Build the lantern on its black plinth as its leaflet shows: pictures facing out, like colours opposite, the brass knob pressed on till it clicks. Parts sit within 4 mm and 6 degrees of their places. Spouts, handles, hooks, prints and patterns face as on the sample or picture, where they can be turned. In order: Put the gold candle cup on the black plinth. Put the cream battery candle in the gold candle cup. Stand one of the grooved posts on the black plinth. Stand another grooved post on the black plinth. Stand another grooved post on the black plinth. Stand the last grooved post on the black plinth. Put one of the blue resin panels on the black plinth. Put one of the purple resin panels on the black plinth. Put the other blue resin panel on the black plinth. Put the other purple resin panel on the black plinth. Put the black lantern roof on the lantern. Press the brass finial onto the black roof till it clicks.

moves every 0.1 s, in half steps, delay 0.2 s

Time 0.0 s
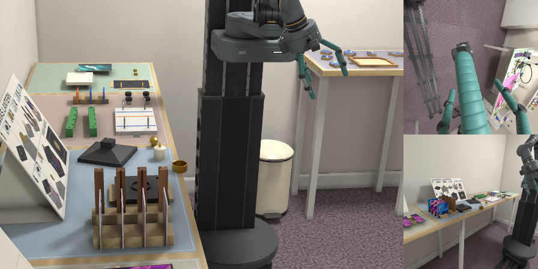C521 R596627689547588508548467581128e560531733

hold
B502500499
B506500496
B511500492
B517500489
B523500485
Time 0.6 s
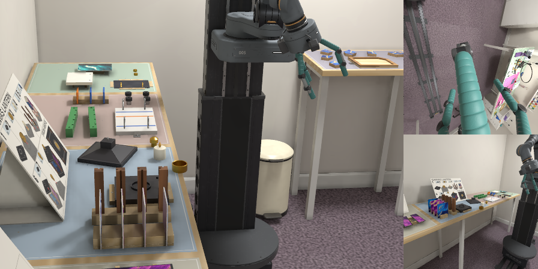C521 R595627687547588507549467581128e560531731

B529500481
B534501477
B539502475
B544502472
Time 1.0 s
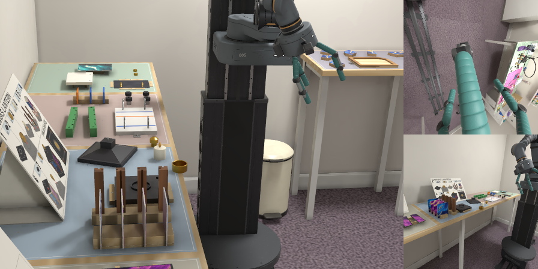C521 R590627674548588505553467578128e558531721

B549503468
B553506466
B557508464
B562509461
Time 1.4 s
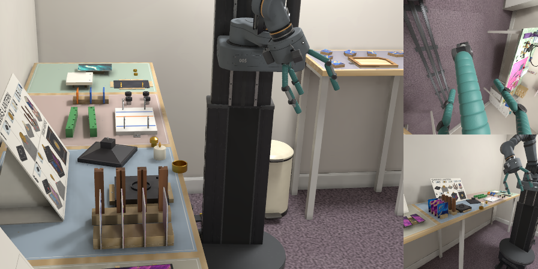C521 R581627650548588501559467573128e553531702

B564511459
B566514458
B567516457
B569519456
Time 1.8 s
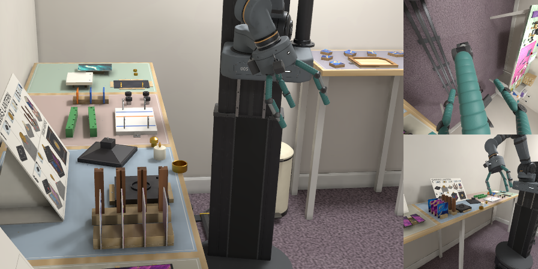C521 R568627620548588495568467566128e547531675

B570522454
B571525454
B569527454
B567529455
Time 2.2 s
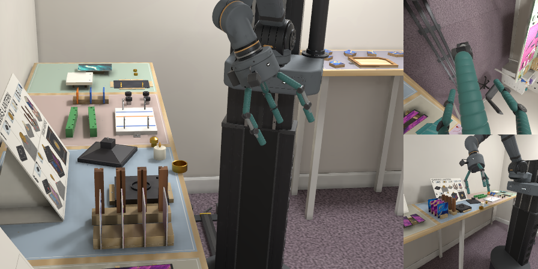C521 R554627588547588489576467556128e539531646

B565531455
B563532456
B560533458
B556534459
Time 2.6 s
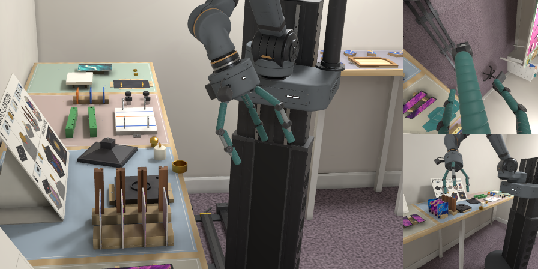C521 R539627558545588483583467545128e532531617

B551533461
B548533463
B543532466
B539530469
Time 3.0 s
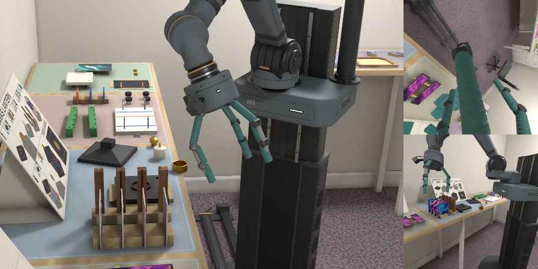C521 R526627533542588477588467535128e526531592

B534528472
B529526474
B525522477
B521519481
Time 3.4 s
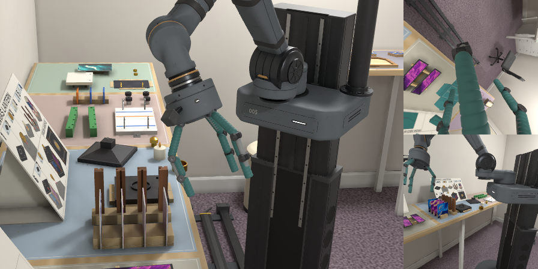C521 R517627516540588474590467527128e521531575

B516516485
B512512489
B508508493
B504504496
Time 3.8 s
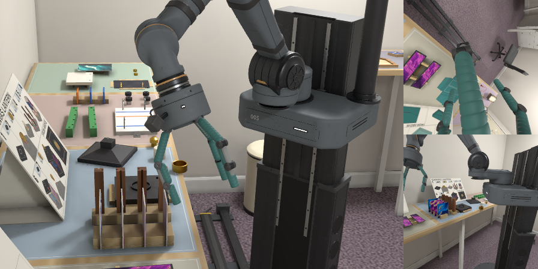C521 R511627508539588472592467522128e518531565

hold
hold
hold
hold
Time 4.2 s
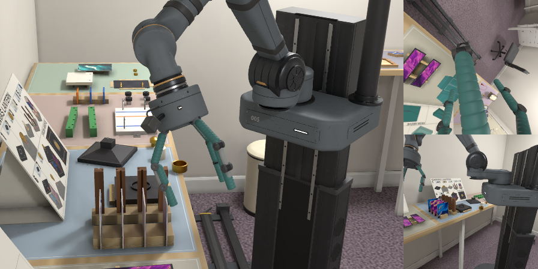C521 R510627507538588471592467521128e518531562

hold
hold
hold
hold
R494502504500498502500
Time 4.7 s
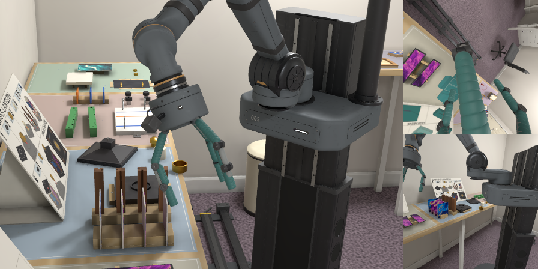C521 R510627507538588471592467521128e518531563

R484506514498494506500
R468512528498490510500
R454516543498486514500
R439522557498480518500e486502518
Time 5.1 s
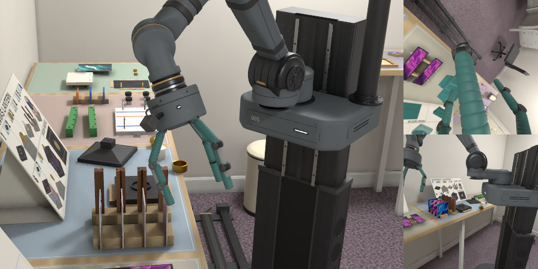C521 R508628508537589471592470524128e517531563

R429526573498474522500e484502522
R423528591500468524500e480500528
R421528607502462526500e478498534
R419530623504458528500e480498540
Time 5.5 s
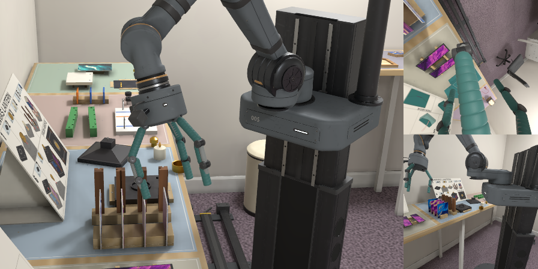C521 R494633522528593475590483540128e514531567

R422530637506452528500e480498544
R430528651510446526500e481500546
R440526659512442522500e483500548
R454522667514440518500e487500552
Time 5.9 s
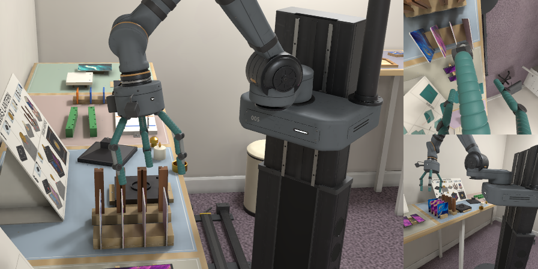C521 R477639550516598484574499568128e509531576

R468520672516436514500e491498554
R482518672516434510500e497500554
R496514668518432506500
R512512660518432502500
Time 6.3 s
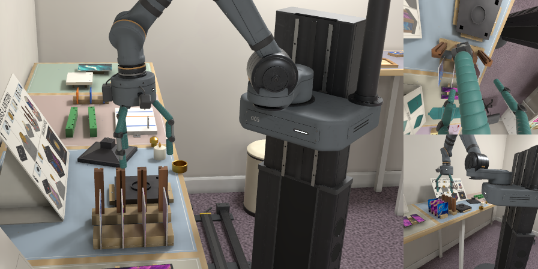C521 R468644585507600498536499593128e506531588

R524510648516434498500e509500548
R532508636514436494500e511500546
R541506620514440492500e512500540
R543504608512444490500e514498538
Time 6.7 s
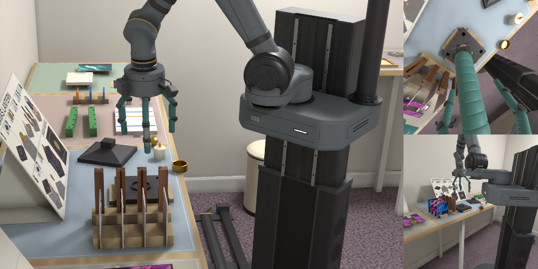C521 R471647619503599511486490599128e506530600

R545504593510448488500e512502534
R543504576508454488500e514504528
R541502562506460490500
R535502548506468490500
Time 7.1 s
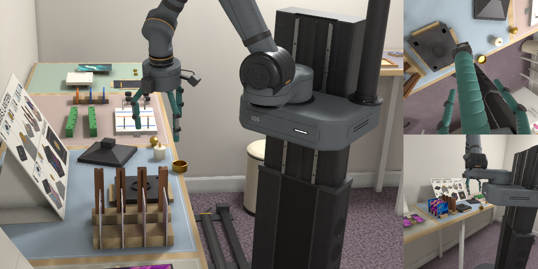C521 R480648641504598519447486584128e509530609

R530502538504474492500
R520502526502480494500
R514500516502488496500
hold
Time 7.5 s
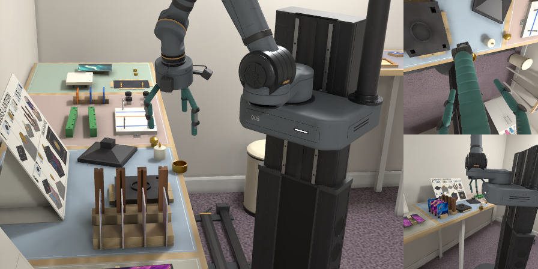C521 R487649651504597523428487568128e512529614

hold
hold
hold
R500512504500500500460
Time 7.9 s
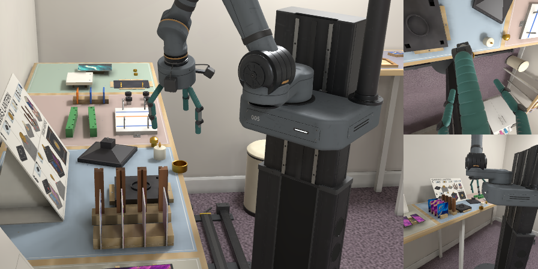C521 R488649653505597523426488566128e512529615

R502528508500500500460
R504544512500500500460
R504556514500500500460
R504562514500500500460
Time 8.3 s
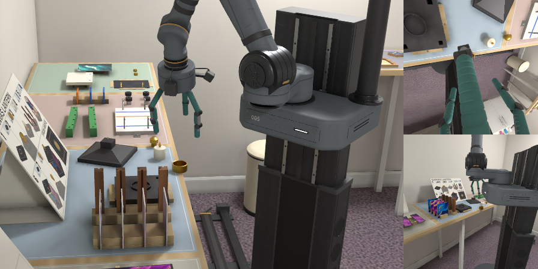C521 R489653654505597523426488566116e511531616

R504562516502500500460
R504562516502500500466
R504560514
R502546512
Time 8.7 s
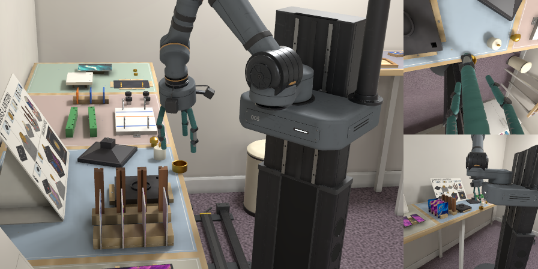C521 R489667657506597524426488566081e506541623

R500532510
R500516506
hold
R500500500
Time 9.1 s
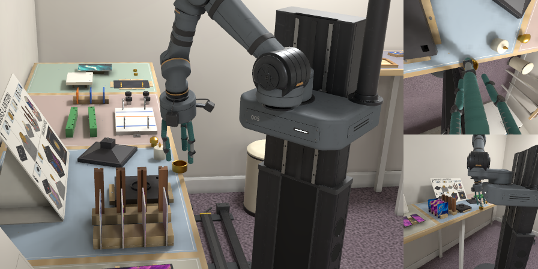C521 R490676659506597524426488566060e504550627

hold
hold
R498506502
R494514506500500502500
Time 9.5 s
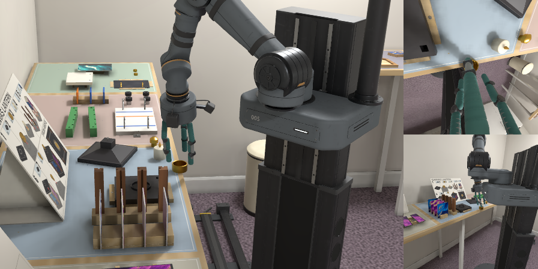C521 R490676659505597524426488566060e504551627

R494524508
R496530510500500502500
R498528508
R500520506
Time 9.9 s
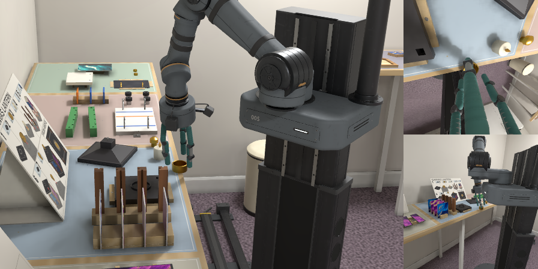C521 R489680661505597524426487566060e504553628

R500510502
hold
hold
R500500500500500500474
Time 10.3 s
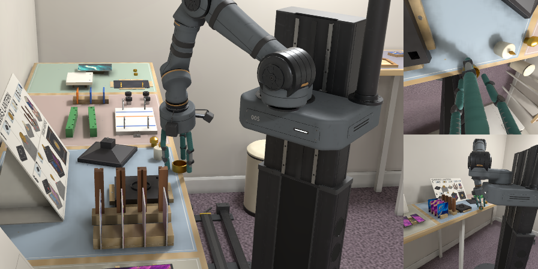C521 R489684662504597524426487566060e504558630

hold
hold
hold
hold
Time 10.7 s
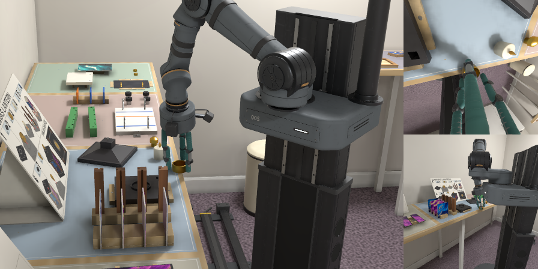C521 R489684662504597524426487566049e504558630

hold
hold
hold
R500486500
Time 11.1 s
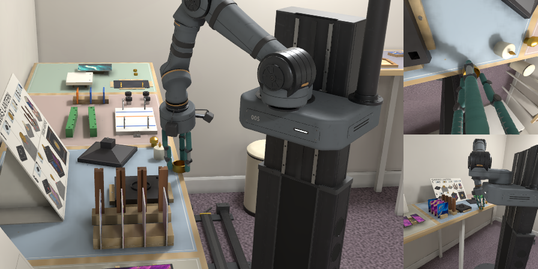C521 R489684662504597524426487566046e504558630

R498472496500498500500
R490464482500492500500
R478464462500484500500
R465472438500474500500
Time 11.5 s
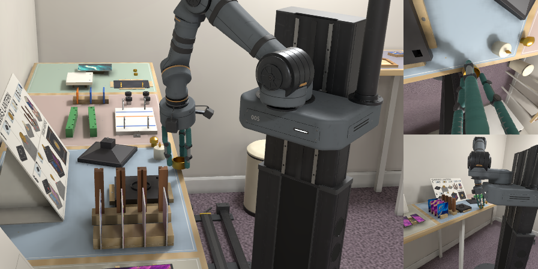C521 R489680661504597524425487565046e504555629

R455484419500464500500
R449490409500458500500
R449492407500458500500
R447492407500458500500
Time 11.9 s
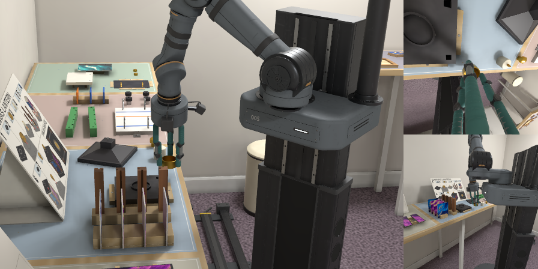C521 R480674647498597525413487547046e503549619

R447492407500458500500
R453492419498464500500
R463496436498472500500
R476506462498482502500
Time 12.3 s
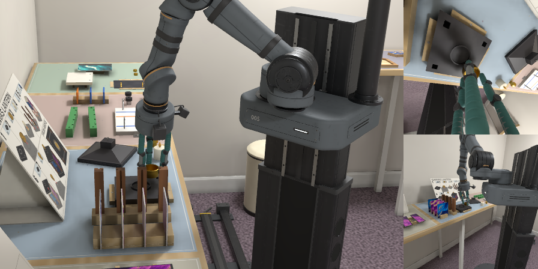C521 R469673626491597524402487518046e500548605

R490514484500492502500
R498510496
R500504500500500500500
hold
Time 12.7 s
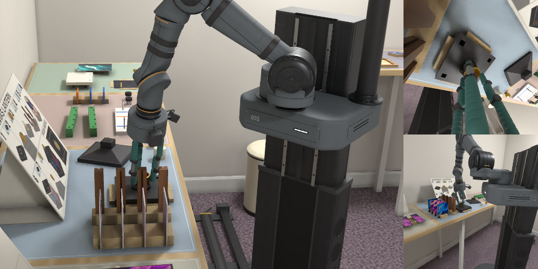C521 R465674619488597522401487507046e498549599

R500500500
hold
R500502498498500500500
R498504496
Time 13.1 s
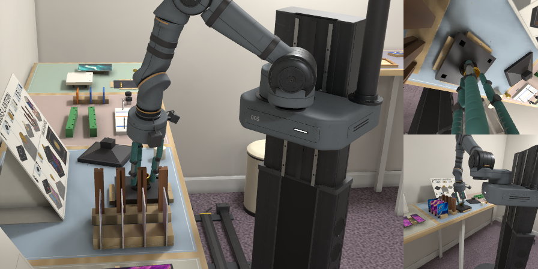C521 R465674619488597522401487507046e498550599

R498508498
R498510500
R500510500
R502510500
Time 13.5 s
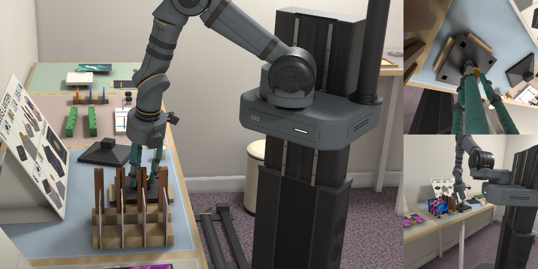C521 R465676619489597521401487507046e497550599

R500508500
R500500500
hold
hold
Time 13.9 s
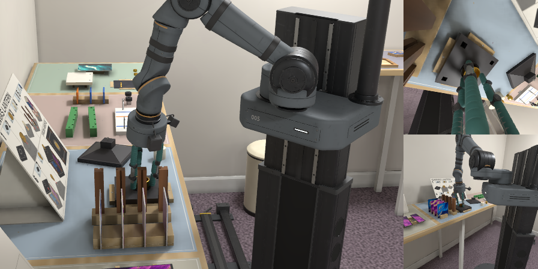C521 R465677619489597521401487507046e497552599

hold
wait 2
R500500500500500500511
hold
hold
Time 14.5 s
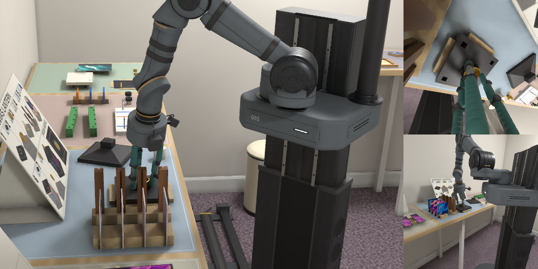C521 R465677619488597521401487507046e497552599

hold
hold
R500490498
R502478496
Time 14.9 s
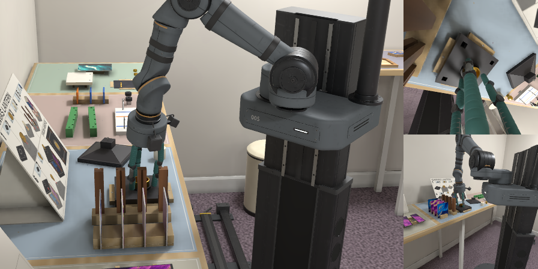C521 R465677619488597521401487507057e497552599

R506458494
R508438496500504500497
R510440514500508498500
R510456540500514498500
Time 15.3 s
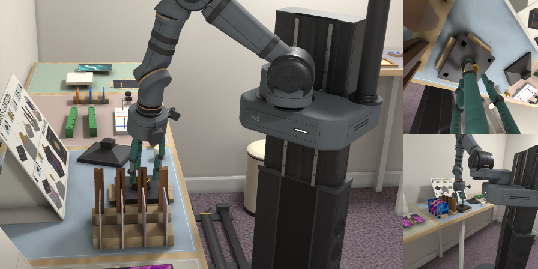C521 R466670618488597521401486507057e499547598

R509480568502522500500
R509500592502528500500
R511512604504530500500
R509514606504530500500
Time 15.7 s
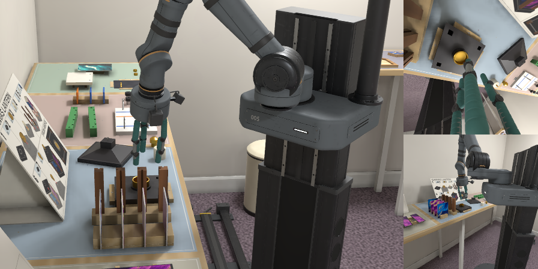C521 R468663628491597524403486519054e501539602

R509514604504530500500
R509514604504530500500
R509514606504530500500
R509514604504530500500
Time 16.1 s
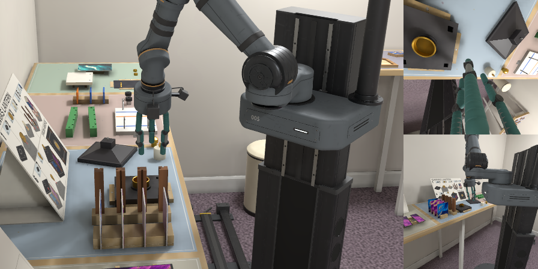C521 R470666651497596527410486541054e497542616

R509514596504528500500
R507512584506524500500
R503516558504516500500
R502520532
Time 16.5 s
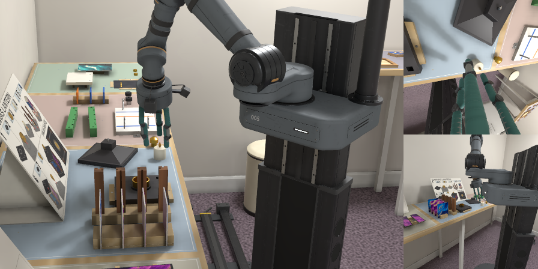C521 R472669673503596529420485559054e492547631

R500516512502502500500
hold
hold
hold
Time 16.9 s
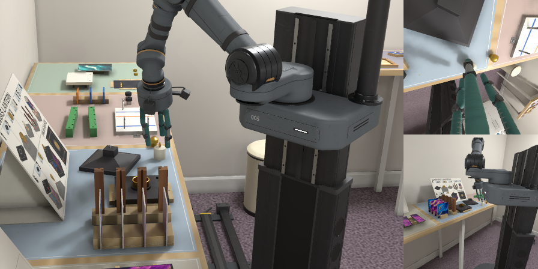C521 R472672679505595530424485563054e490551637

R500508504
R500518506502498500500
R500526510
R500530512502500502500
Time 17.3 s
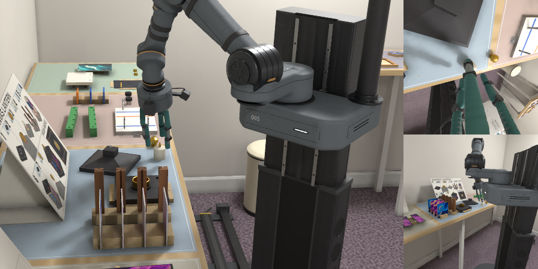C521 R472674680505595530424484563054e490552637

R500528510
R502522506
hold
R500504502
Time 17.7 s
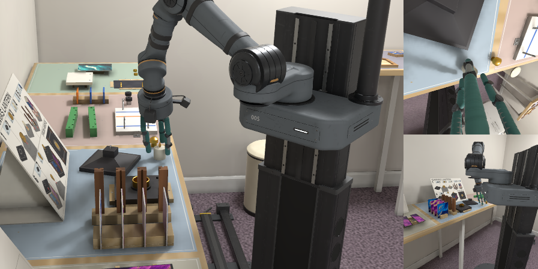C521 R472680682505595531424483562054e490558639

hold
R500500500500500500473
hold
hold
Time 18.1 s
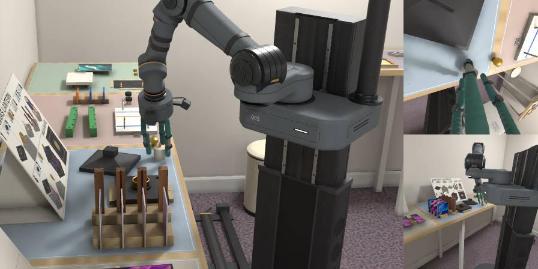C521 R472681682504595531424483562054e490559640

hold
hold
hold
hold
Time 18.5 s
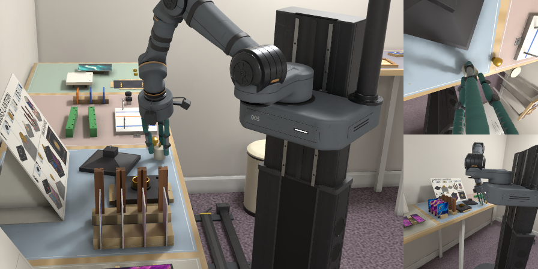C521 R472680682504595531424483562039e490559640

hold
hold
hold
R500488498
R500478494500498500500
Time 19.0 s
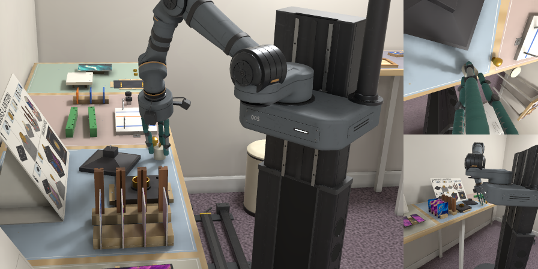C521 R472680682504595531424483562038e490559640

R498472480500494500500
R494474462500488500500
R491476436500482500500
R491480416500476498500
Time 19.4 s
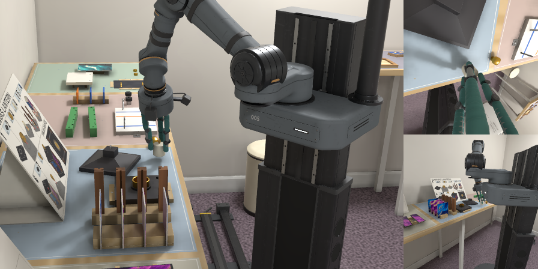C521 R472676679503595532422483560038e491555637

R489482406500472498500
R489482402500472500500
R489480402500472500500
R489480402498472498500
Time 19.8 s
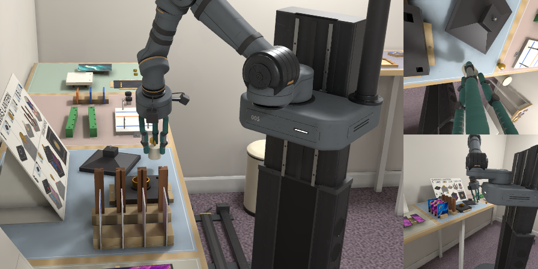C521 R470671661498595532412483544038e495550625

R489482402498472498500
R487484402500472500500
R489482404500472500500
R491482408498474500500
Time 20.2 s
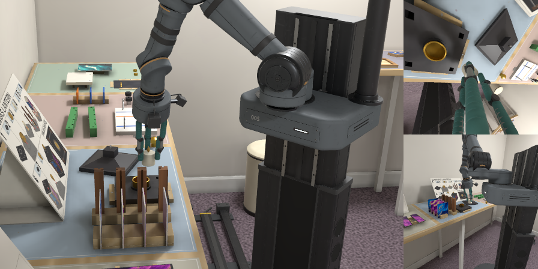C521 R467667639491595531405483525038e499546609

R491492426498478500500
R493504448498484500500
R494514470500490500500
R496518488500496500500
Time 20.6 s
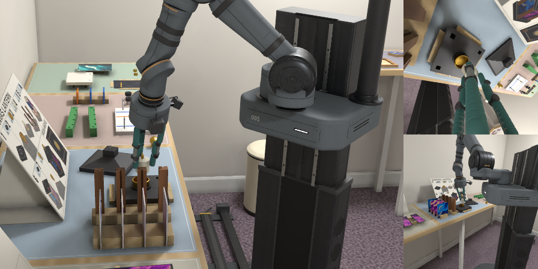C521 R465664621486595529402483507038e503543597

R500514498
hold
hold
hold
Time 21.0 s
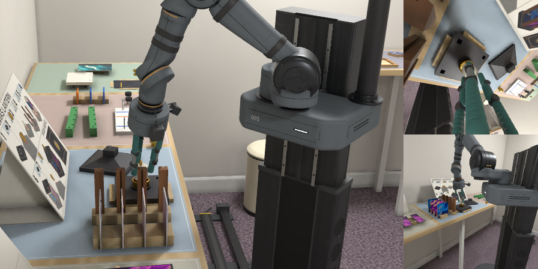C521 R465667619485595528402483504038e503545595

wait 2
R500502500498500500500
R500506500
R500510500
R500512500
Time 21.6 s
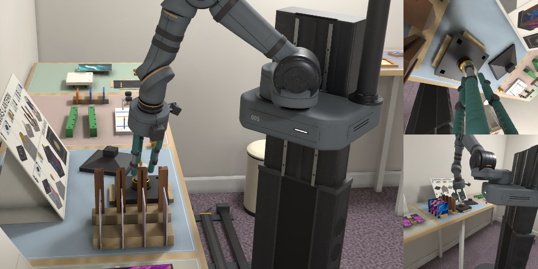C521 R465668619485595528402483504038e503545595

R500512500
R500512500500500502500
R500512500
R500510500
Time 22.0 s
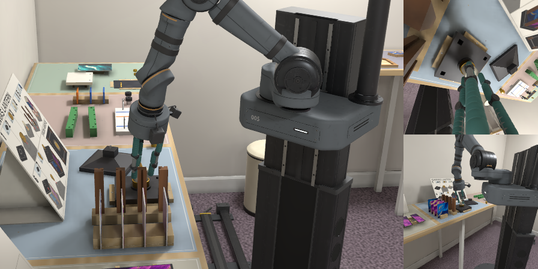C521 R465670619485595527402483504038e502547596

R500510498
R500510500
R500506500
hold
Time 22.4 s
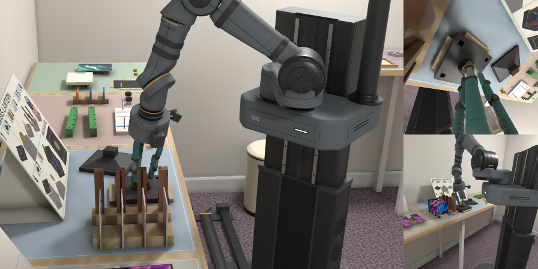C521 R465672618484595527402482505038e502550596

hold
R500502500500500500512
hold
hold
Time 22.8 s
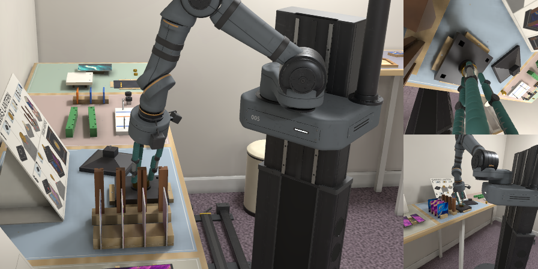C521 R465673618484595527402482505038e502550596

hold
R500496500
R502486496
R504470490
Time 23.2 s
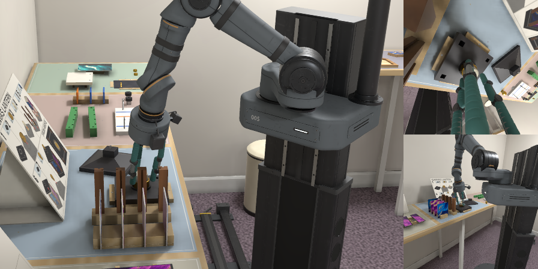C521 R465673618484595527402482505050e502550596

R508446484
R510428474498506500500
R506424464492520504500
R500432458486536508490
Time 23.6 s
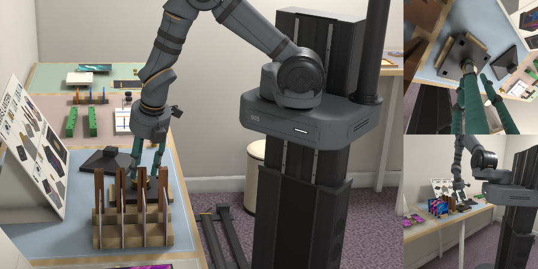C521 R466666617484595527402482504050e505544594

R493446454480552510500
R489462454476560508500
R484476456476564506500e506494496
R480484456478566506500e502502494
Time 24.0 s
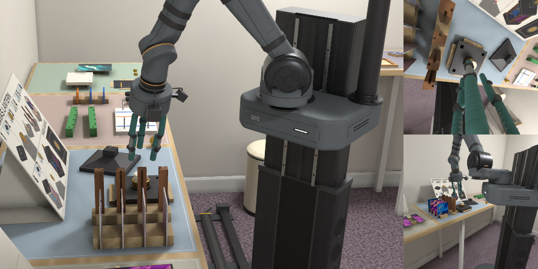C521 R466652608484596523407478530046e510532590

R482490456478566506500e488502498
R480492460480564504500e486504498
R478494464482566500500
R482494462482566498500
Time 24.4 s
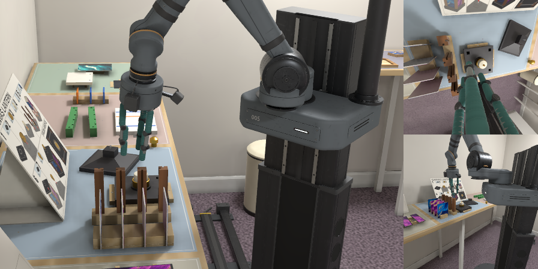C521 R463647599489598513433483572040e510531589

R482496462484564496500
R482496464486562496500
R484500470490554494500
R488504474492542494500
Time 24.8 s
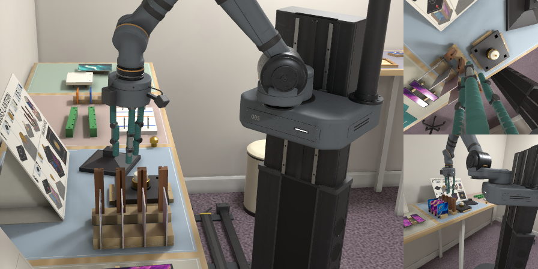C521 R459646590495600504476494597040e506533588

R492512486494526496500
R496516494498512500500
hold
hold
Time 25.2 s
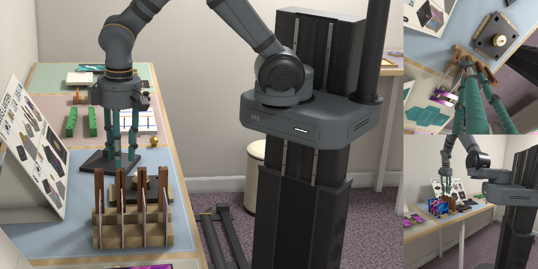C521 R456647585500600500508500600040e501536588

hold
hold
R498510502
R500522504500502500500
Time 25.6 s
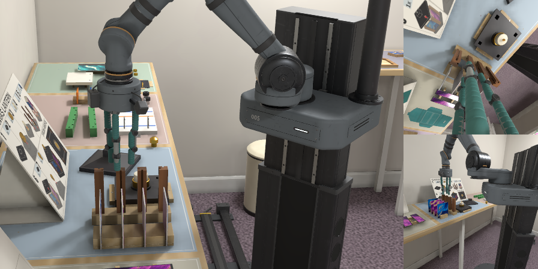C521 R456648585499600500509501600040e501536588

R500532502
R500538500
R500534500
R500524500
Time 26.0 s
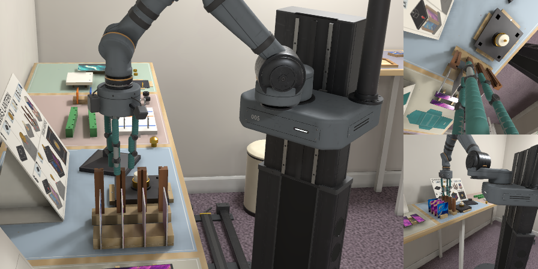C521 R456653585499600500510501599040e499538588

R500512500
hold
hold
R500500500500500502474
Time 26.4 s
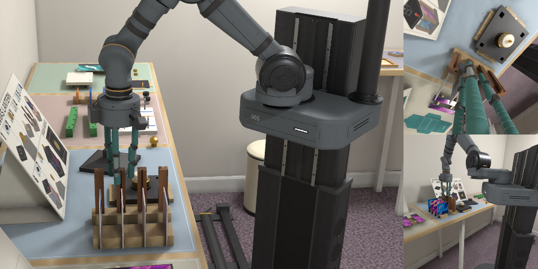C521 R456658585499600500510501599040e496541588

hold
R502500500500500500500
hold
hold
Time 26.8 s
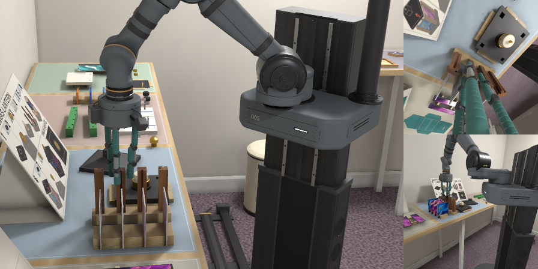C521 R456658585498600499510501599034e497541588

hold
hold
hold
hold
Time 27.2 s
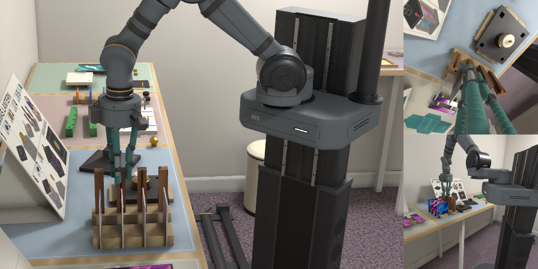C521 R456658585499600500510501599025e497541588

hold
R500486500
R500470502500498500500
R500450506500494500500
R498440514500486500500
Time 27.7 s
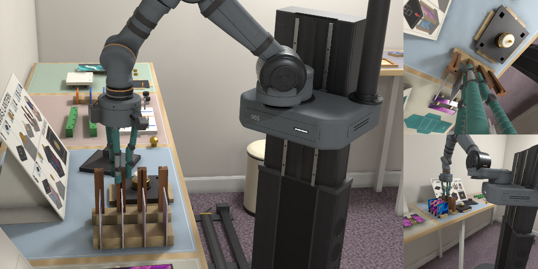C521 R456657585498600499510501599025e497540588

R496452530500468498500
R493472548500452498500
R489492562500440500500
R489504566500434500500
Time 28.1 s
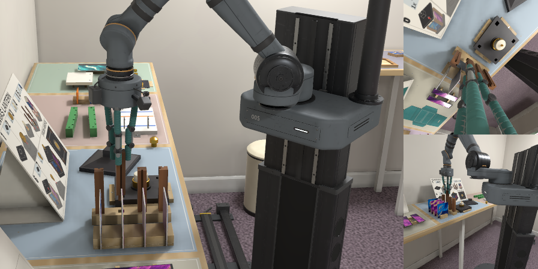C521 R456646589498600500498500600025e502535590

R491510568502430500500
R491510568502428500500
R489510570502428500500
R489510570502430500500
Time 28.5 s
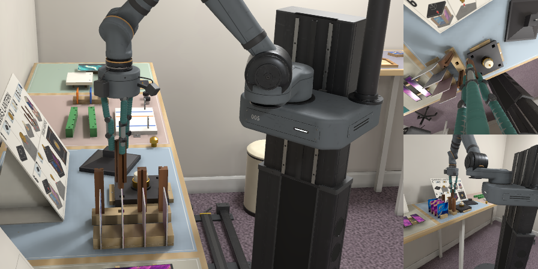C521 R453646602499600499452500588025e498534598

R489510570502428500500
R491510568502430500500
R491510560500436500500
R491510552500444500500
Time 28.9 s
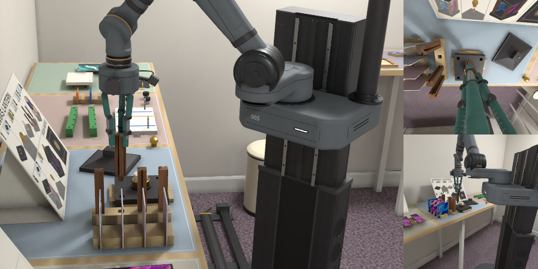C521 R451648618499600500414499551025e493534607

R494514536502462500500
R498518518502482500500
R500512504500492500500
R500504500500498502500
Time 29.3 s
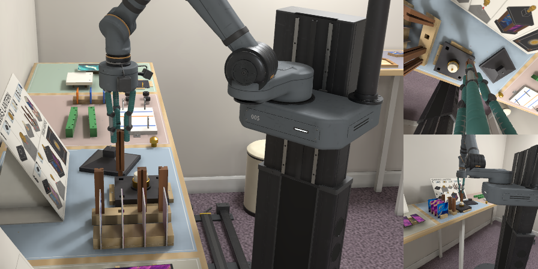C521 R449651629499600500401499513025e489536614

hold
R502500500500500500500
hold
hold
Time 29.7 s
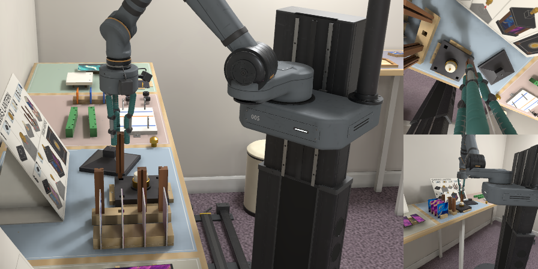C521 R449652630499600500400499510025e489536615

R500500500500500498500
R502502502500498498500
R502508502
R500512500e498510500
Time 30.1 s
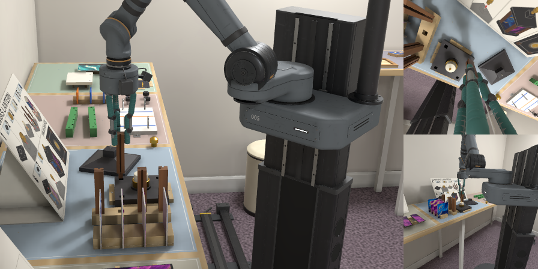C521 R449653630499600500400499509025e488537615

R500512498e498514498
R500510498
R502510500
R500516500
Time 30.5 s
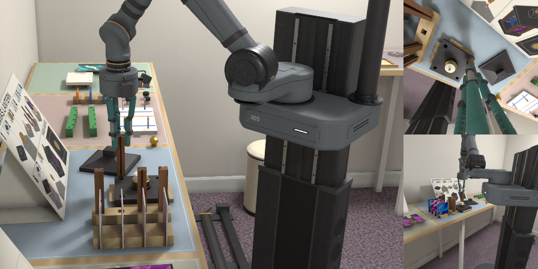C521 R449655630500600500400500509025e488538615

R500518500
R500520500
R502522500
R502522500
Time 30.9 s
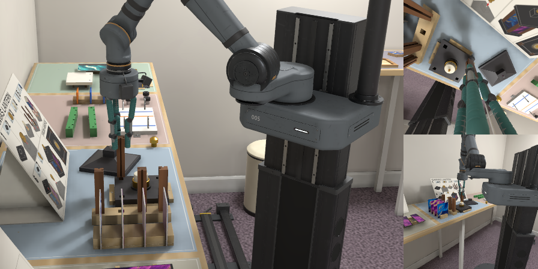C521 R449656630499600500400499509025e487539615

R502522500
R500522498
R500522498
R502526498
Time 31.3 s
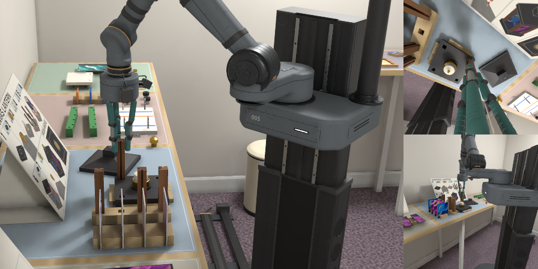C521 R450658630499600500400499509025e486540616

R496502500500500500500
R498502500500500498500
hold
hold
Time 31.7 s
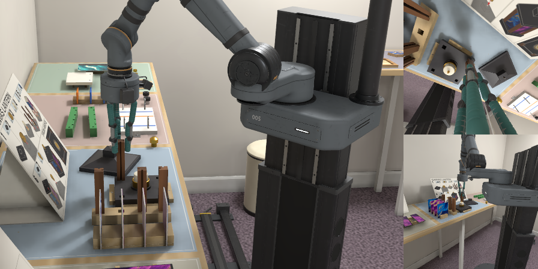C521 R449658630498600500400498509025e487540616

hold
hold
R498500500500500500500
hold
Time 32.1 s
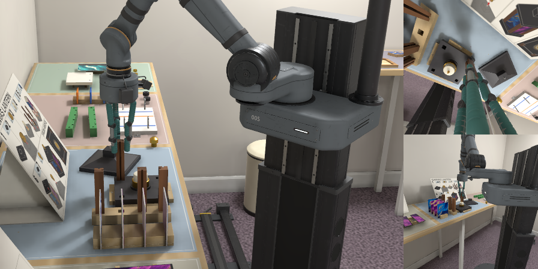C521 R449658630499600500400499509025e486540616

hold
hold
R500500500
R500500500500500500510
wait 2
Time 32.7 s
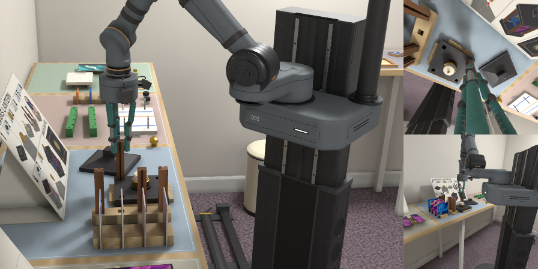C521 R449658630499600500400499509025e486540616

hold
hold
hold
R500496500
R502486500498500498500
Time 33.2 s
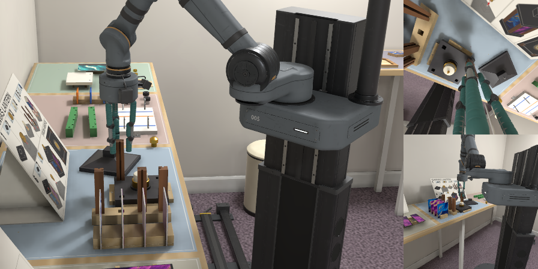C521 R449658630499600500400499509035e486540616

R504470500
R502452498500502500500
R500450488500512500505
R496464472500528498500
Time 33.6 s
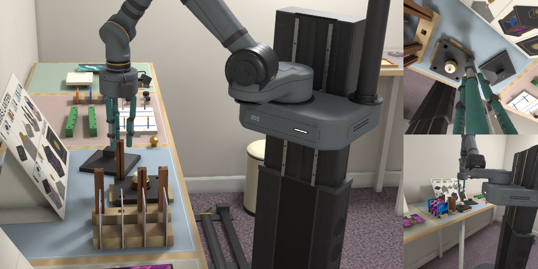C521 R450654630500600500400500509035e488538616

R493478454500542498500
R491488440500556500500
R491492432500566500500
R491492432500566500500
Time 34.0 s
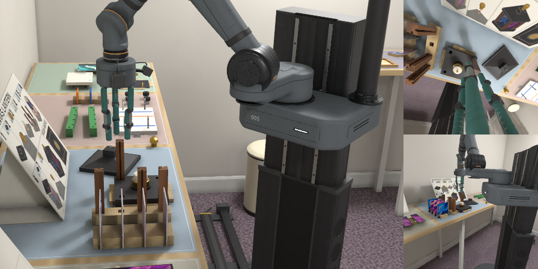C521 R448646623500600500405500532040e491535611

R491492432500566500500
R489492432500568500500
R491492432500568500500
R491490430500568500500
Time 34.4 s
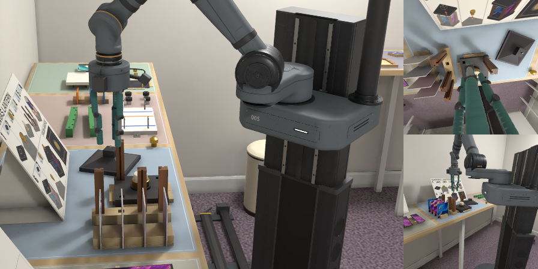C521 R447644608500600500432500573040e493535602

R491492430498568500500
R489494432498568500500
R491502440500562500500
R493516450500548502500
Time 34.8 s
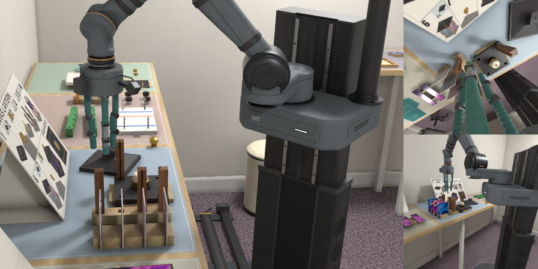C521 R445643593500600500476500597040e494536594

R494526468500532502500
R496528484500518500500
R498524496
R500512500
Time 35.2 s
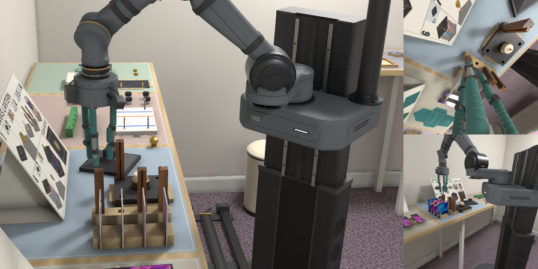C521 R443646583500600500508500600040e493540588

hold
hold
R500500500
R498506500498500502500
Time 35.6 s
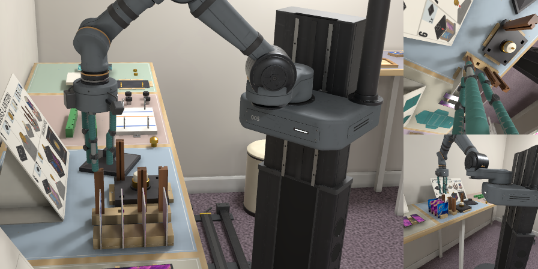C521 R443648583500600500509500600040e491541587

R498514500
R500524500500500502500
R500532500
R500536500
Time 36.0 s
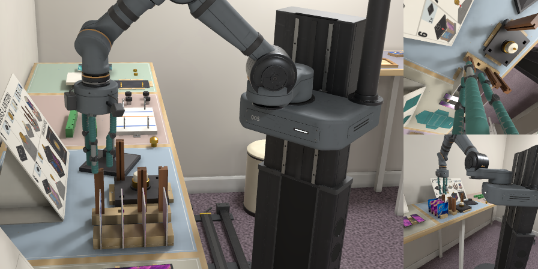C521 R443650583499600499509501600040e491542588

R500530500
R500520500
R502508500
hold
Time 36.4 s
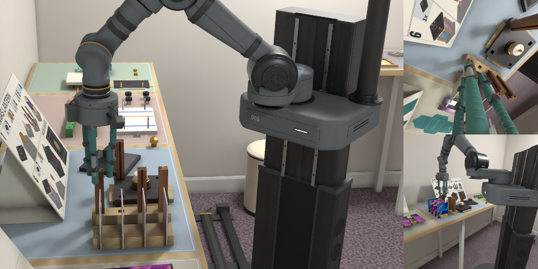C521 R443657583499600499509501600040e489545587

R500500500
R500500500500500500474
hold
R500500500
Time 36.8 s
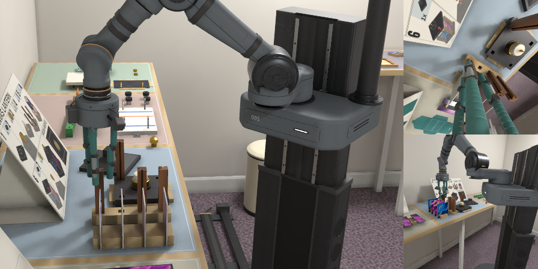C521 R443658583498600499509501600040e489546587

hold
hold
hold
hold
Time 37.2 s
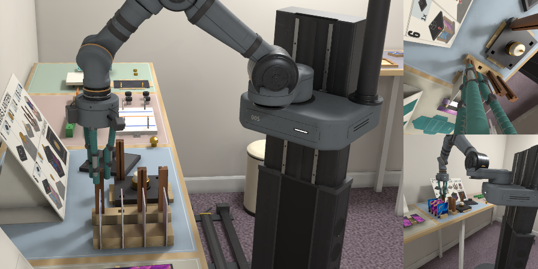C521 R443658583498600499509501600026e489546587

hold
hold
hold
R500490500
R500476502
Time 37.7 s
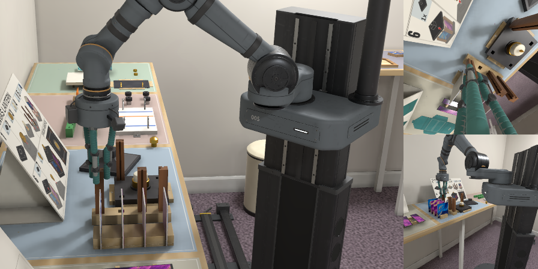C521 R443658583498600499509501600025e488546587

R502458504
R504450510
R512460524
R522480542500502500500e524484520
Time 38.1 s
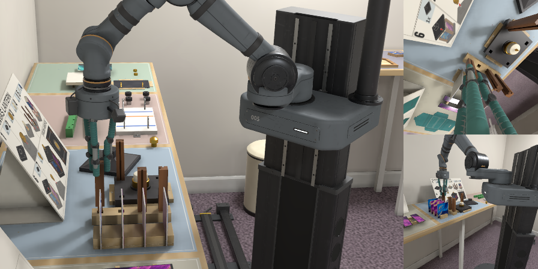C521 R443651584498600499509501600025e491543588

R531498562e522488530
R537508574e520490536
R535512570502502498500
R527514556502502498500
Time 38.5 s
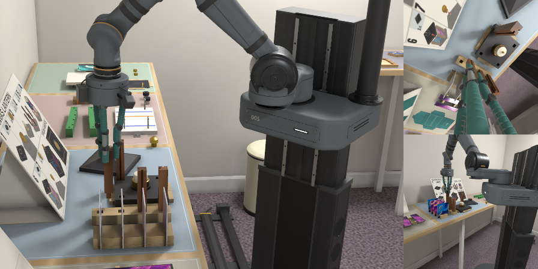C521 R448648594498600499510501599025e496538592

R516516534
R508518514
R504512504
hold
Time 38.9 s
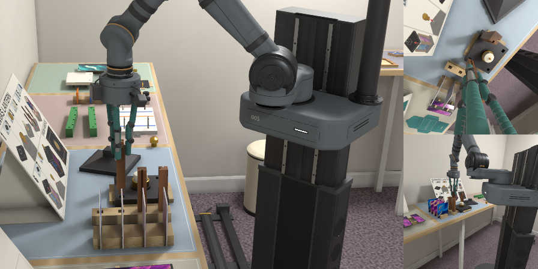C521 R453651605498600500511501599025e498537598

hold
hold
R498500500500502500500
R498502500
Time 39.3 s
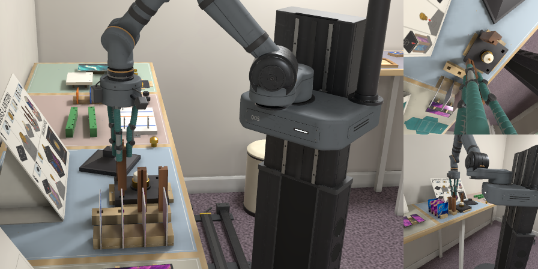C521 R454652605499600500511500599025e497538598

R498502500498502500500
R498506500
R500510500
R500512500
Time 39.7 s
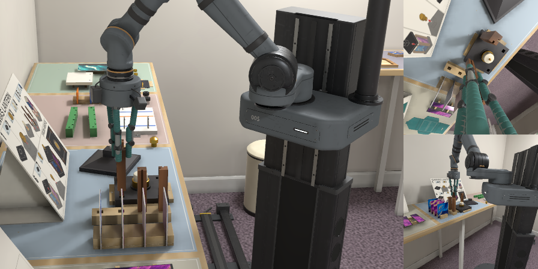C521 R453653605499600499512501599025e497538599

R502512500
R500512500
R500516500
R500518500
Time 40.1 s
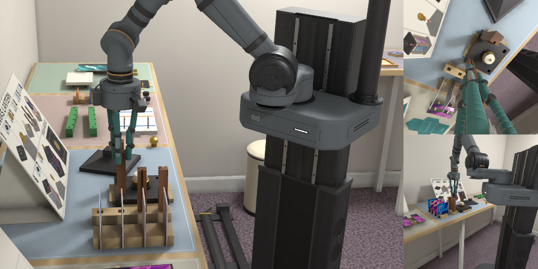C521 R453655605498600499513501599025e496539599

R500520498
R500520498
R500522500
R500522500
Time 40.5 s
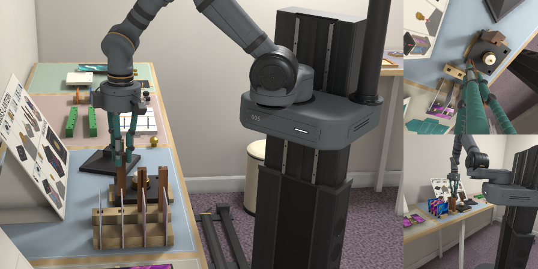C521 R453656605498600499513501599025e495540599

R500522500
R500522498
R500528498
R498502500
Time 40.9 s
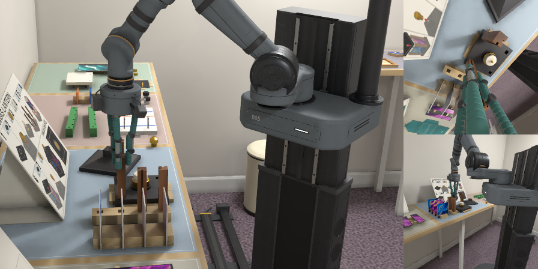C521 R453658605498600499513502599025e494541599

hold
hold
hold
hold
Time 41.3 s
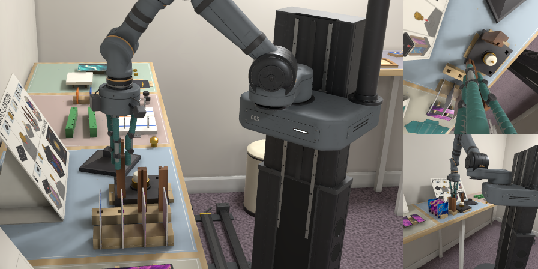C521 R453658605499600499513501599025e494541599

hold
R502502500502500500512
hold
hold
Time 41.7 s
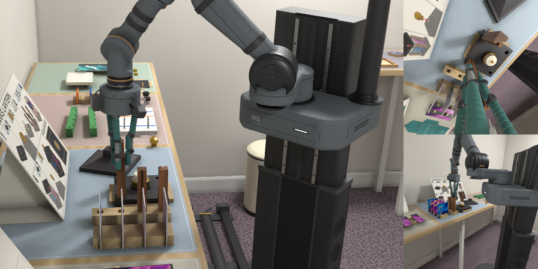C521 R453658605498600499513501599025e494541599

hold
R500496498
R500486498
R500474500
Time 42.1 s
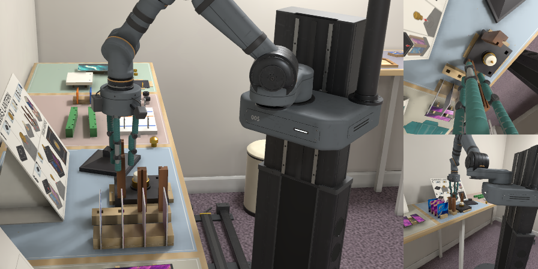C521 R453658605498600500513501599037e494541599

R500458500
R504448496500500500503
R516458482
R530476466
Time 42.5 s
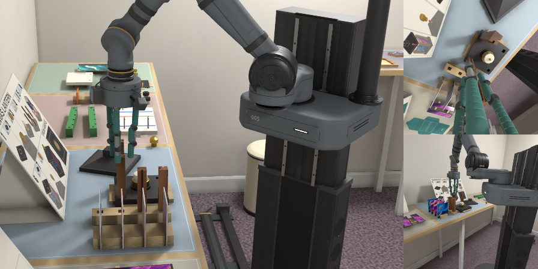C521 R453651605498600500513501599037e497538599

R545486446500498498500
R555492435
R551496441502498500500
R541502454
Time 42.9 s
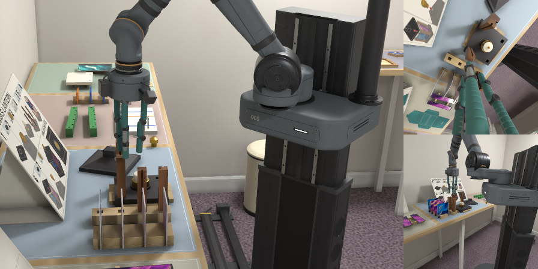C521 R461646596498600499512501599040e505533594

R524512474
R508518490
R500514498
hold
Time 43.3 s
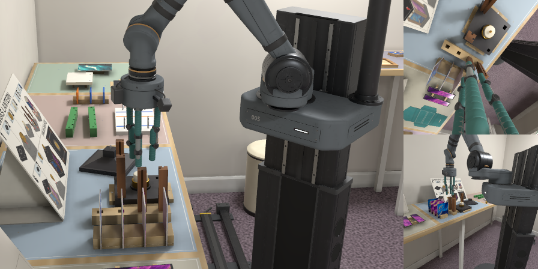C521 R469647588498600501511500599040e512531588

hold
hold
R500510500498498500500
R500520498498498498500
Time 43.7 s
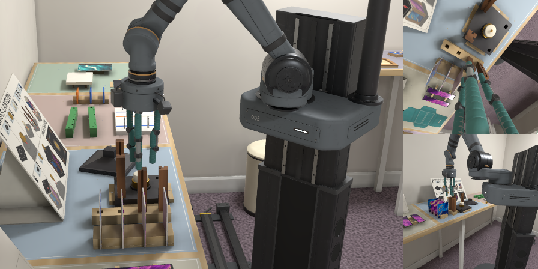C521 R469648587498600500511500599040e511532588

R502532500
R500536500
R500534500
R500526500
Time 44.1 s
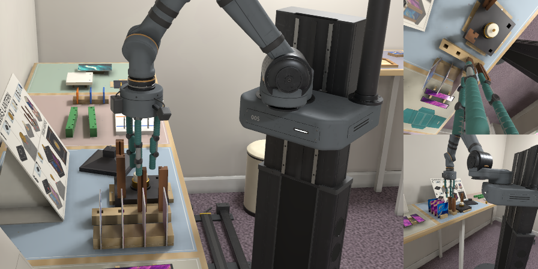C521 R469653587499600499510501599040e508534588

hold
R502502500
hold
R500500500500500500474
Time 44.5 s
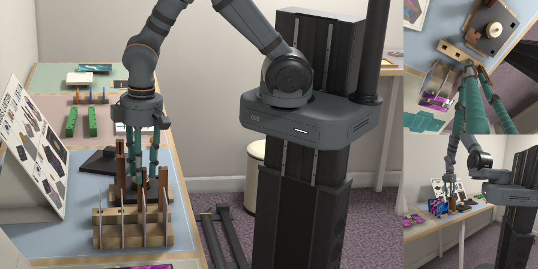C521 R469658587499600499510501599040e505537588

hold
hold
hold
hold
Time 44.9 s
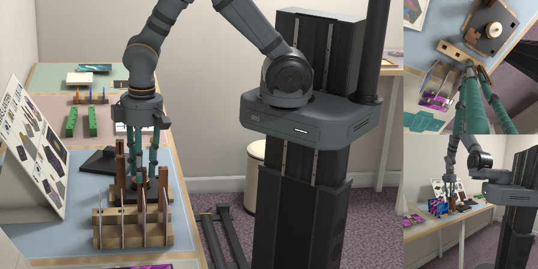C521 R469658587499600499510501599033e505537588

hold
hold
hold
hold
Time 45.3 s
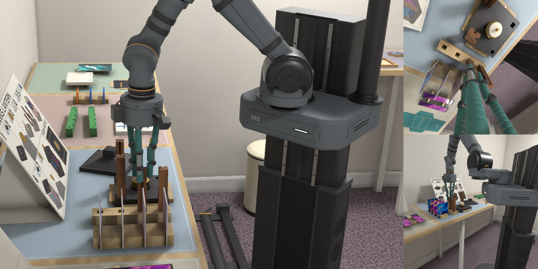C521 R469658587499600499510501599025e505537588

hold
R500488500
R500472500
R502450506
R502436514
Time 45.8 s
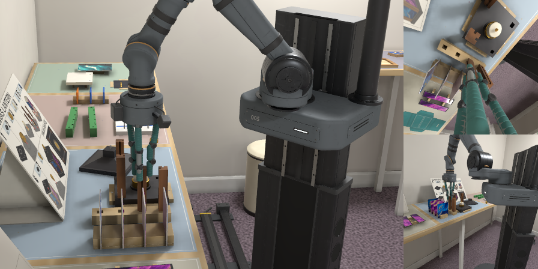C521 R469656587499600499510501599025e505537588

R506444536
R507464560
R511484586500498500500
R513496600
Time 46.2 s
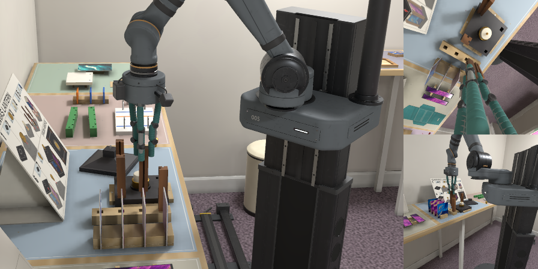C521 R470644593499600499510501599025e512530590

R515500604
R515500604
R513500602
R513506596
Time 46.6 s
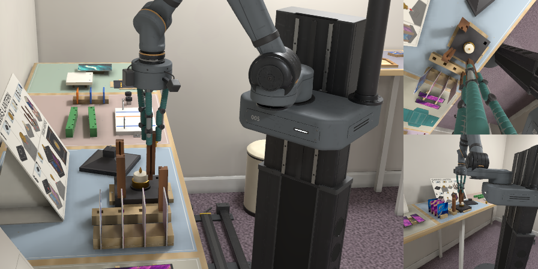C521 R472643614498600499509501600025e513528600

R511524576
R507540552502498500500e480524538
R504540524
R502532508
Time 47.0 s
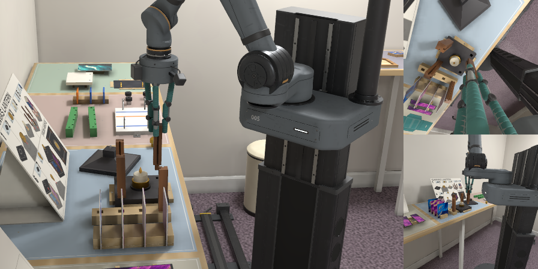C521 R475647633499600499509501600025e510529611

R500518500
R498506500500500500500
R500500500
hold
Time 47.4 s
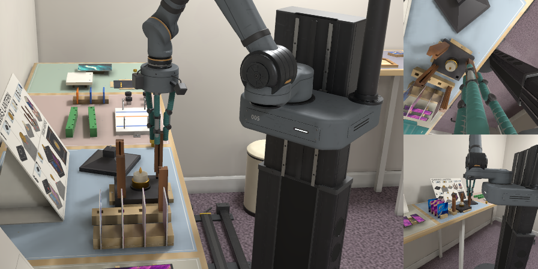C521 R475652635499600500508500600025e507533615

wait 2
R500502500500502498500
R500508500
R498510500
R498512500
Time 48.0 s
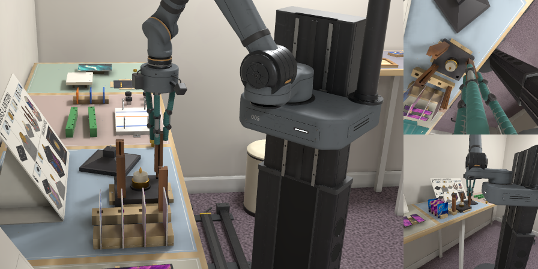C521 R475652635499600500509500600025e507533615

R500510500
R502512500
R500514500
R500516500
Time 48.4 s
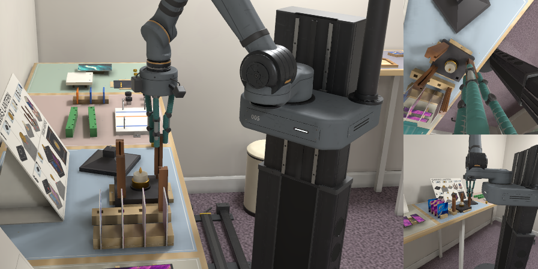C521 R475654635499600500509500600025e505534616

R500520500
R500522500
R500522498
R500520498
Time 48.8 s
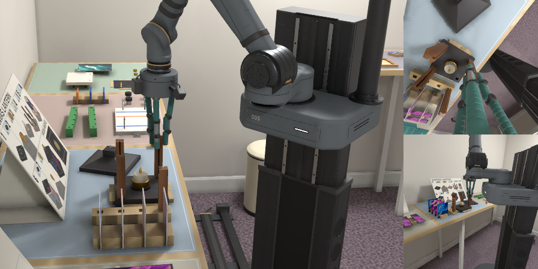C521 R475656635499600500509500600025e504535617

R502522498
R502522498
R498500500500500500500
R500500500
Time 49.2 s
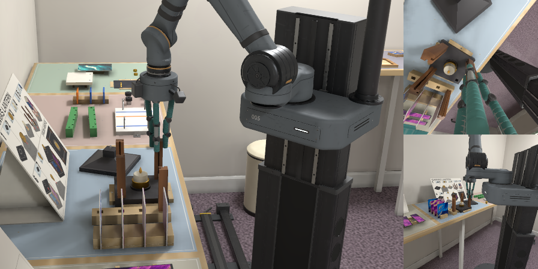C521 R475658635499600500509500600025e503536617

hold
hold
hold
hold
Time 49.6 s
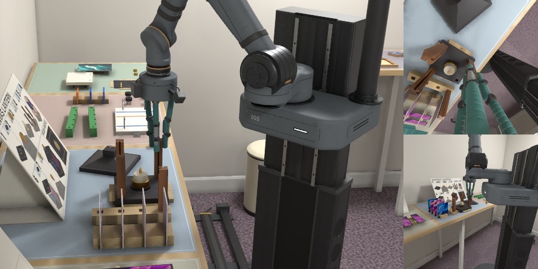C521 R475658635499600500509500600025e504536617

R500500498500500500510
R502500498498500500500
hold
hold
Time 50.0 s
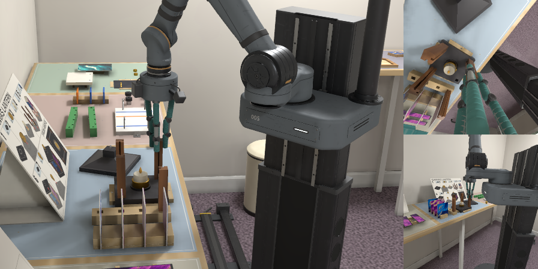C521 R475658635499600500509500600025e504536617

hold
R500494500
R500482500
R498464500
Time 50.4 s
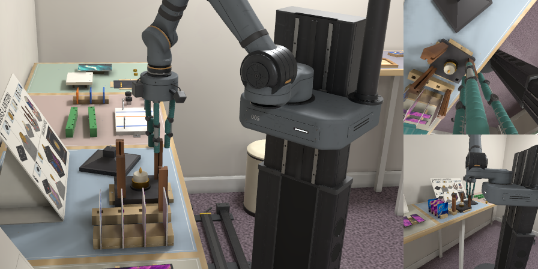C521 R475658635499600499509501600035e504536617

R498448498500500498505
R502452484
R506470464500500500500
R509486438
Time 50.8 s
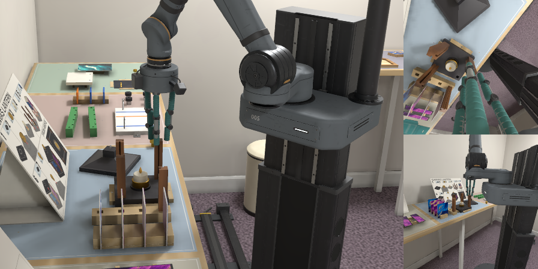C521 R475651635499600499509501600035e507532615

R511494416
R513496402
R515496398502502500500
R515496398
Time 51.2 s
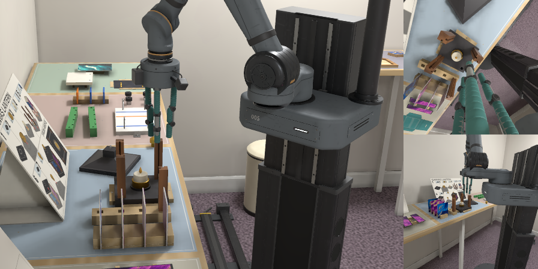C521 R477646622499600499509501600040e513528606

R515496400
R513498412
R511502430
R507510454
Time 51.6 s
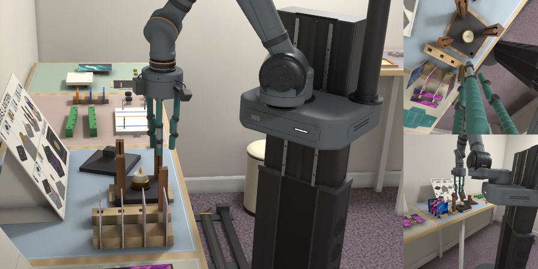C521 R480645600499600501510499599040e519527594

R502518478
R498516492
hold
hold
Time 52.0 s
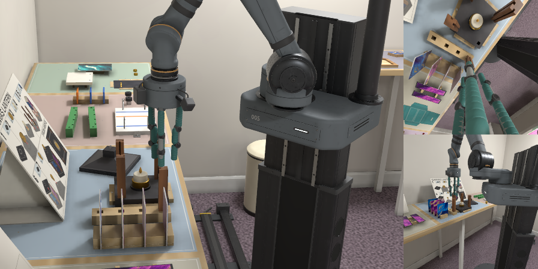C521 R482647589499600501510499599040e519528589

hold
R500502500
R500510502500502502500
R500520502
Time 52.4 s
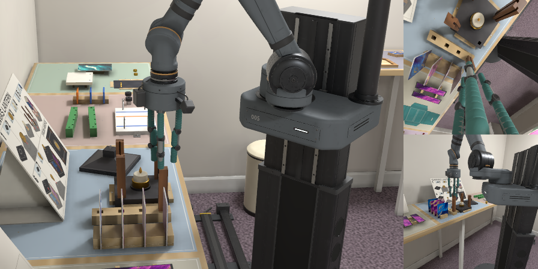C521 R482648589499600500510500599040e519528589

R502532502
R502538500
R500534500
R500526500
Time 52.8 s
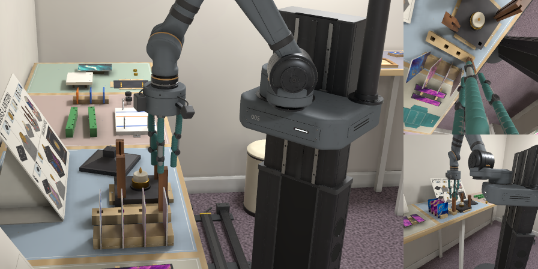C521 R482652590498600500511500599040e516530589

R500514500
hold
hold
R500498500500498502474
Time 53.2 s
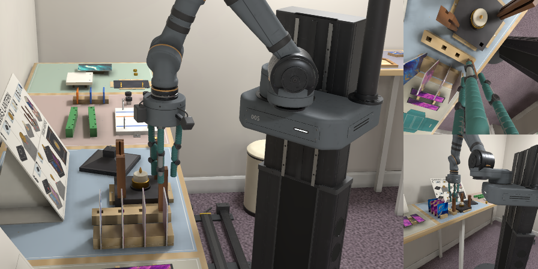C521 R482658590499600500511500599040e512533589

hold
R500500500500500500500
hold
hold
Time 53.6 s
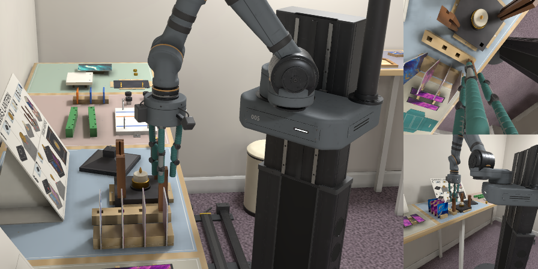C521 R482658590498600500510500599033e513533589

hold
hold
hold
hold
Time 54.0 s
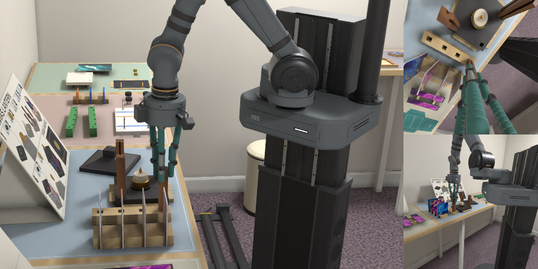C521 R482658590498600500511500599025e512533589

hold
R500490500
R500476502
R500458504
R500446508
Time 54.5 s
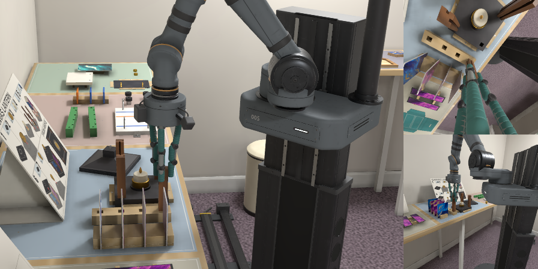C521 R481657589498600500511500599025e513533589

R498450522
R496468538
R491490558500498498500
R489508572
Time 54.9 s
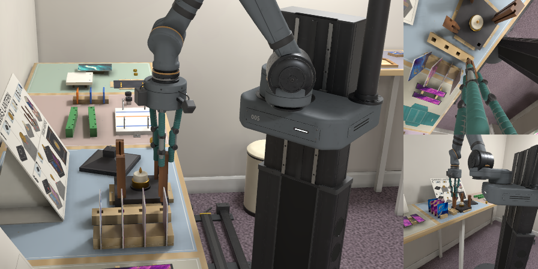C521 R481647592498600500510500599025e520527590

R491520566
R495526552500500500500
R498526530
R498522510
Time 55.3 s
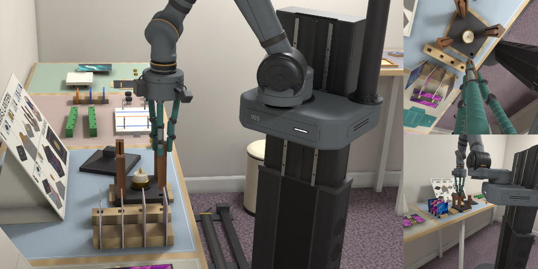C521 R479648605499600499510501600025e516528597

R500514502
hold
hold
hold
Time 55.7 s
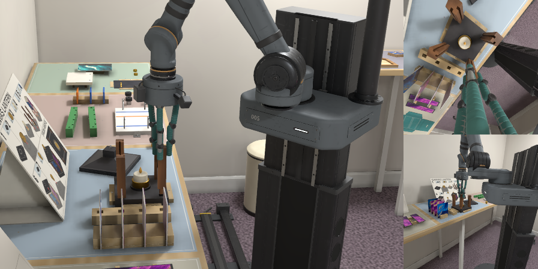C521 R479652609499600500509500600025e512530600

hold
hold
R500504500
R500508500
R500510500
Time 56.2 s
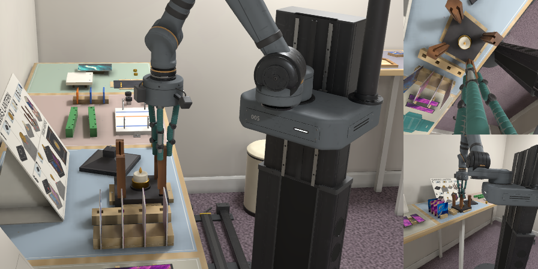C521 R479653609498600500509500600025e512530600

R500512500
R500512500
R500512500
R500516500
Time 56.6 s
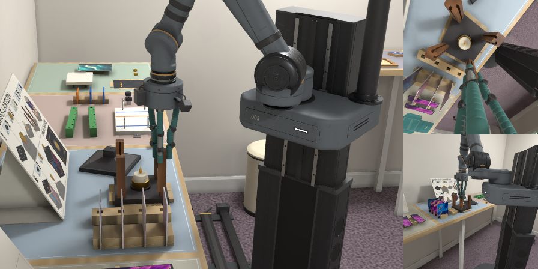C521 R479655609498600500509500600025e511531601

R500518500
R500518500
R500520500
R500522500
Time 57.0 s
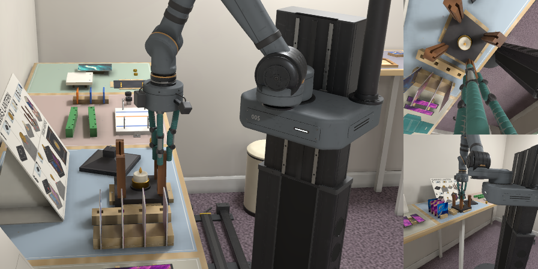C521 R479656609498600500509501600025e509532601

R500522500
R500522500
R500524500
R498500500
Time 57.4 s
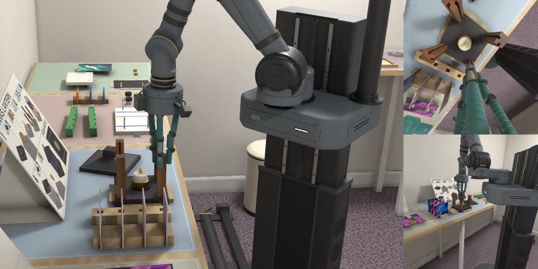C521 R479658609498600500510501600025e508533602

R500500500
hold
hold
hold
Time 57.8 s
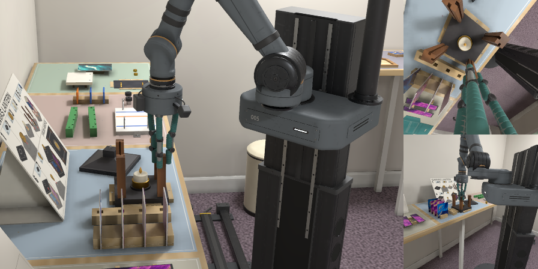C521 R479658609499600500509500600025e508533602

hold
R500500500500500498511
hold
hold
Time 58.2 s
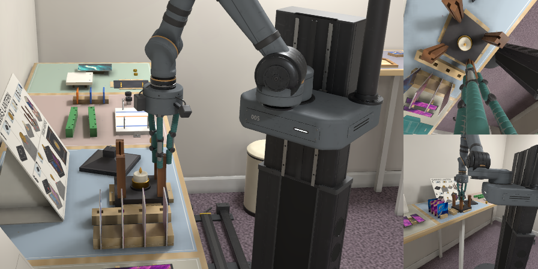C521 R479658609498600500509501600025e508533602

hold
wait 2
R500498500
R500486500
R500472500
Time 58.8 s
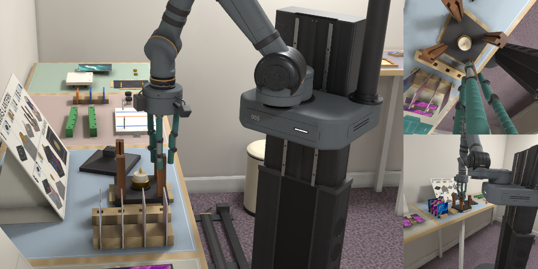C521 R479658609499600500509501600036e508533602

R502454498500498500500
R502450492500494500490
R504466474500488500500
R507488452500478500500
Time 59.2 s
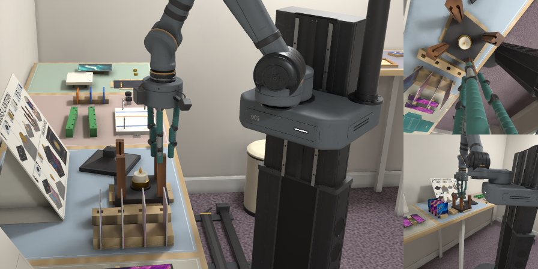C521 R479652609499600500509501600036e512530600

R511502428500464498500
R513508410502454498500
R515510400500450500500
R513508398500450500500
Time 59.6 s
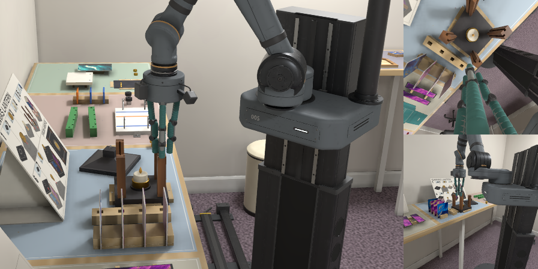C521 R481648600499600500492500600026e517527594

R513510398500450500500
R513510406498454500500
R511510422498460500500
R507512442498470500500
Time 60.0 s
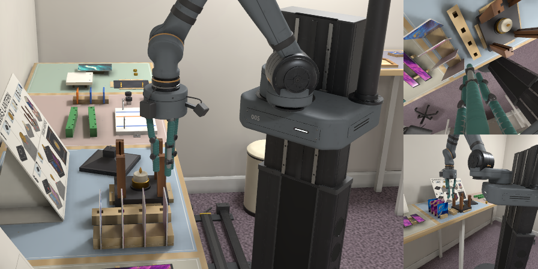C521 R484650578499600501456499590026e519529583

R504518468498484500500
R502520488498494500500
R500512498
hold
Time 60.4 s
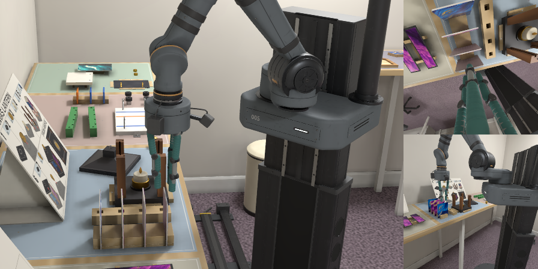C521 R486653565499600501437499578026e519531575

hold
R500508502
R500518502498502502500
R502528500
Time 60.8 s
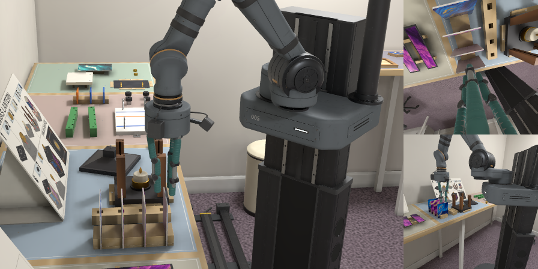C521 R486654564499600500436500577026e518532575

R502532500
R500528500
R500522500
R500512500
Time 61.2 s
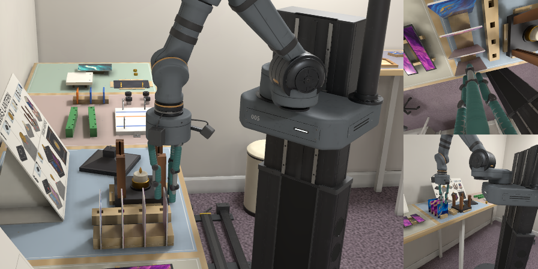C521 R486660564499600499437500578026e515535574

hold
hold
R500500500500500500474
hold
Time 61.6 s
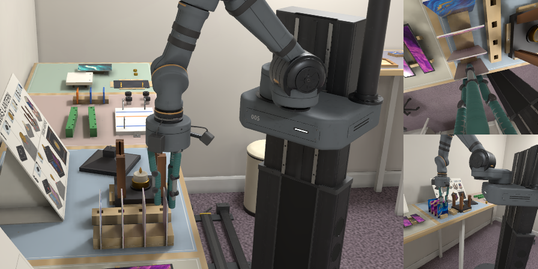C521 R486663564499600499437500578026e513537574

hold
hold
hold
hold
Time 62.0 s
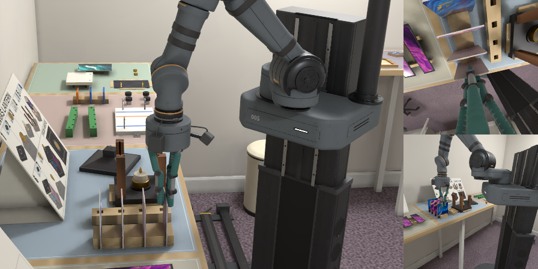C521 R486663564499600499437500578009e513537574

hold
hold
hold
hold
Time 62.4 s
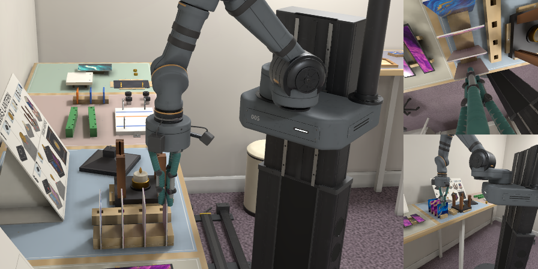C521 R486663564499600499437500578007e513537574

R500486500
R500466500
R500440502
R500416506
R498402518
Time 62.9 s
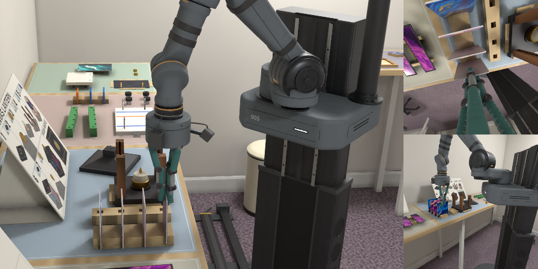C521 R486659564499600499437500578007e515535574

R496400532
R491410554
R489422574
R487444592
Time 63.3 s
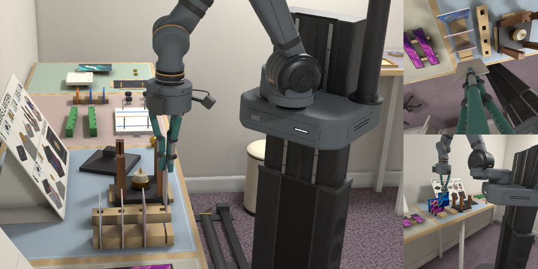C521 R485640568498600499437500578007e527525580

R487466602
R487482608
R485492610
R485496612
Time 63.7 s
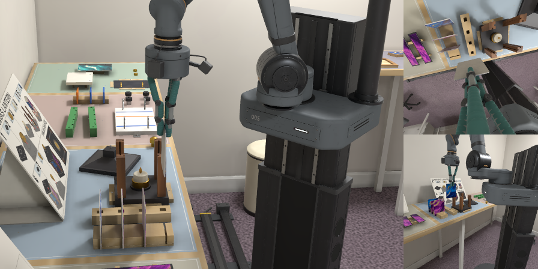C521 R483627586498600499437500578007e533520589

R487498610
R487500598
R489502578
R493508550
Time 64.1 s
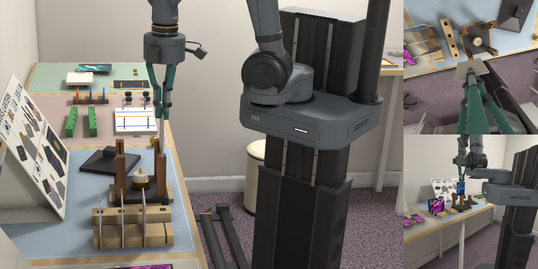C521 R480625610499600499437500578007e528520596

R498514522
R500512506500500500500
hold
hold
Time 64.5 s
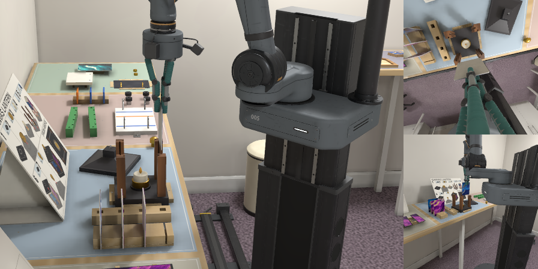C521 R478627622499600499437500578007e523521601

hold
R500502500
R500504500502500500500
R500506502
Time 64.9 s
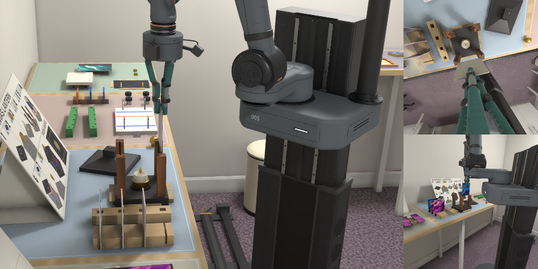C521 R478628622499600499437500578007e522521601

R500508500
R500510500
R500512500
R500508500
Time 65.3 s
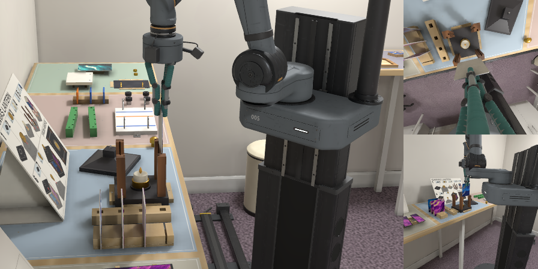C521 R478629622499600500437499578007e522521602

R502504500
hold
R500500500
hold
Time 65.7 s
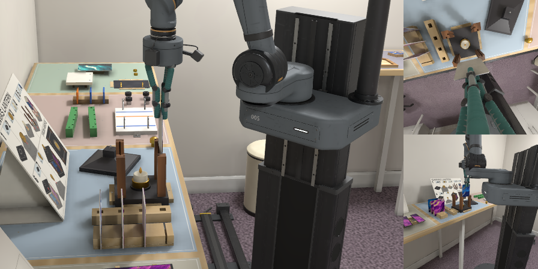C521 R478631622499600500437499578007e521521602

R500506500
R500516500
R500530500
R500546500e476516510
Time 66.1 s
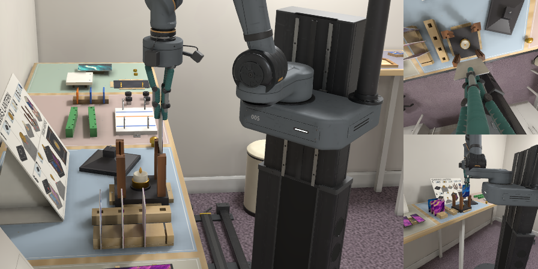C521 R478632622499600500437499578007e521521602

R500556500e470522512
R500558498
R500558500
R500558500
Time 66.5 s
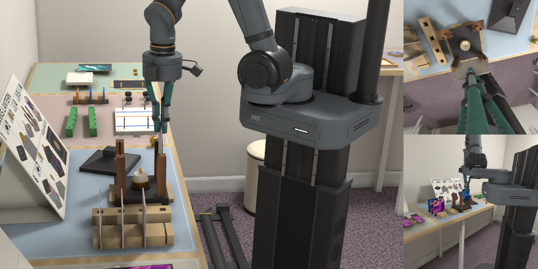C521 R478642622499600500437500578007e515525605

R500552500
R500542500
R502530500
R502520500
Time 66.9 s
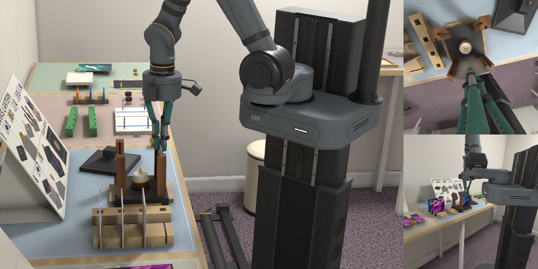C521 R478654622499600500437500578007e507530609

R500512500
hold
hold
R498500500
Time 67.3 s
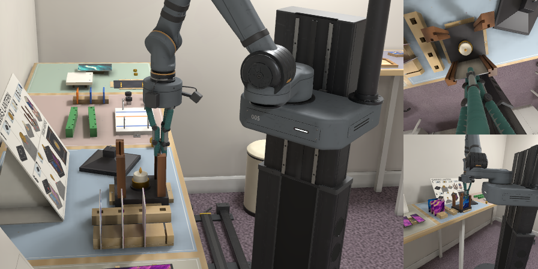C521 R478658622499600500437499578007e504532610

hold
hold
hold
R500500500500500500514
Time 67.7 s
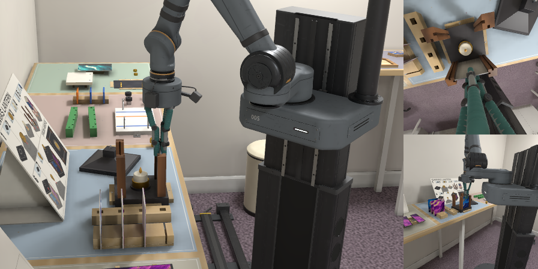C521 R478658622499600500437499578007e504532610

hold
hold
hold
hold
R500492500
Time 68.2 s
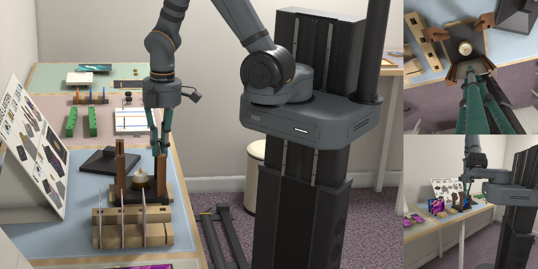C521 R478658622499600500437499578020e504532610

R502478500
R500452496
R500428492500500500505
R498426476
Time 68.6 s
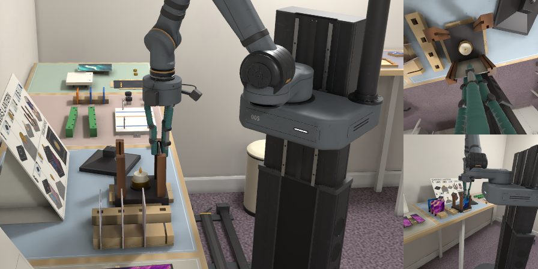C521 R478656622499600500437499578021e506531609

R496438456
R495468432
R491496412
R491514400
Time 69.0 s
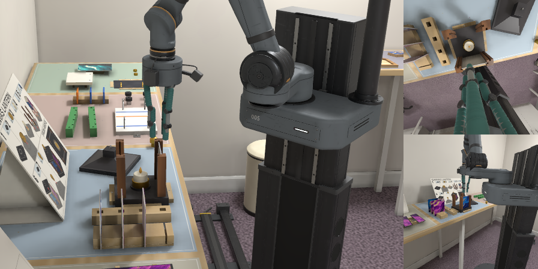C521 R478641617498600500437499578026e516524602

R491524394
R491528394
R491528396
R491526396
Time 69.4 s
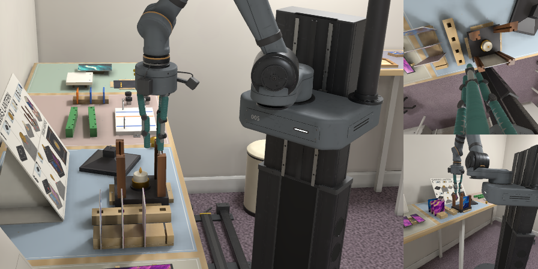C521 R476643596499600501437499578026e516526593

R491528396
R493526406
R493524424
R495524452
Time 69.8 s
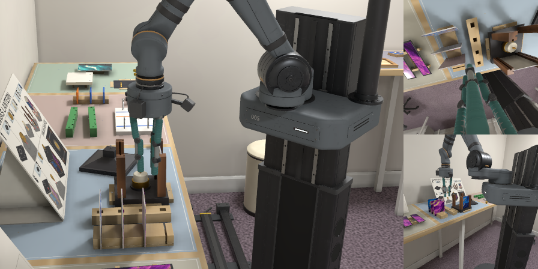C521 R474649574499600501437499578026e513530581

R498526478498498500500
R498518494
R498506500
hold
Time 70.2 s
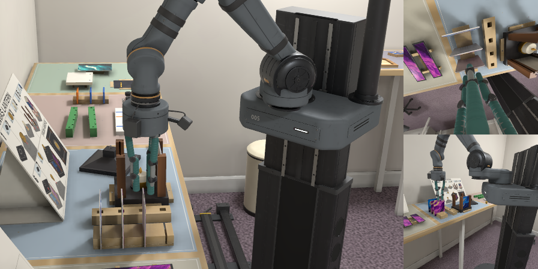C521 R474654562500600500437499577026e510535574

hold
R500508500500502502500
R500516500
R502526500
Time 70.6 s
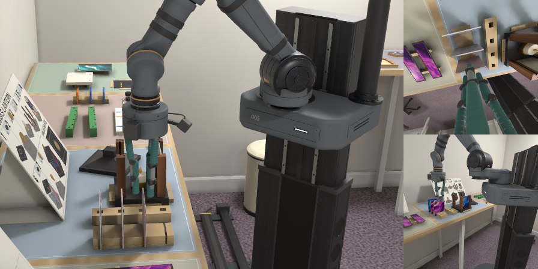C521 R474655562499600500436500577026e509535574

R502532500
R500528500
R500520500500500502500
R500510500
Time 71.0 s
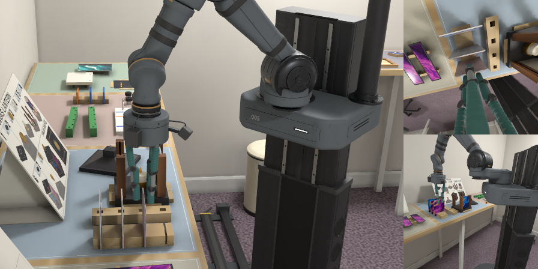C521 R474660562499600500437499578026e507538573

hold
hold
R498500500500500500474
hold
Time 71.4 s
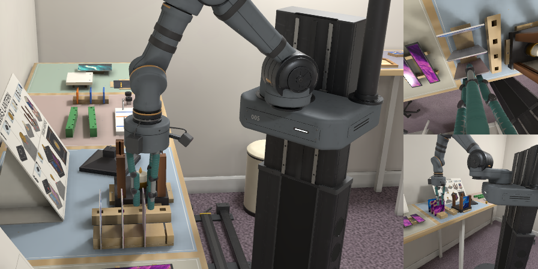C521 R474663562498600500437499578026e506540573

hold
hold
hold
hold
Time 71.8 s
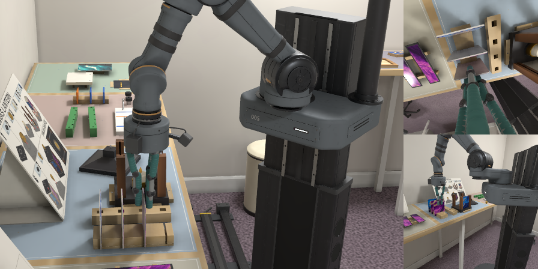C521 R474663562498600500437499578012e505540573

hold
hold
hold
hold
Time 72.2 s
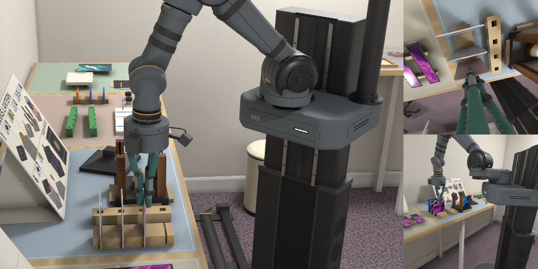C521 R474663562498600500437499578008e505540573

R500486500
R500468502498502500500
R500440506498506500500
R498420512500512500500
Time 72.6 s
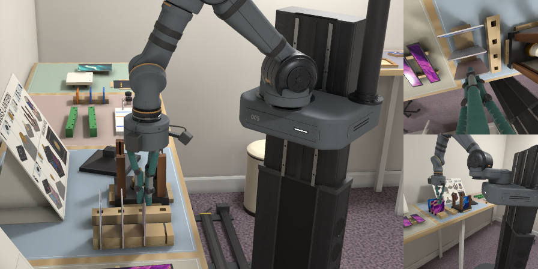C521 R474661562498600500437499578007e506539573

R496416532500534500500
R493424552500554498500
R491440566500566496500
R489456570500572496500
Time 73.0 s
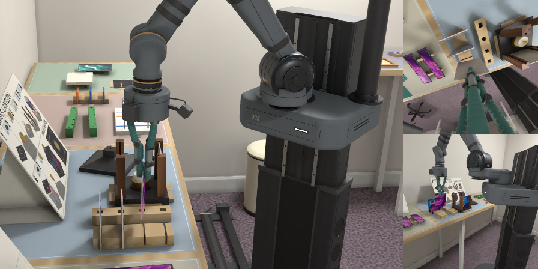C521 R473644567497600499452500588007e514530578

R487466572500574498500
R489468570500572498500
R489468570500572498500
R489468570500572498500
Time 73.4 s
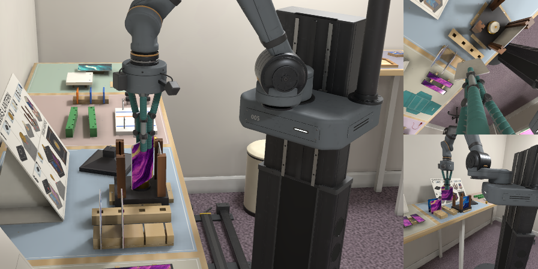C521 R471635582499600499503501600007e518526586

R489468570500570498500
R487468568500570498500
R489478560500560498500
R491488548502548498500
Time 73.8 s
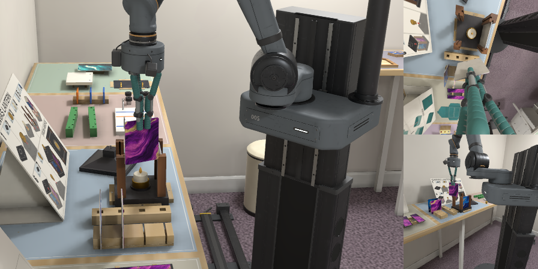C521 R468628597499600498554502584007e519524593

R496504528502530500500
R500518512502514500500
R500516504500504500500
hold
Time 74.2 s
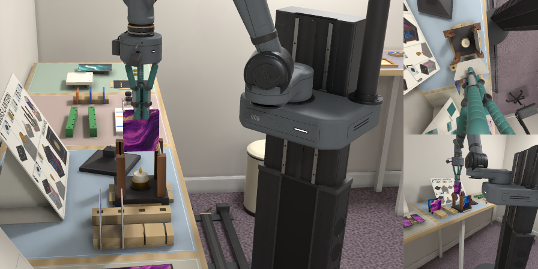C521 R467627606499600498577501563007e517524597

hold
hold
hold
R500502500502500500500
R500504500504498500500
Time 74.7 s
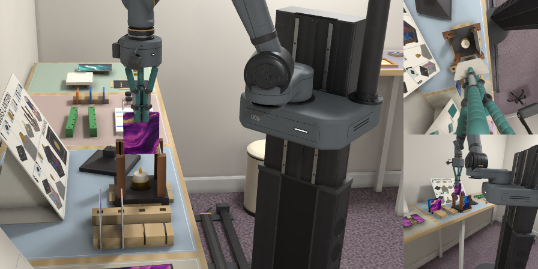C521 R467628606500600498578501563007e516524597

R500508500
R500510500
R500512500
R500510500
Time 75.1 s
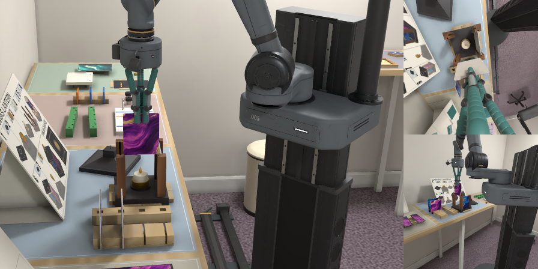C521 R467629606500600500577500563007e516524597

R500506500
hold
hold
hold
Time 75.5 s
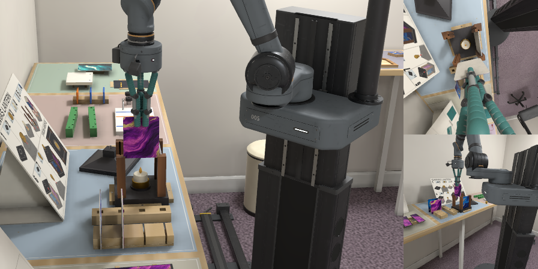C521 R467631606500600500577500563007e515525597

R500510500
R502524500
R502540500e488520500
R500552500e482524502
R502558500e470524506
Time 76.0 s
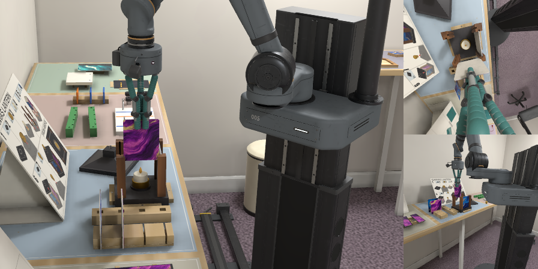C521 R467633606500600500577500564007e514526597

R500558502
R500558502
R500556500
R500548500
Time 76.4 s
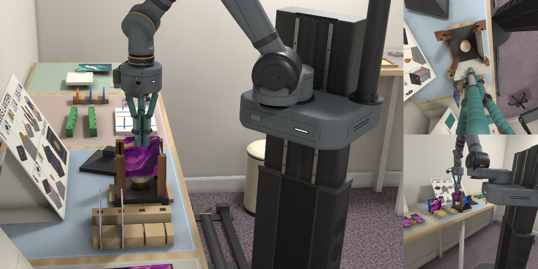C521 R467646606500600500577500563007e508531598

R500536500
R500524500
R502518500
hold
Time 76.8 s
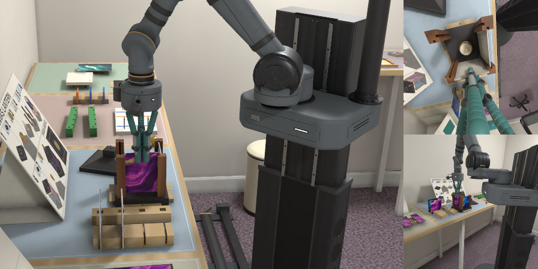C521 R467656606500600500577500563007e502536599

hold
R500500500
hold
hold
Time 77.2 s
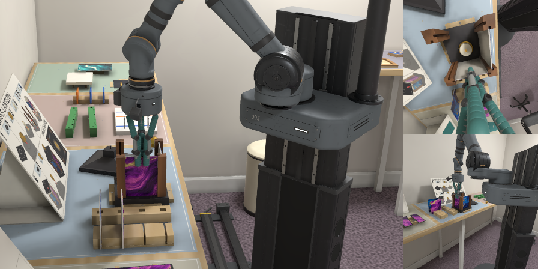C521 R467658606499600500577500563007e501537600

hold
R500500500500500500514
hold
hold
hold
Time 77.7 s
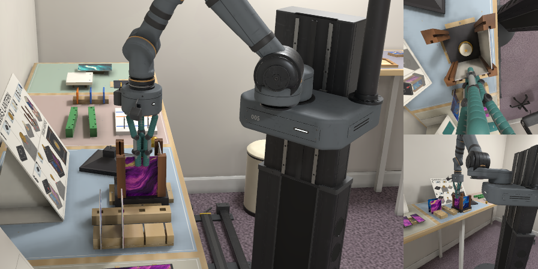C521 R467658606499600500577500563008e501537599

hold
R500490500
R500476500
R498450498500498500500
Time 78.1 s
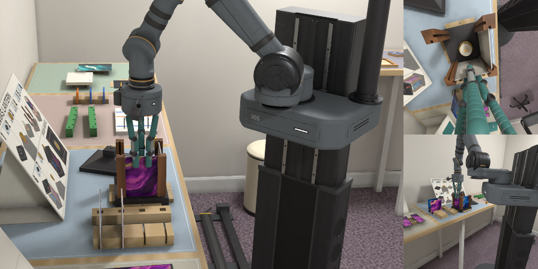C521 R467658606500600500577500563021e501537599

R496426492500492498505
R488426476500476500500
R482444456500460500500
R477472438500444498500
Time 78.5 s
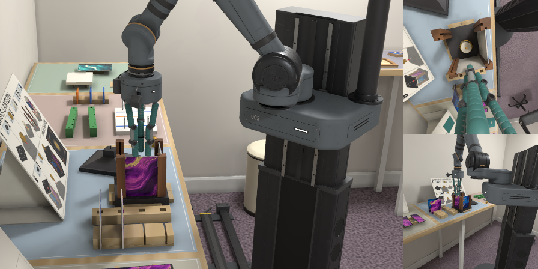C521 R466648606500600500576500565022e507532598

R473498426500432498500
R471516424500428500500
R471522422500428500500
R471524422498426500500
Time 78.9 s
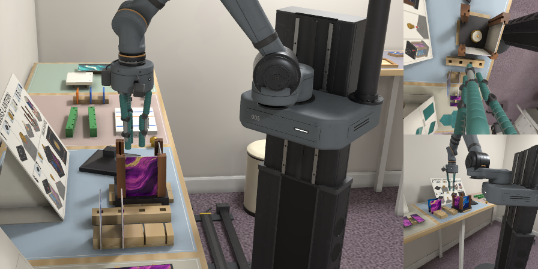C521 R462641593500600501545499589026e508530592

R471526422498428500500
R469526422498428502500
R471526424498428502500
R473524430498432502500
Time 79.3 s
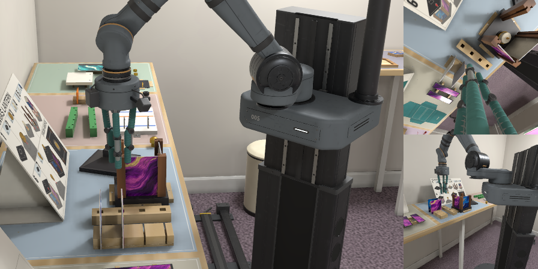C521 R456646576500600501491499600026e501535583

R475524438498440500500
R482526458498460500500
R490528480498480502500
R496518494
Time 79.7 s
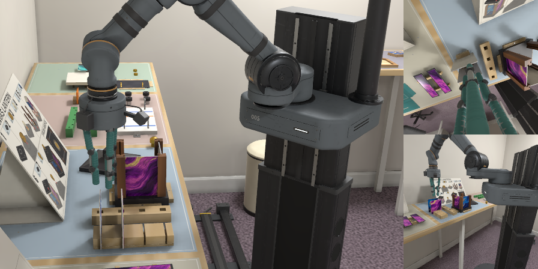C521 R450651561500600501444499583026e494541575

hold
hold
hold
R502508500498500500500
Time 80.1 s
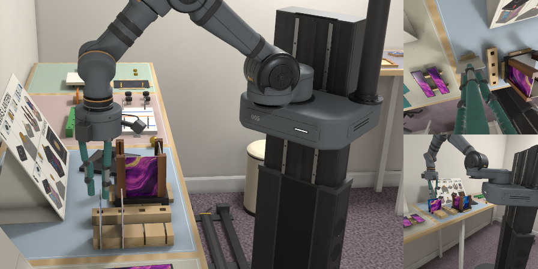C521 R449655558499600501437499577026e492544573

R502516500
R502526500
R500532500
R500530500
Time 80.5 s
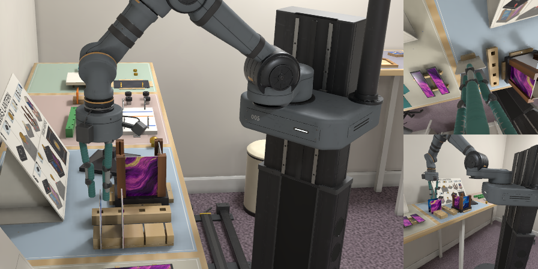C521 R449657558499600500437500578026e492544573

R500520500
R500510500
hold
hold
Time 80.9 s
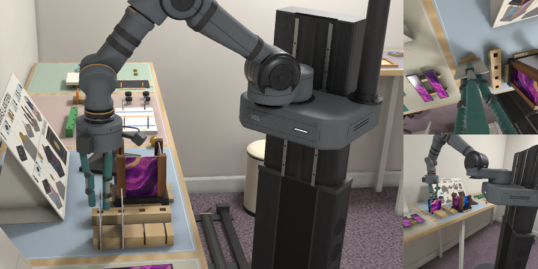C521 R449662558499600500437500578026e489547573

R500498500498500500474
hold
R500500500
hold
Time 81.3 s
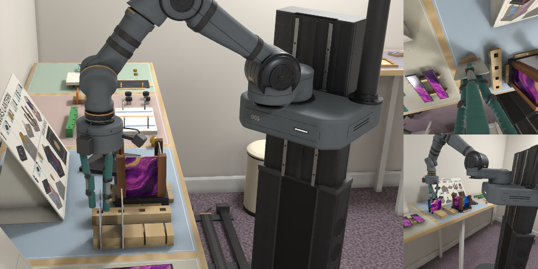C521 R449663558499600499437500578025e489548573

hold
hold
hold
hold
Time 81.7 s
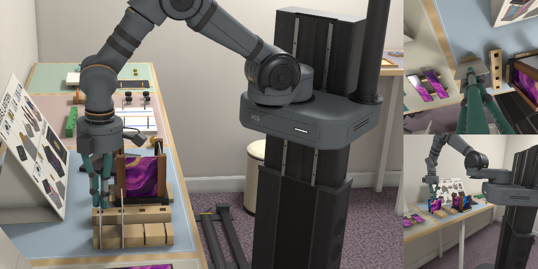C521 R449663558499600499437500578008e489548573

hold
hold
R500486500
R500470502
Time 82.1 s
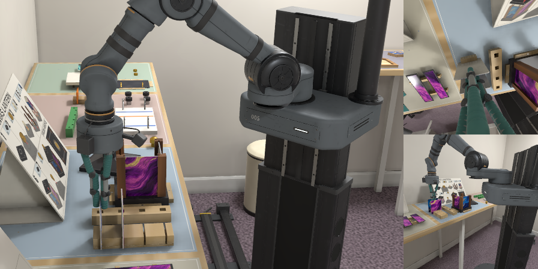C521 R449663558499600499437500578007e489548573

R500444506502506500500
R500424512500516500500
R500422524500538500500
R502434536500556498500
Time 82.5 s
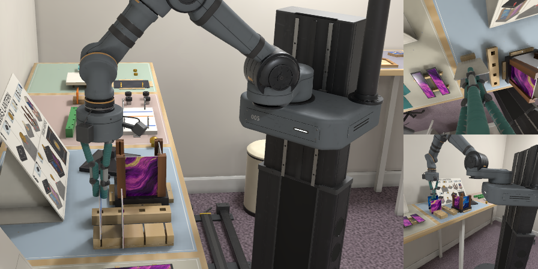C521 R449654559498600499439500580007e492544574

R502452544500566498500
R499464546500570498500
R501474546500572498500
R502480544500570500500e516496518
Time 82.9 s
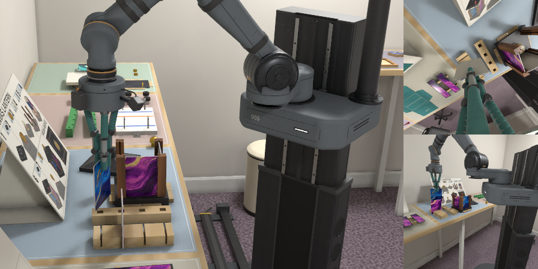C521 R449641567499600499478501597007e498536579

R502480544502570500500
R501480546502570500500
R499480546500570500500
R501482546500570498500
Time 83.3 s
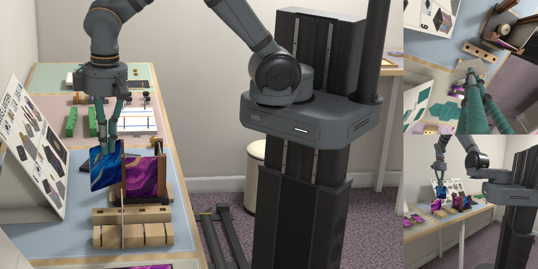C521 R450636577498600499530501595007e501534584

R501480546500570498500
R501480546500570500500
R501480546500572500500
R501480546500570498500
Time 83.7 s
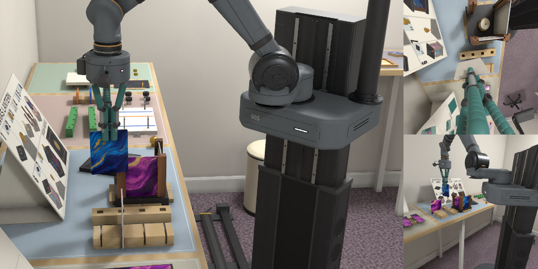C521 R450632587499600499574502567007e503532589

R499480546502570498500
R499480548502570498500
R501480546500570500500
R503480546500572500500
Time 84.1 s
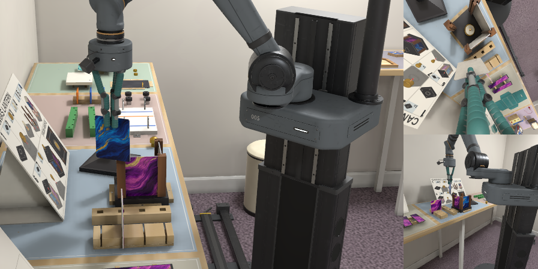C521 R450627597499600500598501520007e504531593

R503480546500572500500
R501482546500570498500
R501486548500570498500
R501492546500568500500
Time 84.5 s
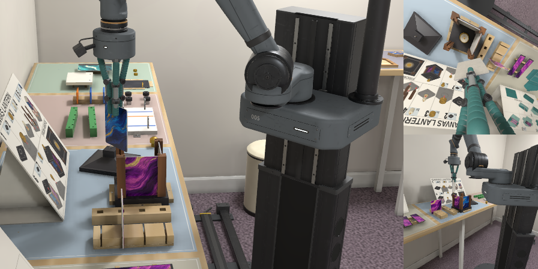C521 R450623607499600499594501467007e506529598

R502508538500558500500
R502522528502544500500
R500530516502526498500
R500530506500510500500
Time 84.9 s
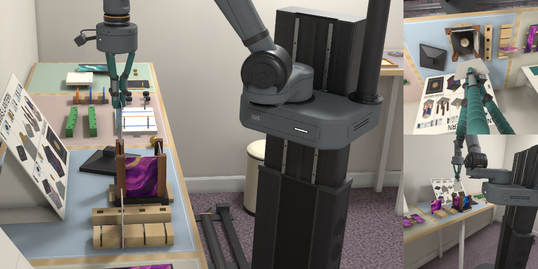C521 R451623616499600499569500428007e505529602

R500520502500502500500
hold
hold
hold
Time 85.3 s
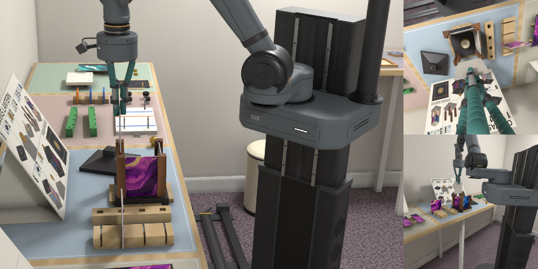C521 R451628618500600500563500423007e503531603

R500500498
R500502498502502498500
R500508498
R500510500
R500512500
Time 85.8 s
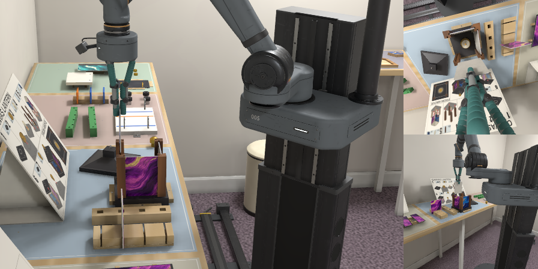C521 R451628617500600500563500422007e503531603

R502510500
R502506500
R500502500
hold
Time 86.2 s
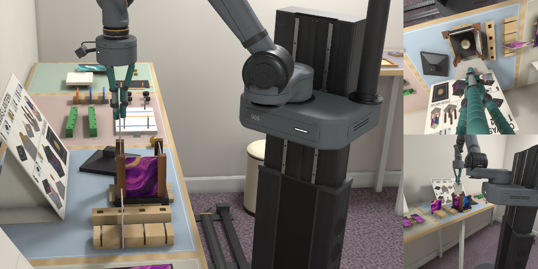C521 R451631617500600501563500422007e502532603

hold
R500510500
R500524500
R502540500
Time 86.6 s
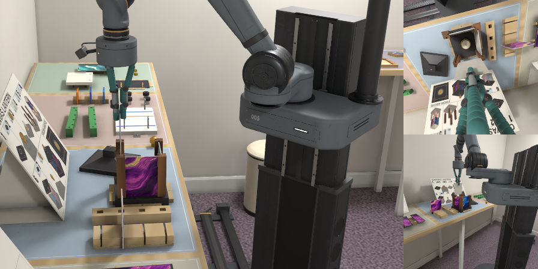C521 R451631617500600501563500422007e502532603

R502552500
R502558500
R500558500500498500500
R502558500
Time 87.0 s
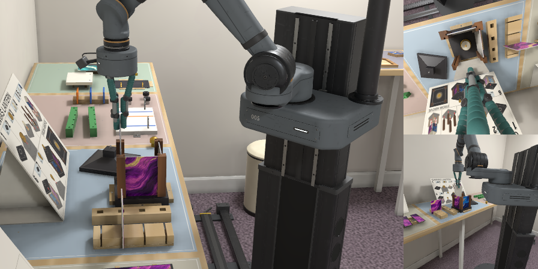C521 R451639617500600500563500422007e499535604

R502556500e484532504
R502548500
R502536500500500500500
R500526500
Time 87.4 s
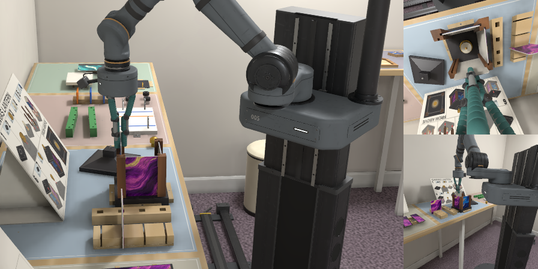C521 R451652617500600500563500423007e495541605

R500518500
R500508500
hold
hold
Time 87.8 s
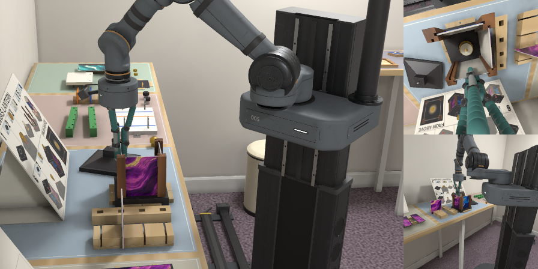C521 R451658617500600500563500423007e493545606

R498500500
hold
R500500500500500500500
hold
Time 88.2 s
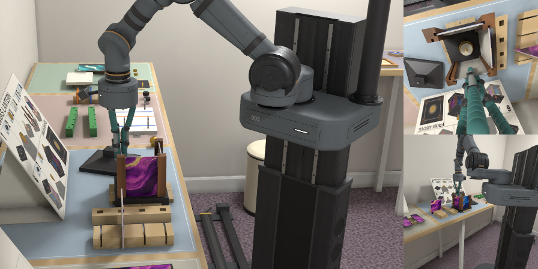C521 R451658617500600501563500423007e493545605

R500500500500500500514
hold
hold
hold
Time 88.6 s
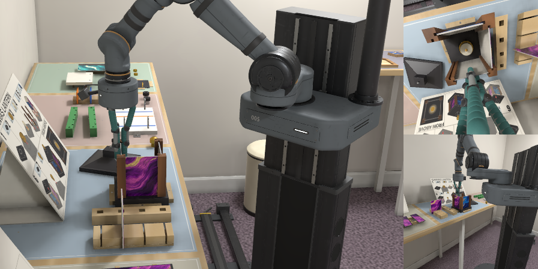C521 R451658617500600501563500423009e493545605

hold
R502492500
R502482500
R502462498
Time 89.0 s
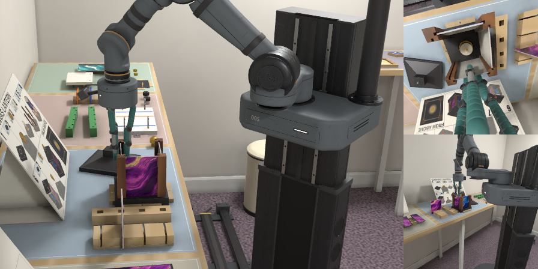C521 R451658617500600501563500423021e493545605

R500442494500500500505
R502442478
R504460458
R509484432
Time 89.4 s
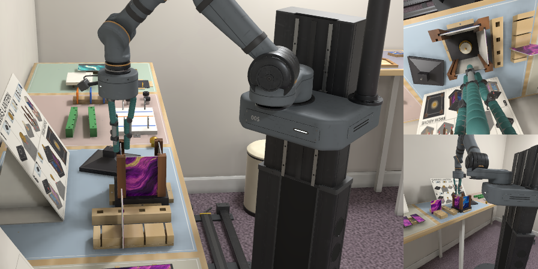C521 R451650617500600500563500423022e496540604

R513504414
R515514402
R515516400
R515516398
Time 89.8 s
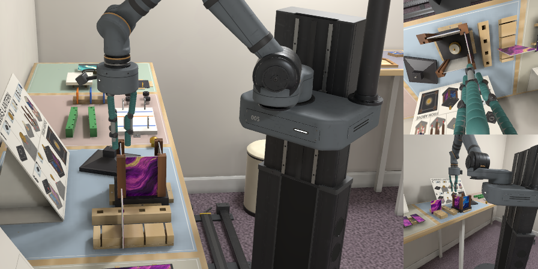C521 R453645603500600500563500423026e501537597

R515516398
R515514400
R515514402
R513514412
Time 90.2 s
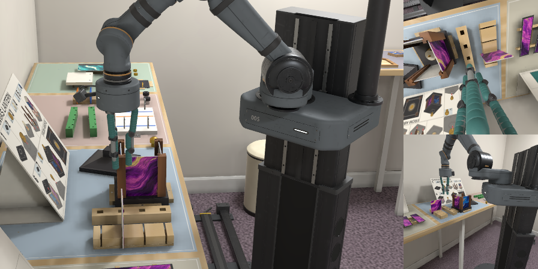C521 R456649582500600501563500423026e503539585

R511516430
R505518454
R502522480
R500516494
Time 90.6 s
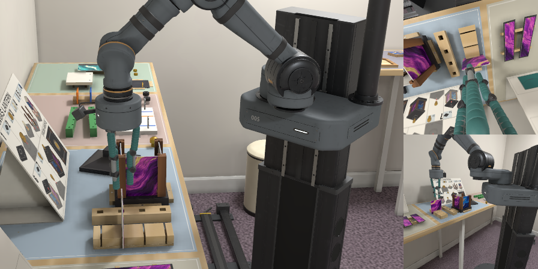C521 R459652563500600501563500423026e504542575

hold
hold
R502506502498500502500
R502516500
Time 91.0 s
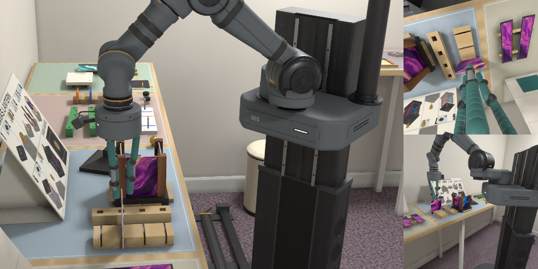C521 R460655560500600500563500423026e503545573

R502526500
R500532500
R500528500
R500518500
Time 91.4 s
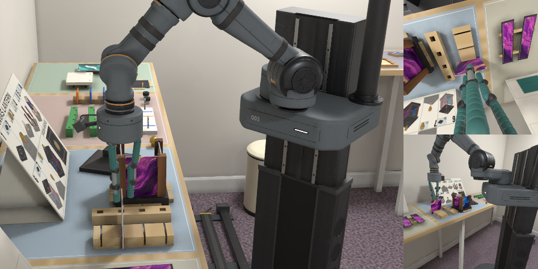C521 R460658560500600499563500423026e503546573

R500510502
hold
R500500500
R500498498500500502474
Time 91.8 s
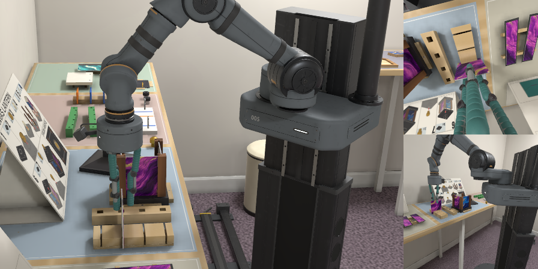C521 R460663560500600499563500423026e501548573

hold
R500500500
hold
hold
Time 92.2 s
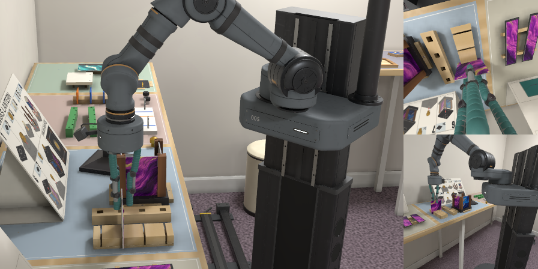C521 R460663560499600499563500423019e502548573

hold
hold
hold
hold
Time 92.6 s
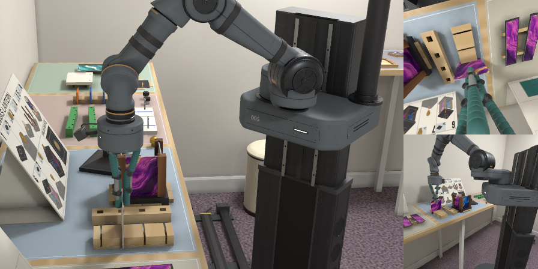C521 R460663560499600499563500423008e502548573

hold
R500486500
R500466500
R500438502500498500500
R500414508500494500500
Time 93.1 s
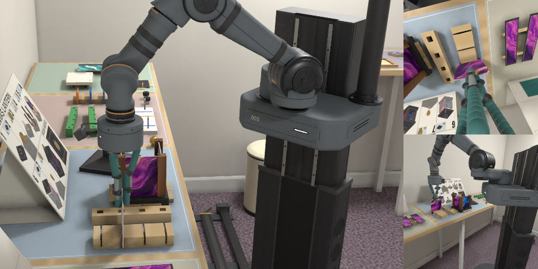C521 R460662560499600499563500422007e502548573

R502402522500488498500
R502402536500478498500
R501410558500464498500
R503426578502452498500
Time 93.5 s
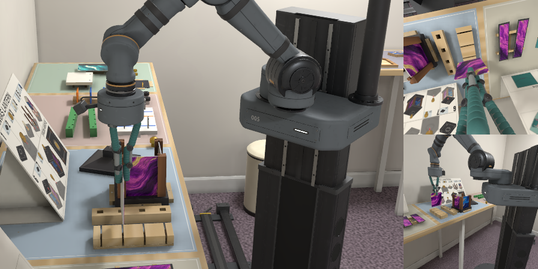C521 R460645562498600499567501426007e508538576

R505448594502442498500
R505466604502434498500
R505482610500430498500
R503492614500430498500
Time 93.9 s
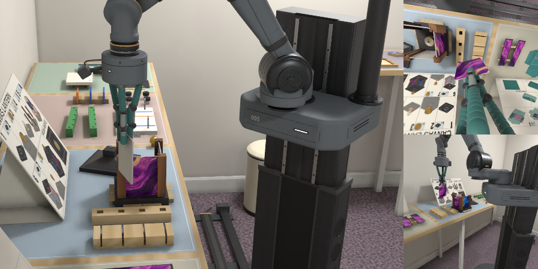C521 R461628578498600499588501452007e514529585

R503498614502428498500
R505498614502428500500
R505498612500428500500
R505498608500430500500
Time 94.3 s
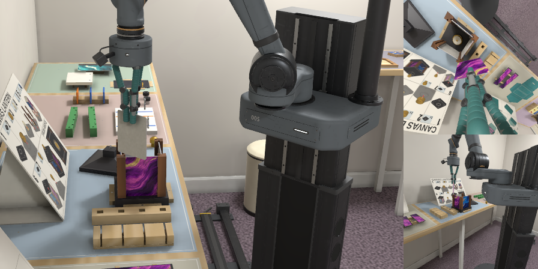C521 R461626602499600499600501503007e514526595

R505500596500438500500
R503502582502448500500
R501508550502466500500
R502514524502482500500e492512510
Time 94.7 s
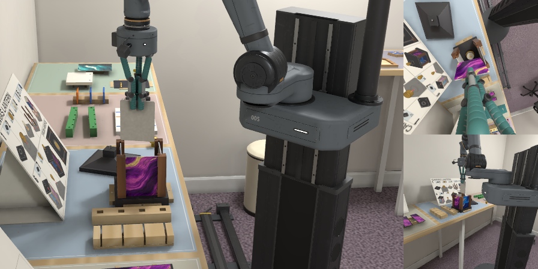C521 R462625625499600499586501551007e511525606

R500512506
hold
R500500500
hold
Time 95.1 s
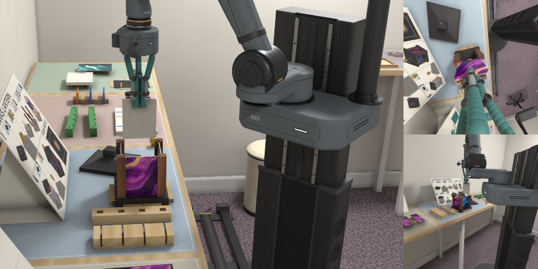C521 R463628632500600499577501564007e509527609

hold
hold
R500502498
R500504498
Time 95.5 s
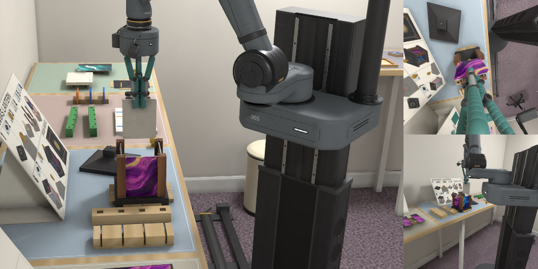C521 R463628632500600500577500564007e509527609

R502506498
R502508500
R500510500
R500512500
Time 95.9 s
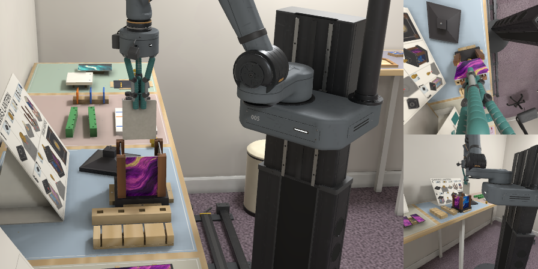C521 R463629632500600500577500564007e509527609

R500510500
hold
hold
hold
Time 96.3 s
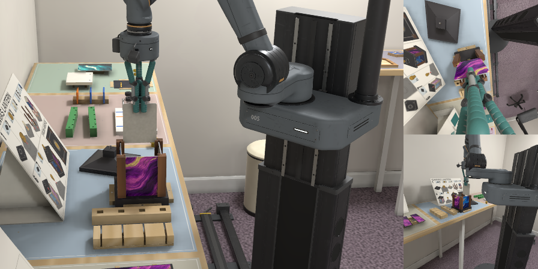C521 R463631632500600500577500564007e508528609

R500510500
R500524500
R500540500
R500552500
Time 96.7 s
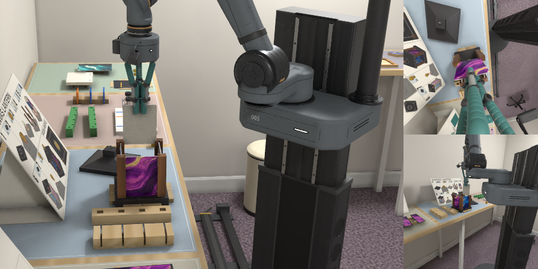C521 R463632632500600500577500564007e508528609

R500558500
R500558500
R500556500
R500556500
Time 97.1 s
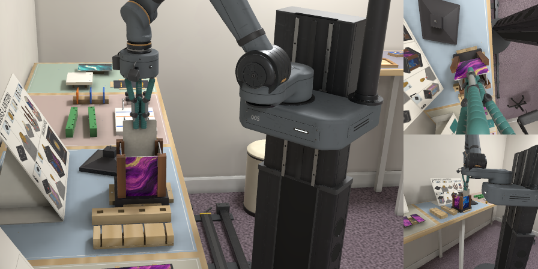C521 R463644632500600500577500564007e503532612

R500548500
R500536500
R502524500
R502516500500502500500
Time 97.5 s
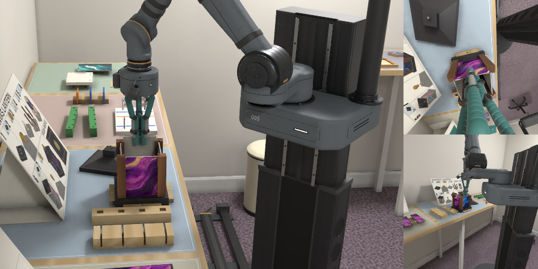C521 R462655632500600500577500564007e498537614

R500508500
R500504500500500500500
hold
hold
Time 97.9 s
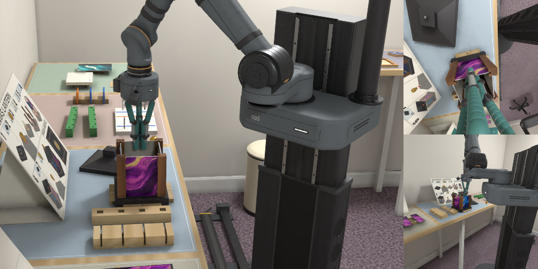C521 R463658632500600500577500563007e497539615

R500500500
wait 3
R500500500500500500514
hold
hold
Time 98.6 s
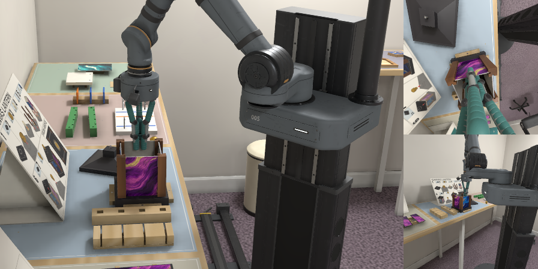C521 R463658632499600500577501563007e497539615

hold
hold
R500492500
R500480500
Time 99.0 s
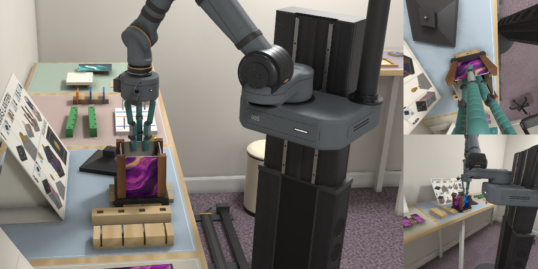C521 R463658632499600500577501563021e497539615

R498460502500502500500
R496444506502506502537
R488452518502518504500
R480478532502532506500
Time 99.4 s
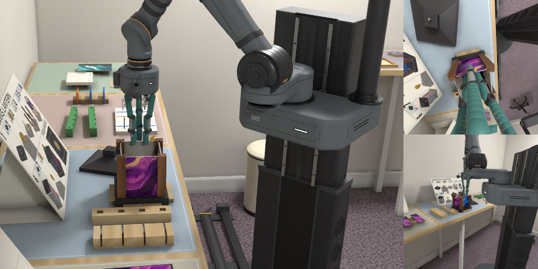C521 R462651632499600500578501563021e499536614

R469508548504548510500
R461532560504560516500
R459542564504566518500
R457544566504568520500
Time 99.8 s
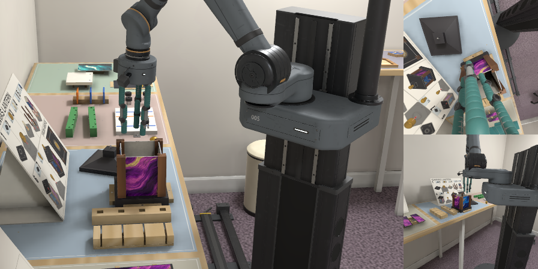C521 R457649640493600504592505539048e501534615

R457544566502566520500
R457546564500566522500
R459546564500564522500
R463544560500558522500
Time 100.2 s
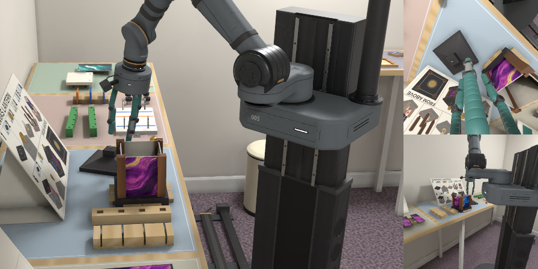C521 R448658654483598510598518491058e495542623

R472538542500540516500
R484530522502520508500
R492518508
hold
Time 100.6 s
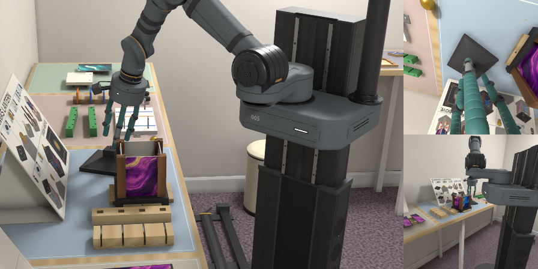C521 R441667665476596517585529457058e490550630

hold
R498508502
R494516504
R490526506
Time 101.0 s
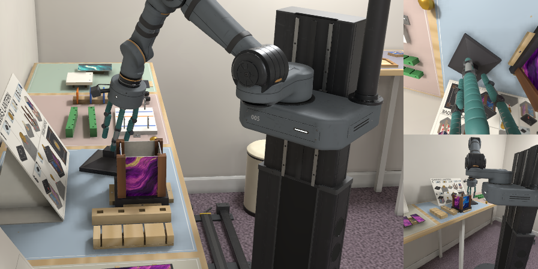C521 R441668665475595518585530456058e489552630

R490532506
R492528506
R494520504
R496510502
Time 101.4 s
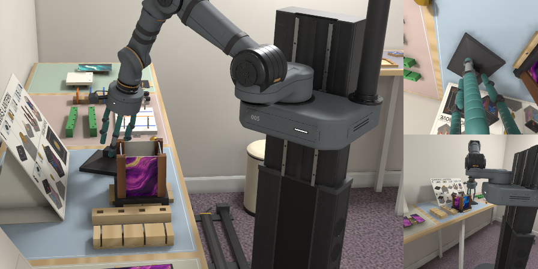C521 R439674666475595518585530456058e486556632

hold
hold
R502500500500500500473
hold
hold
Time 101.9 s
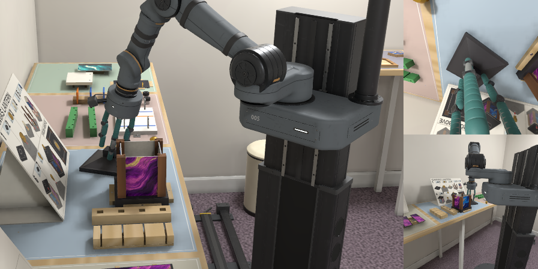C521 R438676667475595518585530457058e485559633

hold
hold
hold
hold
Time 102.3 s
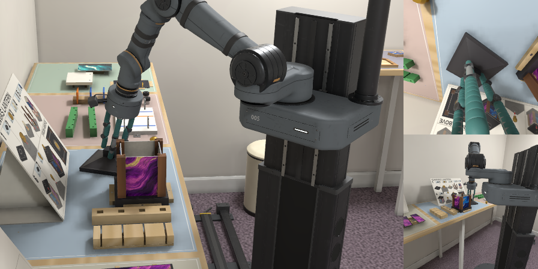C521 R438676667475595518585530456045e485559633

hold
hold
hold
R498486500
R498468500
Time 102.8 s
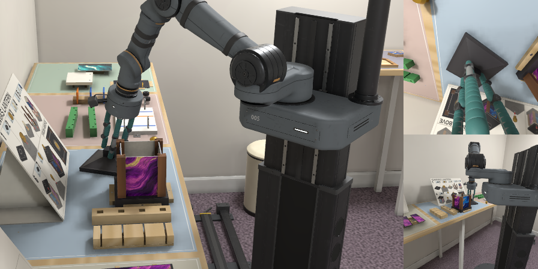C521 R438676667475595518585530456044e485559633

R498436500
R500410498
R502394494
R506392488500498500500
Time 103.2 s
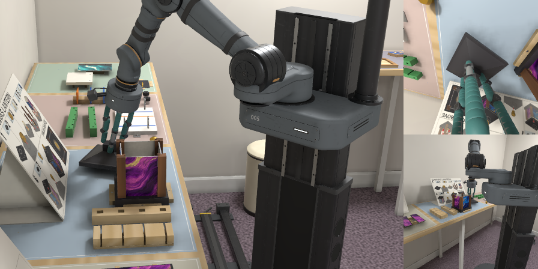C521 R438669667475595518585530456044e487554632

R514398472500494500500
R527408454500488500500
R541428432500484500500
R553454417498480500500
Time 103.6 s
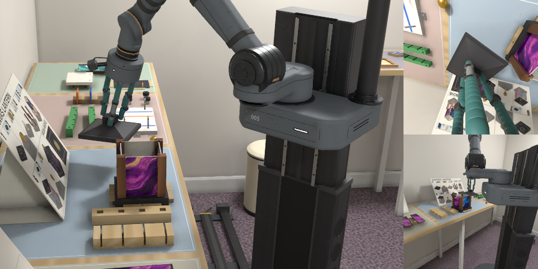C521 R439647664474595517586531458044e496539624

R557478407500478500500
R559496405500478500500
R559506403498478500500
R557508407498478498500
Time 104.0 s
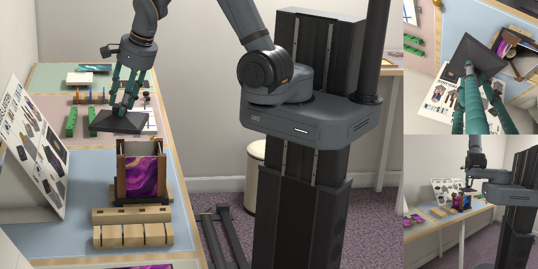C521 R450636647471595514590532471044e510529612

R553508417500480498500
R545508430500482500500
R529512454498488500500e526502486
R514518480e506508498
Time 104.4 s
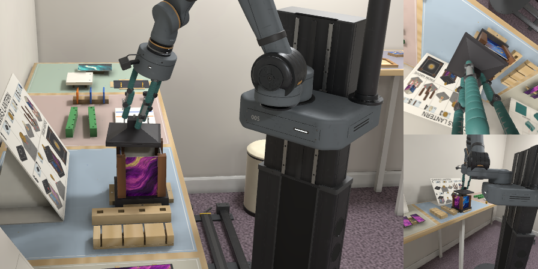C521 R462637627469595509594532486044e522525602

R504512494e496508502
Re498502500
R500500500
hold
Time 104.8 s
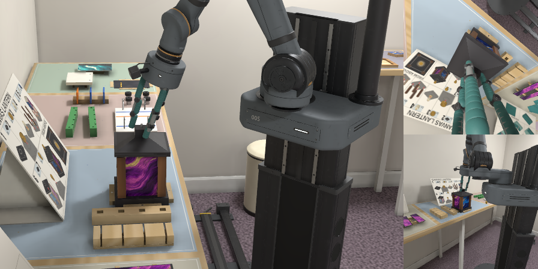C521 R466640621469595507594532490044e525526600

hold
R498500500500498498500
R496500500500498496500
R498504500
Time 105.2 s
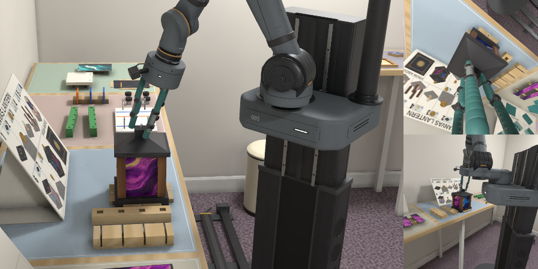C521 R466640621469595507594532490044e525526601

R500510500
R502512498
R500510500
R500510500
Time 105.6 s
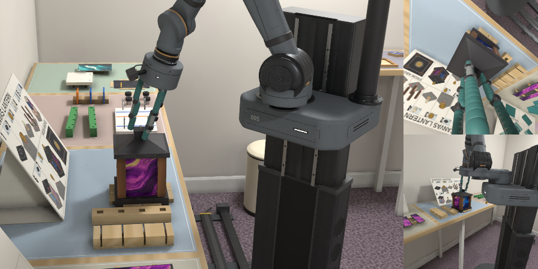C521 R466642621471595507595530491044e523527601

hold
R500500500
hold
hold
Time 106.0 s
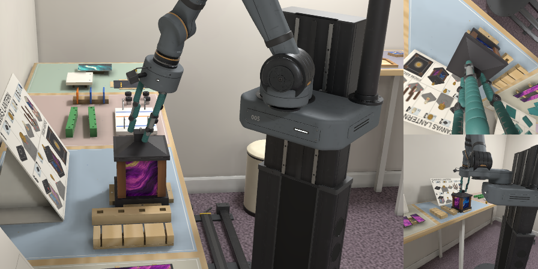C521 R466643621470595507595530491044e522527601

hold
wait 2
R500500500500500500510
hold
hold
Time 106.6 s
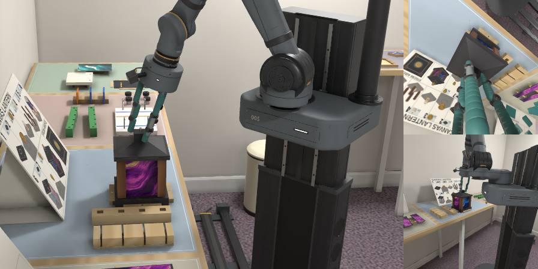C521 R466643621470595507595530491044e522527601

hold
R502498498
R504488498
R508476498
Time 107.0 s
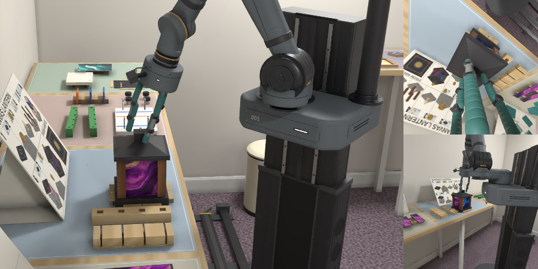C521 R466643621470595507595530491054e522527601

R514456502502498500500
R518446506502496498490
R516458522506490498500
R512482544510484498500
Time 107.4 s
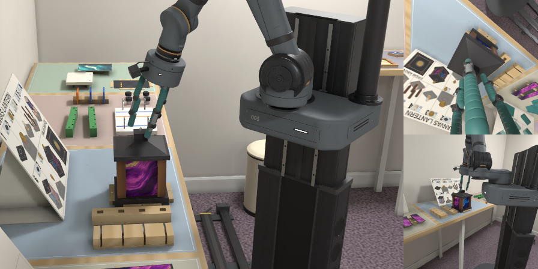C521 R467637620470595507595530492054e527525599

R505510566512474496500
R501530584516468494500
R499538594518466492500
R499540594520464492500
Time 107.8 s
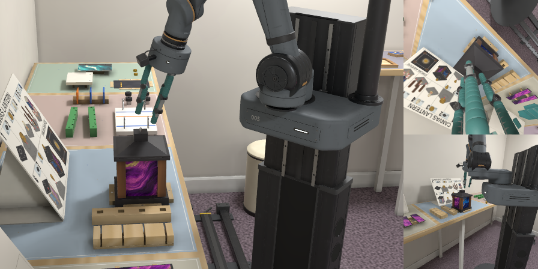C521 R470633629471595510596529506044e530523601

R501540596520462490500
R501540596520464490500
R501540596518464490500
R501540598518462488500
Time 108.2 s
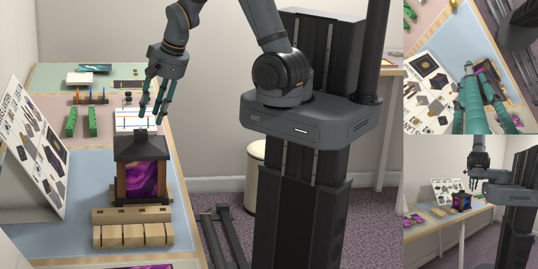C521 R470641650473595515592520535044e521529612

R501538596518464488500
R501540596518464488500
R501540596518464486500
R499540594516464486500
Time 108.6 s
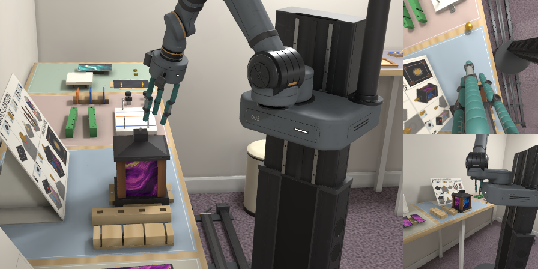C521 R470650670477595521580506560044e514537625

R497548590514466486500
R497556584512470486500
R493564566510480490500
R489566548506488496500
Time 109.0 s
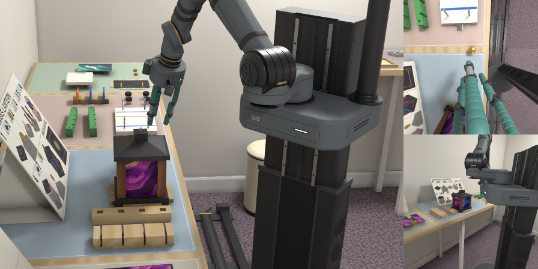C521 R470660691481595525561491579044e508547639

R490554528504494498500
R494532514
R496514504
hold
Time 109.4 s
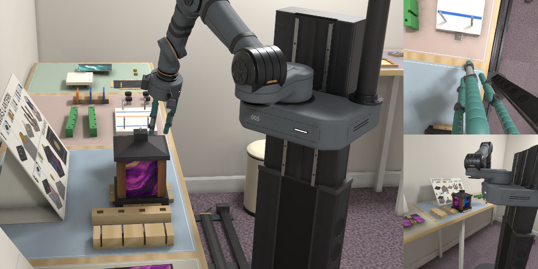C521 R468673702483595528551484585044e502559649

hold
hold
R498510502
R496520506
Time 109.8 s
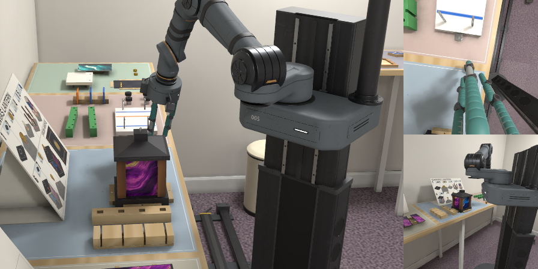C521 R468675703483594528551484585044e502561650

R494528510
R492534512500500502500
R494532510
R496522506
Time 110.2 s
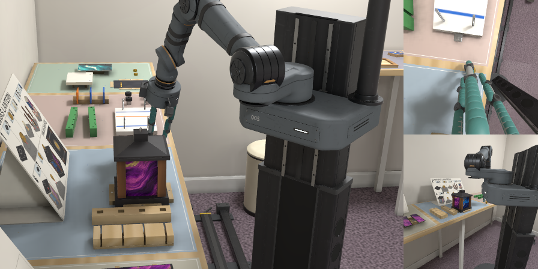C521 R467679704483594528551484585044e500564651

R498510504
R500504500
R500500500
R500500500500500500473
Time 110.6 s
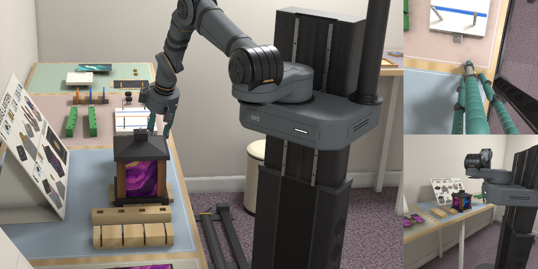C521 R466684706482594528551484585044e499568654

hold
hold
hold
hold
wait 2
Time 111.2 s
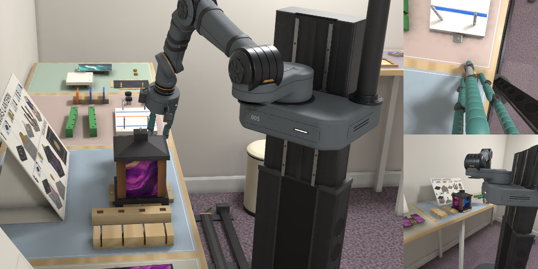C521 R466684706482594528551484585040e499568654

hold
hold
hold
hold
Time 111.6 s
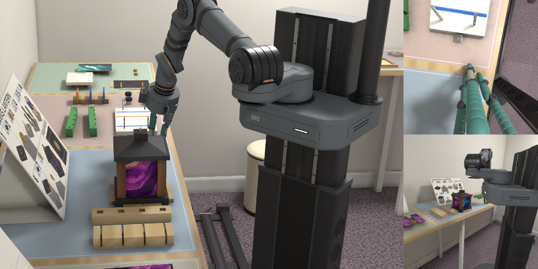C521 R466684706482594528551484585028e499568654

hold
R500486498
R500472492500498500500
R500458472500492500500
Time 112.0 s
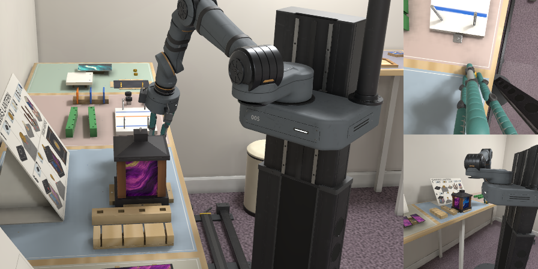C521 R466683706482594528551484585028e499568654

R499452448500488500500
R499448424500484498500
R499448410498480498500
R499446406498478500500
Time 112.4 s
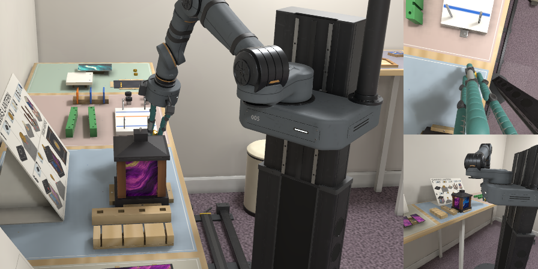C521 R466674698480594527545484588028e502561648

R499446406500476500500
R499444404500476498500
R497444404498476498500
R497446404498478498500
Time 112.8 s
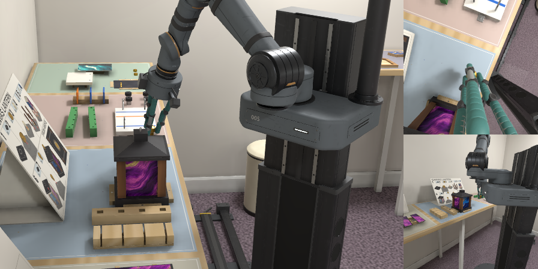C521 R466662677476594524530484594028e508549634

R499446404498478500500
R499446404498478500500
R497446404500476498500
R497444402500476498500
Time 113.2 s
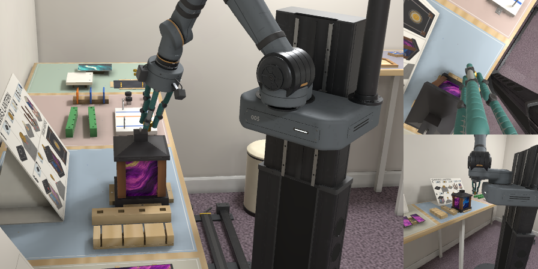C521 R466650657472594520514484598028e515538620

R497446404500478498500
R497446406498478500500
R497450410498478500500
R497460424498482500500
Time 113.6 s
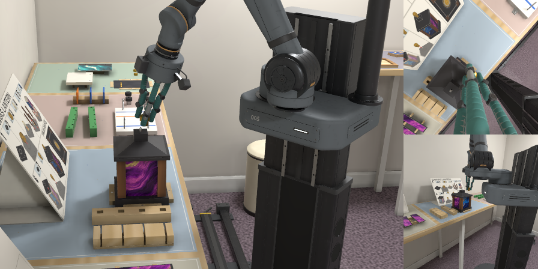C521 R465638636470594515497483599028e524529606

R499476442500486500500
R498500466500490500500
R498516484
R498514494
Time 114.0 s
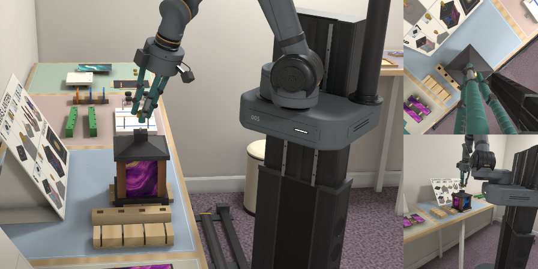C521 R465631621468594512485483597028e532525598

hold
hold
hold
hold
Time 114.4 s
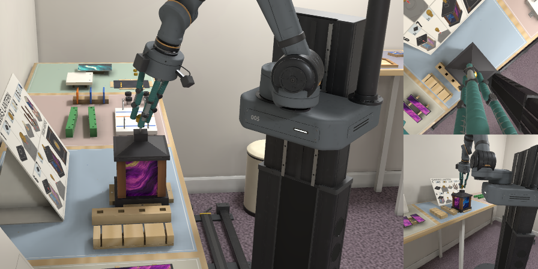C521 R465634620468594511484483597028e531525598

R496500502
R496504502
R496508500
R498510500
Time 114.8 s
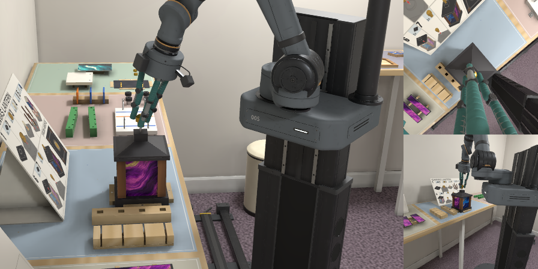C521 R465634620468594511484483597028e531526598

R500510500
R502512500
R502512500
R500512500
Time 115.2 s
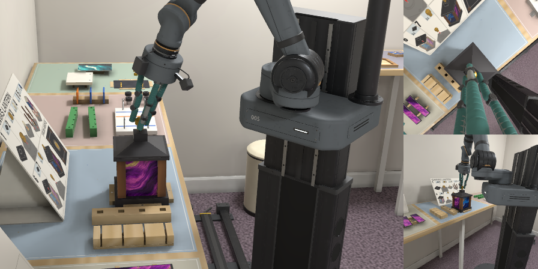C521 R464636620468594511484483597028e529526598

R500514500
R500518500498500498500
R500522500
R500526500
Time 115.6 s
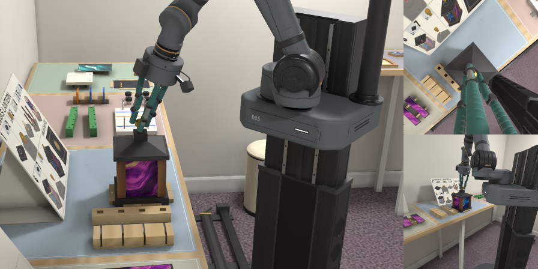C521 R465637620467594511484483597028e528527598

R502530500
R498500500500500498500
R500498500
hold
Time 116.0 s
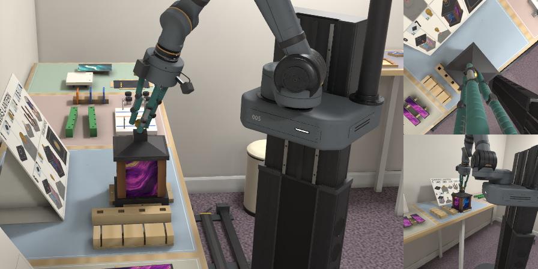C521 R465637620467594510484483597028e528527599

hold
hold
hold
R500500500500500498511
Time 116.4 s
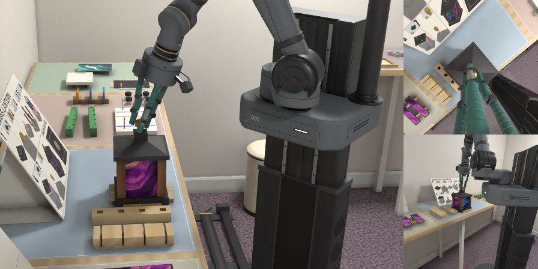C521 R464637620468594510484484597028e528527599

R502498500
hold
hold
R502498498
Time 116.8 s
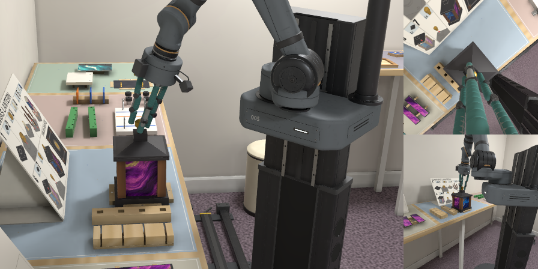C521 R464637620469594510484484597038e528527599

R504488498
R508474498
R516454496
R516442502500502500521
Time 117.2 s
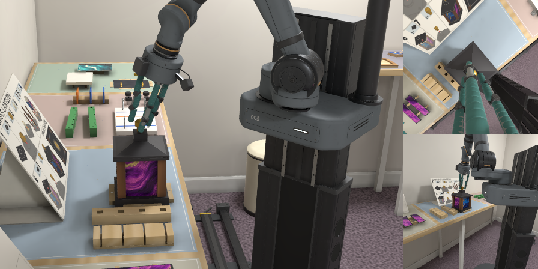C521 R465635620469594510483484597039e529526598

R512448516502502500500
R500464534506500500500
R487482560508502500500
R477496578510502500500
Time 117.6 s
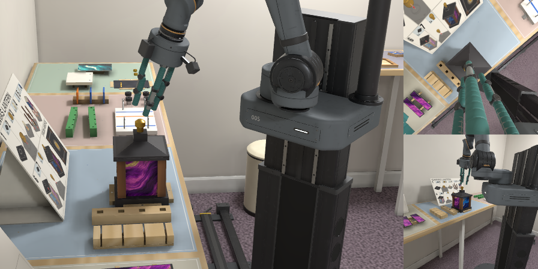C521 R468624621468594512484483597046e537523596

R471504590512502500500
R471508592514502500500
R473506586514502500500
R477504574512502500500
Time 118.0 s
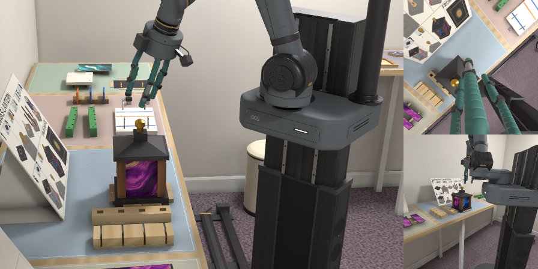C521 R463623639469593519485475596060e532524600

R485502550508502500500
R492502530506502500500
hold
hold
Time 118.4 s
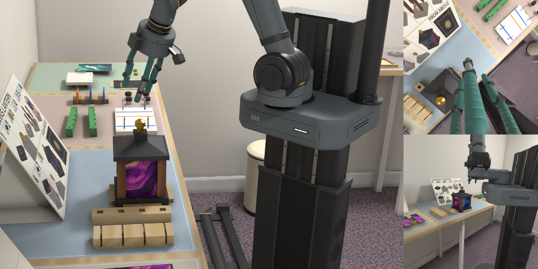C521 R459624652469592526487469594060e524526606

R500500500
hold
hold
hold
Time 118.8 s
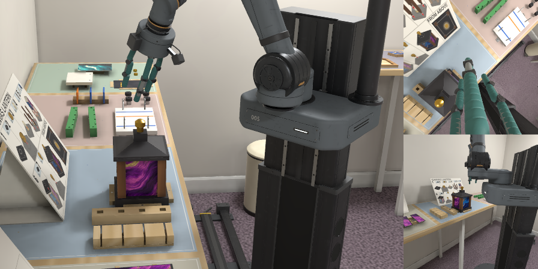C521 R458624653469591527487468594060e523526606

hold
hold
hold
hold
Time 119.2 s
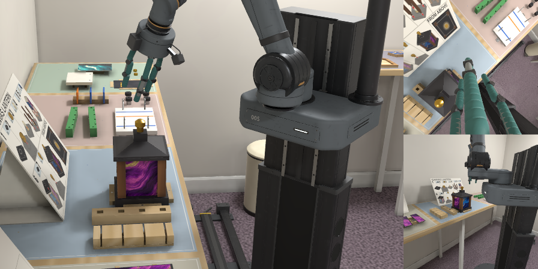C521 R458624653469591527487468594060e523526606

hold
hold
hold
hold
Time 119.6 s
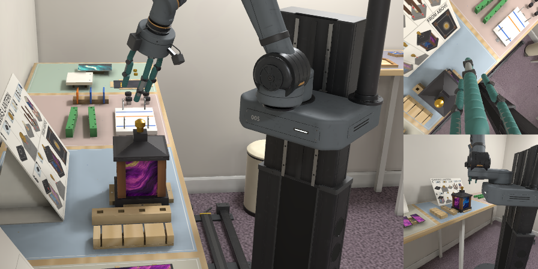C521 R458624653469591527487468594060e523526606

done
